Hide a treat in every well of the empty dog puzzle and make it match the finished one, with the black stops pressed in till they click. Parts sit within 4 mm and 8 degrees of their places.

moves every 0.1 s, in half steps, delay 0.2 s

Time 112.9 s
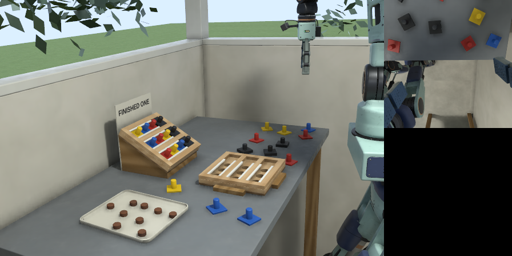C518 R604568636500600501522499597138e635475556

hold
B501502500
B503507500
B507514500
B510520500
B513525500
B515530501
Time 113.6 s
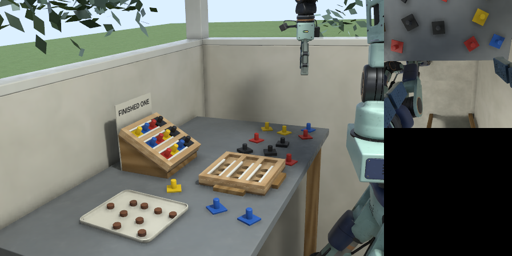C518 R600568631500600501522499597138e631475552

B516533501
B517534500
B517534500
B516532501
B514529501
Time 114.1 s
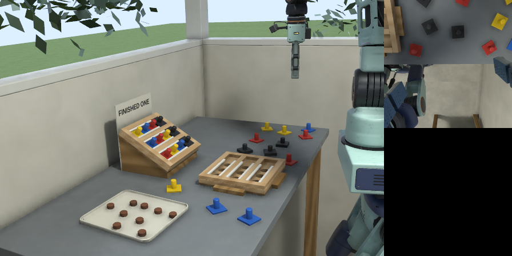C518 R587568616500600501522499597138e618475536

B512525500
B510520500
B507513500
B504507500
hold
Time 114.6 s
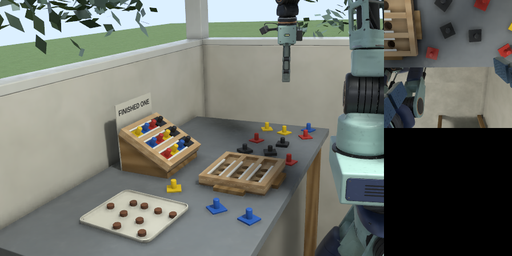C518 R578568605500600501522499598138e609475525

hold
R499500499500500500460
R486500486500500500460
R466498469500500500460
R443498450500502500460
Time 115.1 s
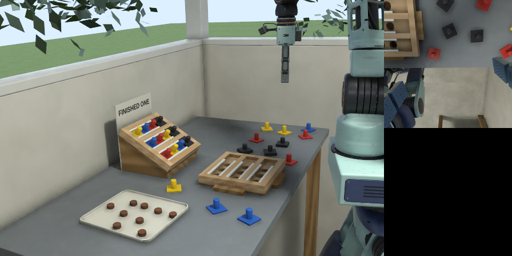C518 R577568604500600501522499598126e609475524

R429498436500504500460
R419500426500506500460
R417500425500508500460
R417500425499508499462
R419498426497506500500
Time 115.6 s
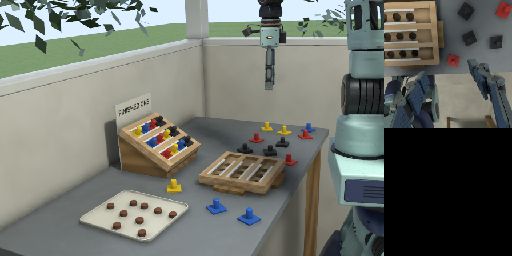C518 R557568586500600502526498596055e603472514

R419500426499506501500
R417500427499506501500
R414500425499506501500
R417500427
R419500426499504501500e486504520
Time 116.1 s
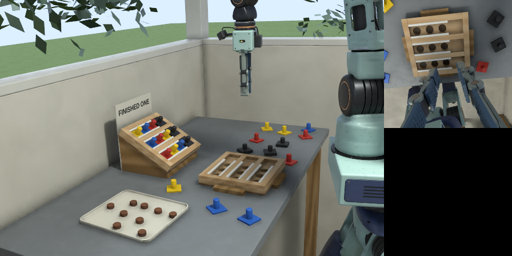C518 R535568566501600501532499595032e598472511

R419500426499506501500e482508530
R419500429500506500500
R416500426499506501500
R414502425499506501500
R416504426499506501500
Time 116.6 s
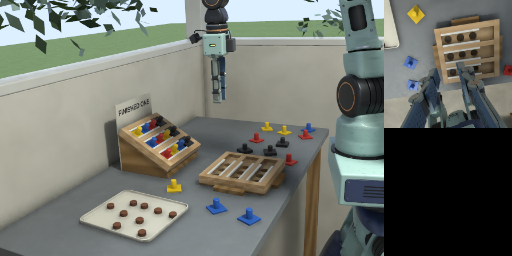C518 R512568546501600501537499593032e592474519

R419512426499508501500
R420520427499508501500
R421532429499508501500
R424544434500510503500e427536518
R431558439
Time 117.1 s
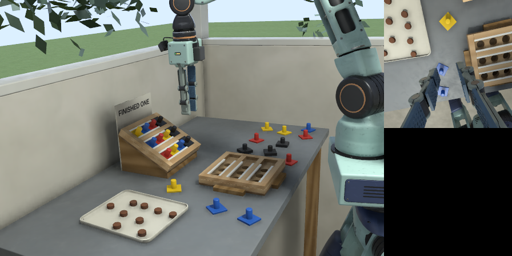C518 R490572525501600500544500590032e574481527

R439572446
R447586454
R456594462
R469600472
R477606480501500501500e448548508
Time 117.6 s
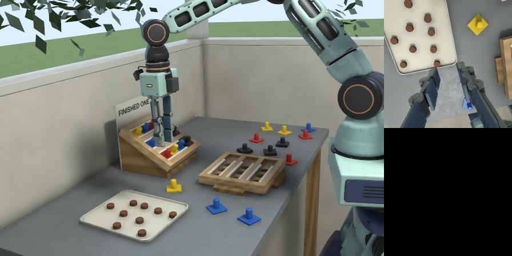C518 R474593511501600500546500589032e554493528

R484610487
R490604493
R497584497
R500554500
R500528503
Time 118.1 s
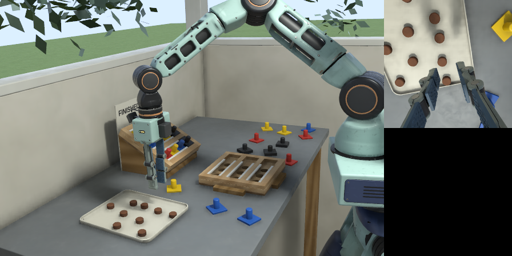C518 R469620507501600500546499589032e542506529

R499508501
hold
hold
R499500493
R498500484
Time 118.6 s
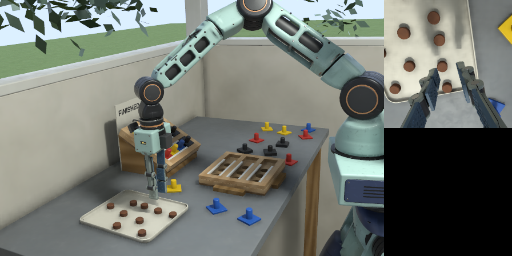C518 R469624507500600500546500589032e540507529

R498504484
R500510489
hold
R500504497
hold
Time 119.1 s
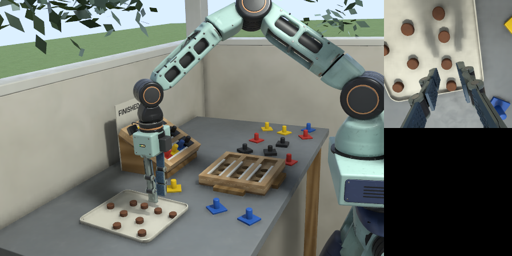C518 R469625504500600500546500589032e539508528

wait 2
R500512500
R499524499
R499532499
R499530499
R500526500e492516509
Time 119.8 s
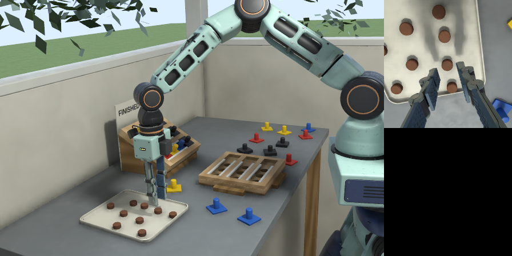C518 R469629504500600500546500589032e537510528

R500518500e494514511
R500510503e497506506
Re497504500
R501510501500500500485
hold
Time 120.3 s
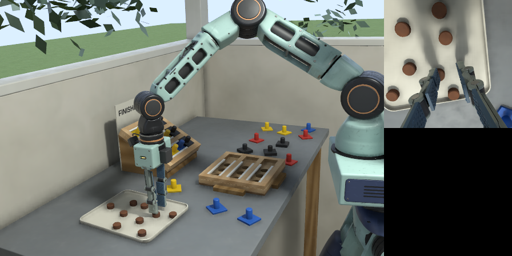C518 R469633504499600500546500589032e536512529

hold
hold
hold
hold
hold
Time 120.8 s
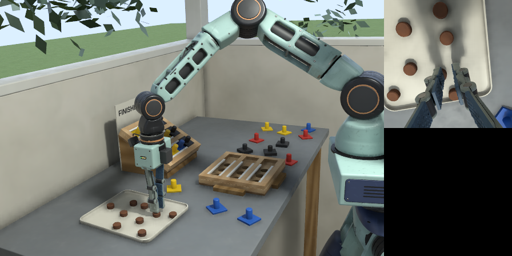C518 R468633503499600499546501589017e536512529

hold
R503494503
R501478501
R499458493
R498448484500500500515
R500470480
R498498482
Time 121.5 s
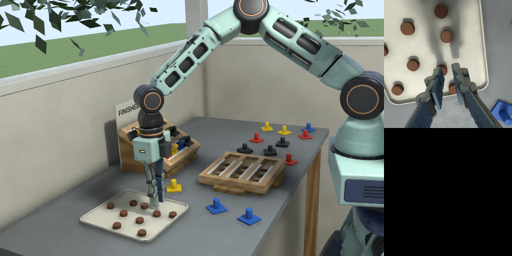C518 R469625502499600500546501589017e539508528

R498510487
hold
hold
hold
hold
R499512501501500499500
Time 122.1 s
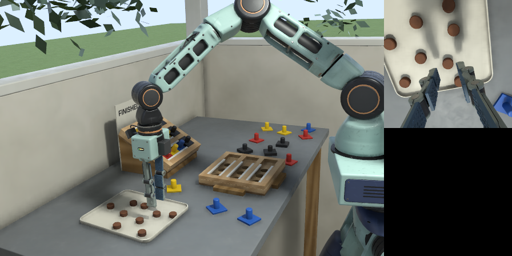C518 R468625499500600500546501589032e538508526

R499524501
R499532499
R500530497
R500526500
R501520501
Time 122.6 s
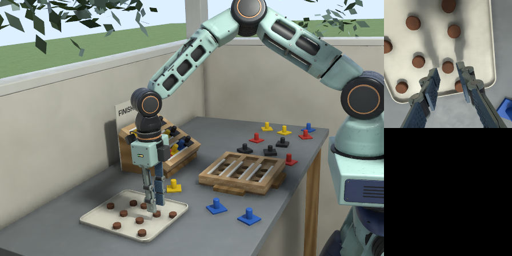C518 R468631499500600500546500589032e535511526

hold
R500502500
R500500500
R500500500500500500485
hold
R500500500
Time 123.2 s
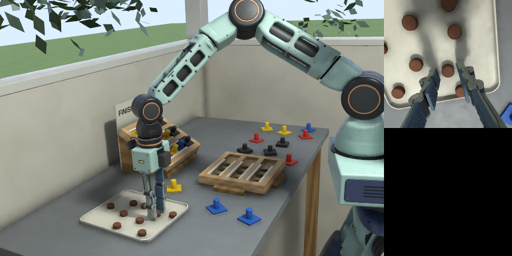C518 R468634500500600500546500589032e535513526

hold
hold
hold
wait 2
R500480500
R506456503
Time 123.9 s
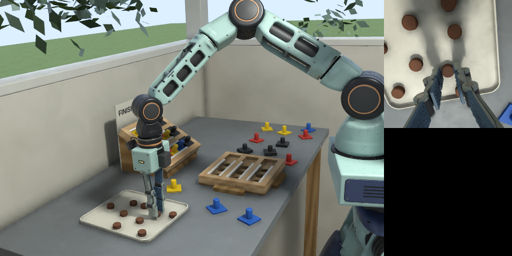C518 R468634500500600500546500589021e535513526

R528438517
R556436532e560442525
R580454544
R591482550
R598496554
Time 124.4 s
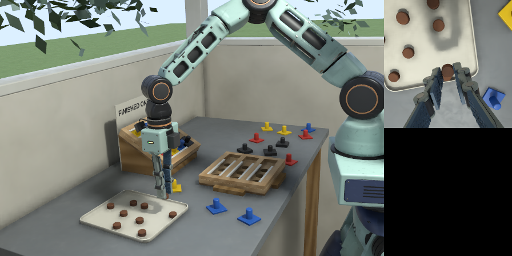C518 R479620506499600500546500589021e547500529

R598498554
R600500555
R598500554e571468516
R597500553
R598500554499502499500
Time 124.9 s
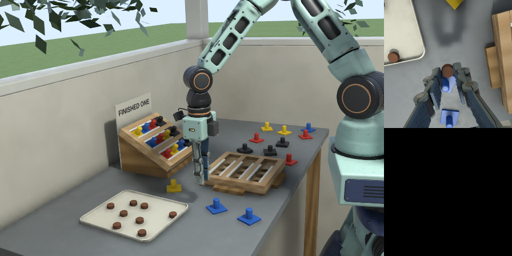C518 R506620520499600500546500589021e567488533

R598500554
R600500555
R597500553
R591502550
R565514536
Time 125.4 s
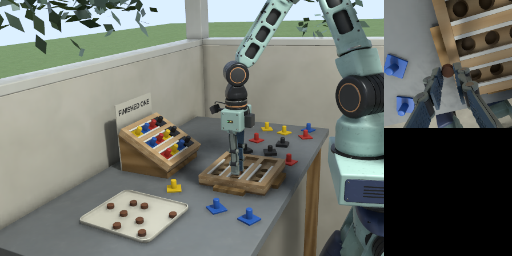C518 R533620535499600500547501588021e586480532

R537524519
R516518510
R504506504
hold
hold
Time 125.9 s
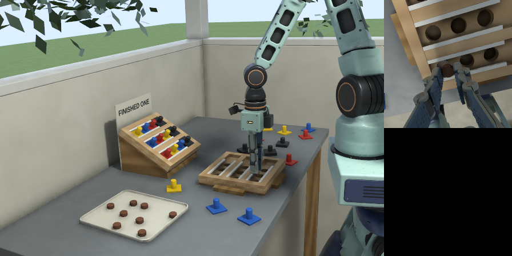C518 R543623541500600500547500588021e590480533

hold
R497512492500498500500
R496526487
R496530490
R499526496e480514520
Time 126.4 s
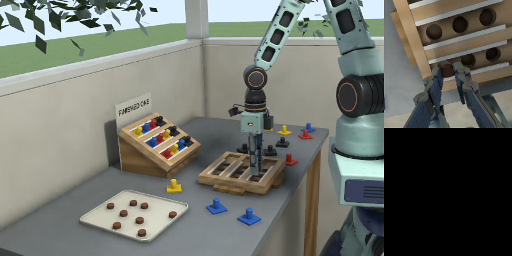C518 R542626539500600500546500589021e587481534

R500518500
R501510501500500500510
R500504500500500500505
hold
hold
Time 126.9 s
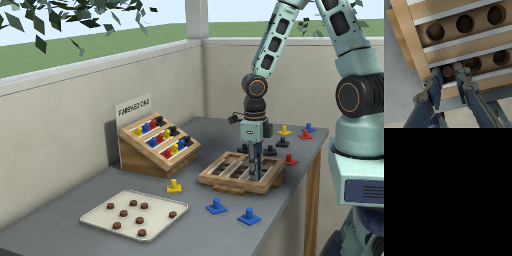C518 R542631539500600500546500589026e584483538

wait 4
R499500499
hold
R499500499
hold
hold
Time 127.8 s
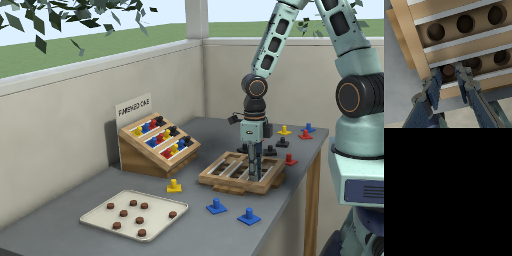C518 R542631539500600500546500589026e583483538

R499480499
R491460497
R462454488
R428466477500500500506
R404482470
R398494467
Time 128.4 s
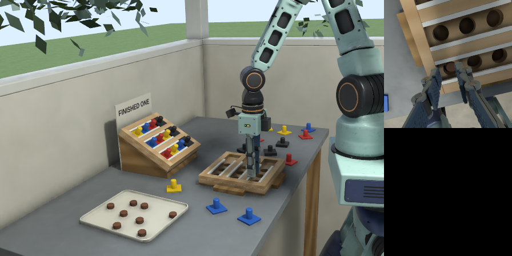C518 R536623537500600500546500589026e585481533

R394500466e432534521
R395502467
R395502467
R396500466
R395500464
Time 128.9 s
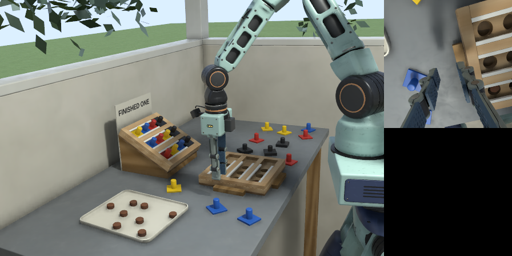C518 R508621528501600500546500589032e566490537

R394502466e431548497
R395504467
R394506466
R396508466
R401510467
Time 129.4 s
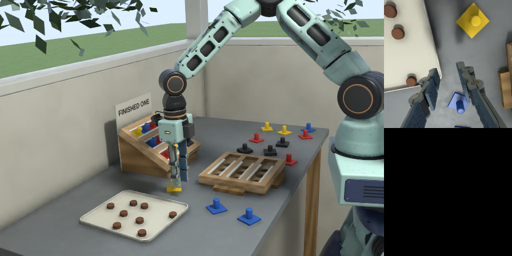C518 R479622519501600500546500589032e547504535

R423514475
R449514484
R476508493
R493504499
hold
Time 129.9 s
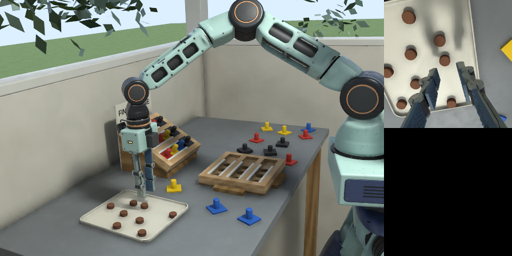C518 R458625512501600500546500589032e534515530

hold
hold
R500512503
R500524503e493516507
R499530501e493518507
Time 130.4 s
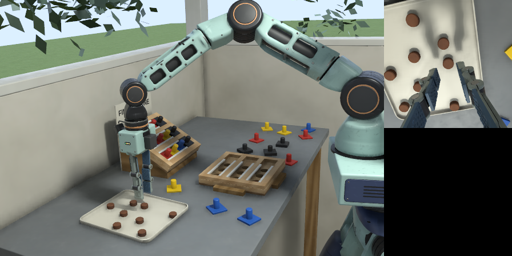C518 R458625512500600500546500589032e534516530

R499528501e492516503
R500526500e493512501
R500520500e494508500
Re497506500
hold
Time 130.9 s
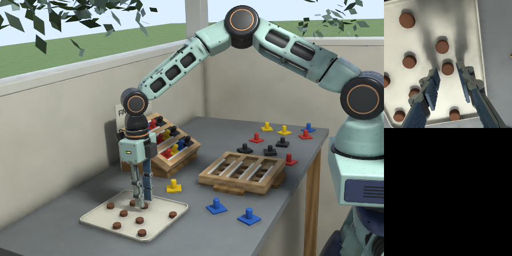C518 R458633512500600500546500589032e532520531

hold
R500500500500500500485
hold
hold
hold
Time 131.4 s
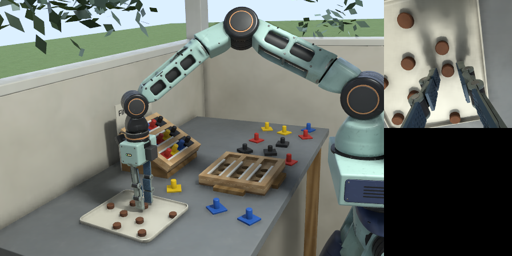C518 R458634512500600500546500589026e532520531

hold
hold
R501480501
R506458503
R530438512
R557436525
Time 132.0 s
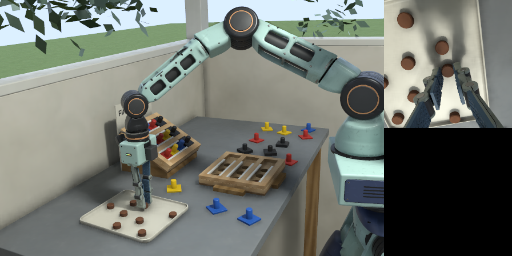C518 R458631512500600500546500589021e534517531

R581454534
R597480539e571440530
R604496543e570448529
R602498544e570454520
R602500541e569458515
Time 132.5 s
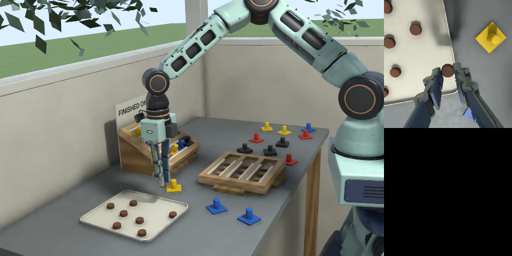C518 R478620520499600500546500589021e552499537

R604500543e571460511
R602498541e569462506
R604500543
R604500543
R604500543
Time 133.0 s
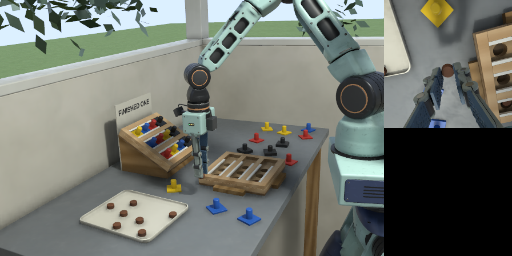C518 R506620532499600500546500589021e572488538

R604498543
R604500543
R602502541e565480491
R594504539
R567514529
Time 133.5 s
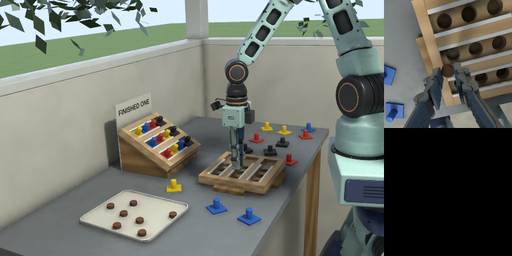C518 R534620544499600500546500589021e591480535

R538522515
R516516507
R504506501
hold
hold
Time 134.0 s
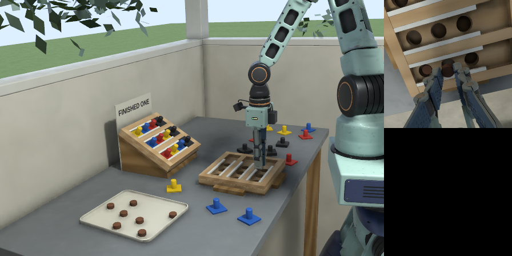C518 R547623549500600500546500589021e594480536

hold
R500516500
R500530500499502501500
R499532501
R499520501
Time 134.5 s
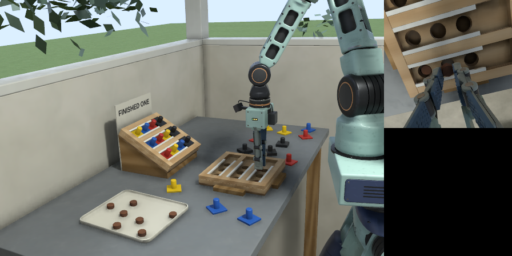C518 R547626549500600500546500589017e592482539

R500508500
hold
R500500500
R500500497
R501500493500502500500
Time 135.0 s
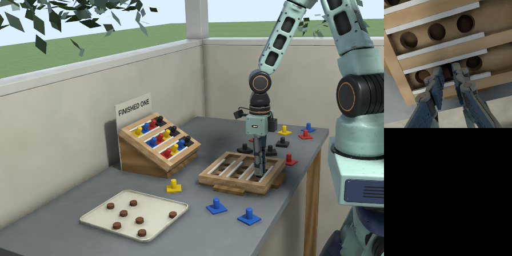C518 R547629549500600500547500588017e590483540

R503504494
R501508499
R500508500
hold
hold
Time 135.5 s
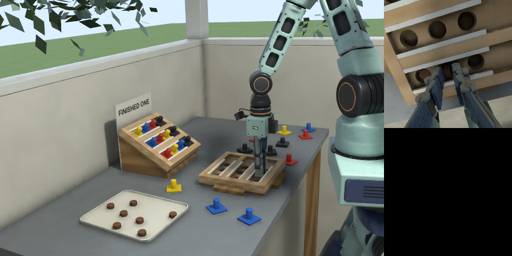C518 R547631548500600500547500588017e589484541

R499500501501500501491
hold
hold
hold
hold
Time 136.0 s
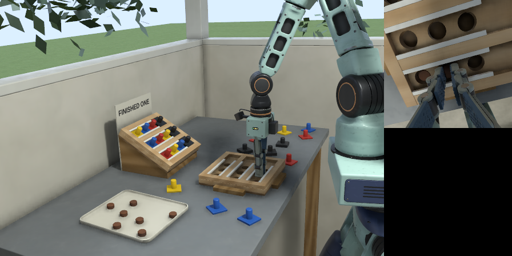C518 R547631548499600500547500588011e589483540

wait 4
R501500501
hold
hold
hold
R501494499
R501486499
R501472499
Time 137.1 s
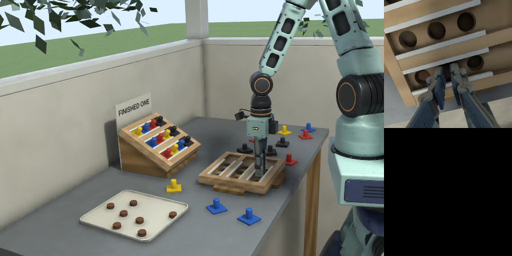C518 R547630548499600500548500588011e589483540

R500456500
R496434499
R486420494497500500500
R456440479489500503500
R425474465480498509500e502514538
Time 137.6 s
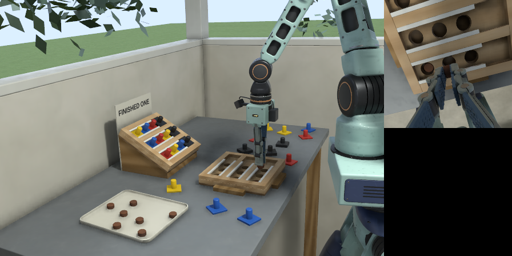C518 R546616548499600501548500588011e598477528

R406494459477498512500
R403500456476500513500
R400502453476500513500
R401504456476500513500
R399504454476500513500
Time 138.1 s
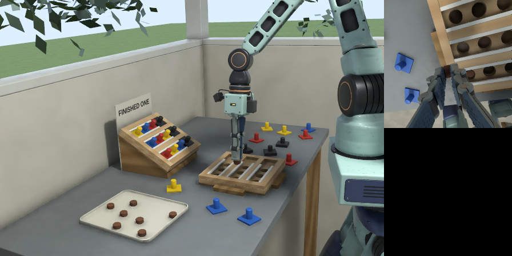C518 R523612537490598481546521586011e593483542

R400504453475500514500
R402506454473500516500e465566567
R403508456472500517500e465576570
R408512457469500517500e467588571
R412516459468502519500
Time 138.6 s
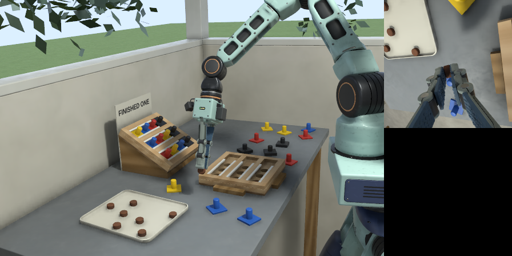C518 R496613525479589459541546579011e582500559

R415522461472502517500
R416528460479500513500
R416542460
R425554463497502503500
R450554474
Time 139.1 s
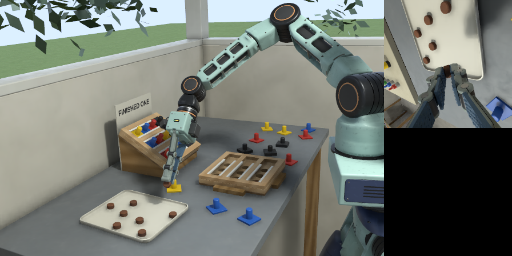C518 R473620514470575440534567566011e568523570

R477548489
R493528499
hold
hold
hold
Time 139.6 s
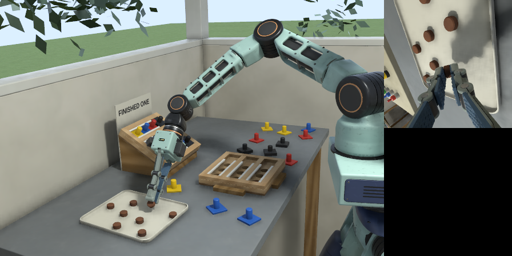C518 R466630510469574440535567566011e559531569

R501510501
R501518501
R500516500
R500510500500500500510
R500504500500500500506
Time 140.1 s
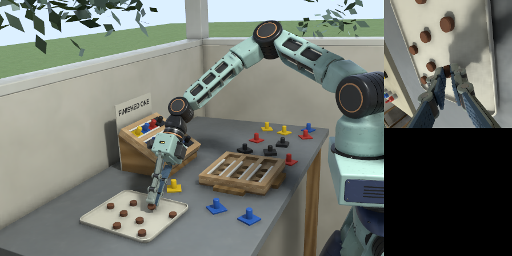C518 R466632510469574441534567566011e559532569

R500502500
hold
hold
R503496503
R503492506
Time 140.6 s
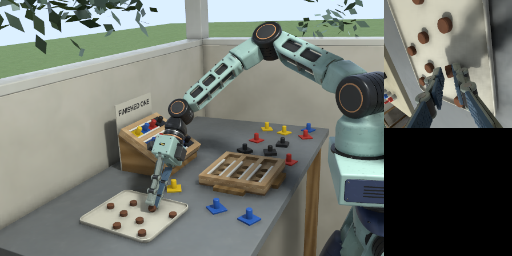C518 R466633510469574441534567566017e559533569

R504486510
R506486511
R504490507506500497500
R500494500511500494500
R497494494520500491500
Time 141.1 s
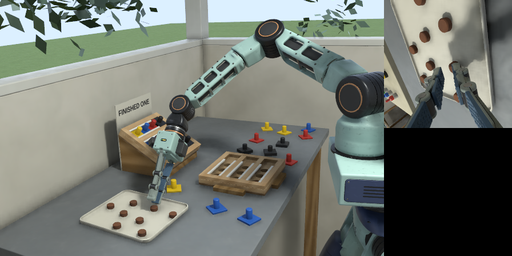C518 R467630512470575442535566567017e560530569

R497492494527500487515
R496490493530500484500
R496490493531500483500e458444420
R497492494532500484500
R496490493532498484500
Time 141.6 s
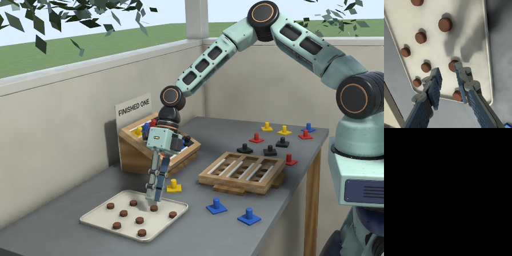C518 R466628510480590461542544579032e551515552

R496490490532498484500
R496492493532500484500
R496492493531500486500
R496494493528500486500
R497494494523500488500
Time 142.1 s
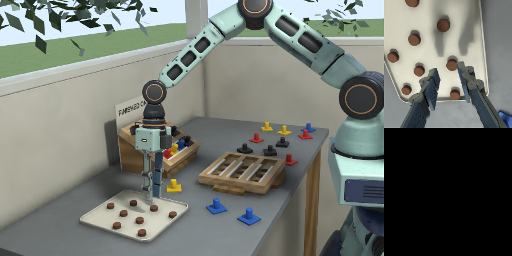C518 R465626508494599488545514588032e541507530

R499496496515500493500
R499498499508500497500
R500500500
hold
hold
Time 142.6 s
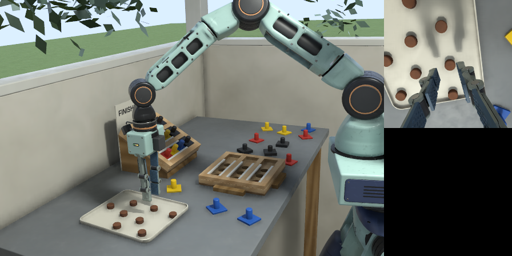C518 R464625507500600500546500589032e537507521

R503512500
R504526501
R506532503
R504530501
R504526501
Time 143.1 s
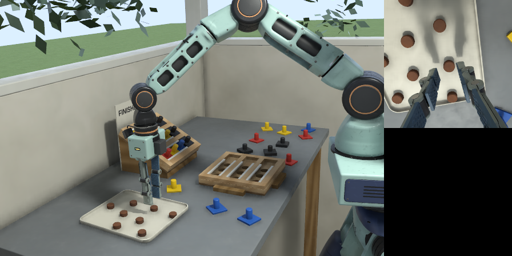C518 R465629508500600500546500589032e536509522

R501520501
R500510500
hold
R500500500
R500500500500500500485
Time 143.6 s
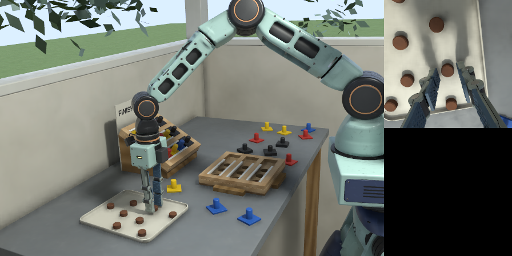C518 R466634508500600500546500589032e534511522

hold
hold
hold
hold
hold
hold
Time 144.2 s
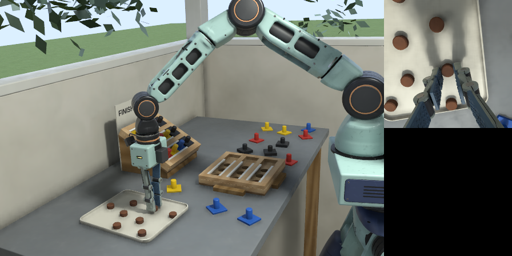C518 R466634508500600500546500589021e534511522

hold
R500480500
R506460503
R526440514
R550436526
R573452537
R588480544499500499500e565452528
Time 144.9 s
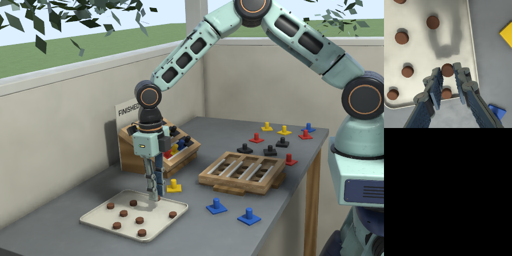C518 R471622511499600501546500589021e542501522

R595496548
R597498550
R597498547
R597500550
R597500550
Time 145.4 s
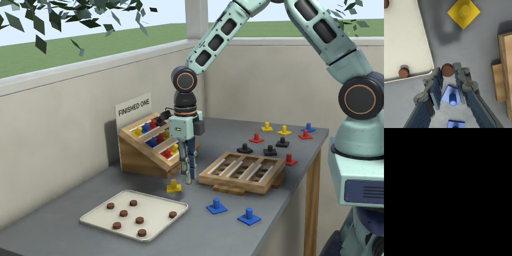C518 R496620523499600500546501589021e560489527

R595500548
R595500548
R595500548
R594498547
R595498548e558482504
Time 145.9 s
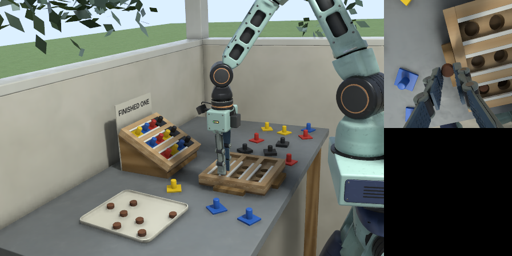C518 R523620537499600500546500589021e577481528

R594502547e555486504
R588506544499500499500e545490500
R561514529e521498507
R534522517
R514518508
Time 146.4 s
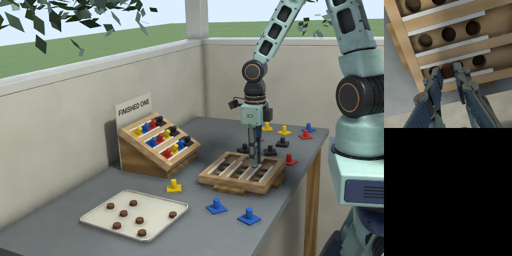C518 R546621548499600499546501589021e590478528

hold
hold
hold
hold
R500514500
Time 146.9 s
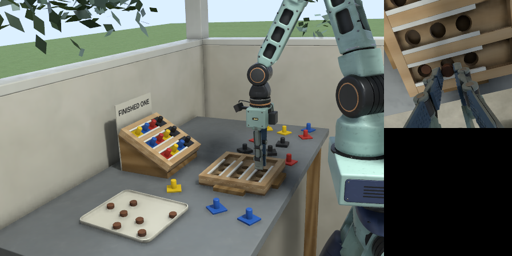C518 R548624549500600500546500589021e589479530

R500528500500502500500
R499530501
R500526500
R500516500
R500508500500500500510
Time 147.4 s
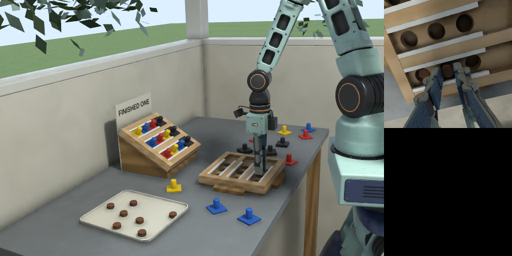C518 R547630549500600500547500588021e585481534

R500504500500500500508
hold
hold
hold
hold
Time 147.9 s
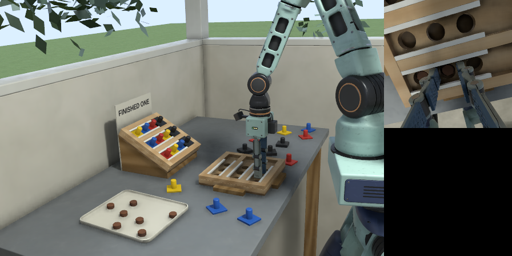C518 R547631549500600500547500589031e584482535

hold
hold
R500480500
R499456499
R487432496
R470422490500500500503
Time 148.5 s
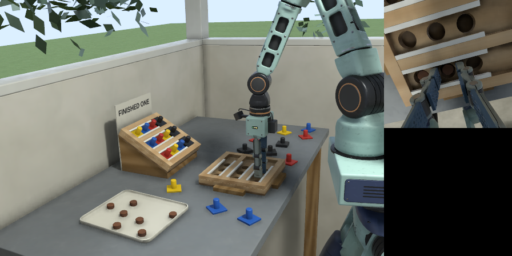C518 R547628549500600500547500589029e587480532

R439448479
R408482471
R392500467
R394502466e442526527
R395500464e441528523
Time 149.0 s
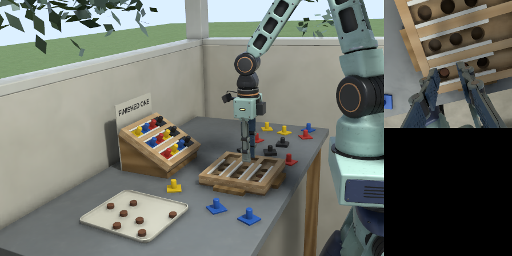C518 R532615544500600500547500589032e584479527

R395500464e438530518
R394502466e435532512
R395502467501500501500e434534508
R394500466
R394502463
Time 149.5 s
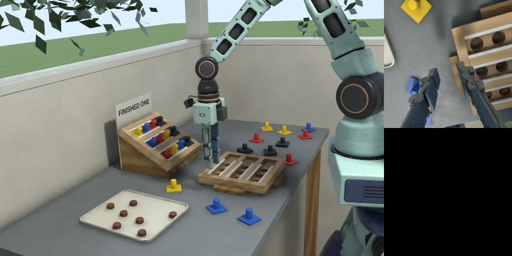C518 R503615535501600500547500588032e566487531

R395504464
R395506467
R394510466
R396514466
R396522466
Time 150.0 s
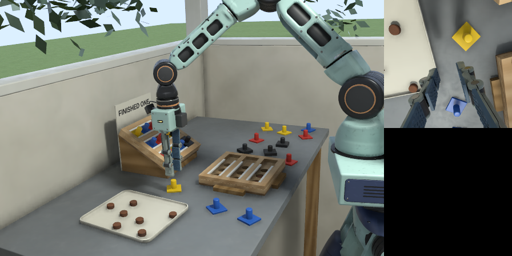C518 R474616525501600500547500588032e546501529

R405530468
R432536478
R463534489e472542495
R484522496501498504500e490520502
hold
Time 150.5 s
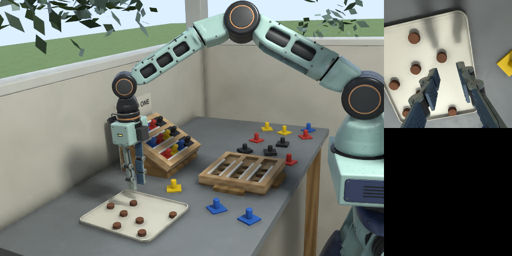C518 R451623518501600500547500588032e530519524

hold
hold
hold
hold
R500512500
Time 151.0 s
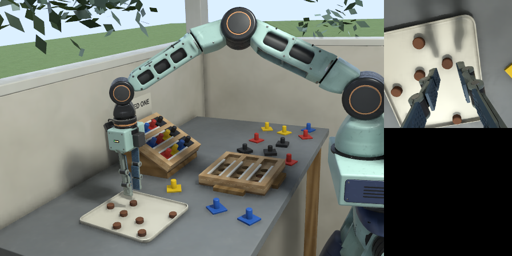C518 R450625517500600500546500589032e530519525

R500526500499500499500
R499532499
R497530500
R499524501
R500520500
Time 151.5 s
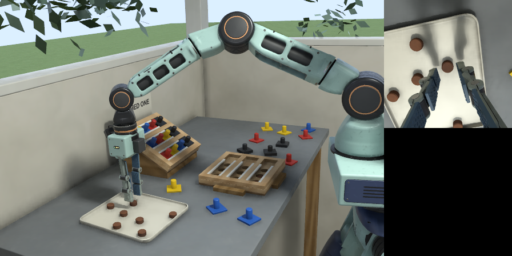C518 R450631517500600500546500589032e528523525

R500512500
hold
hold
R500500500500500500485
hold
hold
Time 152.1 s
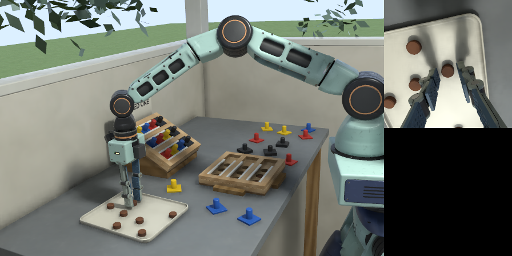C518 R449634517500600500546500589032e527524525

hold
hold
hold
R503478500
R507456501
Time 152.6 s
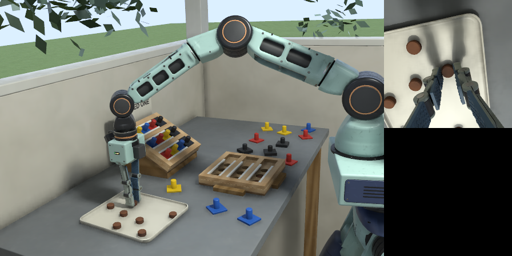C518 R449634517500600500546500589021e527524525

R530438512
R558438526
R584456537
R599480541e568432533
R604496543e567442532
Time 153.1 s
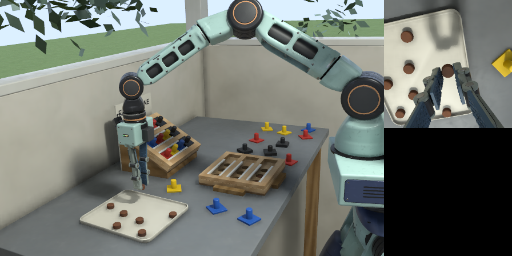C518 R461620522499600500546500589021e539509528

R607498543e568446525
R607500543
R604500543
R602500541
R605500544
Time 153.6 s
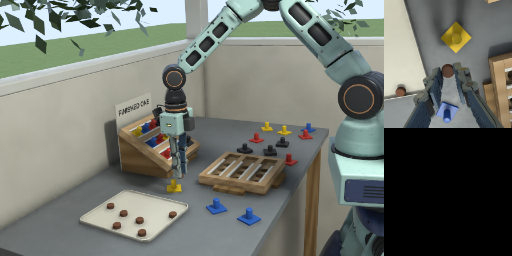C518 R490620534499600500546500589021e557494534

R605500544
R604500543
R602500541
R604500543e565476502
R604502543499502499500
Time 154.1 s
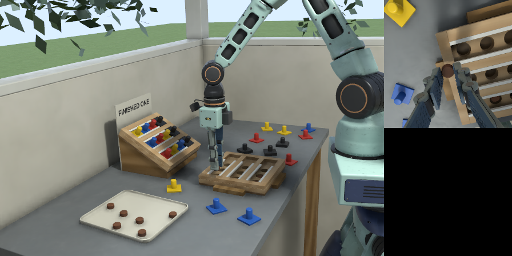C518 R518620545500600500546500589021e575484534

R604504543
R602506541500500500500
R597508539
R577512530
R550514521
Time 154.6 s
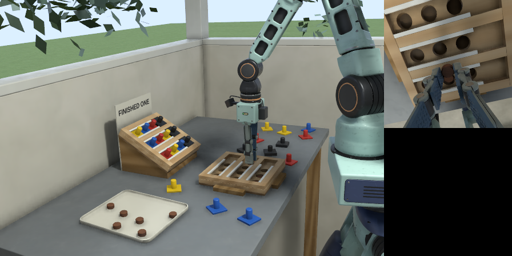C518 R546621557499600500546501589021e591480533

R524512510
hold
hold
hold
hold
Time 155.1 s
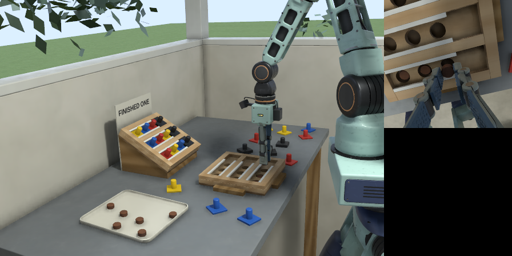C518 R553624559500600500546500589021e593480534

R499512501
R499526501
R499530501
R500526500
R501518499
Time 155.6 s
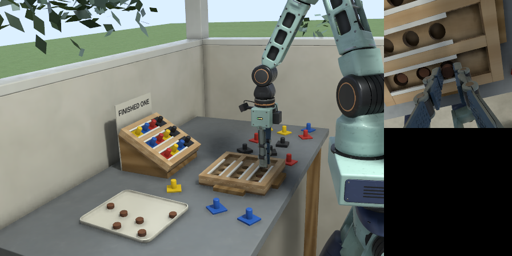C518 R553628560500600500546500589021e591482538

R501510501500500500510
R500502500500500500508
R500500500
hold
hold
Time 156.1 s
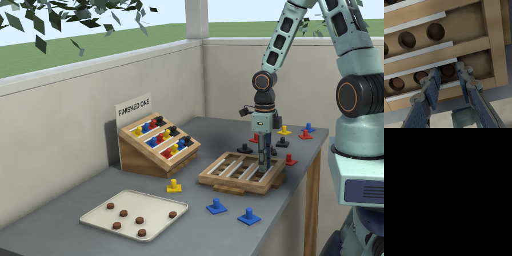C518 R553631560500600500546500589029e589483540

hold
R500478500
R497454497
R489432492
R472424481500500500503
R443450461e500486463
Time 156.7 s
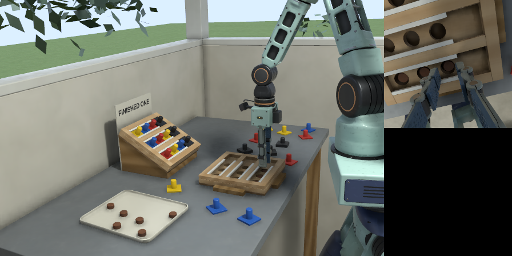C518 R552622559500600500546500589029e593479532

R420484444
R407500437
R407500435
R406500433
R407502435
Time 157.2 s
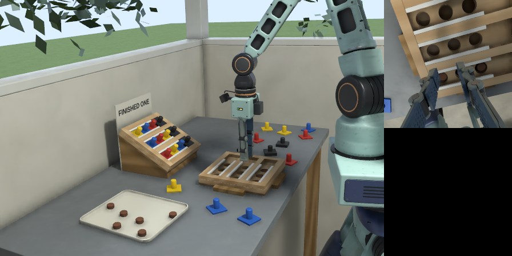C518 R531615545500600500546500589032e586478528

R409502436
R410500434
R409500436
R407500435500500500500e436530499
R409502436
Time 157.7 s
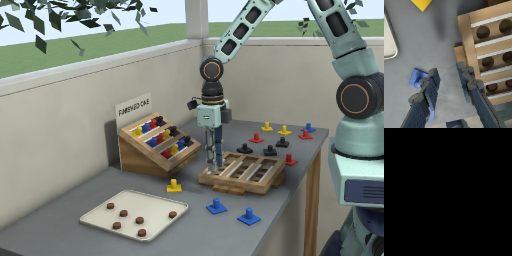C518 R506615527500600500546500589032e569484528

R409502436
R407504435
R410506434
R409510436
R409514436
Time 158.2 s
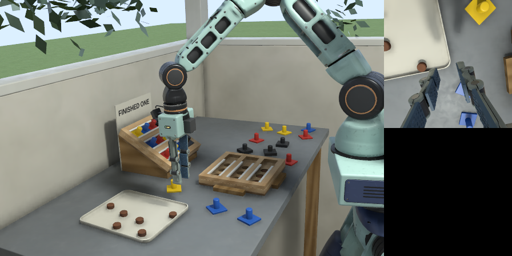C518 R481616509501600500547500588032e550495524

R412522436
R420528441
R440534458e452554478
R467534479e470536490
R487522493e489516497
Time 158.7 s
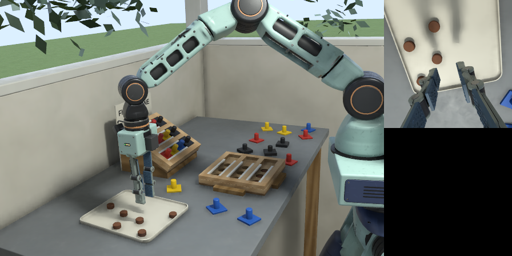C518 R459622493502600500547499588032e532511516

Re499502499
R500500500
hold
hold
R500512500501498501500
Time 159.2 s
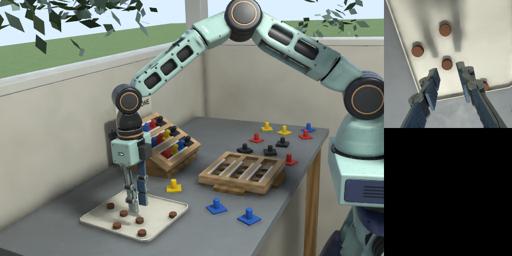C518 R457625492500600500547500588032e531513515

R501526499
R500532497
R500530497
R501526499
R501520499
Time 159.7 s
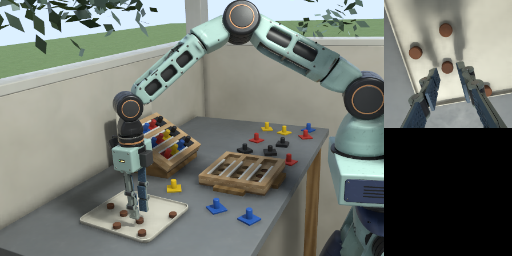C518 R457631492500600500546500589032e529516515

R500510500
hold
hold
R500500500500500500485
hold
hold
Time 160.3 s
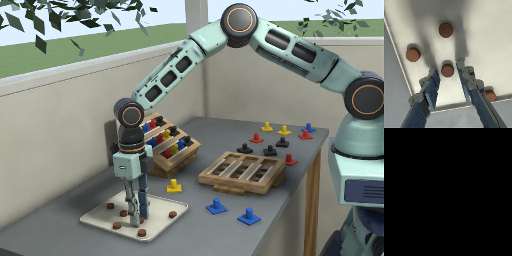C518 R457634492500600500546500589032e528517515

hold
hold
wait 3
R500482500
R503460503
R520440517e531458517
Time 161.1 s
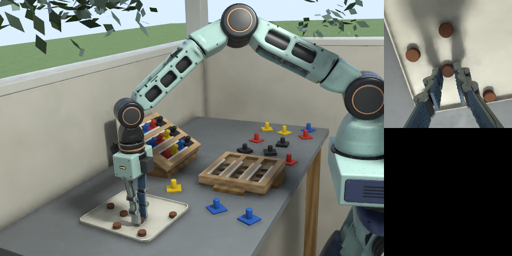C518 R457634492500600500546500589021e529516515

R541436532e548442528
R561452552e557438536
R576478560e558446538
R581494566
R583498564
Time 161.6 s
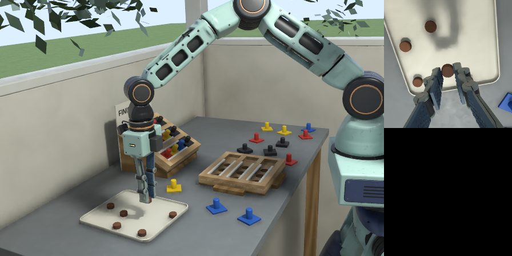C518 R468620500499600500546500589021e541502522

R584498566
R584500566
R583500567
R581500566
R583500564e558474523
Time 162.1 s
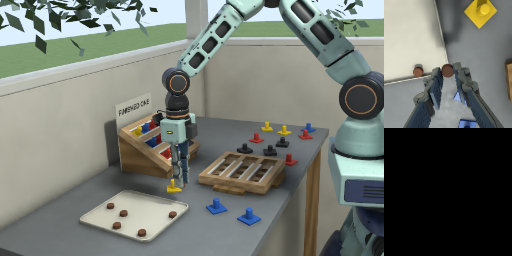C518 R491620518499600500546500589021e558491528

R583500564499502499500
R583500564
R583500564
R581500563
R574504559
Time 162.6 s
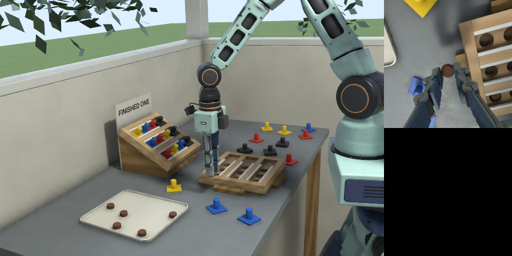C518 R513620535499600500546501589021e574484533

R551514542
R529522525
R511518508
R503508503
hold
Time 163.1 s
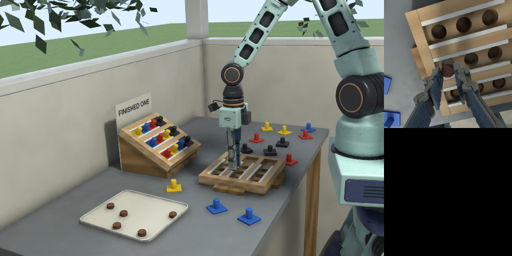C518 R527623547500600500546500589021e580483536

hold
hold
R500512497
R500526494
R500530494
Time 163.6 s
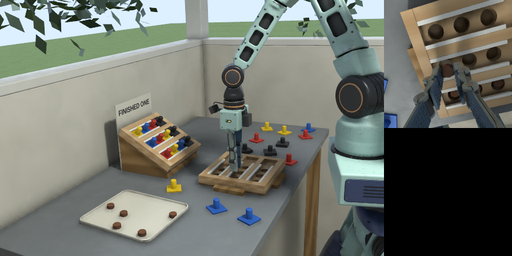C518 R528624547500600500546500589021e579484536

R500526497
R500518500
R499510501500500500510
R500504500500500500505
hold
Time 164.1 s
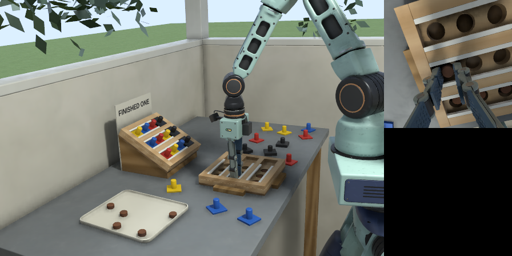C518 R527630546500600500546500589022e575487538

hold
hold
hold
R500478500
R494456497
R474436486e529478476
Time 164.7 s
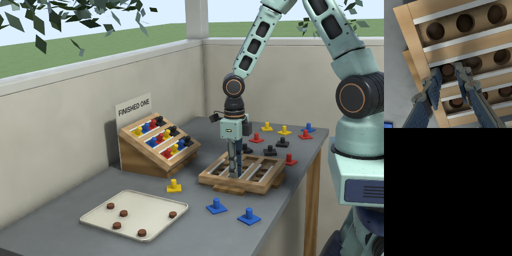C518 R528630546500600500546500589026e576486537

R450430474500500500506e515482473
R426450461e484496482
R409476450
R403496447
R400500447
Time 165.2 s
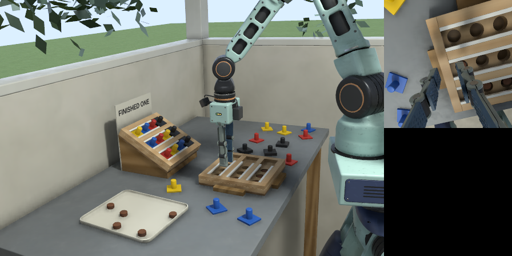C518 R515615539500600500546500589032e575483532

R399500446
R400502447
R400502447
R400500447e432546489
R400500447501498501500
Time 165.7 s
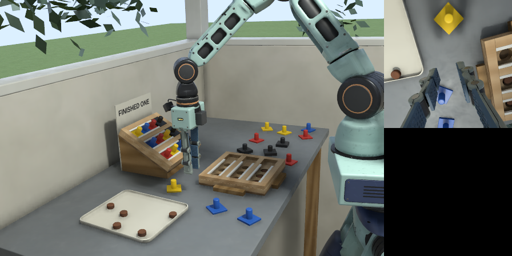C518 R488615525501600500547500589032e556493530

R402502446
R402502446
R402506446
R406520450
R417536456
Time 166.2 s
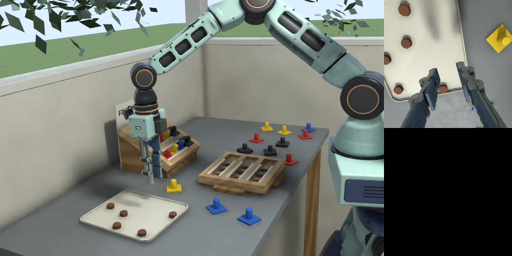C518 R461615510501600500546499589032e536509523

R445544471
R472542486
R491524497
R497510500
hold
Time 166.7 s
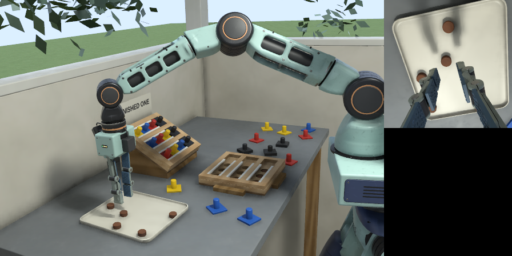C518 R445625502501600500546499589032e525523517

hold
hold
R501512501
R501524501
R499532501
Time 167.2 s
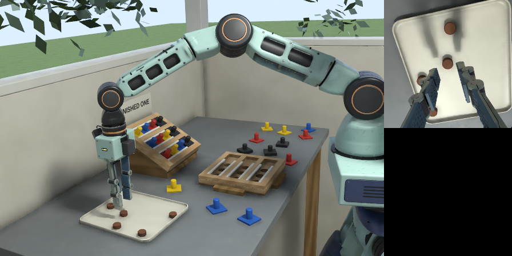C518 R445626502500600500546500589032e525524517

R499530501e493520507
R500526500
R500518500
R499510499
R500504500
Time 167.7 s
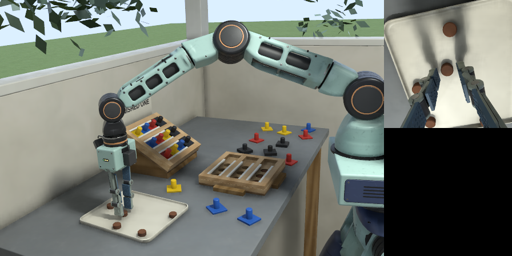C518 R445633502500600500546500589032e524528518

R500500500500502500500
R500498500500502500485
R500500500
hold
hold
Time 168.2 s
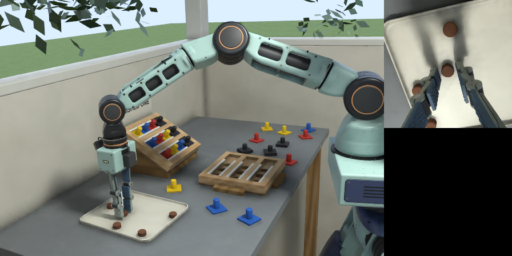C518 R445634502500600500547500588021e524528518

hold
hold
R501482501
R506460503
R523440514
R546436528
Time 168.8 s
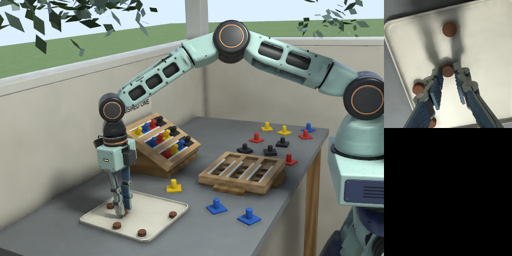C518 R445630503500600500547500588021e525525518

R570454543
R585476553
R590492557
R591498556e560450542
R593500557
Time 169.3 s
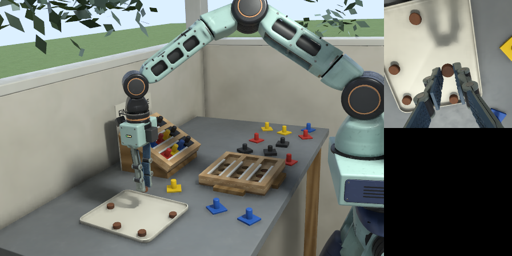C518 R464620514499600500547500589021e540506526

R590500557
R591500556
R593500557
R593498557
R588500556499500499500
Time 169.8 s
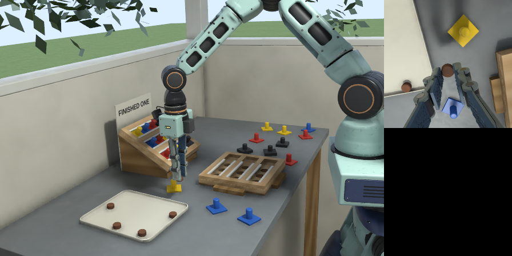C518 R489620530499600500546500589021e557494534

R588500556
R591500556
R591498556
R591500556e561482512
R588502556
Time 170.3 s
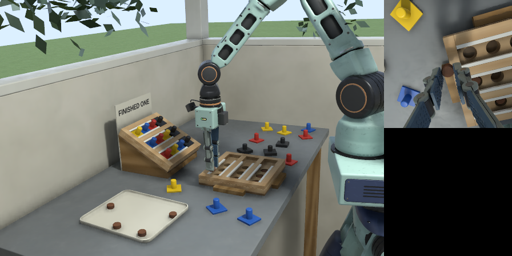C518 R514620545499600500546500589021e574486536

R581504551
R558514535
R534522519
R513518510
hold
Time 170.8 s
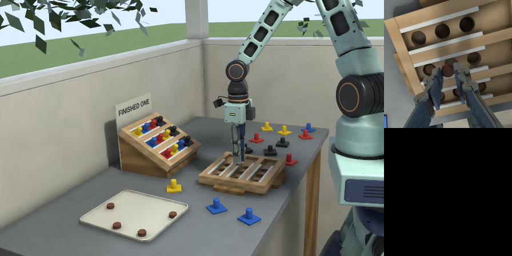C518 R533623556500600500546500589021e585484539

hold
R500500500
hold
hold
R499514499
R499528499
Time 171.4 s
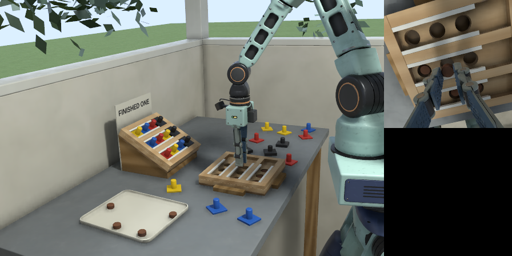C518 R533623557500600500546500589021e584484540

R499532499
R500526500
R500518500
R500510500500500500510
R500502500500500500508
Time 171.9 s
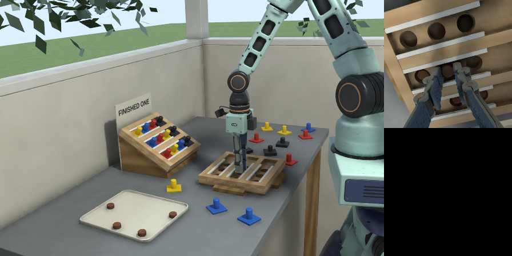C518 R533630556500600500546500589021e580488543

R500500500
hold
hold
hold
R499478499
R491456497
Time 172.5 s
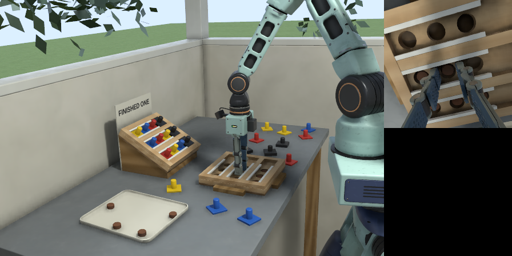C518 R533631556500600500546500589029e580488543

R467442488
R439442474500500500503
R416462463
R401484459e449520503
R395498456e439530511
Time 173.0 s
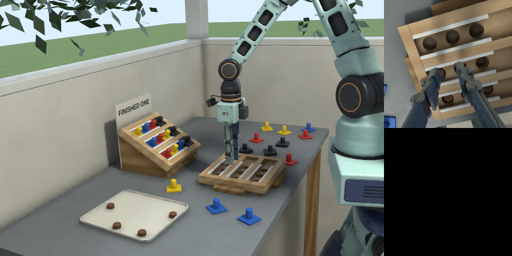C518 R521618551500600500546500589032e579484537

R395502456
R396500454
R396500454
R395500456
R395502456
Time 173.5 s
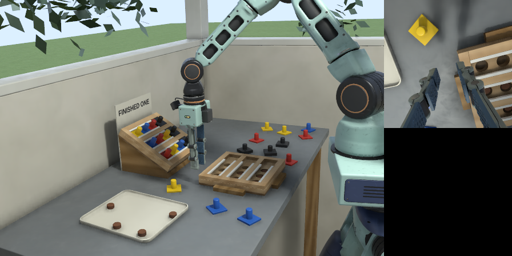C518 R492617539501600500547500589032e561493537

R396502454
R398502456e433554482
R395500456e432560478
R395500456501498501500e430564471
R396500454
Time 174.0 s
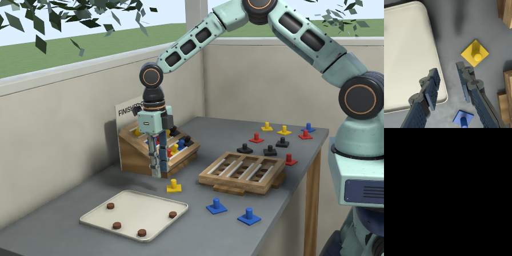C518 R464617527501600500547500588032e542508533

R396502454
R402510457
R410518463
R439530477
R472540489
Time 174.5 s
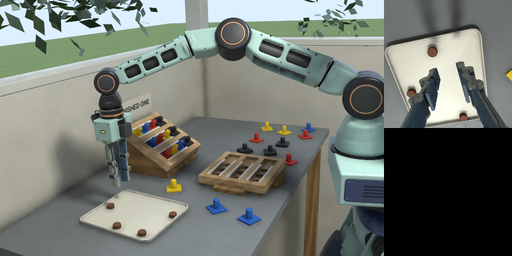C518 R437619515501600500546500589032e522532519

R492530500
hold
hold
hold
R500500500
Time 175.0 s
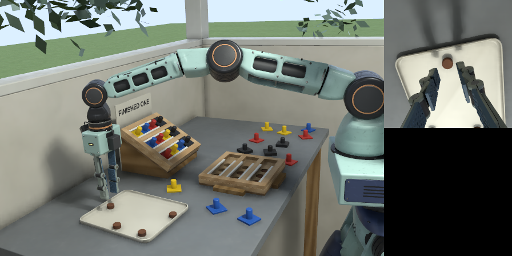C518 R434625514500600500546500589032e520539516

hold
R500502500
R499510499
R499522499
R499530499
R499532501
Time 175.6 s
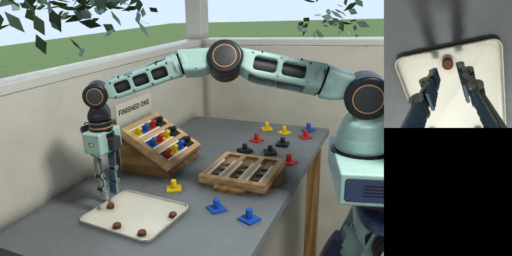C518 R433627514500600500546500589032e519540516

R499526501
R500522500
R500512500
hold
hold
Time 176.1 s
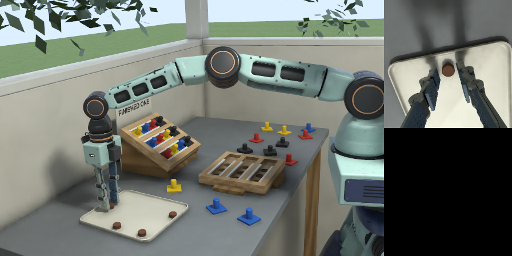C518 R433634514500600500546500589032e519543516

R500498500500500500485
hold
hold
hold
hold
hold
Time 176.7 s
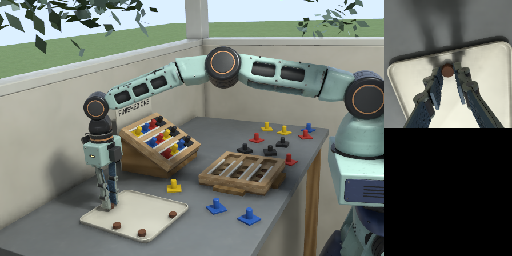C518 R433634514500600500546500589021e519543516

R500480500
R506460503
R527440515
R551436528e544408549
R574454539
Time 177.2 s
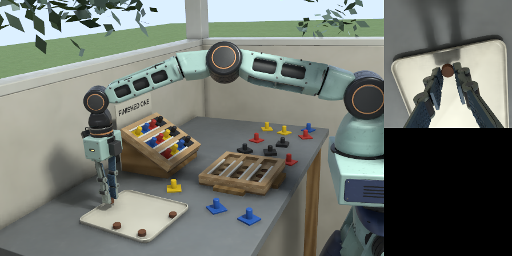C518 R436626515500600500546500589021e521535519

R590480546
R600494550
R598498548
R598500548
R598500548
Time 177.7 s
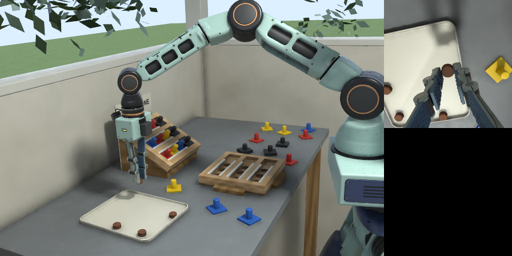C518 R459620527499600500546500589021e539511532

R600500550499502499500
R597500550e567458529
R595500548
R595498548
R595498548
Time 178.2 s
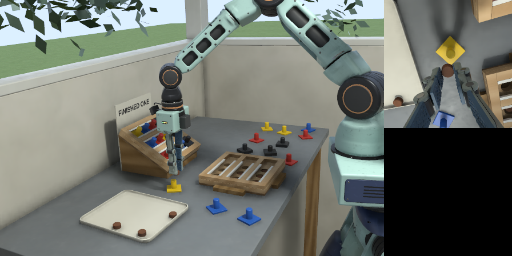C518 R486620541499600500547501588021e557497539

R598500548
R597500547
R597500550
R597500550e562480511
R597500550
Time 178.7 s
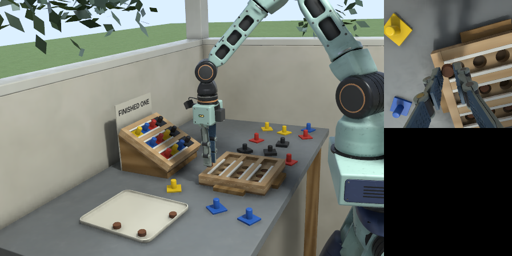C518 R513620554499600500546500589021e575488541

R594500547
R588504544
R564514532
R536522518499500499500
R513518507
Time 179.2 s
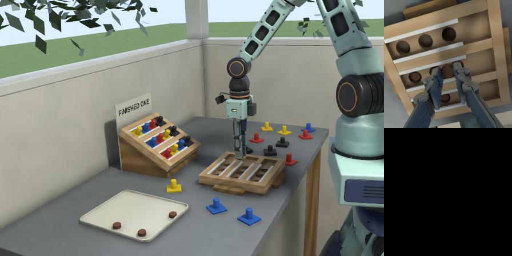C518 R536621566499600500547500589021e589485542

hold
R500500500
R500500500
hold
hold
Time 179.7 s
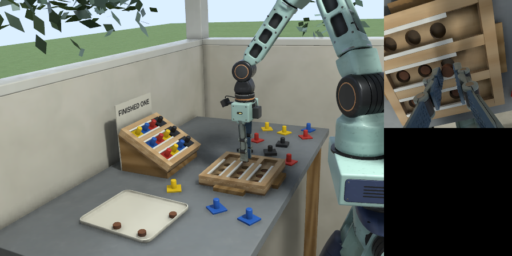C518 R538624567500600500546500589021e589486544

R500514500
R500526500
R500530500
R500526500
R500518500
R499510499500500500510
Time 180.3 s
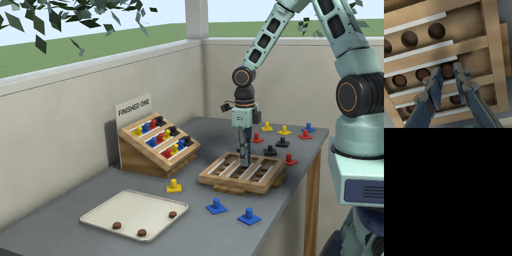C518 R538629567500600499546501589021e586488547

R500504500500500500508
hold
hold
hold
hold
R499478499
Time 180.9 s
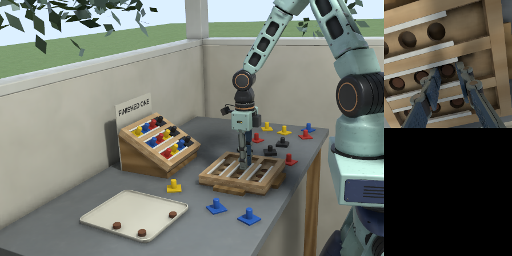C518 R538631567500600499546501589029e585489548

R494456494
R476442479500498500500
R453442462500494500503
R443462453500480500500e490490479
R439484448500468500500e479504496
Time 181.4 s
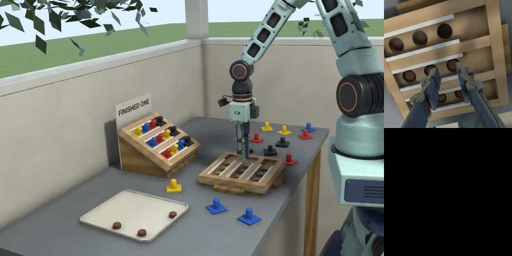C518 R533620563500600500545500589029e587484541

R430498443500466500500e463512503
R419500432500468500500
R414500427500468500500
R413500426500468500500
R414502427499468501500
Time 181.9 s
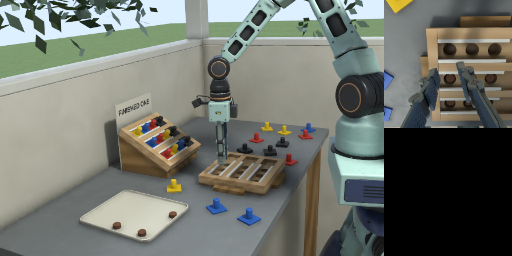C518 R513617546500600500516500599032e576487540

R417502427499470501500
R416500429499470501500
R414500427499468501500e438538495
R414500427501468501500e436542491
R414500427501470501500
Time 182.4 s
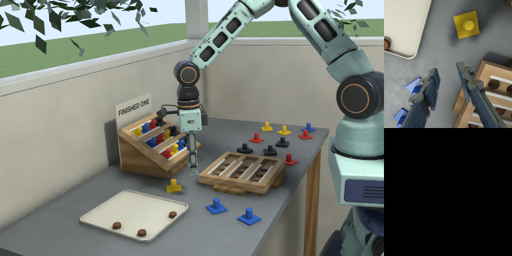C518 R489617526501600500486500599032e559496538

R413500426499468501500
R414502427499468501500
R416502429500470503500
R414500427500470503500
R414500427500468503500
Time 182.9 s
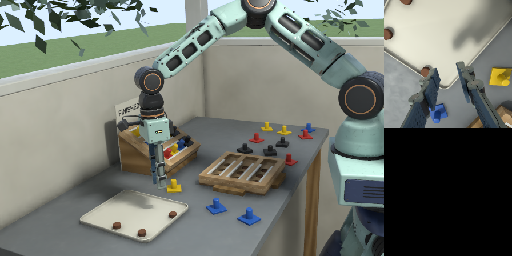C518 R466617506501600500458500591032e540509531

R414504427499468501500
R426512436501472501500
R439520448500478503500
R464532471500488503500
R486540489500496503500
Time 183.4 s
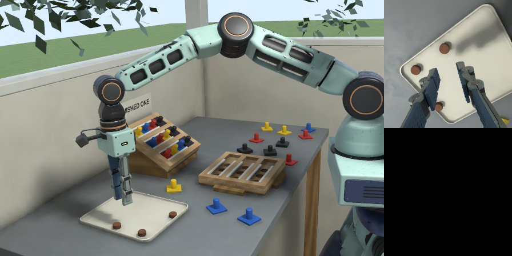C518 R445620488501600500435501576032e524526517

R496528499
R499508499
R500500500
hold
hold
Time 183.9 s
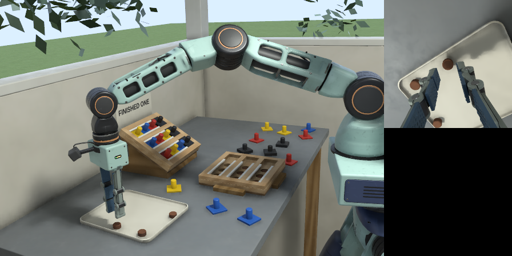C518 R443625486500600500434500575032e522530515

R500512500e496512507
R499524501
R499532504
R500530503
R500526500500498500500
R500518500
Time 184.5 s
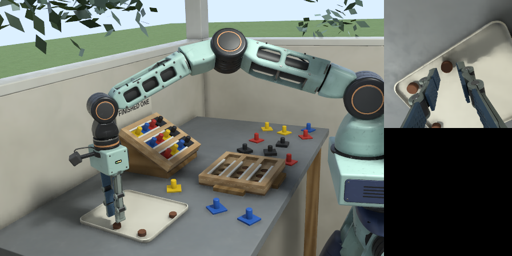C518 R443630487500600500434500575032e521534516

R500510500
hold
hold
R500500500500500500485
hold
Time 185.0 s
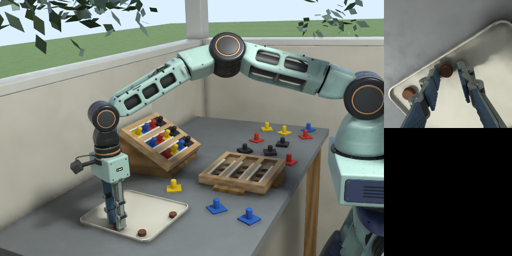C518 R443634487500600500433500575032e521535516

hold
hold
hold
hold
R500482500
R504460504
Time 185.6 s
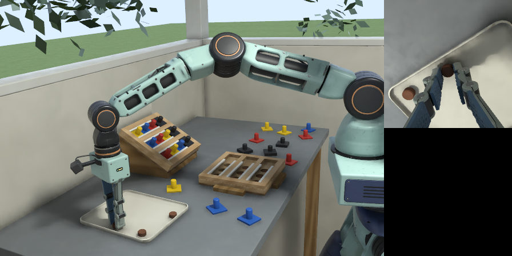C518 R443634487500600500433500575021e521535516

R519442518
R534436534499504499500
R540454539499516499500
R539478538499528499500
R547494546501534499500
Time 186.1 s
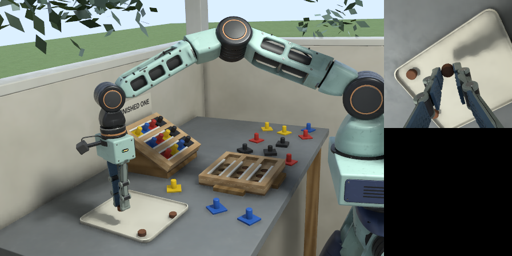C518 R449621493499600500437500578021e527523522

R560496559501536499500e543454542
R569498567499536499500
R571498570499536499500
R571500570500536497500
R571500570501536499500
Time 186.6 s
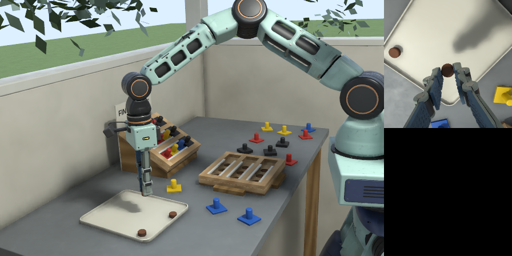C518 R465620509499600500466500594021e540509532

R573500571501536499500
R573498569499536499500e555464526
R573498571500536497500e557468525
R573500571500536497500e555470518
R571500570501536499500e552470512
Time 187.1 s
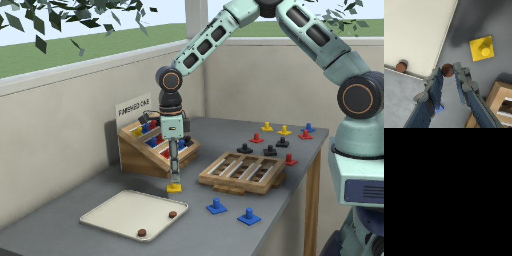C518 R485620528499600500500500600021e556498539

R571500570500536500500
R573500571500536500500
R571500570500536497500
R560500556500534497500
R546506542501528499500
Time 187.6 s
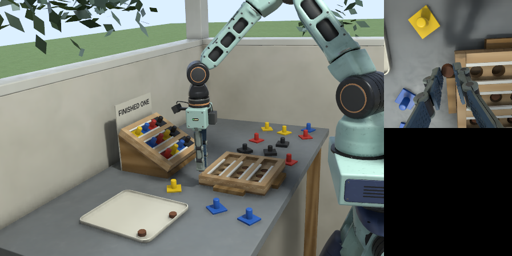C518 R505620547499600500534500594021e570491541

R531516531501516499500
R520522520
R510518510
hold
hold
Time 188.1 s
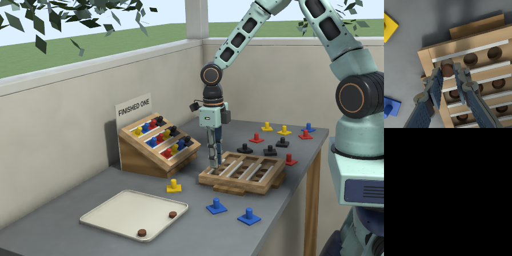C518 R513624554500600500546500589021e573491543

hold
hold
R500512497
R501524496
R500530497
R500526500
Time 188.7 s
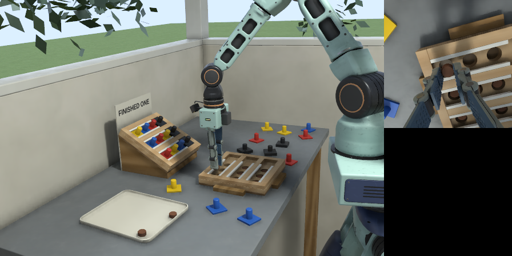C518 R513625554500600500546500589021e571492544

R500518500501502501500
R500510500501502501510
R500504500500500500505
hold
hold
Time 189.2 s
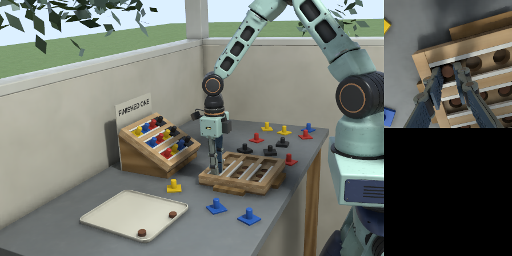C518 R513630554500600500547500588025e569494545

hold
hold
R500478500
R499456496e527480493
R491440486500496500500e530476484
R483440475500490500506
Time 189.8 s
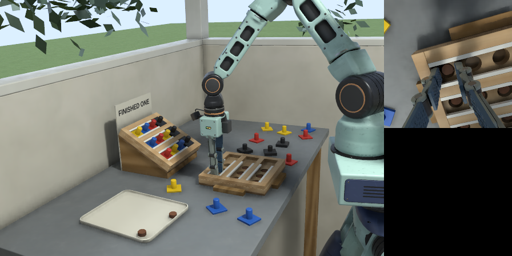C518 R513627554500600500546500589026e572491544

R463462449500476500500
R448486424500466500500
R441502414499462499500
R438502412500462500500
R440500413499462501500
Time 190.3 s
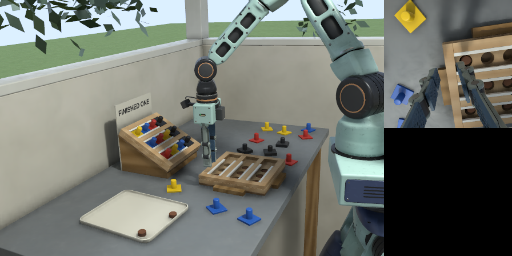C518 R504617541500600501528500596032e568490538

R440500413499462501500e452524489
R438500412499462501500e448528488
R438502412500462500500e445530482
R440500410500462500500e443532478
R440500410499462501500
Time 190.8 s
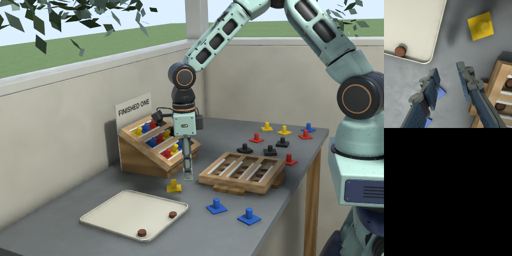C518 R487617517500600500492500600032e554496534

R438500412499460501500
R438502412499462501500
R438502412499462501500
R441502414500462503500
R451510427500468503500
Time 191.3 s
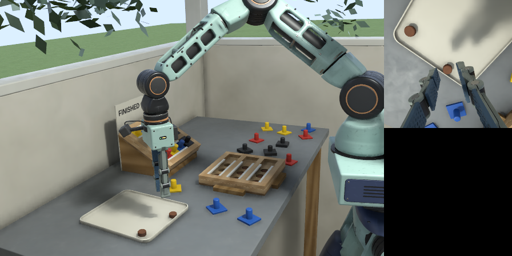C518 R470618492500600500457500590032e538507525

R463520444500476500500e463544472
R478532471500486500500e473538488
R490540487
R497526497
R500510500
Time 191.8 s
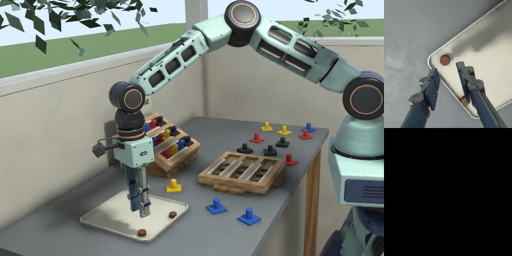C518 R460623477501600500438500578032e529518518

hold
hold
hold
R500512500499496501500
R501524499499494501500
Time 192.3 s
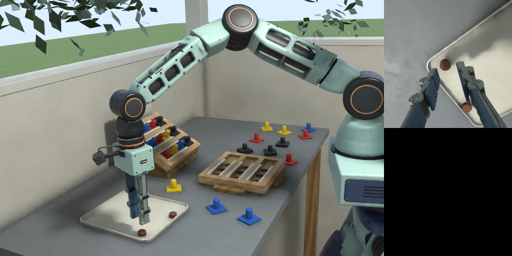C518 R460625477500600500438500578032e528518518

R503530500500494500500
R503530497500494500500
R501526499500496500500
R500518500
R500510500
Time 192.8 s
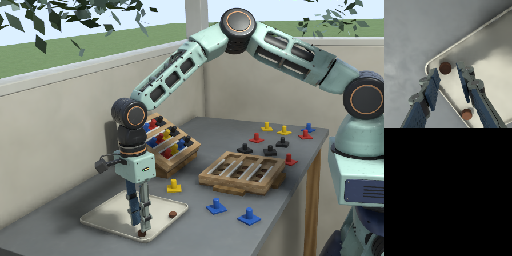C518 R460632477500600500434500575032e527522518

hold
hold
R501500501500500500485
hold
hold
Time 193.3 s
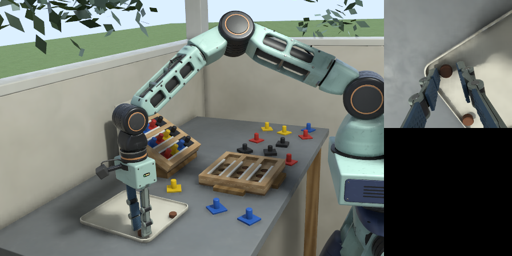C518 R460634477500600500434500575032e526522518

hold
hold
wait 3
R500480500
R501458504
R514440522
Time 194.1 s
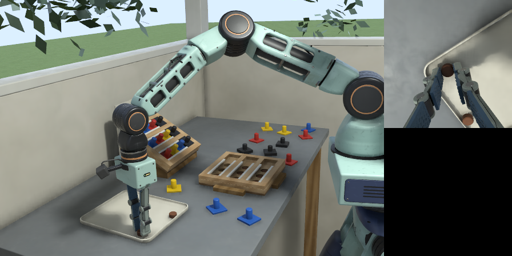C518 R461633477500600500434500575021e527521518

R529436542500502500500
R532454548499514499500e539458535
R532478548500528497500e531472531
R539496560500536497500
R549498576500536500500
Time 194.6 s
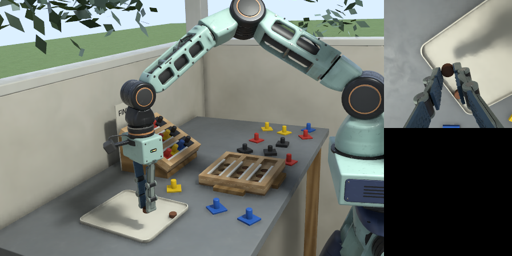C518 R466620486499600499440500580021e536510525

R558498587500536500500
R559500591501536499500
R559500591500536497500
R560498590500536497500e554472533
R560498590500536500500e554474531
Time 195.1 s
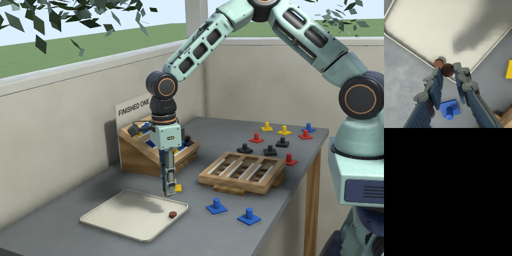C518 R480620507499600500470500595021e550499534

R558500587500536500500e553476523
R558500590501536499500e548478519
R559500591501536499500e548482516
R559500591501536499500e548484516
R560500587500536497500
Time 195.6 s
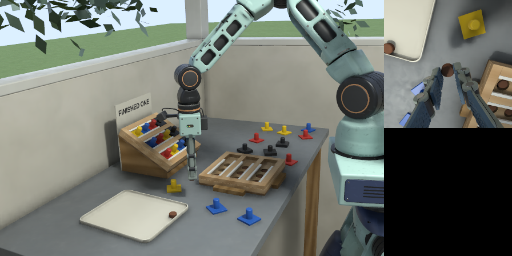C518 R497619532499600500504500600021e565492540

R559500588500534500500
R558502587500534500500
R549500576501534499500
R537504559501530499500
R526514542501518499500
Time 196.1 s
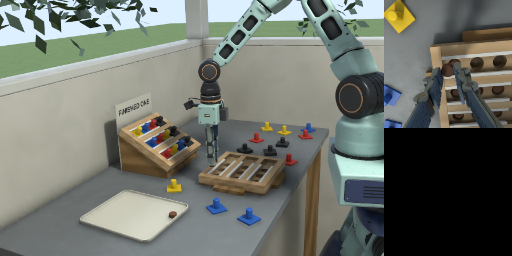C518 R513620556499600500536501593021e577490544

R517522525
R509518514
hold
R500500500
hold
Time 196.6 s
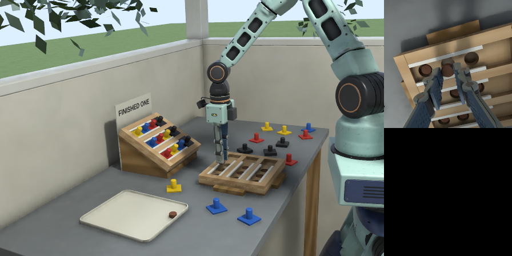C518 R518623564500600500546500589021e578491547

hold
hold
R500514500
R501528499
R501532499
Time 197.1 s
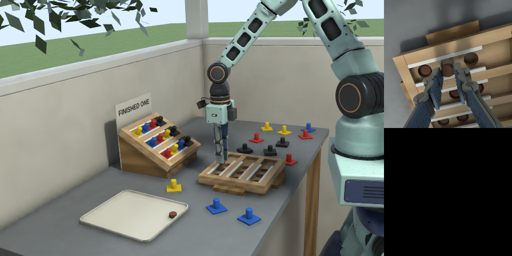C518 R518624564500600500546500589021e577491547

R500526500
R500518500
R500510500500500500510
R500504500500500500508
hold
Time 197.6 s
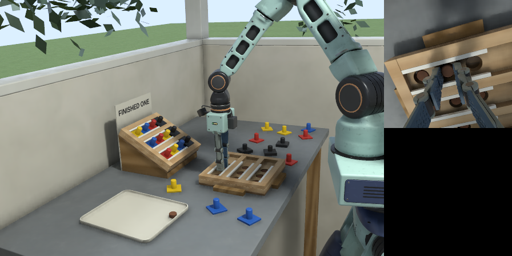C518 R518630564500600500546500589021e574494549

hold
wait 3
R499478499e516490498
R496460493
R480456463
R460466430500502500503
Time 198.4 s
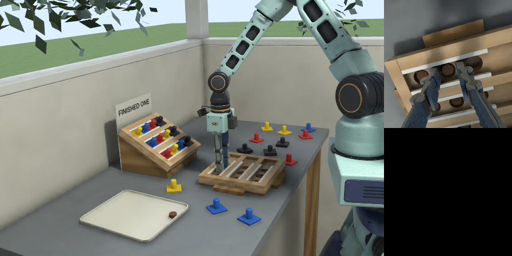C518 R518627564500600500546500589029e576492548

R447480409
R444494406500502500500
R442502404
R444502403500502500500e454510472
R444500403e454512472
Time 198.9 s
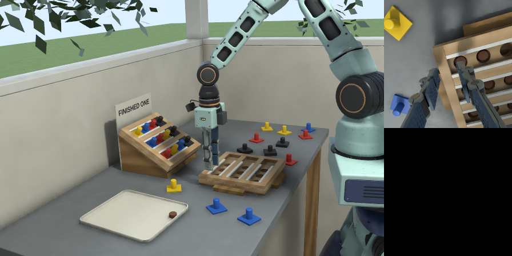C518 R506621543500600501548500588032e567490537

R444500406499504501500
R444504403499504501500
R444506403500504500500
R442506404
R447510411
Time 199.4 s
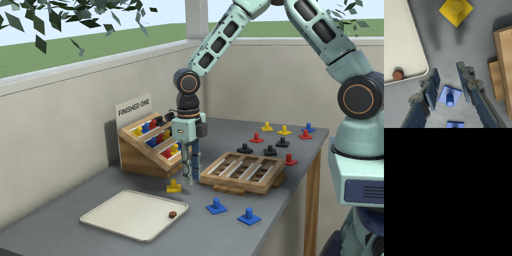C518 R490622516500600500550500586032e553494528

R461514431
R474514452
R487510479
hold
hold
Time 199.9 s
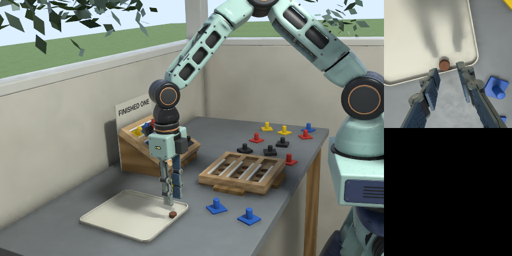C518 R479625498500600500551499586032e543500520

hold
hold
R501510501
R503522503
R503528503e489516511
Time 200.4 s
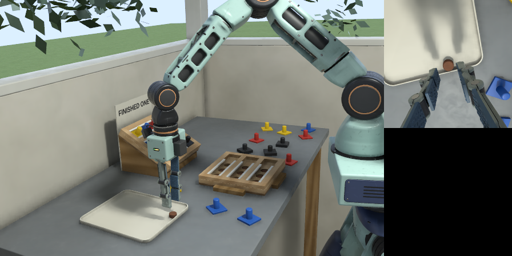C518 R479625498500600500551500586032e543500520

R501528501e489516511
R501526501e490512504
R501518501e493508499
R501508504e499502501
R503502506e503498503
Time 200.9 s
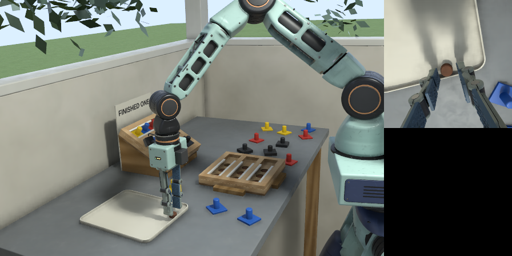C518 R480633498500600500551500586032e540503521

R504500507e504498504
R504500507e504498504
R503502506e500500503
R501506501e497502500
Re497502500
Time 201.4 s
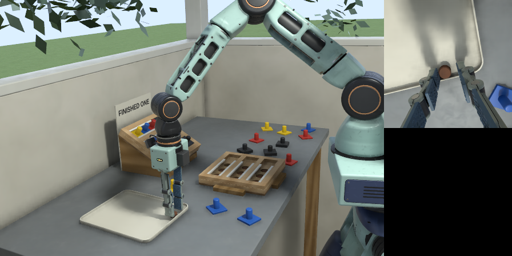C518 R480633500500600500551500586032e541503522

hold
hold
R499500499500500500485
hold
R500500500
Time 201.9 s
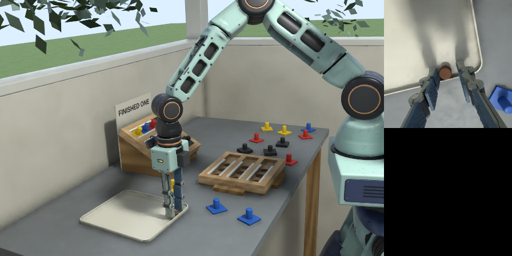C518 R481634500500600500551500586032e540504522

hold
hold
hold
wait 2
R500478500
R503456506
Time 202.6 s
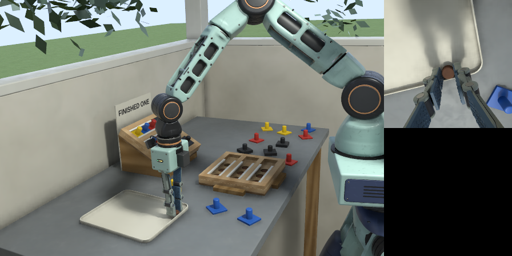C518 R480634500500600500551500586021e540503522

R517438528
R532436553
R542454577497498500500
R552480593
R556496600500498497500
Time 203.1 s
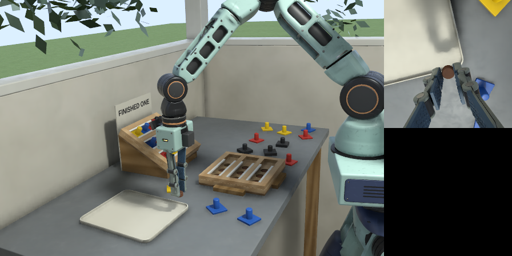C518 R486620510499600500550501586021e552494526

R556500597501498499500
R555500598501498499500e549492542
R555500598500498500500e549494542
R555500598499498499500e546496536
R555500596e544498532
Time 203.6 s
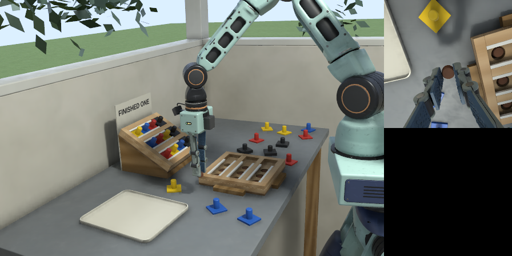C518 R502619537499600500549501587021e567490537

R555502598501498499500e544500532
R555502598
R553504594500498500500
R552508590500498500500
R539516569
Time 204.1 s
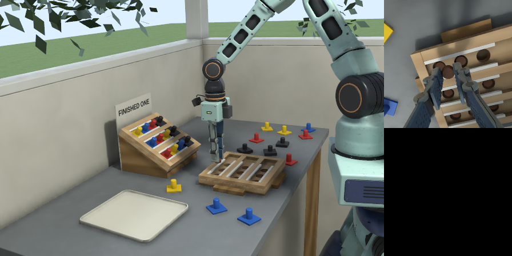C518 R517620564499600499547501588021e579490546

R523520545
R510514521
hold
hold
hold
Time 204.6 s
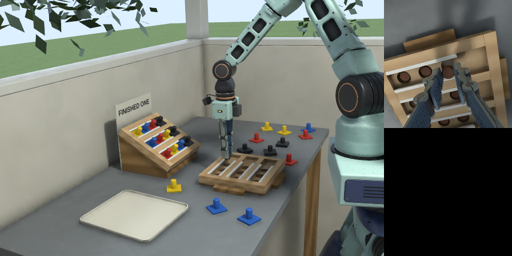C518 R523623575499600499547501588021e582493551

hold
R500516500
R499530499500498500500
R499532499
R500526500
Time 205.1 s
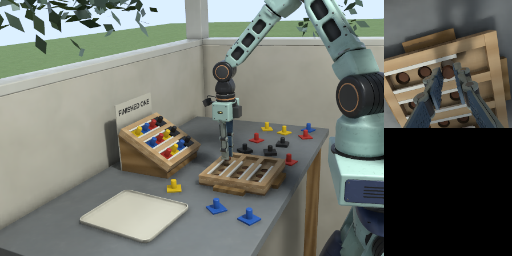C518 R523626575500600499546501589021e580494552

R500518500
R500510500500500500510
R500504500500500500508
hold
hold
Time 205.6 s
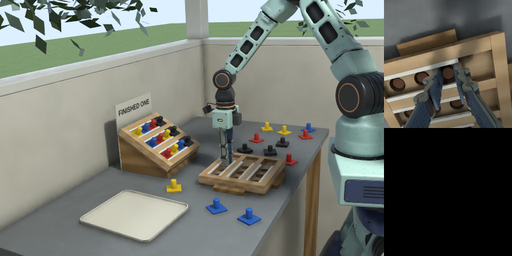C518 R523631575500600499546501589028e579496554

hold
hold
R500480500e513490496
R501458501500502500500e521480487
R511448503500508500500e527472478
R521452504500516500503e528470474
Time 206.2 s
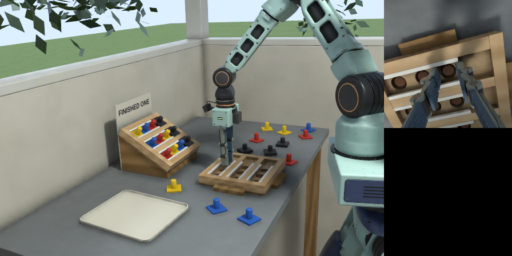C518 R523626575500600500546501589029e581494552

R530472507500526500500e522478480
R533490507500534500500e515486484
R538500509499540499500e513488487
R540500511501540499500e513488487
R541500509501540499500e513488487
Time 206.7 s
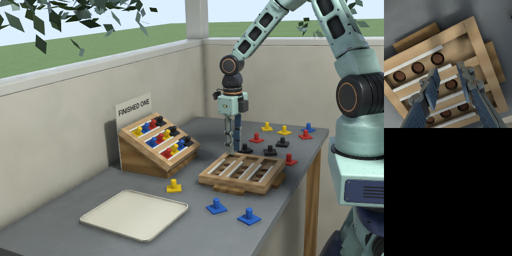C518 R531620577499600500568500574032e586488547

R541500509500538500500
R541500509500538500500
R541500509500538500500
R541498509499540499500
R541500509499540499500
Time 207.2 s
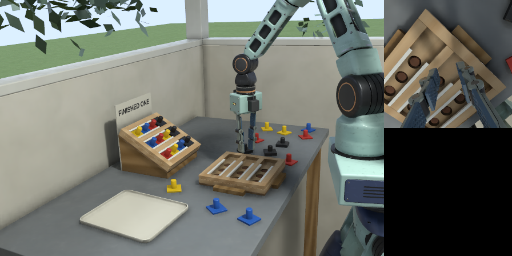C518 R542620579499600500590500544032e590485543

R543500511500538500500
R541500509501538499500
R541500509501540499500
R540500511500538500500
R543500511500538500500
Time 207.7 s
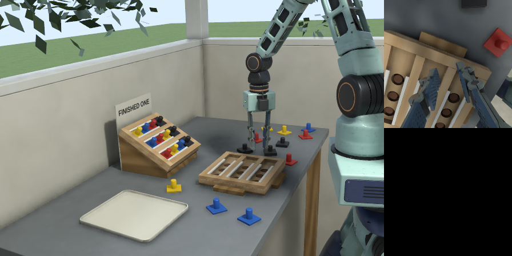C518 R553620582500600500600500508032e593483540

R541500509500538500500
R541500509499538499500
R541500509499540499500
R541500509501538499500
R540500508501538499500
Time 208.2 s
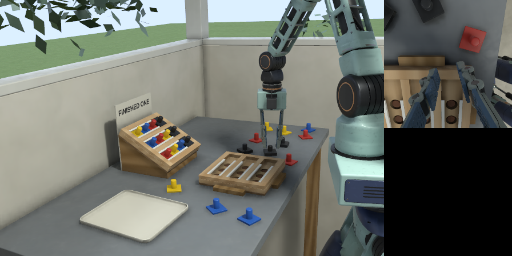C518 R565620585500600500596500472032e595482538

R537500508500538500500
R533500510500540500500e511498500
R527500507501538499500e507498501
R523504505500534497500e501500501
R523514505499520499500
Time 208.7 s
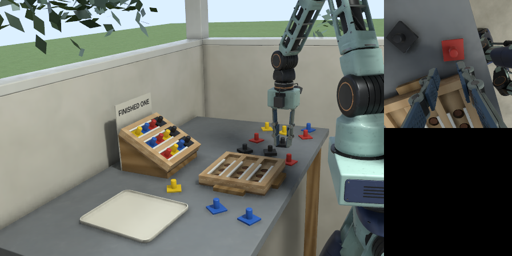C518 R574620587500600500579501439032e598481538

R524524507
R517518503
R506506500
hold
hold
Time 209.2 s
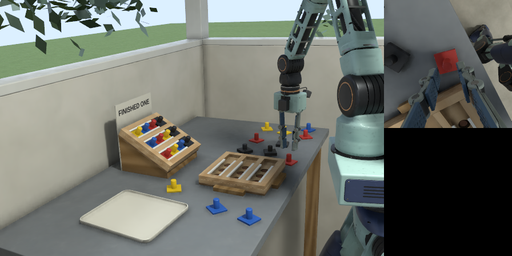C518 R579623588500600500573500432032e598482540

R499512501
R499524501
R500532503
R501532501503500500500
R501530499
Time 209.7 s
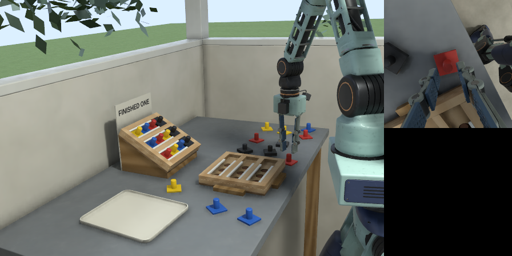C518 R579628588500600500574500432032e597484544

R500524500
R499514501
hold
hold
R501500499500500500481
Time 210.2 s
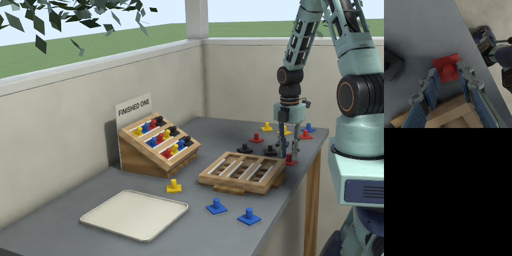C518 R579633588500600501574500432032e596487547

hold
R500500500
hold
hold
hold
hold
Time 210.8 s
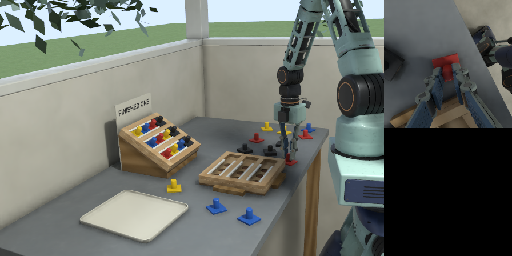C518 R579633588500600501574500432017e596487547

hold
R500478500500500500492
R499454499
R489430489
R474420478499496501500
R450442457497482500500
R431474439499470499500
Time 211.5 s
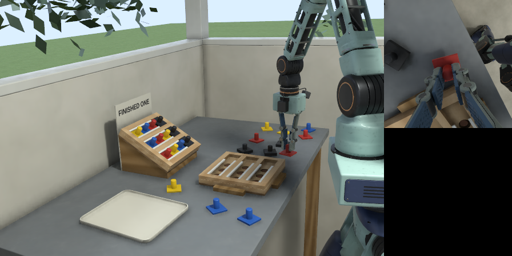C518 R576619586500600501574501433016e597480536

R424498434499468499500
R430508440499472501500
R453524457499482501500
R477534478e486512526
R493524493
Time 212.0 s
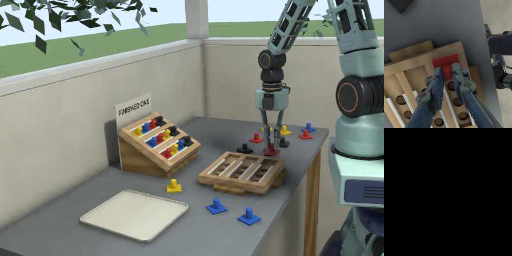C518 R559618571501600501588500453016e591478529

R500508500
hold
hold
R500506503
R500514503
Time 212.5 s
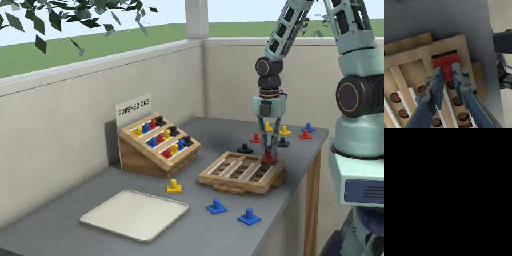C518 R558621570500600500589500454016e591479532

R499518501
R500516500
R500518500
R499518499
R496512490
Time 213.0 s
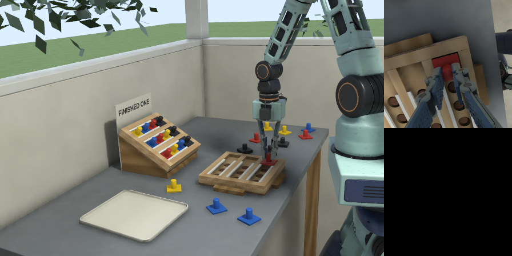C518 R558626570500600500589500454016e589481536

R490502479
R480502461
R470502442
R462502427
R457502418
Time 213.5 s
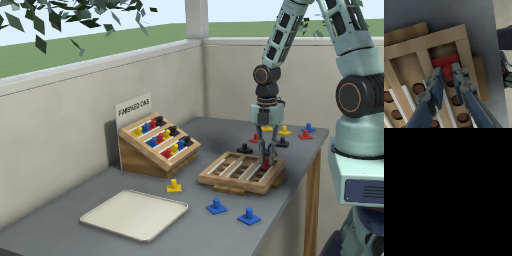C518 R554627562500600500589500453016e585480533

R457502418500498500500
R458502423
R468502438
R477502458
R487502476
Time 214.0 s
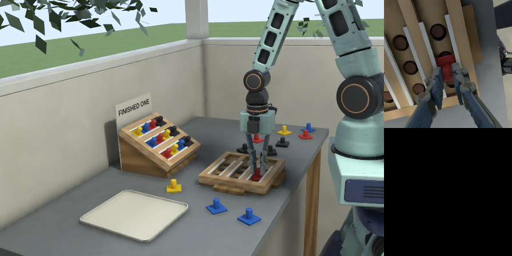C518 R543627542500600501589500454016e578479523

R493500490
hold
hold
hold
R497500500500500500511
hold
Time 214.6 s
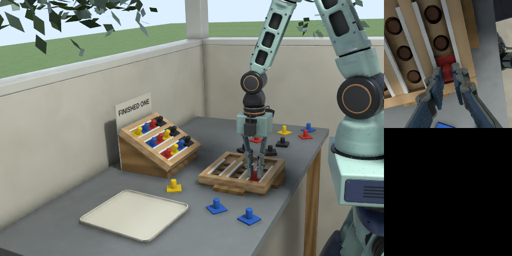C518 R542627539500600500589500454016e578479522

hold
hold
R503490500
R501470499
R493448499500498500500
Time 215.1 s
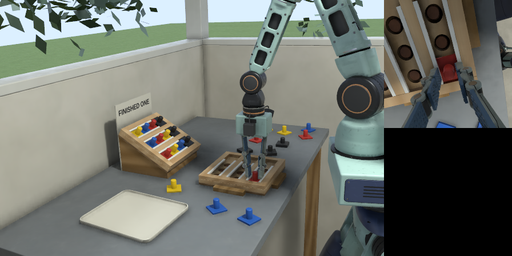C518 R541627539500600500589500454027e578478521

R476432502500496500500
R449442503500488500504e518492487
R417472505499480499500e479510521
R394496508499474499500
R387504507500470500500
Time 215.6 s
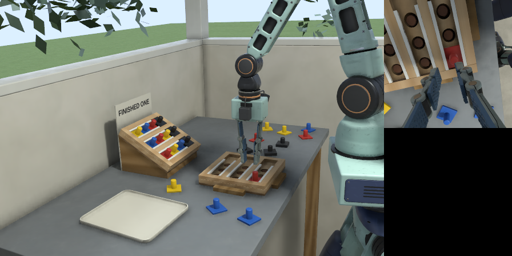C518 R534613539500600501592501460029e583476517

R390504507499468501500
R390506507499466501500
R394510508500464503500
R404510507501462501500
R407516507501468501500e442548530
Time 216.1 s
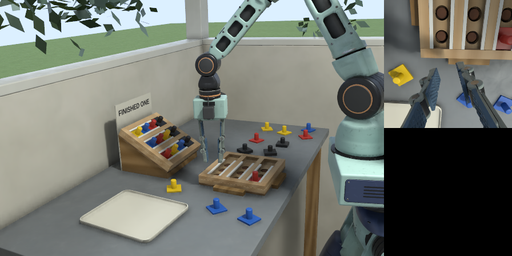C518 R504614541501600500599499488031e565486528

R402526505
R417534505
R449536503
R476528502
R492514500
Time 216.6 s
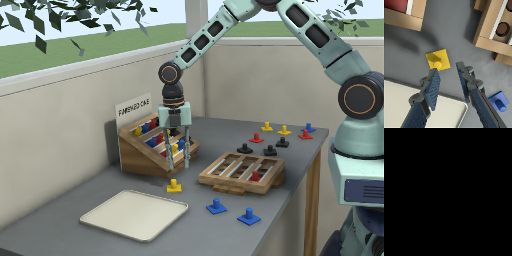C518 R480620543501600500600499506031e549500533

R499504501500500503500
hold
hold
hold
R501510499
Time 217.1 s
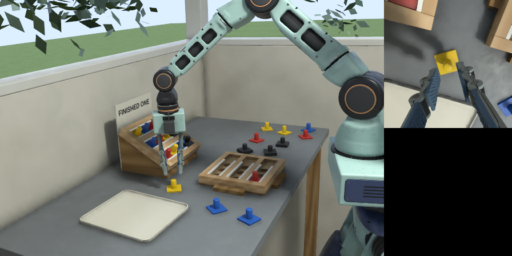C518 R478623543500600500600500506031e548501533

R500524497
R500532497
R499532499
R500530500
R500526500
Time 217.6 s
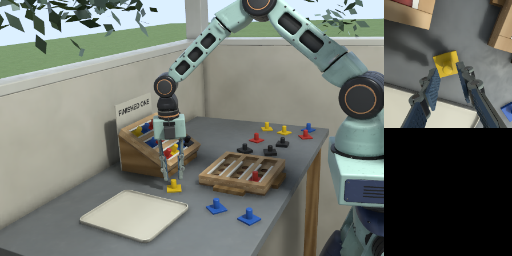C518 R478629542500600500600500506031e546504534

R500514500
R500504500
hold
R500500500500500500481
hold
hold
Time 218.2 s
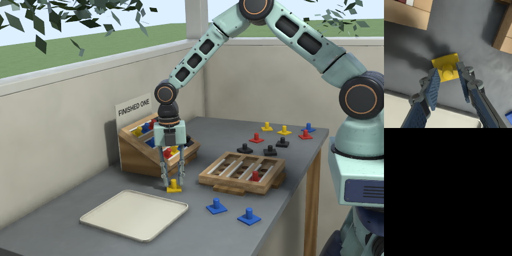C518 R478633542500600500600500506031e544506534

hold
hold
hold
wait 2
R500478500500500500492
R507456501
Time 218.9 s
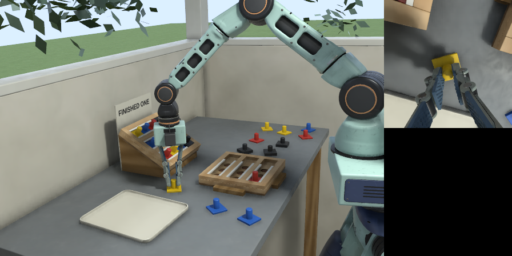C518 R478633542500600500600500506016e544506534

R528438508
R553434518500504500500e561448501
R579452527499514499500
R597478533499524499500
R601494534499526499500
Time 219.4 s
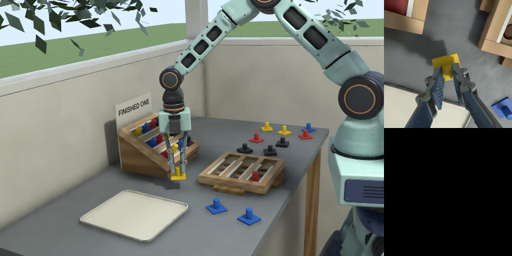C518 R486619545499600501600501503016e557494533

R605498536500524497500
R606500537500522497500
R606500537499522499500
R606500537500524500500
R605502536501526499500e554478497
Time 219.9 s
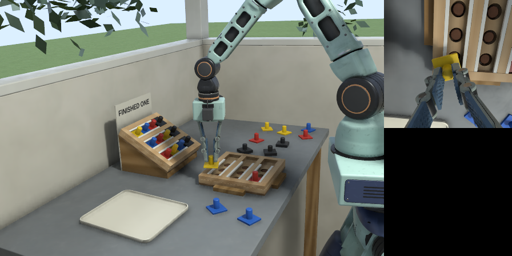C518 R514618555499600500598501481016e573484531

R604504534500532497500
R605504536499534499500
R604506534500522500500
R595508532501508499500
R575512526
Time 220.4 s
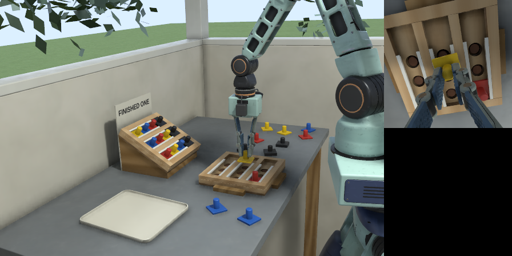C518 R543619565499600500589501455016e586479530

R551514519
R526512508
hold
hold
hold
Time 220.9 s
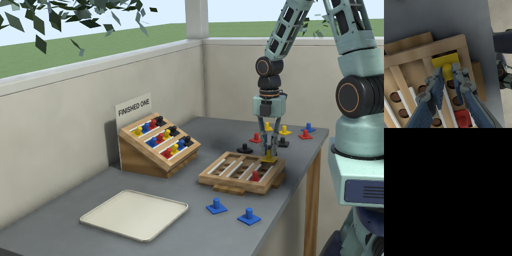C518 R558622570500600500589500454016e590479532

hold
R499504501
R499510501
R499516501
R500518500
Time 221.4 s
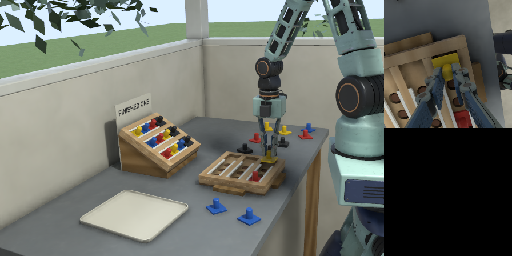C518 R558623570500600500589500454016e589480533

R500518500
R499518499
R496512490
R491504480
R481502462
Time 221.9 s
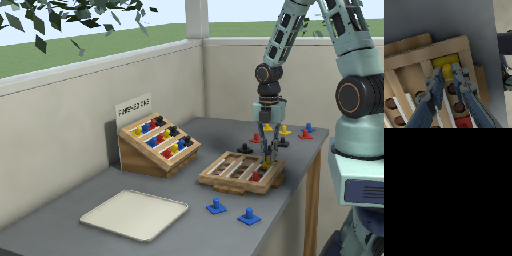C518 R557627569500600501589500454016e587481535

R473502445
R467502434
R465502430
R470502440
R478502459
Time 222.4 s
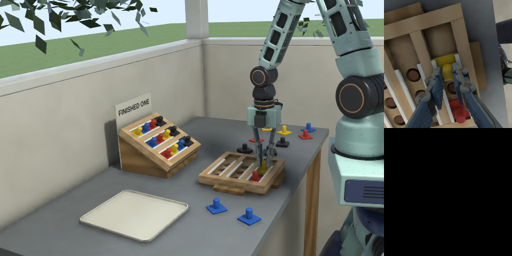C518 R550627555500600501589500454016e582480528

R488502477
R494500489
hold
hold
hold
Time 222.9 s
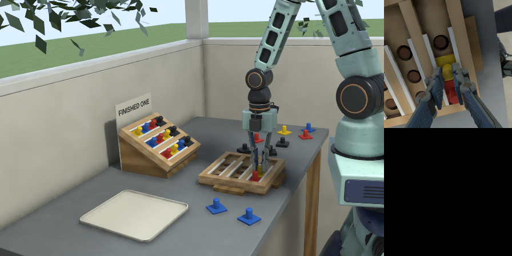C518 R547627549500600500589500454016e581479526

R500500500500500500512
hold
hold
hold
R500490500
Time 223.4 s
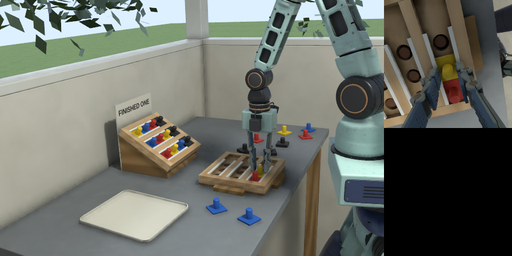C518 R547627549500600500589500454028e581479526

R500470500e527486484
R496442496500502500500
R490420490
R474430469500510500504
R453464445499526499500
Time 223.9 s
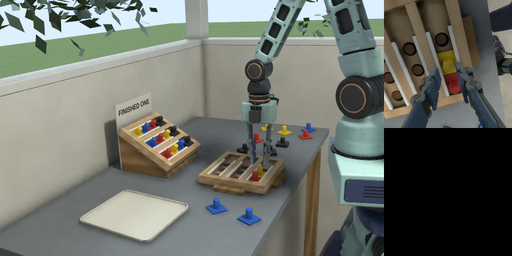C518 R546615548500600501588501453028e589475517

R434490427499534499500
R427500420500536500500
R426500416500538500500
R426502416499538501500
R424502417499538501500
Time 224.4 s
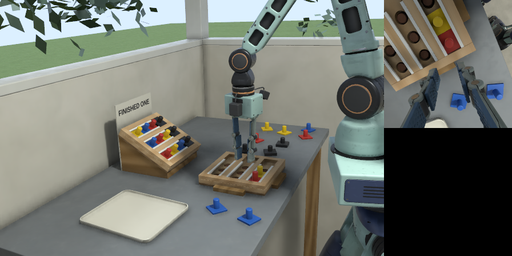C518 R529610529501600501571500429032e584474511

R427502417499538501500
R437516427499532501500e448518499
R451540447499524501500
R470556468499514501500
R489556486
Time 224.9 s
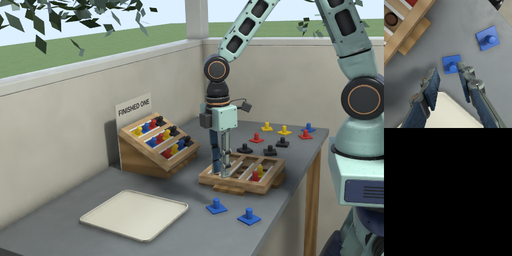C518 R511615509501600500546500411032e569479510

R499538499
R501516501
hold
hold
R499512501501504501500
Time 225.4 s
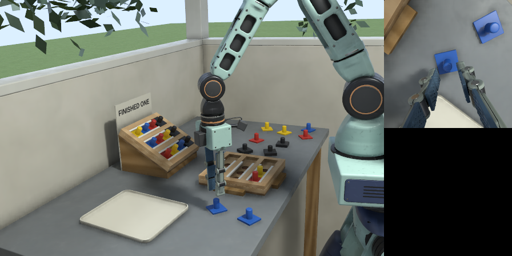C518 R510623507500600500544500410032e562483511

R499524501501506501500
R499532501500506500500e473514490
R500532500e472514486
R499530499e476514488
R500526500e480512489
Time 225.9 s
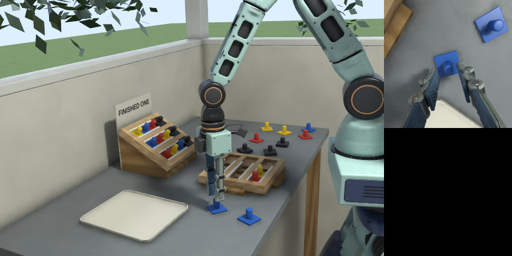C518 R510629507500600500541500409032e557485509

Re490506493
R500504500
hold
R500500500500500500480
hold
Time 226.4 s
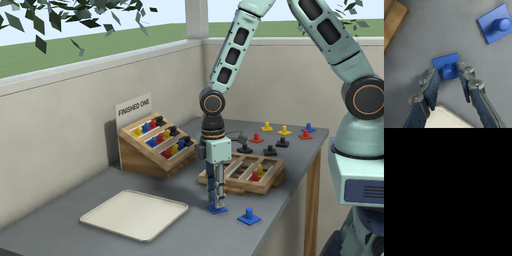C518 R509633507500600500541500409032e554487508

hold
hold
hold
hold
hold
hold
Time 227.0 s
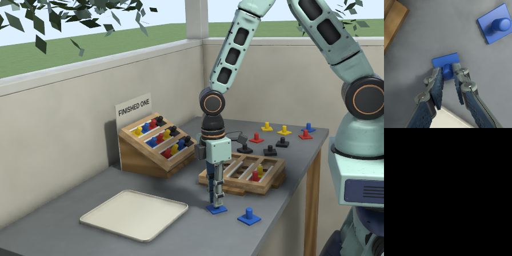C518 R509633507500600500541500409017e554487508

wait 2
R503480503500500500492
R507456510e537476488
R524438529e559464494
R539434549e574462508
R547448560500488500500
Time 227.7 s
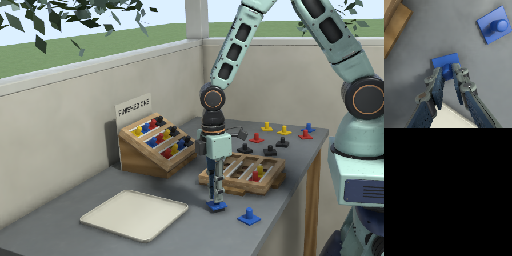C518 R511626509499600500541500409016e562482507

R550468566499474499500
R556484574500466497500
R562492583501466499500
R569496587500468500500
R569498587500470500500
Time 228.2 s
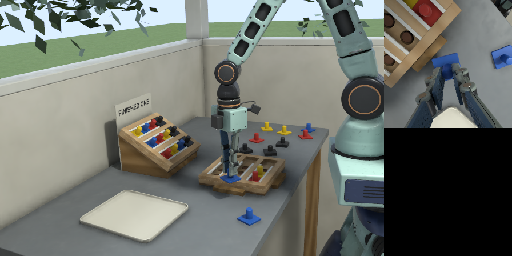C518 R525616527499600500558500418016e577476512

R567500588501472499500
R567502588501472499500
R567500588501472499500
R566500587501472499500
R563504581501472499500
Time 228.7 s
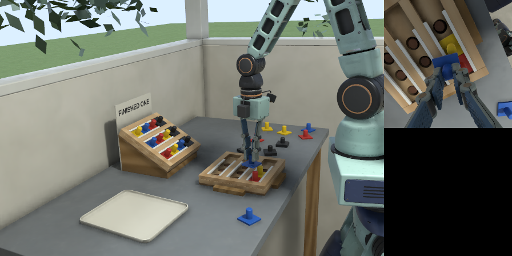C518 R544616551499600500578500437016e585476519

R555510570501476499500e516508541
R537524548501484499500e505512541
R519534524
R506524508
hold
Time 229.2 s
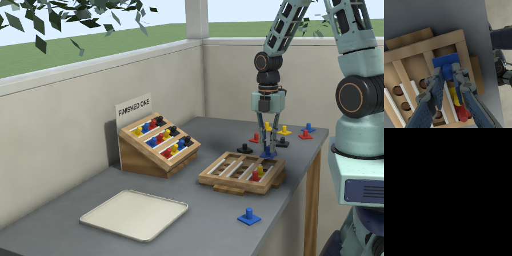C518 R558620569500600499589500454016e588479529

hold
hold
hold
R497506500
R497512500
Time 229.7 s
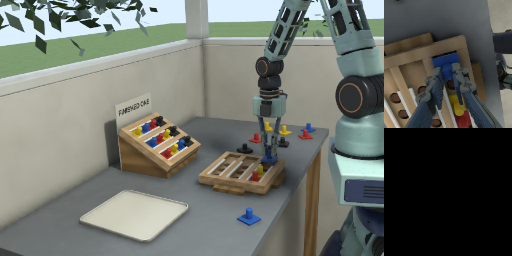C518 R558622570500600500589500454016e587479530

R499516501
R500516500
R500518500
R500518497
R496512493
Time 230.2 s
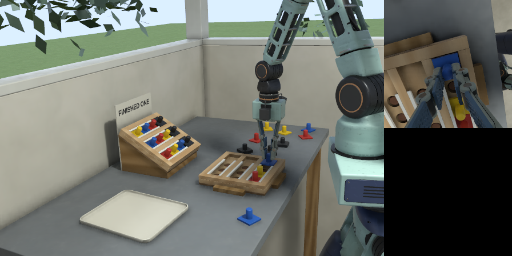C518 R558626570500600500589500454016e585481533

R491504483
R484504468
R480504458
R480504458
R484504468
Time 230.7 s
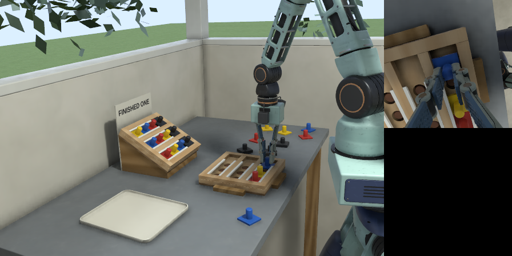C518 R555627564500600501589500454016e583480531

R490504479
R494504489
R497502494
hold
hold
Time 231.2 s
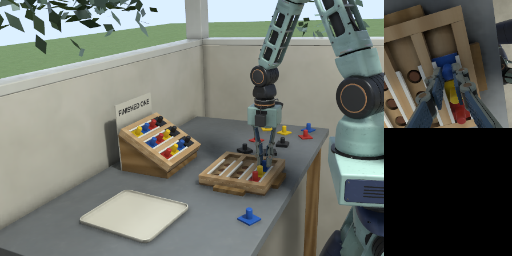C518 R552627559500600500589500454016e581480528

hold
R499502499500500500512
hold
hold
hold
R500490500
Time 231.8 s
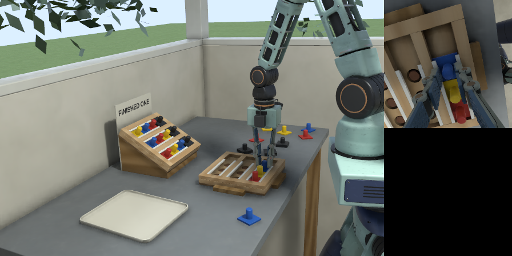C518 R552627559500600501589500454028e581480528

R500472500
R499446496
R497422489
R490428468500504500504
R479460432499512499500
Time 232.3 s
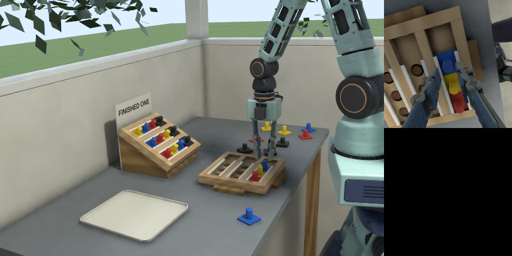C518 R552616558500600501589501454028e588475519

R471488407499518499500
R468498399499520499500
R471500398499520501500
R469502400499520501500
R468504399497522500500
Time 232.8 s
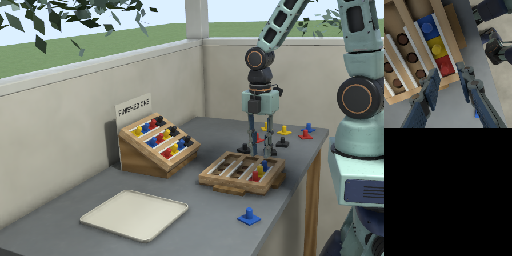C518 R545611535500600501581501441032e592472506

R468508399499524499500
R468512399500526500500
R468516399499526501500
R471526404497518500500
R471536410497508500500e439514505
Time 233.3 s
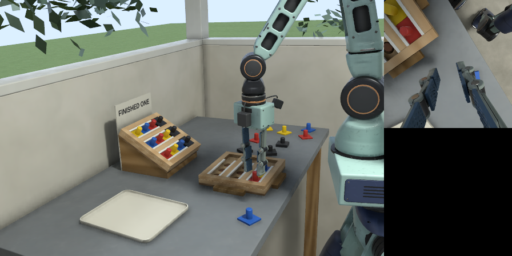C518 R536613507500600501565501424032e588472502

R475542428e438518506
R485542455e443518503
R494530480499500501500e462512502
R499514496
R500504500
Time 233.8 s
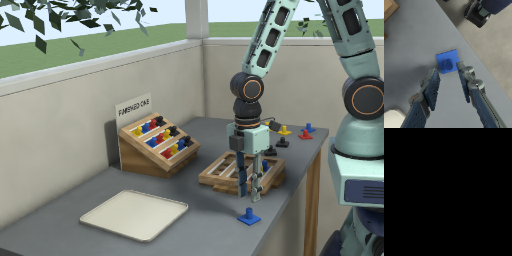C518 R531622491501600501562500422032e573477502

hold
hold
R500512500
R500526500499498501500
R497532500e467514490
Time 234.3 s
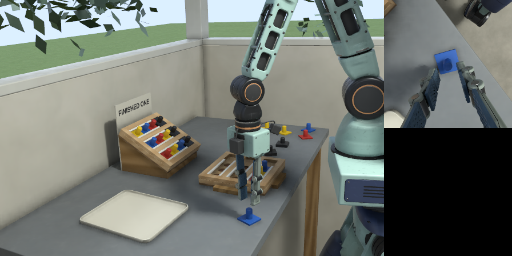C518 R531624491500600500562500422032e572477503

R497532500e467516482
R499530499e469514483
R500524500
R501514501
hold
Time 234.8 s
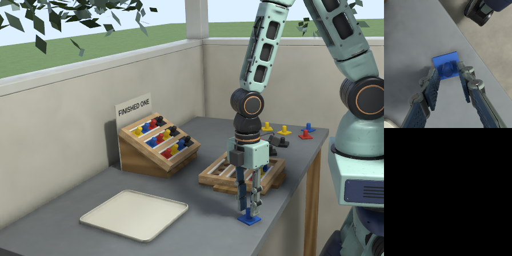C518 R530632491500600499563500422032e563481500

hold
R500500500500500500480
hold
hold
hold
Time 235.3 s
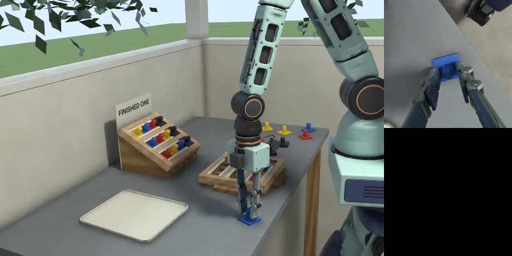C518 R531633491500600499563500422019e562481500

hold
hold
R500480503500500500493
R500460508e547478495
R503440525e571470502
R508430547e582468513
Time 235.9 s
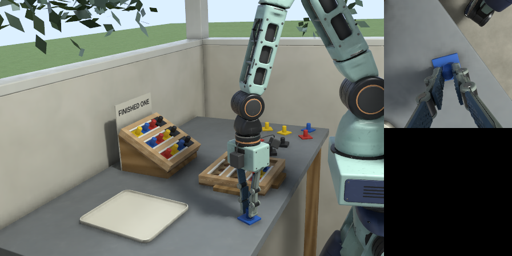C518 R531630492499600500563500422016e567479500

R511438572500494500500
R514458589500486500500
R514476597500482497500
R514486603501482499500
R515494604501484499500
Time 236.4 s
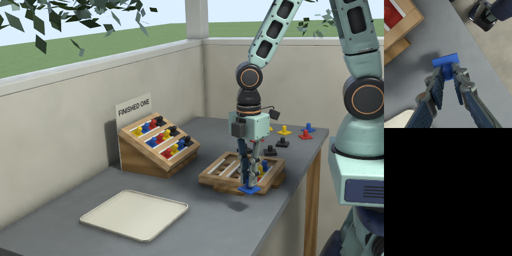C518 R533615509499600499568500427016e584473504

R515498604501484499500
R515500604503484500500
R514502606503486500500
R517502606503486500500
R515500604501486499500
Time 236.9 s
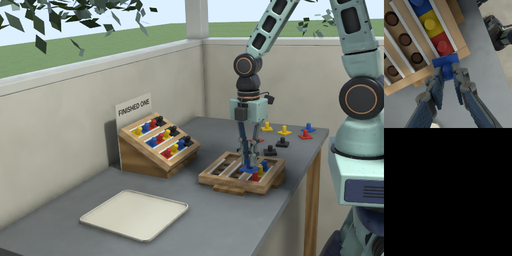C518 R537614537500600499578500438016e584475513

R514500606501484501500
R514506603501482501500
R514516600503484500500
R514526589501488499500e489526562
R509532562
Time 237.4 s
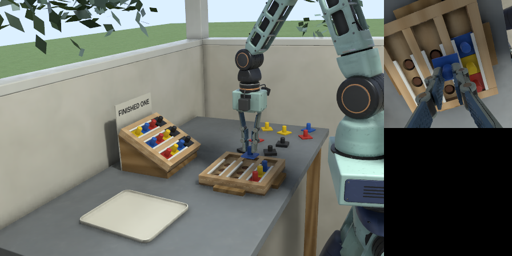C518 R542615566499600499587500450016e581479526

R506532534
R502522510
hold
hold
hold
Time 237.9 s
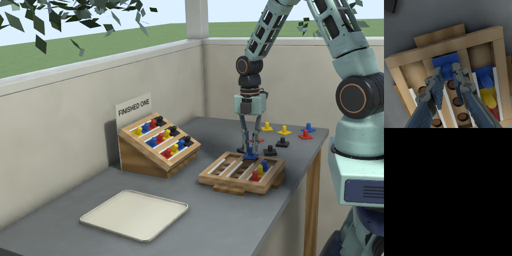C518 R543622578500600500589500454016e578484535

R499500501
hold
hold
R500506497
R499512499
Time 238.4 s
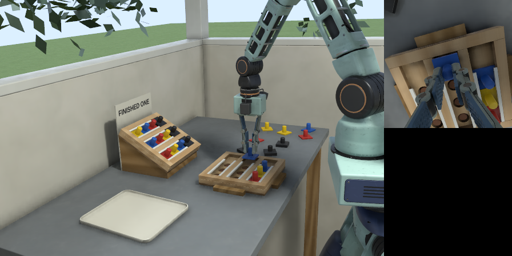C518 R543622578500600500589500454016e578484535

R499516499
R500516500
R500516500
R499518499
R494512492
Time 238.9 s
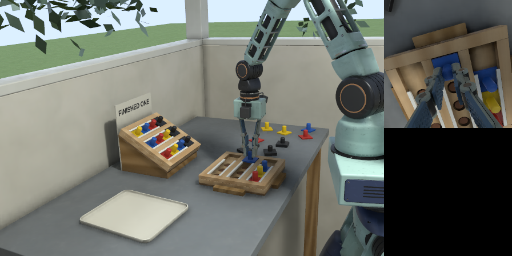C518 R543626577500600500589500454016e576485537

R490504479
R478504459
R468504441
R462502427
R458502420
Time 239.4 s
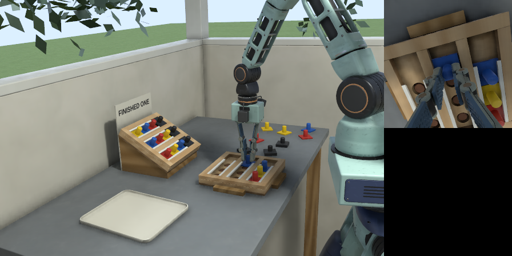C518 R539627569500600500588500453016e574485534

R457502418
R458502420
R467502437
R475502456
R487502476
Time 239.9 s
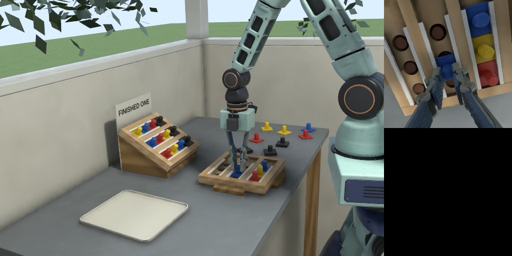C518 R529627549500600500589500453016e568483523

R493502490
hold
hold
hold
R499500499500500500511
hold
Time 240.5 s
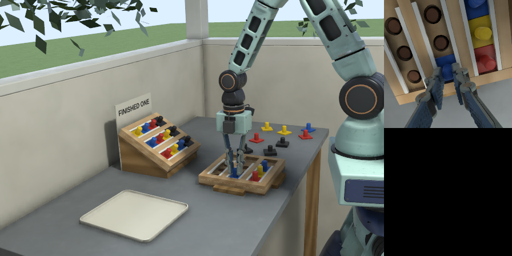C518 R527627546500600500589500454016e567483522

hold
hold
R499490501
R499470501
R501442507
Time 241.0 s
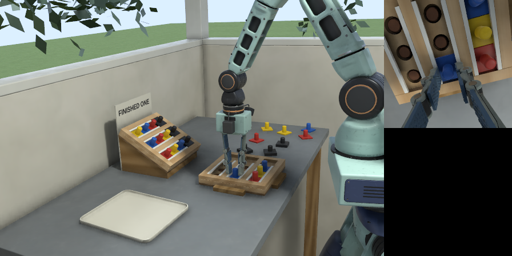C518 R527626546500600500589500454027e568483522

R506420517
R515428542500504500504
R523464576500508500500
R531492603499512499500
R532502610499512499500e499516552
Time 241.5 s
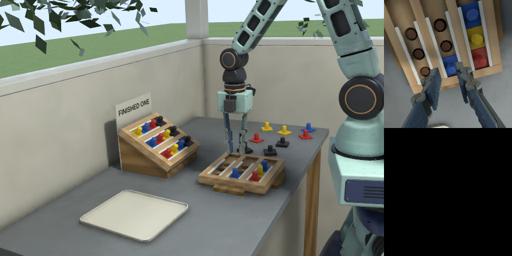C518 R530610555499600500587501451032e578477518

R534500609500512500500
R535500610501512501500
R534502609503512500500
R532502607501512499500
R534500606500512500500
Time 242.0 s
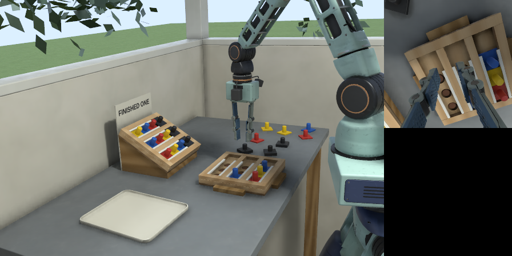C518 R539611586499600500581500441031e578483532

R534500609501512501500
R534500609503512500500
R531500606503512500500
R532500607501512499500
R534502606500512500500e511548564
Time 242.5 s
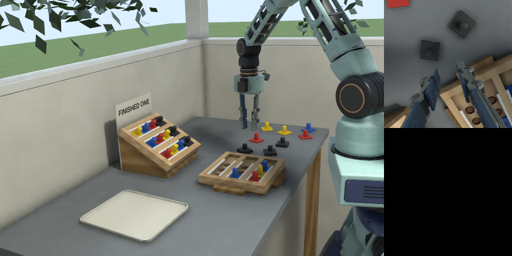C518 R548610615500600499574500432031e577492548

R532502607501510501500
R534500609503510500500
R531516600503512500500
R524542582503510500500
R516556555503506500500
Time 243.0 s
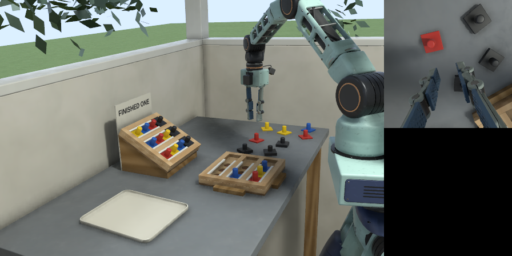C518 R558612644500600499566499425031e579509566

R507556527
R501540507
R499518499
hold
hold
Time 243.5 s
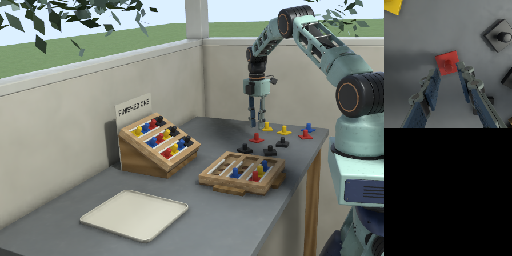C518 R560623651500600500564500423031e579519573

hold
hold
R499512499
R497524497500498500500
R497534497
R497534500500498500500
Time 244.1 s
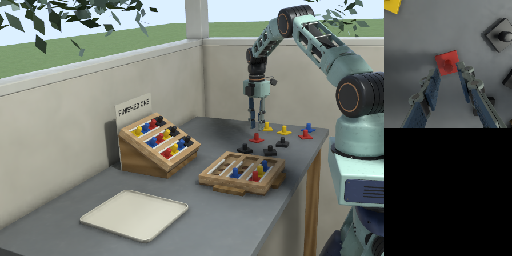C518 R560626651500600500564500423031e579520573

R499530499
R499524499
R500514500
hold
hold
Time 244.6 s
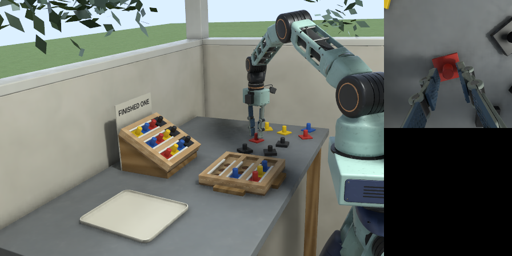C518 R559633650500600500565500424031e578523574

R500500500500500500481
hold
hold
hold
hold
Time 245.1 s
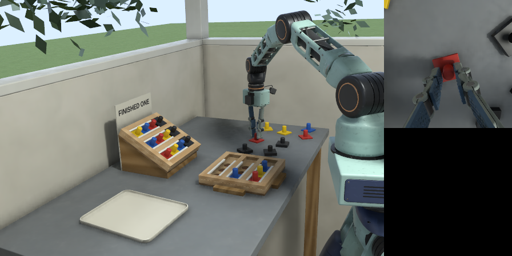C518 R559633651500600500565500424017e578523574

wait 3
R500482500500500500492
R499460496
R496440479
R491434455500498500500
R486448428499490499500
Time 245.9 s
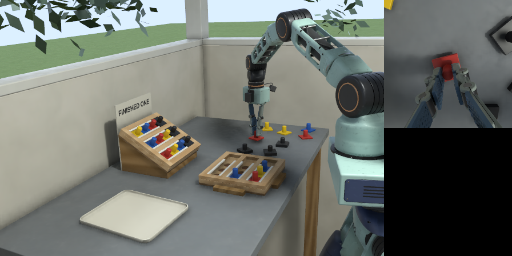C518 R559627650500600500565500424016e578518571

R482472410497482500500
R479490401497482500500e505436446
R478496400499484499500
R478500400499484499500
R478500400497484500500
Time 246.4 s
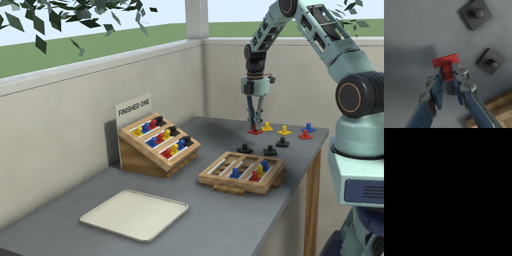C518 R554618628500600501573501432016e578498556

R479500398497486500500
R481498400497486500500
R478500397497484500500
R479500401499486499500
R481502403499484499500
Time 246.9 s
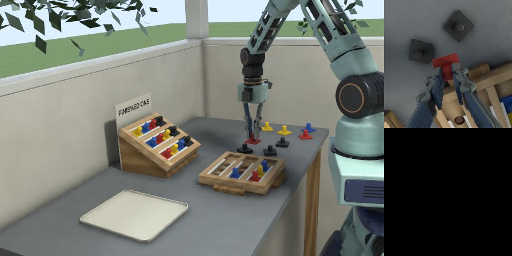C518 R548618600500600500583500444016e578487541

R481504408499484501500
R487514437499490501500
R493522468
R497518489
hold
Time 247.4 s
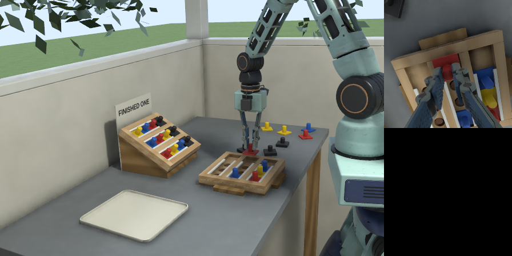C518 R544620578500600500589501454016e577483533

hold
hold
hold
R499506501
R499512501
R499516501
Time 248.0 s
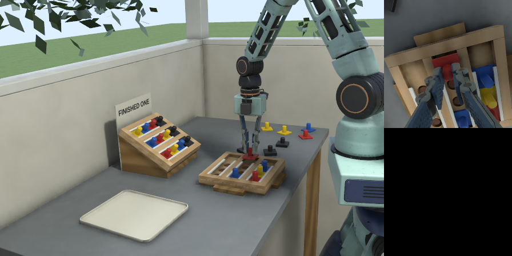C518 R543622577499600500589500454016e576484533

R500516500
R500518500e497508514
R500518500e497508514
R497512492e496504504
R490504479
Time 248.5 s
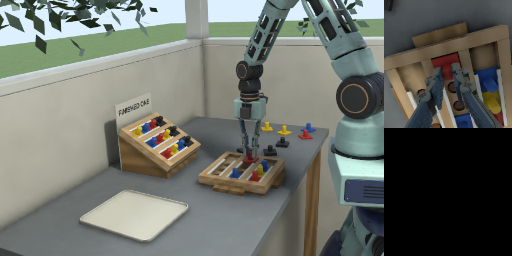C518 R543626577500600500589500454016e575486537

R480502461
R471502447
R465502432
R464502428
R470502442
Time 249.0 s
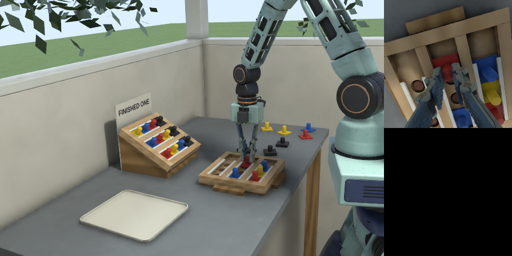C518 R538627568500600500589500453016e572484531

R478502459500500500500
R487502476
R494500489
hold
hold
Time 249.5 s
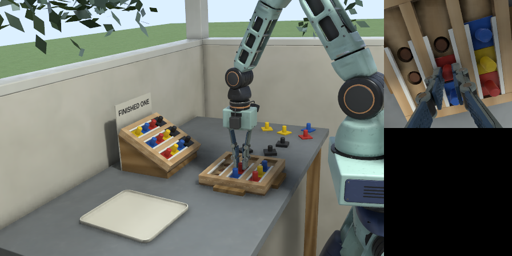C518 R532627557500600500589500454016e569483526

R499500499500500500512
hold
hold
hold
R501498501
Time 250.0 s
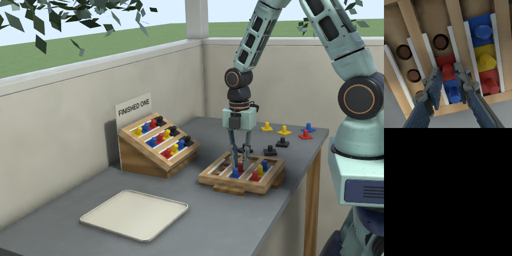C518 R532627556500600500589500454028e569483526

R500482500
R500462500
R501438504
R506422511500498500504
R523440539499492499500
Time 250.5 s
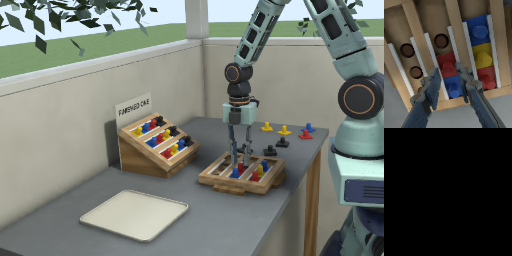C518 R532619557499600500589501454028e574480522

R542470566499484499500
R550494583499482499500
R553500586500480500500
R553502586500478500500
R553504586500478500500e516514549
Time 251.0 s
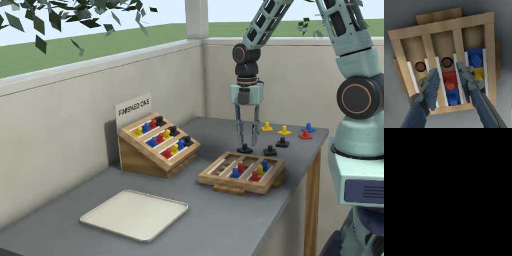C518 R543611574500600500594500466032e581479525

R550508586500476500500
R555510587501472499500
R552514584503474500500
R550520583503478500500
R548530577500486500500
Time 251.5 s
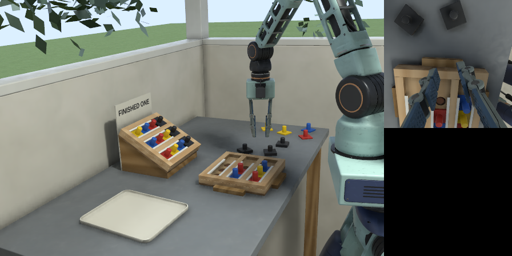C518 R557613597500600499599500489032e585484539

R543538570
R527540546
R514536522
R504522507
hold
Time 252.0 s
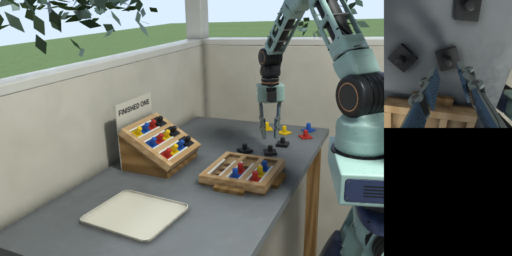C518 R567622612500600499600500495032e587492552

hold
hold
R500514497
R499526496503500500500
R499534496
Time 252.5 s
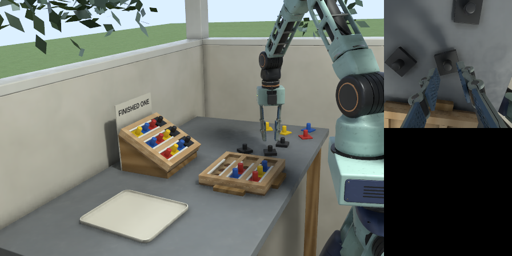C518 R567624612500600500600500495032e586493553

R499532499
R500532500
R500526500
R500514500
R500504500
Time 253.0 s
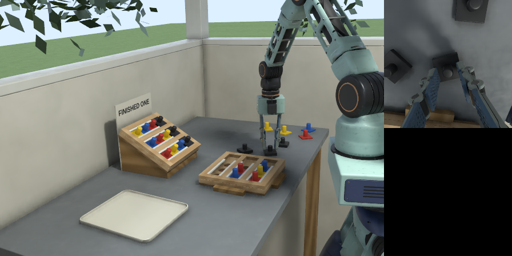C518 R567633612500600501600500495032e584497557

hold
R500500500500500500480
hold
hold
hold
hold
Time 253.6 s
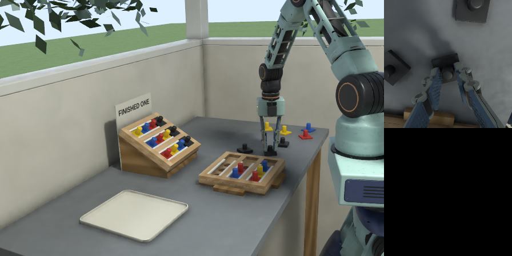C518 R567633612500600501600500495017e584497557

hold
R500478497500500500493
R497456489500502500500
R493442465500504500500
R488438441500508500500
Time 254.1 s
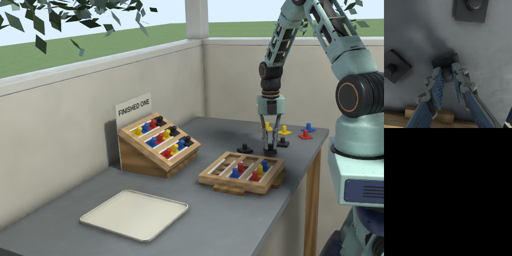C518 R566629611500600501600500495016e585494554

R485452424499522499500
R484474417499534499500
R481492408497536500500
R481498400497536500500e499474446
R483504405499534499500
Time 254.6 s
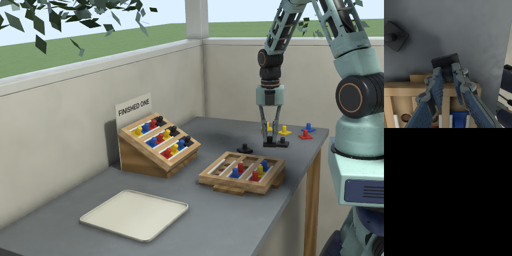C518 R562618590500600501596500473016e584482536

R484508417499530499500
R487514439497516500500
R491518455499506501500
R495514476
hold
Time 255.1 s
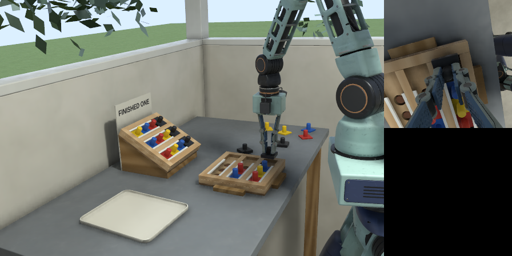C518 R558621570500600500589500453016e583479527

hold
hold
hold
R500506500
R500512500
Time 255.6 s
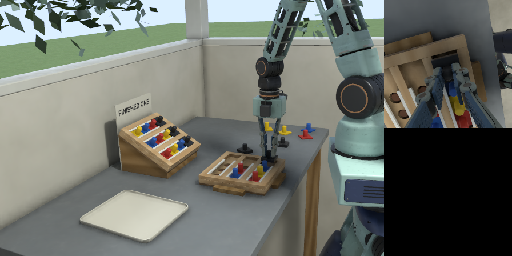C518 R558622569500600500588500453016e583479527

R497516500
R499518501
R500518500
R500518500
R501520499
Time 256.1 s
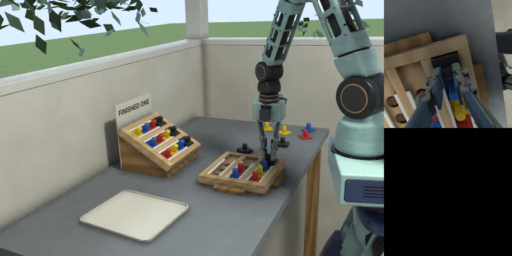C518 R558626569500600500589500454016e580481530

R500522497
R500526497
R500528497499498499500
hold
hold
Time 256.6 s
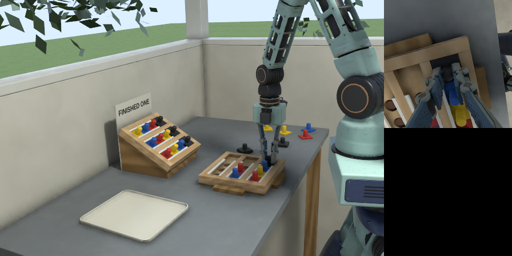C518 R558628570500600501589501454017e579482532

R500514497
R499502496499500499500
R499498496
R500496497
R499496499
hold
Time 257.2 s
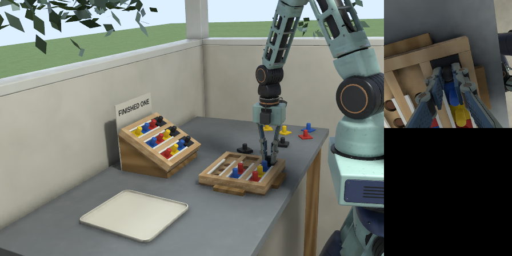C518 R558628570500600501589500454016e579482531

hold
R499496499500498500511
hold
hold
R499496499499500499500
hold
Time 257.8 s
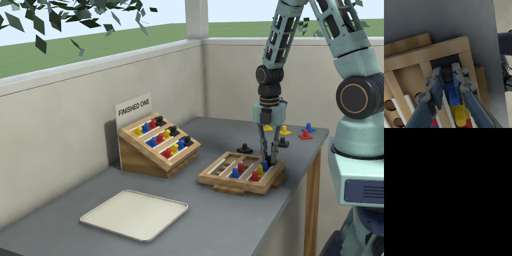C518 R558628569500600501589501454019e579482531

hold
R500496500
R500484500
R500470500
R500456500
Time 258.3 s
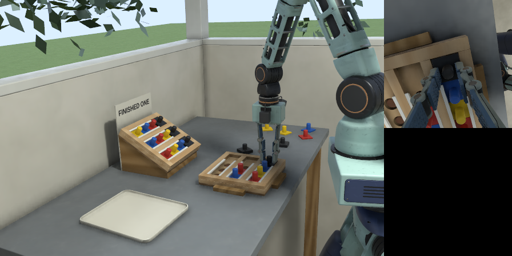C518 R558626569500600500589500454028e580481530

R500454500
R500464500
R500480500
R500492500
hold
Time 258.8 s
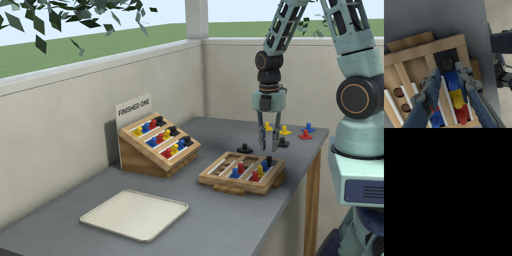C518 R558616569500600500589500454028e585477523

hold
hold
B499496500
B497490500
B495482500
B493476500
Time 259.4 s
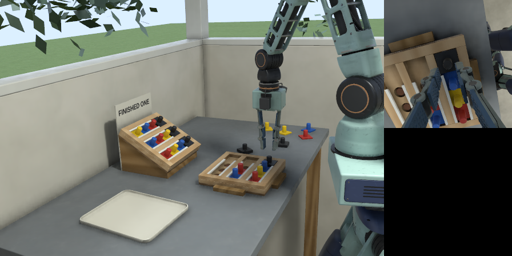C518 R559616571500600500589500454028e586477524

B492471500
B492468500
B491467500
B491468500
B492470500
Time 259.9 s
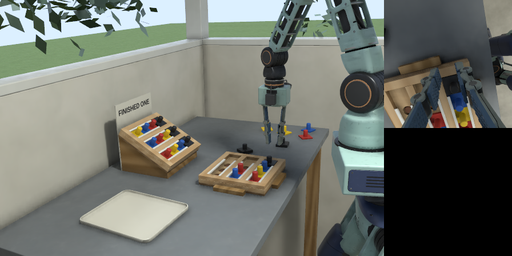C518 R566616585500600500589500454028e594477539

B493474500
B494480500
B496487500
B499494500
hold
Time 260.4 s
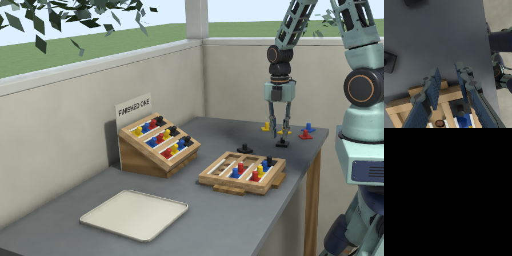C518 R573616597500600500589500454028e600477550

hold
hold
hold
hold
R504500518
R510498541
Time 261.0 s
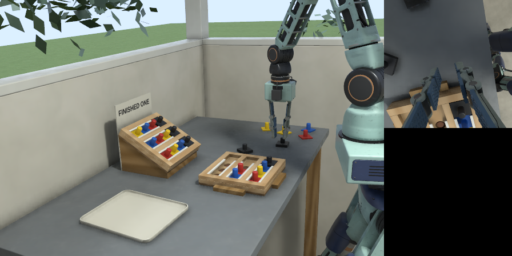C518 R573616597500600500589500454028e600477551

R519500569500506500500
R525500589500514500504
R527500599500520500500
R528500603500522500500
R528500603500522500500
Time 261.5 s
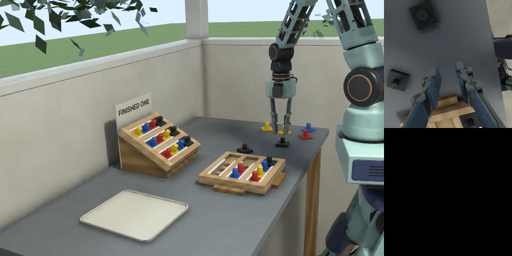C518 R577616614500600500585500448031e598481561

R528502603503520500500
R529502602503520500500
R529504604503522500500
R529508604503526500500
R527510602500528500500
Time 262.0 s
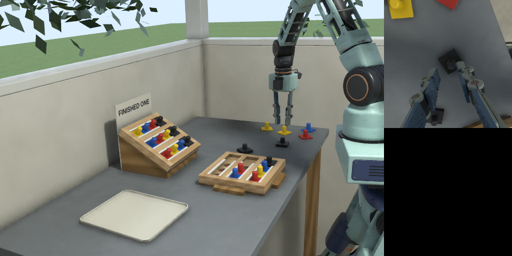C518 R585616642500600499573499431032e597491577

R527514602500518500500e511560566
R526522596
R519526566
R509526537
R503518517
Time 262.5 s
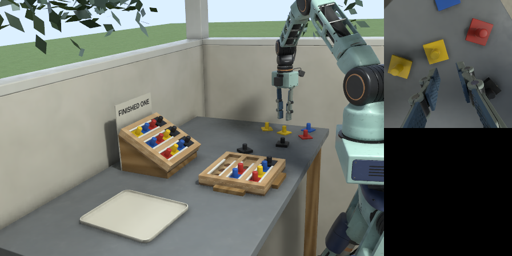C518 R593620669500600498561498421032e599508594

hold
hold
hold
hold
R497512500
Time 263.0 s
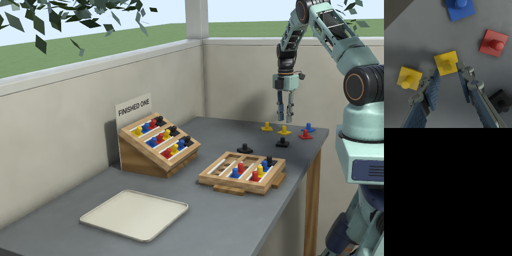C518 R594623672500600499561499421032e599510596

R496524499503498500500
R496532499
R499532499
R499532499
R500526500
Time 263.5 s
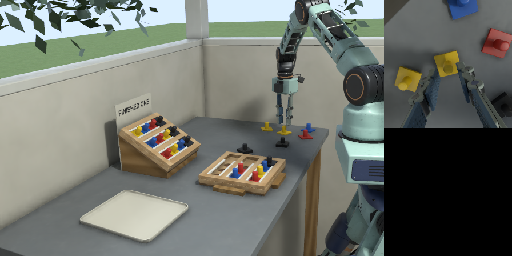C518 R593628672500600501562500422032e598512597

R500514500
hold
hold
R500500500500500500481
hold
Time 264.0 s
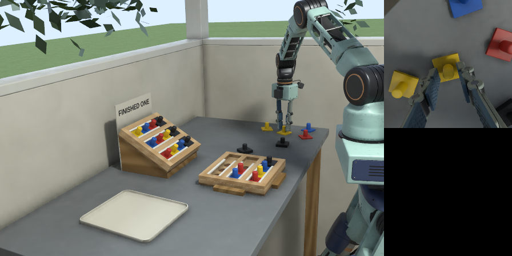C518 R593633671500600501562500422032e598514598

hold
hold
hold
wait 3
R500478500500500500492
R499454496
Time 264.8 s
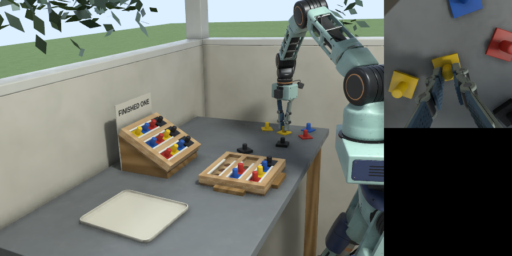C518 R593633671500600501562500422017e598514599

R490432479
R477424458500498500500
R464442431500492500500
R455470411497486500500
R448490402497484500500
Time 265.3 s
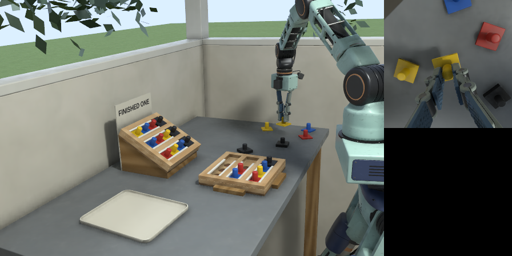C518 R589618665500600502563502422016e596501588

R447496400497486500500
R448500399499488499500
R448500399499488499500
R449500400497486500500
R451500402497488500500
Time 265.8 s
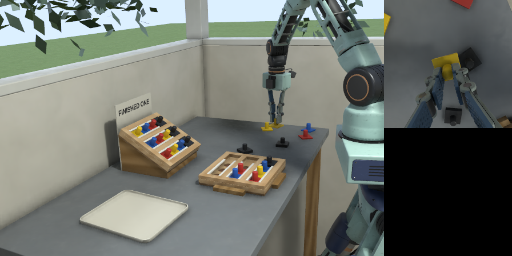C518 R575616638500600501573501431016e592489571

R451500402499488501500e499474452
R449498403500488500500e501478453
R448498402499488499500
R448500399497486500500
R448500399497486500500
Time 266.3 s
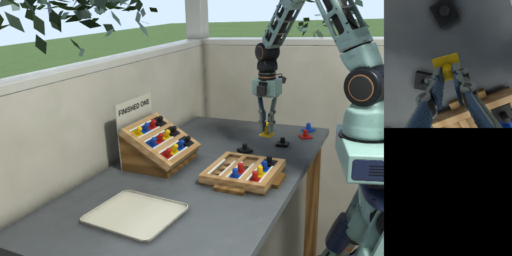C518 R561616611500600501580501440016e591482557

R451502402499486501500
R451508404500486500500
R454516410499488499500
R465524435497494500500
R480528463
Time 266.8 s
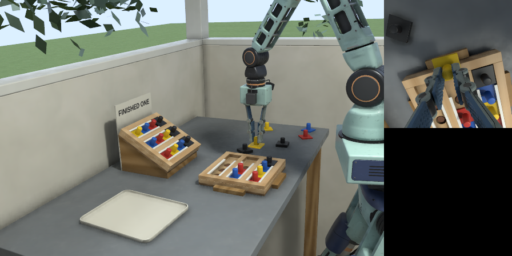C518 R547617584500600501588500452016e588479546

R493518485
R499506496
R500500500
hold
hold
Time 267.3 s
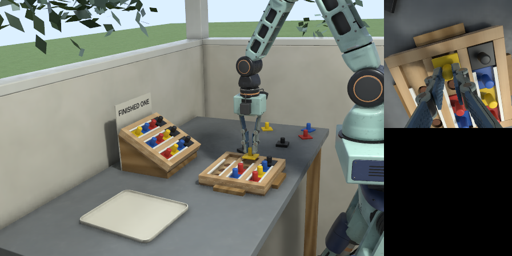C518 R543622577500600500588500453016e585481546

R500506500500498500500
R500514500
R500518500
R500518500
R500518500
R499516499
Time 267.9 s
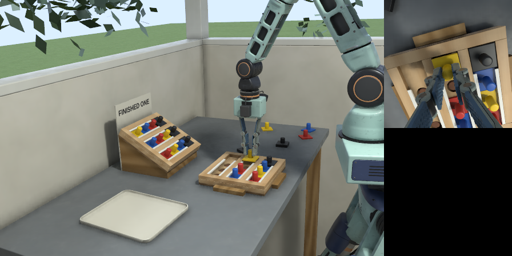C518 R543625577500600500589500454016e582482547

R496510493
R491504483
R484504468
R478504456
R478504459
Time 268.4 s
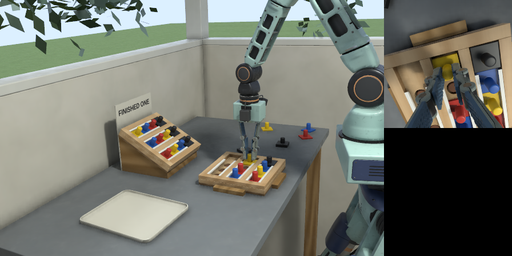C518 R542627575500600500589500454016e580483546

R483504469500500500500
R488502480
R494502489
hold
hold
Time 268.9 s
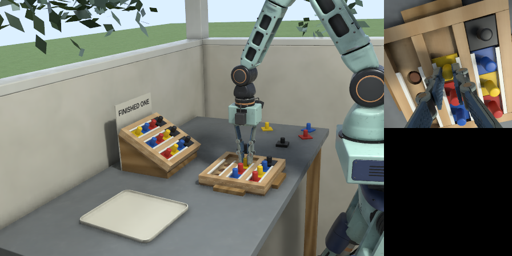C518 R538627566500600500589500454016e578483543

hold
R499502499500500500512
hold
hold
R500500500
R500488500
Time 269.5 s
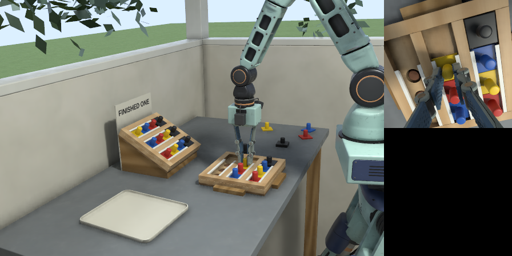C518 R538627566500600500589500454028e578483543

R500472500
R500448503
R501422507
R510426530500496500504
R522460566500492500500
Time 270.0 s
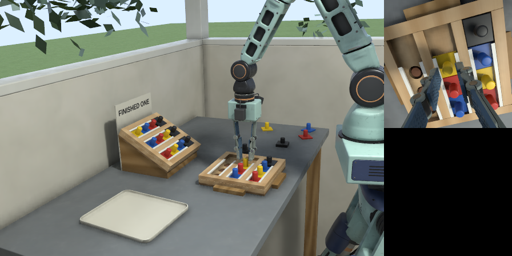C518 R538619566500600500589500454028e586478539

R529486593499490499500
R531498600499488499500
R531500600500488500500
R534502600501488499500e499514550
R534502603501488499500
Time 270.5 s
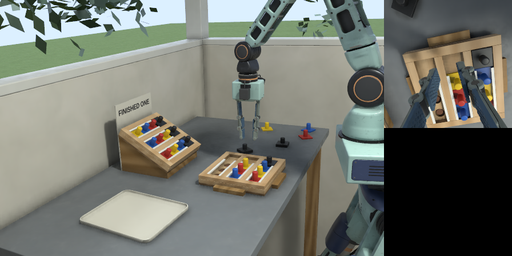C518 R544610587500600500592500462032e590479546

R532500601500488500500
R531500600501488501500
R532500601501488501500
R532500601501488499500
R532500601501488499500
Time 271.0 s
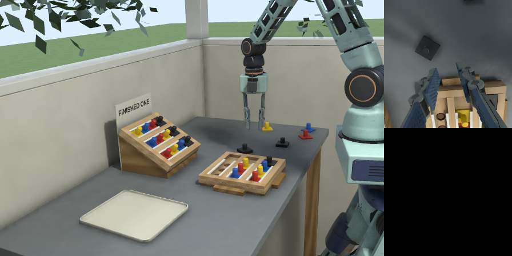C518 R553611614500600500596500472032e590484561

R531502600501488501500
R531500600501488501500
R531502597501488501500
R531502600503486500500
R532506601503484500500
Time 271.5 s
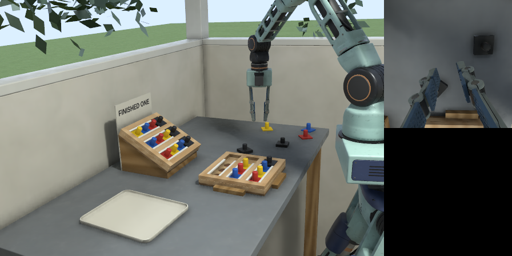C518 R562610642500600499599500484032e591493577

R531508600501482499500
R531512597500482500500
R531516600501486501500
R531524597501492501500
R529536590503496500500
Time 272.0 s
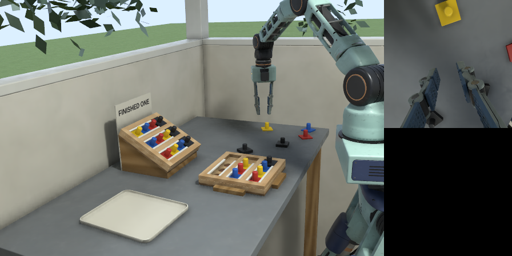C518 R571612669500600499600500499032e594510594

R521542570
R512542542
R504530518
R500514506
hold
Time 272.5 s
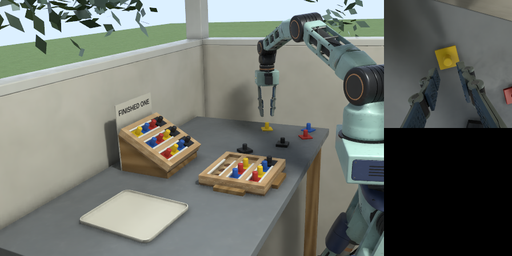C518 R577622687500600499600500502032e596528606

hold
hold
hold
R500512500
R500524500
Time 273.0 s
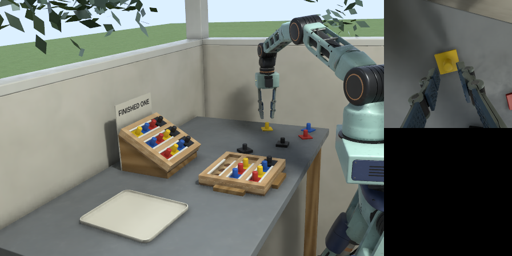C518 R577623687500600500600500502032e596528605

R500532500
R500532500
R501530499
R500524500
R500516500
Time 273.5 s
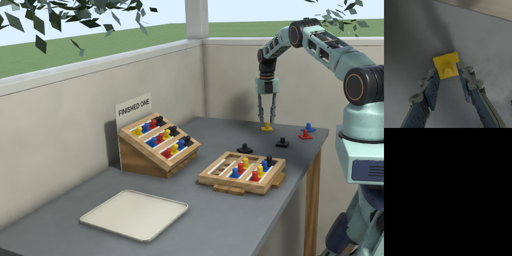C518 R577631687500600500600500502032e596532607

hold
hold
R500498500500500500480
hold
hold
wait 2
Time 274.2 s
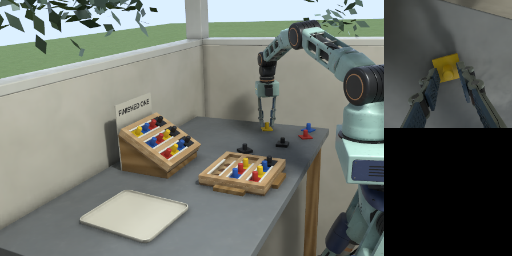C518 R577633687500600500600500502032e596533607

hold
hold
hold
hold
hold
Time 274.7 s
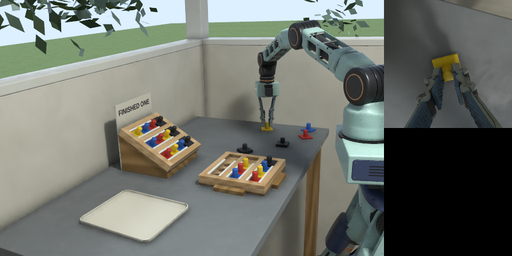C518 R577633687500600500600500502017e596533607

R500480500500500500492
R499458496
R491432480
R481424459500502500500
R468440432500510500500
R459470413497516500500e485420446
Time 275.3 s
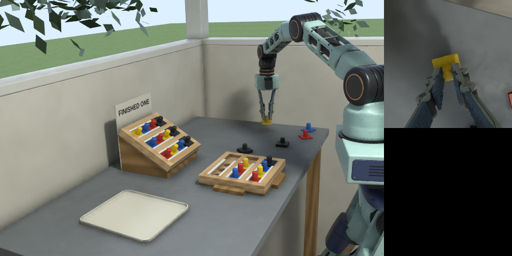C518 R575620683500600501600500501016e595521602

R457490404497516500500
R457496401499514499500
R455498400499514499500
R454498401497514500500
R454500401497514500500
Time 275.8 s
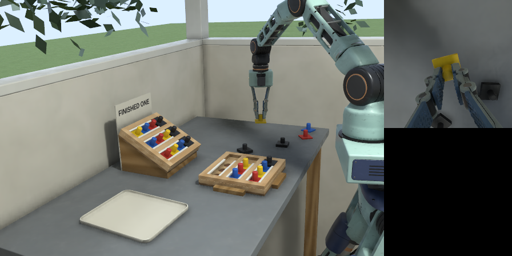C518 R563616658500600501599500487016e589502586

R455500403499514499500
R455500400499514499500
R454500399500514500500
R455500400500514500500
R455498403497514500500
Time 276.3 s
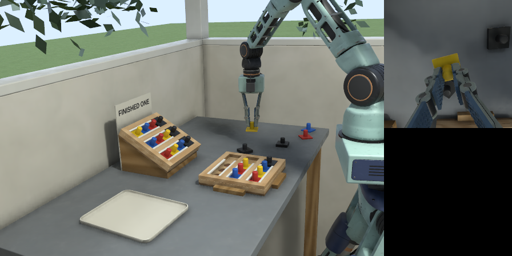C518 R550616630500600501597500474016e584491570

R455500403497514500500
R454500401500512500500
R454500401500512500500
R454500401499514499500
R457504404497514500500e491492460
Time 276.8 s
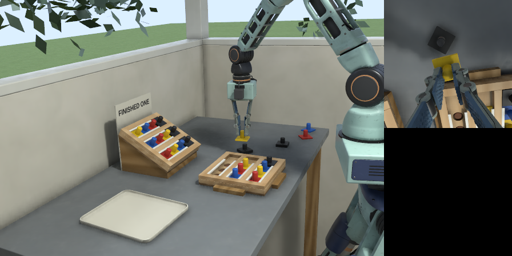C518 R538616603500600501593501462016e580486555

R461510414499514501500e490496468
R474522441e484504482
R487532473e480512500
R496524493e487510507
R499508499e496504504
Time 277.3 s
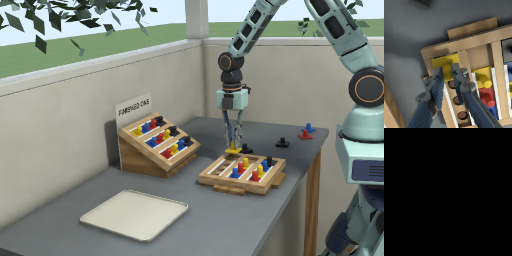C518 R529621585500600501589500454016e575486548

R501500499500500500500
hold
hold
hold
R499506501
R497512503500502500500
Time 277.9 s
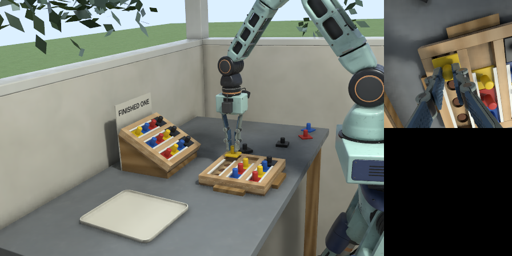C518 R529622584500600500589500454016e575486548

R499516501
R500516500
R501518499
R499518499
R494512492
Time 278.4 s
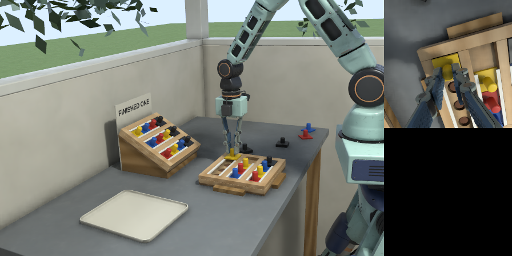C518 R529625585500600500588500453016e572488549

R490504479
R478502459
R468502441
R461502425
R457502418
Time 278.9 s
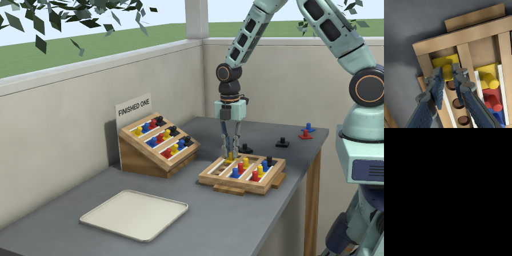C518 R526627579500600500588500453016e570489546

R457502418
R458502423
R467502440500500500500
R477502458
R484500476
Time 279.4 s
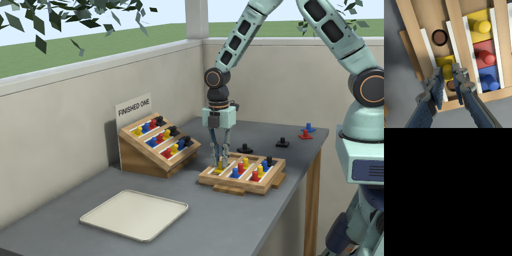C518 R515627558500600500588500453016e566489535

R491500489
R496500496
hold
hold
hold
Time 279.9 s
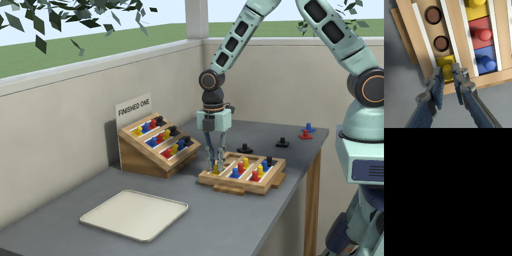C518 R513627553500600500588500453016e565490533

R497500500500500500512
hold
hold
hold
R501490499
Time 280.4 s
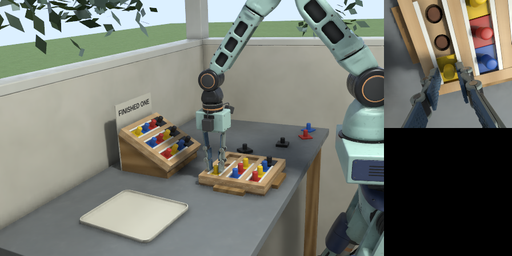C518 R512627553500600500588500453028e565490533

R500472500
R503446503
R509422508
R524428527500502500503
R547460555500506500500
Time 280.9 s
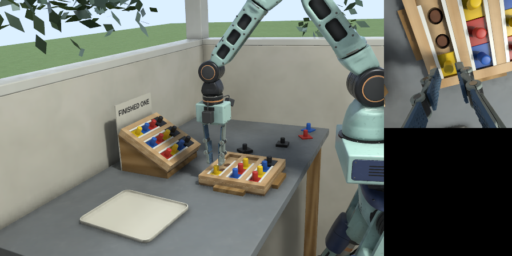C518 R513616554500600500588500453028e572485532

R566488576500508500500
R570498583500508500500
R570500580499506499500
R569500578499506499500
R570502580501508499500
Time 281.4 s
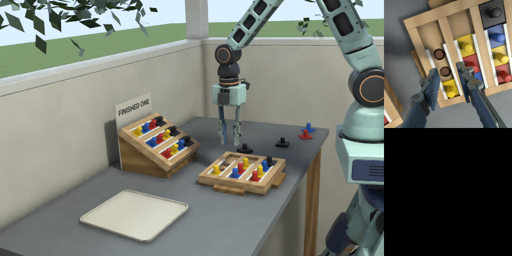C518 R529610573499600500585500448031e582480538

R570500580501508499500
R570500580500508500500
R569500581500508500500
R569500581501506499500e517502537
R570500580501506499500
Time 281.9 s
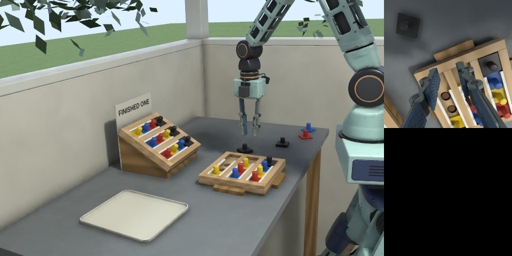C518 R549611595499600500581500442031e588479546

R570500580501508499500
R570500580501508499500
R572500581500508500500
R569500581500508500500
R569502578501506499500
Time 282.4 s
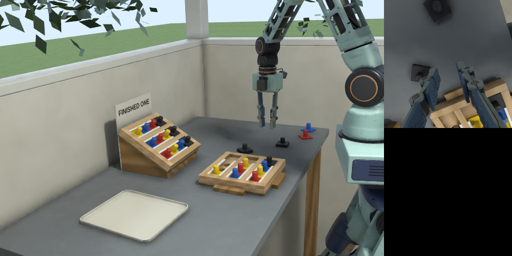C518 R568610617500600500577500436031e591481557

R569502578501506499500
R569500578503508500500
R569500581501508501500
R569500581500508500500
R572502581501510499500
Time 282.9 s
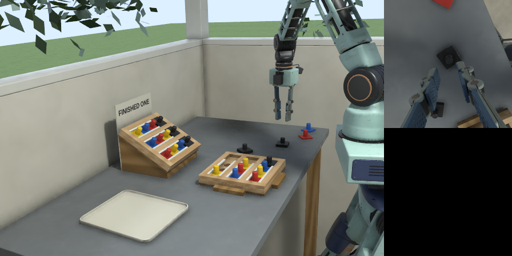C518 R587611639499600500573500431031e595487570

R570504580501510499500
R570506580501512499500
R569512581503512500500
R569516581503508500500
R566524576501504501500
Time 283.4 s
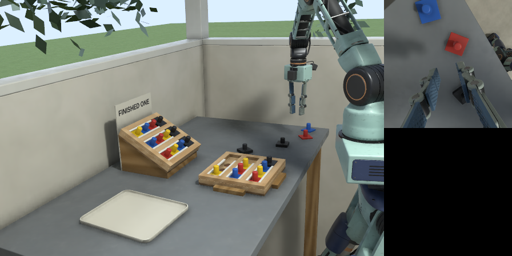C518 R607612661500600500565500424031e600497586

R563536573
R550542557
R527542532
R510530513
hold
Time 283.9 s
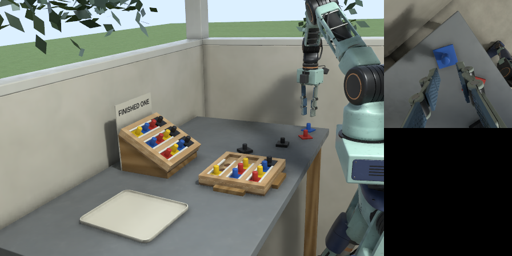C518 R621621677499600499564500423031e607513600

R501502501501500499500
R500500500
hold
hold
hold
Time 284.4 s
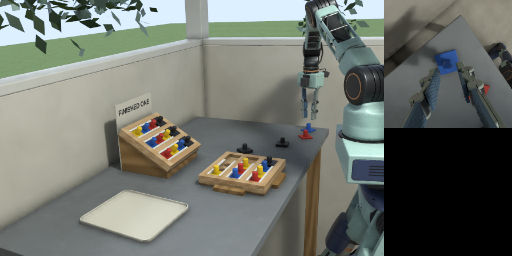C518 R621623678500600500564500423031e607513601

R499512499500498500500
R496524499500496500500
R497532500500496500500
R499532499500496500500
R500530500
R500526500
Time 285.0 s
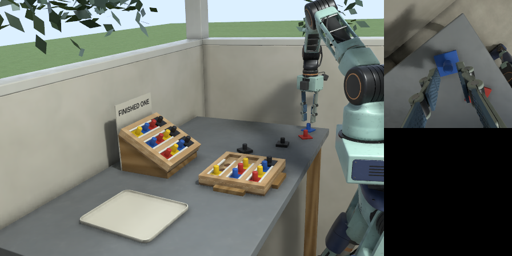C518 R621628677500600500566500425031e607516602

R500514500
hold
R500500500
R500500500500500500481
hold
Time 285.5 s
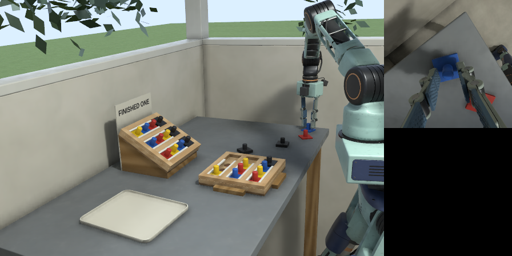C518 R621633677500600500566500425031e607518603

hold
hold
hold
hold
hold
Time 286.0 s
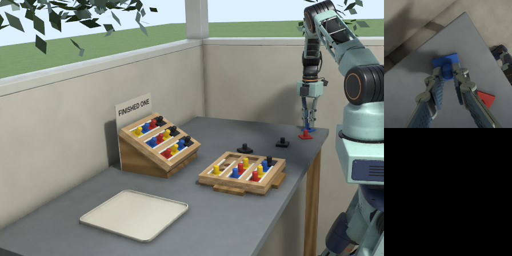C518 R621633677500600500566500425016e607518603

hold
R500480500500500500492
R497456497
R483430483
R464422465
R443442444500494500500
R431472427499490499500
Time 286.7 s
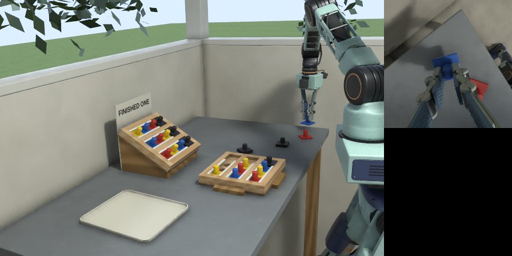C518 R617619674500600501566501425016e605508597

R423490419499488499500
R420496419497490500500
R421500420497492500500
R423500422497492500500
R423500419499490501500e482468449
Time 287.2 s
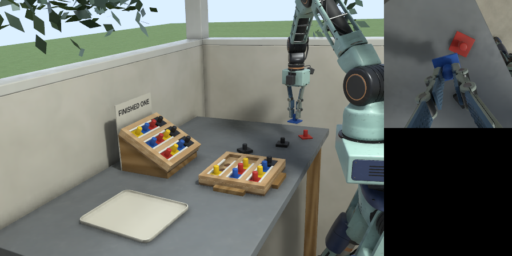C518 R596616653500600501573500432016e595495581

R421500417499490501500e485470449
R420500419499492501500
R421500420499492499500
R421500420499490499500
R421498420499490501500
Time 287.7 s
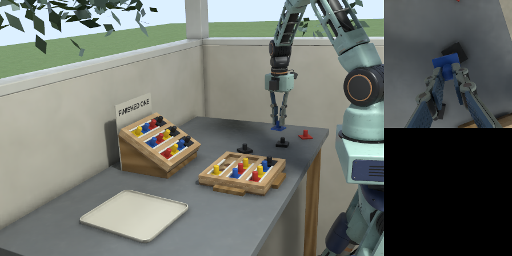C518 R575616631500600501578500438016e590487567

R421500420499492501500
R423500419500492500500
R420500419500490500500
R420500419499490501500
R421500420497492500500
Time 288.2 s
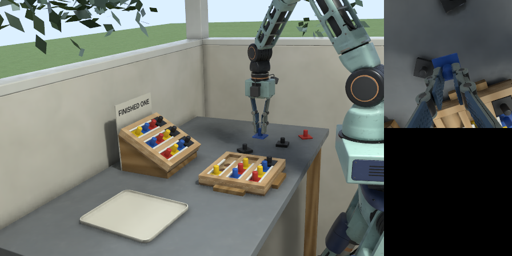C518 R553616609500600501584500445016e584484554

R423500419497492500500
R424504420500490500500
R428510427500490500500
R450524451499494501500
R476534476
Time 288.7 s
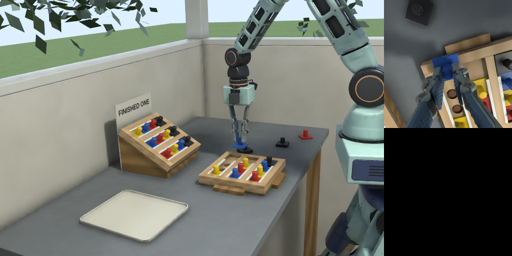C518 R532617587501600501588500453016e577484545

R493524493
R500508500
hold
hold
hold
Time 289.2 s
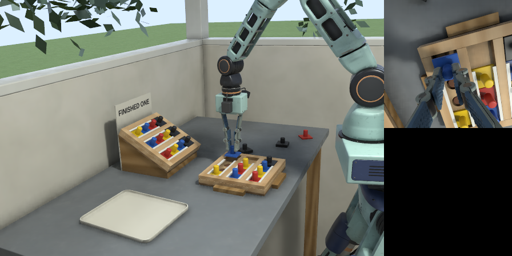C518 R529621584500600500588500453016e573486545

R499506501
R500514503
R500518503
R500516500
R499516499
R500518497
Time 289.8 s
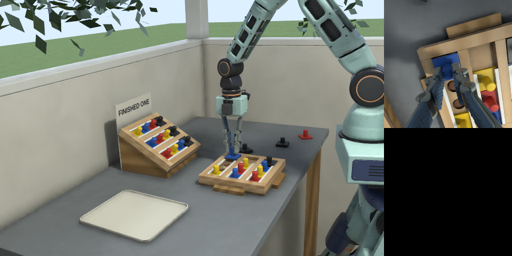C518 R529624585500600500588500453016e571488547

R496512490
R490504482
R480504463
R473504445
R464504431
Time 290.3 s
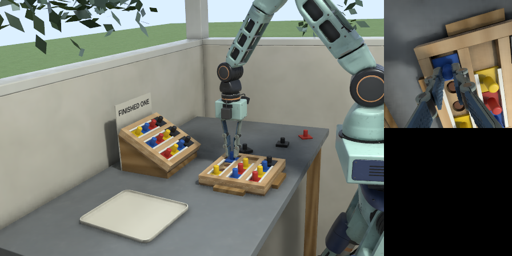C518 R527627582500600500588500453016e569489545

R464504428
R470504442
R478502459
R487502476500500500500
R493502487
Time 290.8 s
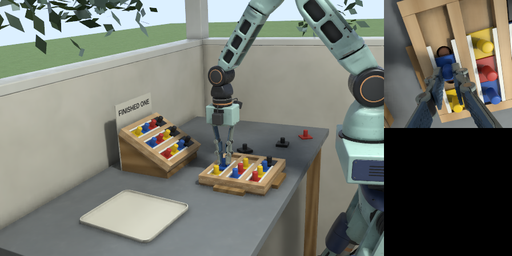C518 R519627566500600500588500453016e566489537

hold
hold
hold
R500502500500500500512
hold
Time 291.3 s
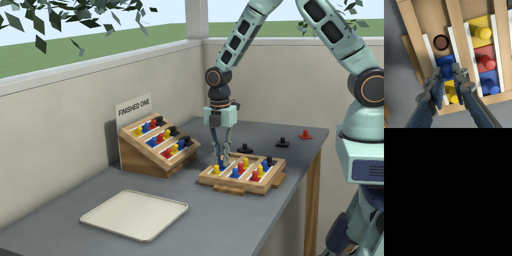C518 R518627564500600500588500453016e566489536

hold
hold
R500488500
R500470500
R503446503
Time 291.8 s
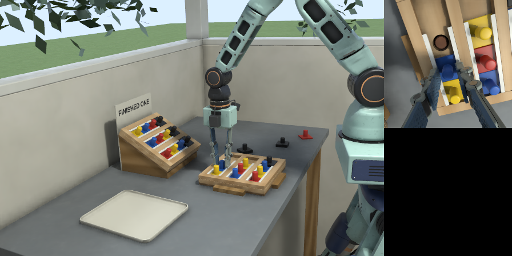C518 R518626564500600500588500453028e567489536

R507422507
R526426525500496500504
R553460552500490500500
R573490571499486499500
R576500574499484499500
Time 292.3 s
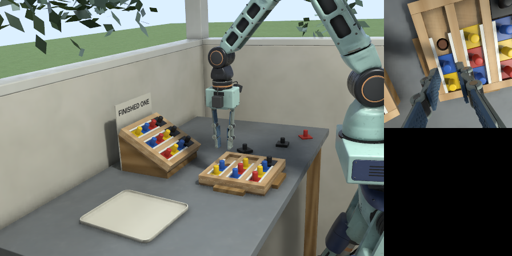C518 R524611569499600500590501456032e579481535

R576500574501486499500
R579500574501486499500
R577500576500486500500
R576500574500486500500
R577500576501486499500
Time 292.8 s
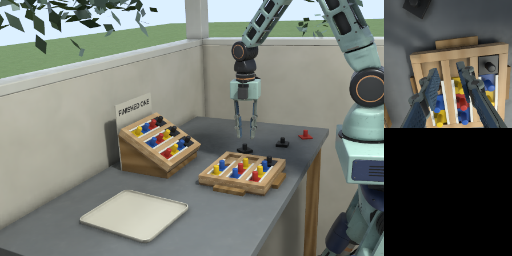C518 R545611590499600500595501469032e587479543

R576500574501486499500
R576500574500486500500
R576500574500486500500
R574500576501486499500e520508542
R576500574501486499500
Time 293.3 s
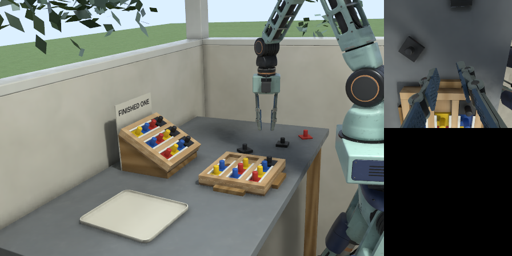C518 R566611610499600500598501483032e592480553

R577502576501486499500
R576502574500484500500
R576504574500482500500
R576506574501478499500
R576510574503478500500
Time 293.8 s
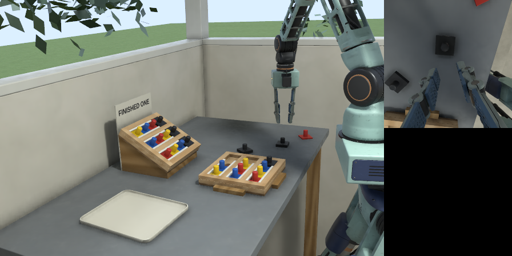C518 R587611631499600499600501497032e598483566

R576516574503482500500
R574524573501490499500
R570536569
R554542553
R531542531
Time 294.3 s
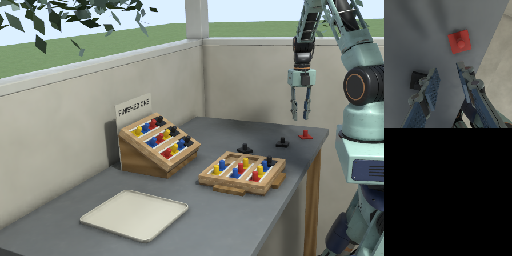C518 R607617650500600500599500511032e605492582

R511530514
R503514503
R500502500
hold
R500500500
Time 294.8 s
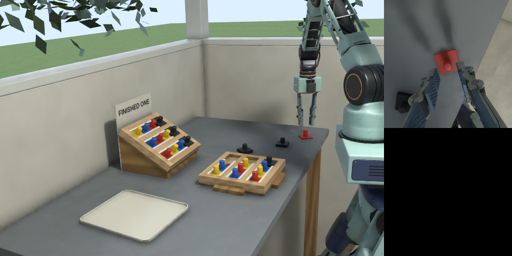C518 R612623654500600500599500510032e606497587

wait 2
R500512500499498501500
R500524500
R500532500
R499534499
R500532500
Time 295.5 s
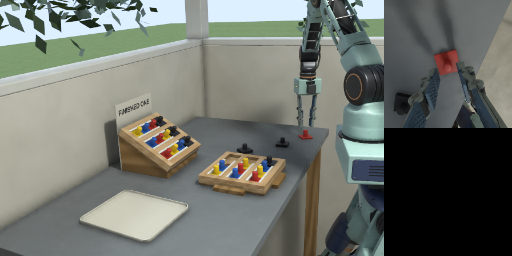C518 R612626655500600500599500511032e606499589

R501526499
R500514500
hold
hold
R500500500500500500480
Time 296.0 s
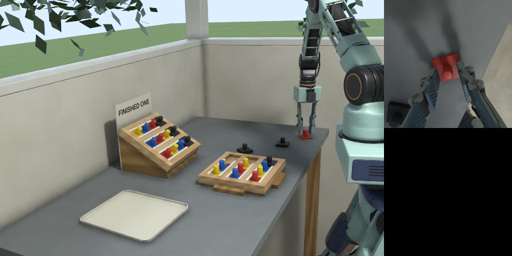C518 R612633654500600500599500511032e606502592

hold
hold
hold
hold
hold
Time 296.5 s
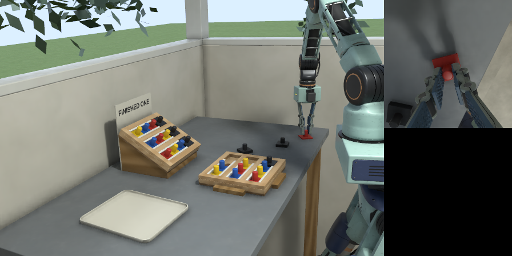C518 R612633654500600500599500511017e606502592

R499478499500500500493
R496456496
R477436480
R456432462
R436450446500512500500
R426478436499522499500
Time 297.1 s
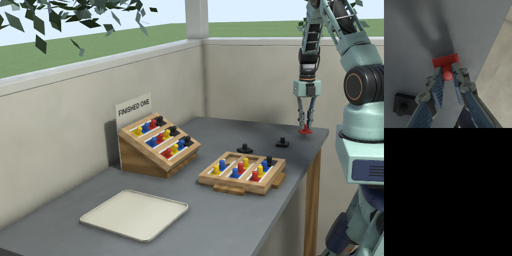C518 R608622652499600500599501511016e604494583

R417496430499522499500
R416500429499520499500
R414500427499518501500
R414500427499518501500
R417500427500518500500
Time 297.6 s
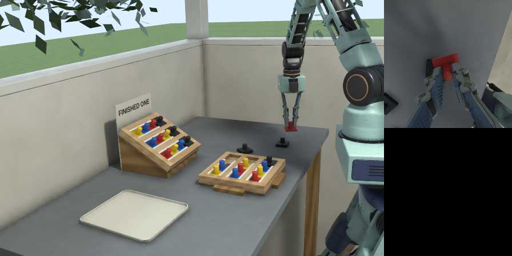C518 R587618633500600500600500494016e594487569

R414498427500518500500
R414500427499518501500
R416500429499518501500
R416500429500518500500
R416500426499518499500
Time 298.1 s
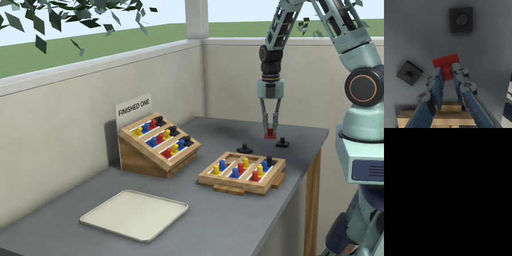C518 R563618613500600501597500477016e585484556

R416500426497518500500
R414502427499520501500
R419504432501520501500
R424508437500518500500
R443514453499510501500
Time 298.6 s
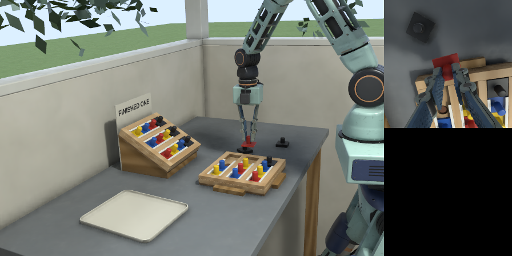C518 R540618594500600500591500460016e576485545

R463520469499504501500
R483512486
hold
R500500500
hold
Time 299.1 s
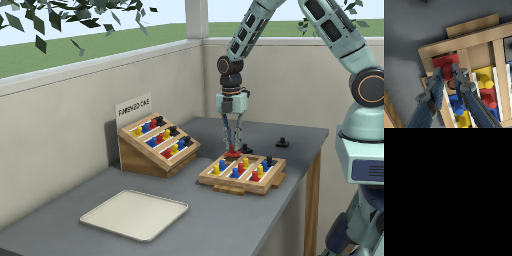C518 R529621584500600500588500453016e571487542

hold
hold
R501508501
R501514501
R500518500
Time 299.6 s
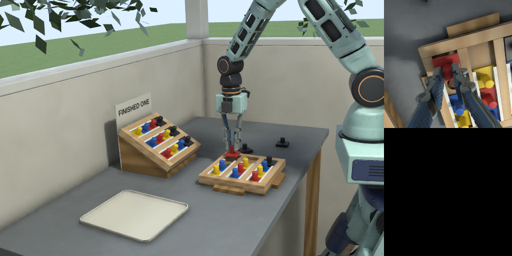C518 R529622584500600500589500453016e571487542

R500518500
R500518500
R500516500
R496510493
R491504483
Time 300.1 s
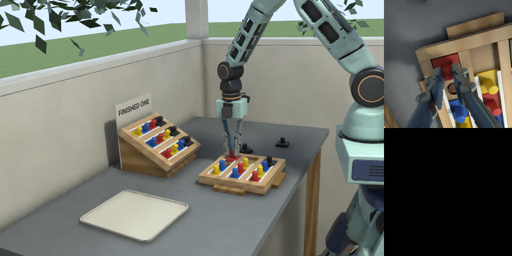C518 R529627584500600500589500454016e568490544

R484504468
R478504456
R478504459
R484504468500500500500
R490502479
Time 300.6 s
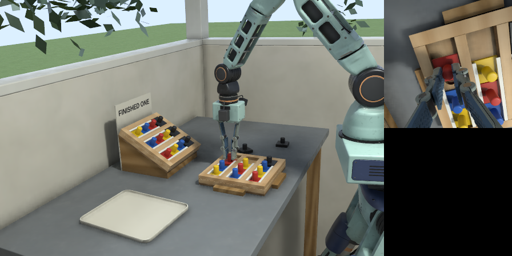C518 R525627576500600500588500453016e567489539

R494502489
hold
hold
R499502499500500500511
hold
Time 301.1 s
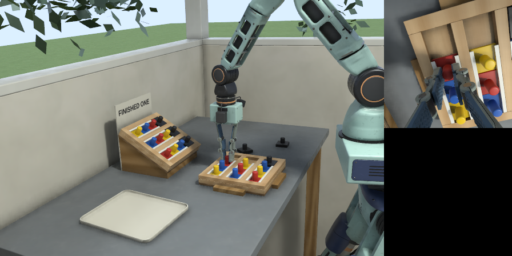C518 R523627574500600500588500453016e566489538

hold
hold
R500496500
R500478500
R501456501
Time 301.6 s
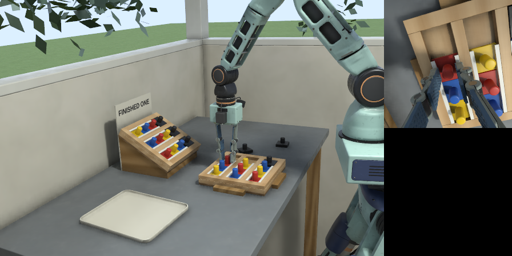C518 R523627574500600500588500453027e566489538

R503430508500502500500
R507420521500504500504
R519442546500518500500
R533480572499532499500
R536498589499538499500
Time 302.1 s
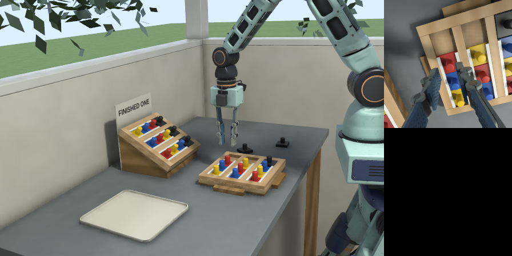C518 R526611579499600501585501448031e576483536

R541502596501540499500
R542502591501540499500
R538502587500538500500
R532506576500538500500
R528512563500536500500e490518535
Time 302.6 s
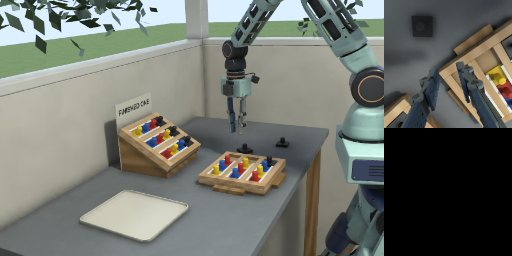C518 R536611603500600500561500421031e573486546

R526528559501526499500e488524541
R526546559503516500500e481530545
R517552542503508500500
R509546520
R501526504
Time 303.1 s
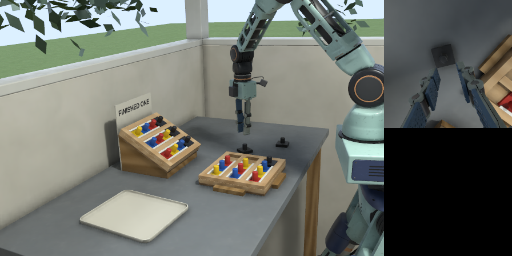C518 R543620619500600500542500409031e569494557

hold
R500500500
hold
hold
R500514500499500501500
R501526499
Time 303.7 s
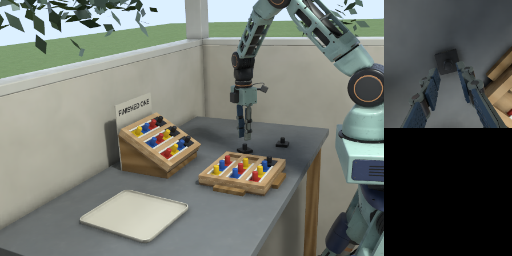C518 R543623620500600501542500409031e568495558

R501534499
R499534499
R500532500
R500526500
R500514500
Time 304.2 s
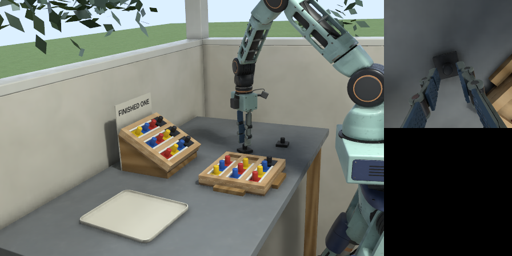C518 R543631619500600500542500409031e565499562

hold
hold
R500500500500500500481
hold
hold
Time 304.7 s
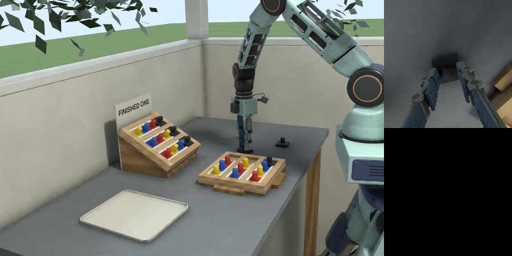C518 R543633619500600500542500409031e565500563

hold
hold
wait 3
R500480500500500500492
R500460497
R500436480
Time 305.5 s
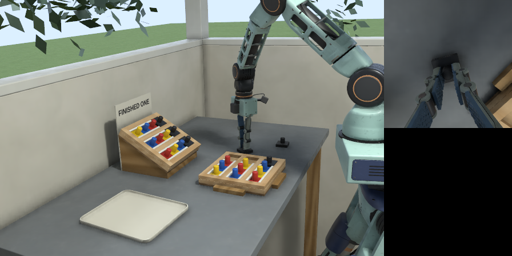C518 R543633619500600500542500409017e565499562

R501426465500498500500
R501442456499486499500
R501470453499474499500
R499488443499466499500
R501494434499464499500
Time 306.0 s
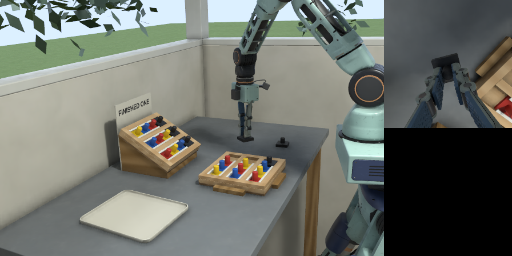C518 R544617612500600500549500413016e573489551

R501496425500464500500
R499500418500464500500
R501500417499464499500
R501500419499464499500
R501506428499466499500
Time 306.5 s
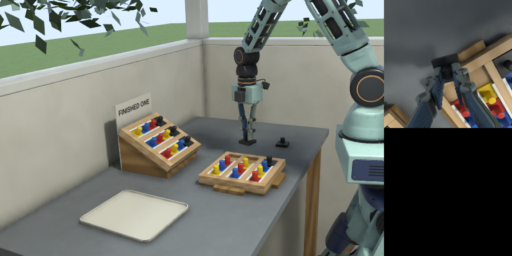C518 R543616592500600501575501434016e579482542

R501512445497472500500
R500524463497484500500
R500530483
R500522492500500500500
hold
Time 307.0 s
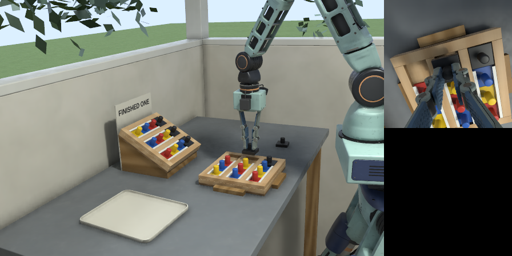C518 R543620577500600500588500453016e580481539

R500500500
hold
hold
R500506503
R501514504
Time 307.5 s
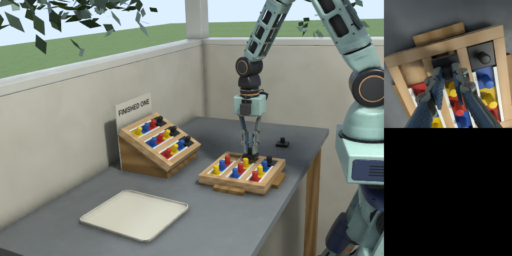C518 R543622577500600500588500453016e579481539

R500518503
R501518501
R500518500
R500518500
R500520500
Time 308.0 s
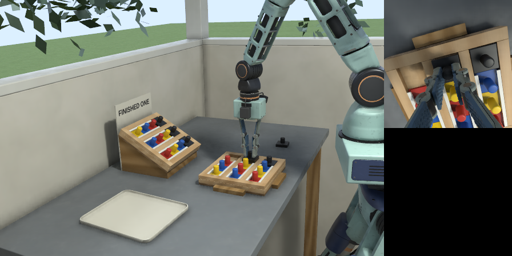C518 R544626577500600500588500453016e576484541

R500524500
R499528501
R499530501
R499528501
hold
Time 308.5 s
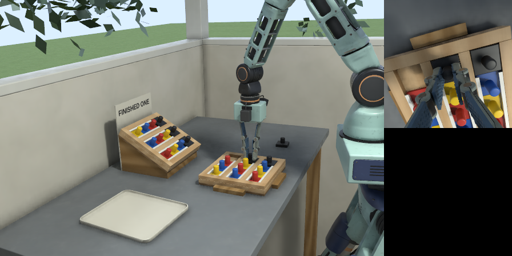C518 R543628577500600500588500453017e575484542

hold
R499514501
R499504501
R499498501
R499496501
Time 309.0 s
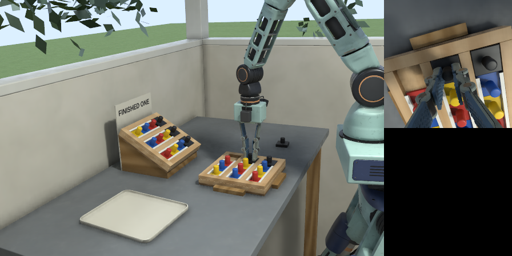C518 R544628577500600500588500453016e575484542

hold
hold
R499496501500498500511
hold
hold
hold
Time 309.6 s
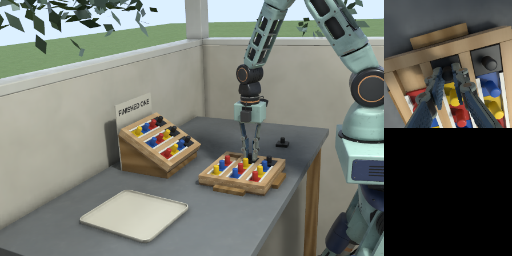C518 R543628577499600500589501454022e576484542

R501492499
R501474499
R501448501
R503422506
R519426524500500500504
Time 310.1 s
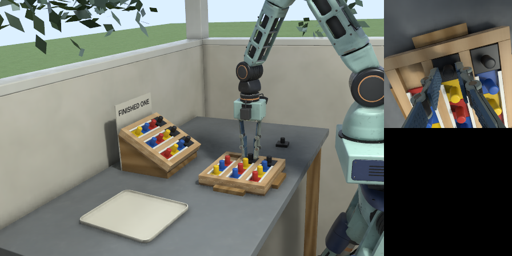C518 R543623577500600500589500454027e580481539

R540456553
R553486577499498499500
R557498584
R560502587500496500500
R560502584
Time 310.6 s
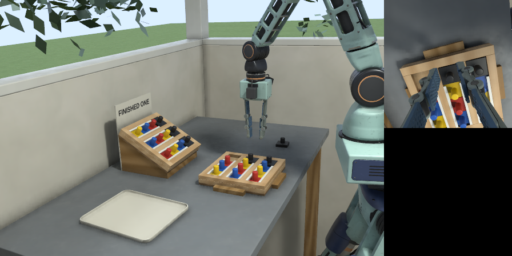C518 R552611590500600500589500455031e589478542

R560504584501496499500
R559508586501496499500
R557512584501496499500
R560516584501496499500
R557524581
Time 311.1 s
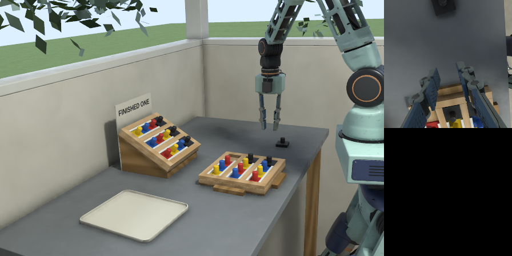C518 R569612613500600500591500458031e588482555

R552534576
R542540560
R524540535
R510530513
R503514503
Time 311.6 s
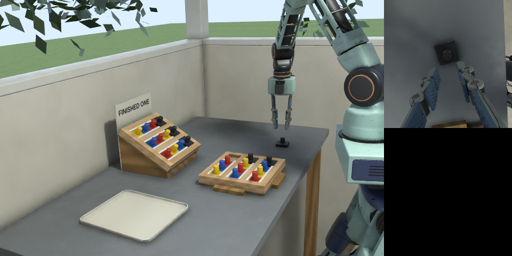C518 R583620632500600499591499459031e588490571

R500502500501500501500
hold
hold
hold
hold
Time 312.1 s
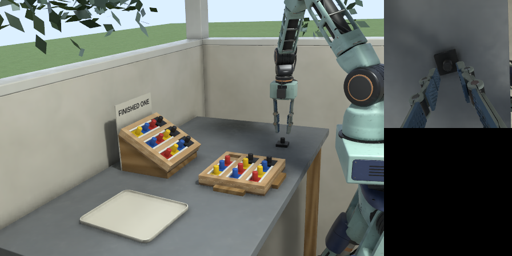C518 R583623633500600500591500459031e588491572

R500514500
R499526499
R499534499499498499500
R500534500
R500532500
R500526500
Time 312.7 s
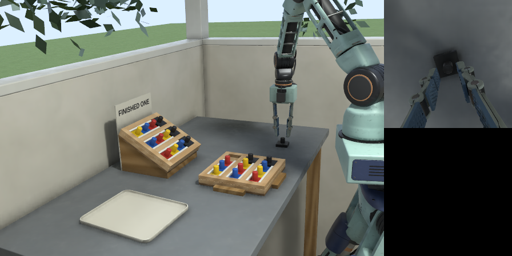C518 R583629633500600500592500460031e586494575

R500514500
hold
hold
R500500500500500500481
hold
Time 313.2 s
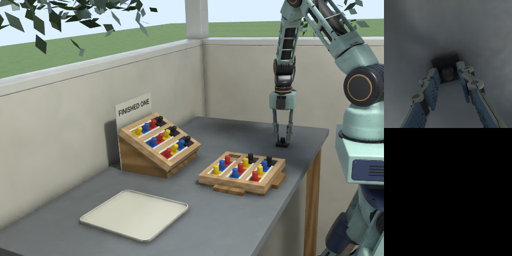C518 R583633633500600500592500460031e585496577

hold
hold
hold
hold
R500478500500500500493
R496456496
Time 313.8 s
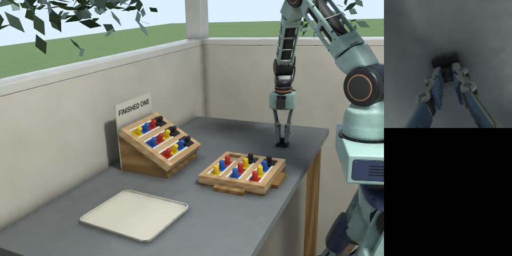C518 R583633633500600500592500460017e585496577

R479436479
R456432459500502500500
R434452441
R423480430499504499500
R416496426
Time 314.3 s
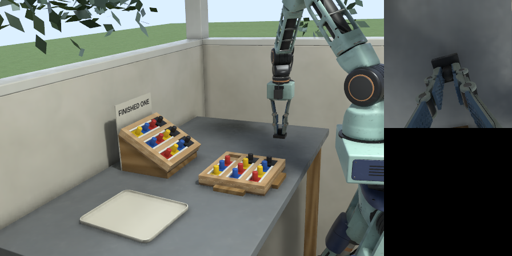C518 R576620627500600500591500459016e586487564

R417500425500504500500
R416500423
R416500423499502501500
R416500426499504501500
R417500427
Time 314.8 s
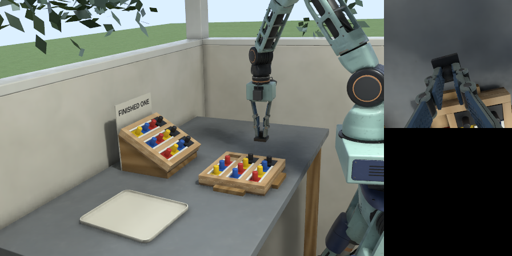C518 R553618606500600501590500457016e578485550

R417500425500504500500
R423504430
R446514450
R469522472
R486518489
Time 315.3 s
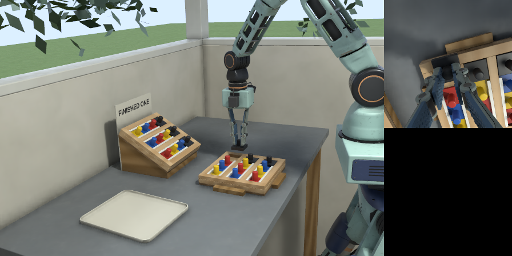C518 R532619587501600501589500454016e571487540

hold
R500500500
hold
hold
R501506499500502500500
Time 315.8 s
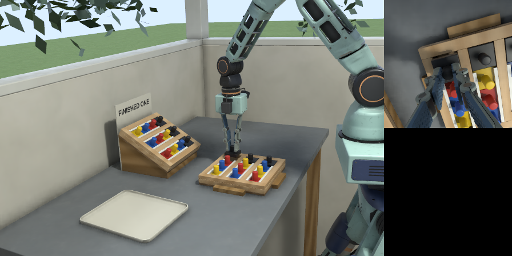C518 R529622585500600500589500454016e569488541

R501514499
R500518500
R500518500
R500518500
R500518500
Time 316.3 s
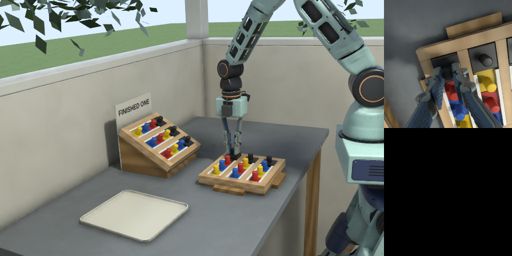C518 R529625584500600500588500453016e567489541

R500520500
R500524500
R500528500
R500530500
hold
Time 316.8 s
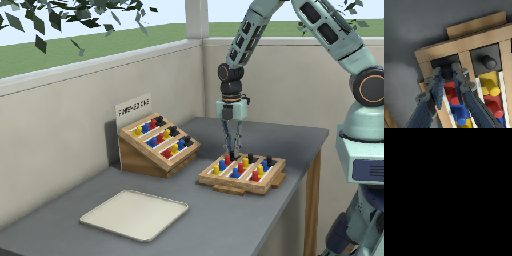C518 R529628584500600500588501453017e566491542

hold
R500514500
R500502500
R500498500
R500496500
hold
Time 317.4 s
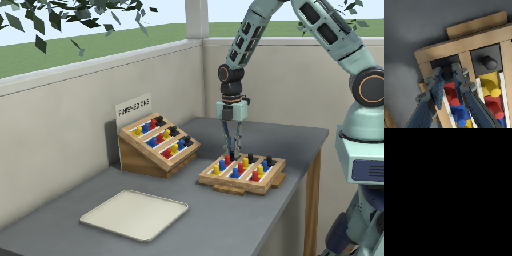C518 R529628584500600500588500453016e566491542

hold
R500496500500500500511
hold
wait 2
R500492500
R500476500
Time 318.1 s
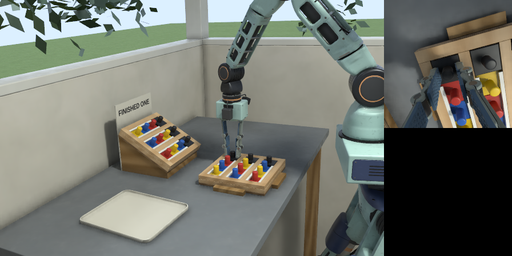C518 R529627584499600500588501453028e566490542

R500454497
R499432493
R497422477499500499540
R492424453499500499540
R488436435500500497540
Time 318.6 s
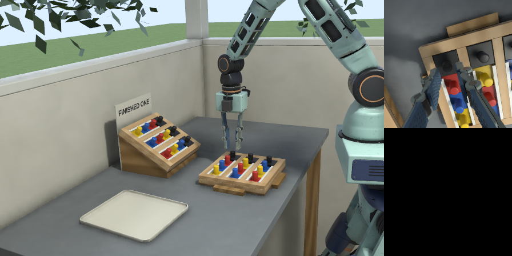C518 R528616583499600500588501453028e574484537

R486444428501500499540
R485446424500500500537
R486448425
R488456438
R491470455
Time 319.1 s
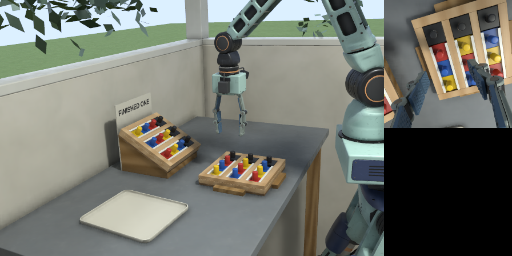C518 R525598565499600501588501453083e587477527

R495482473
hold
hold
hold
hold
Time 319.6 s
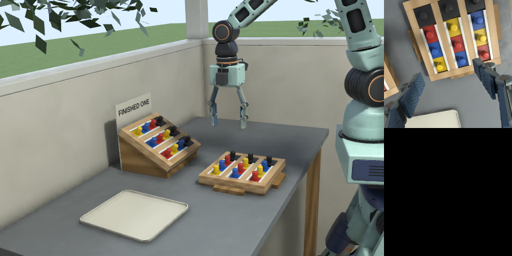C518 R524592557500600500588501453085e591475525

hold
hold
hold
hold
hold
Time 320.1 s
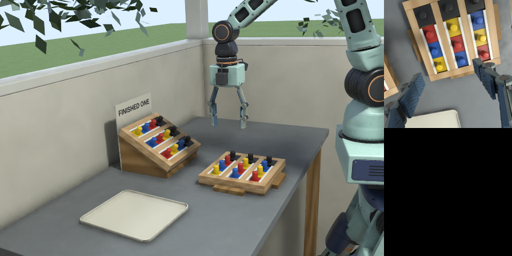C518 R524593557500600500588500453085e591475525

hold
hold
hold
hold
hold
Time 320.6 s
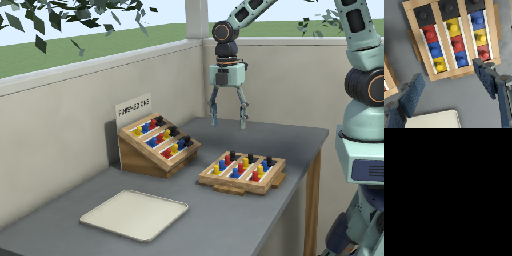C518 R524593557500600500588500453085e591475525

done
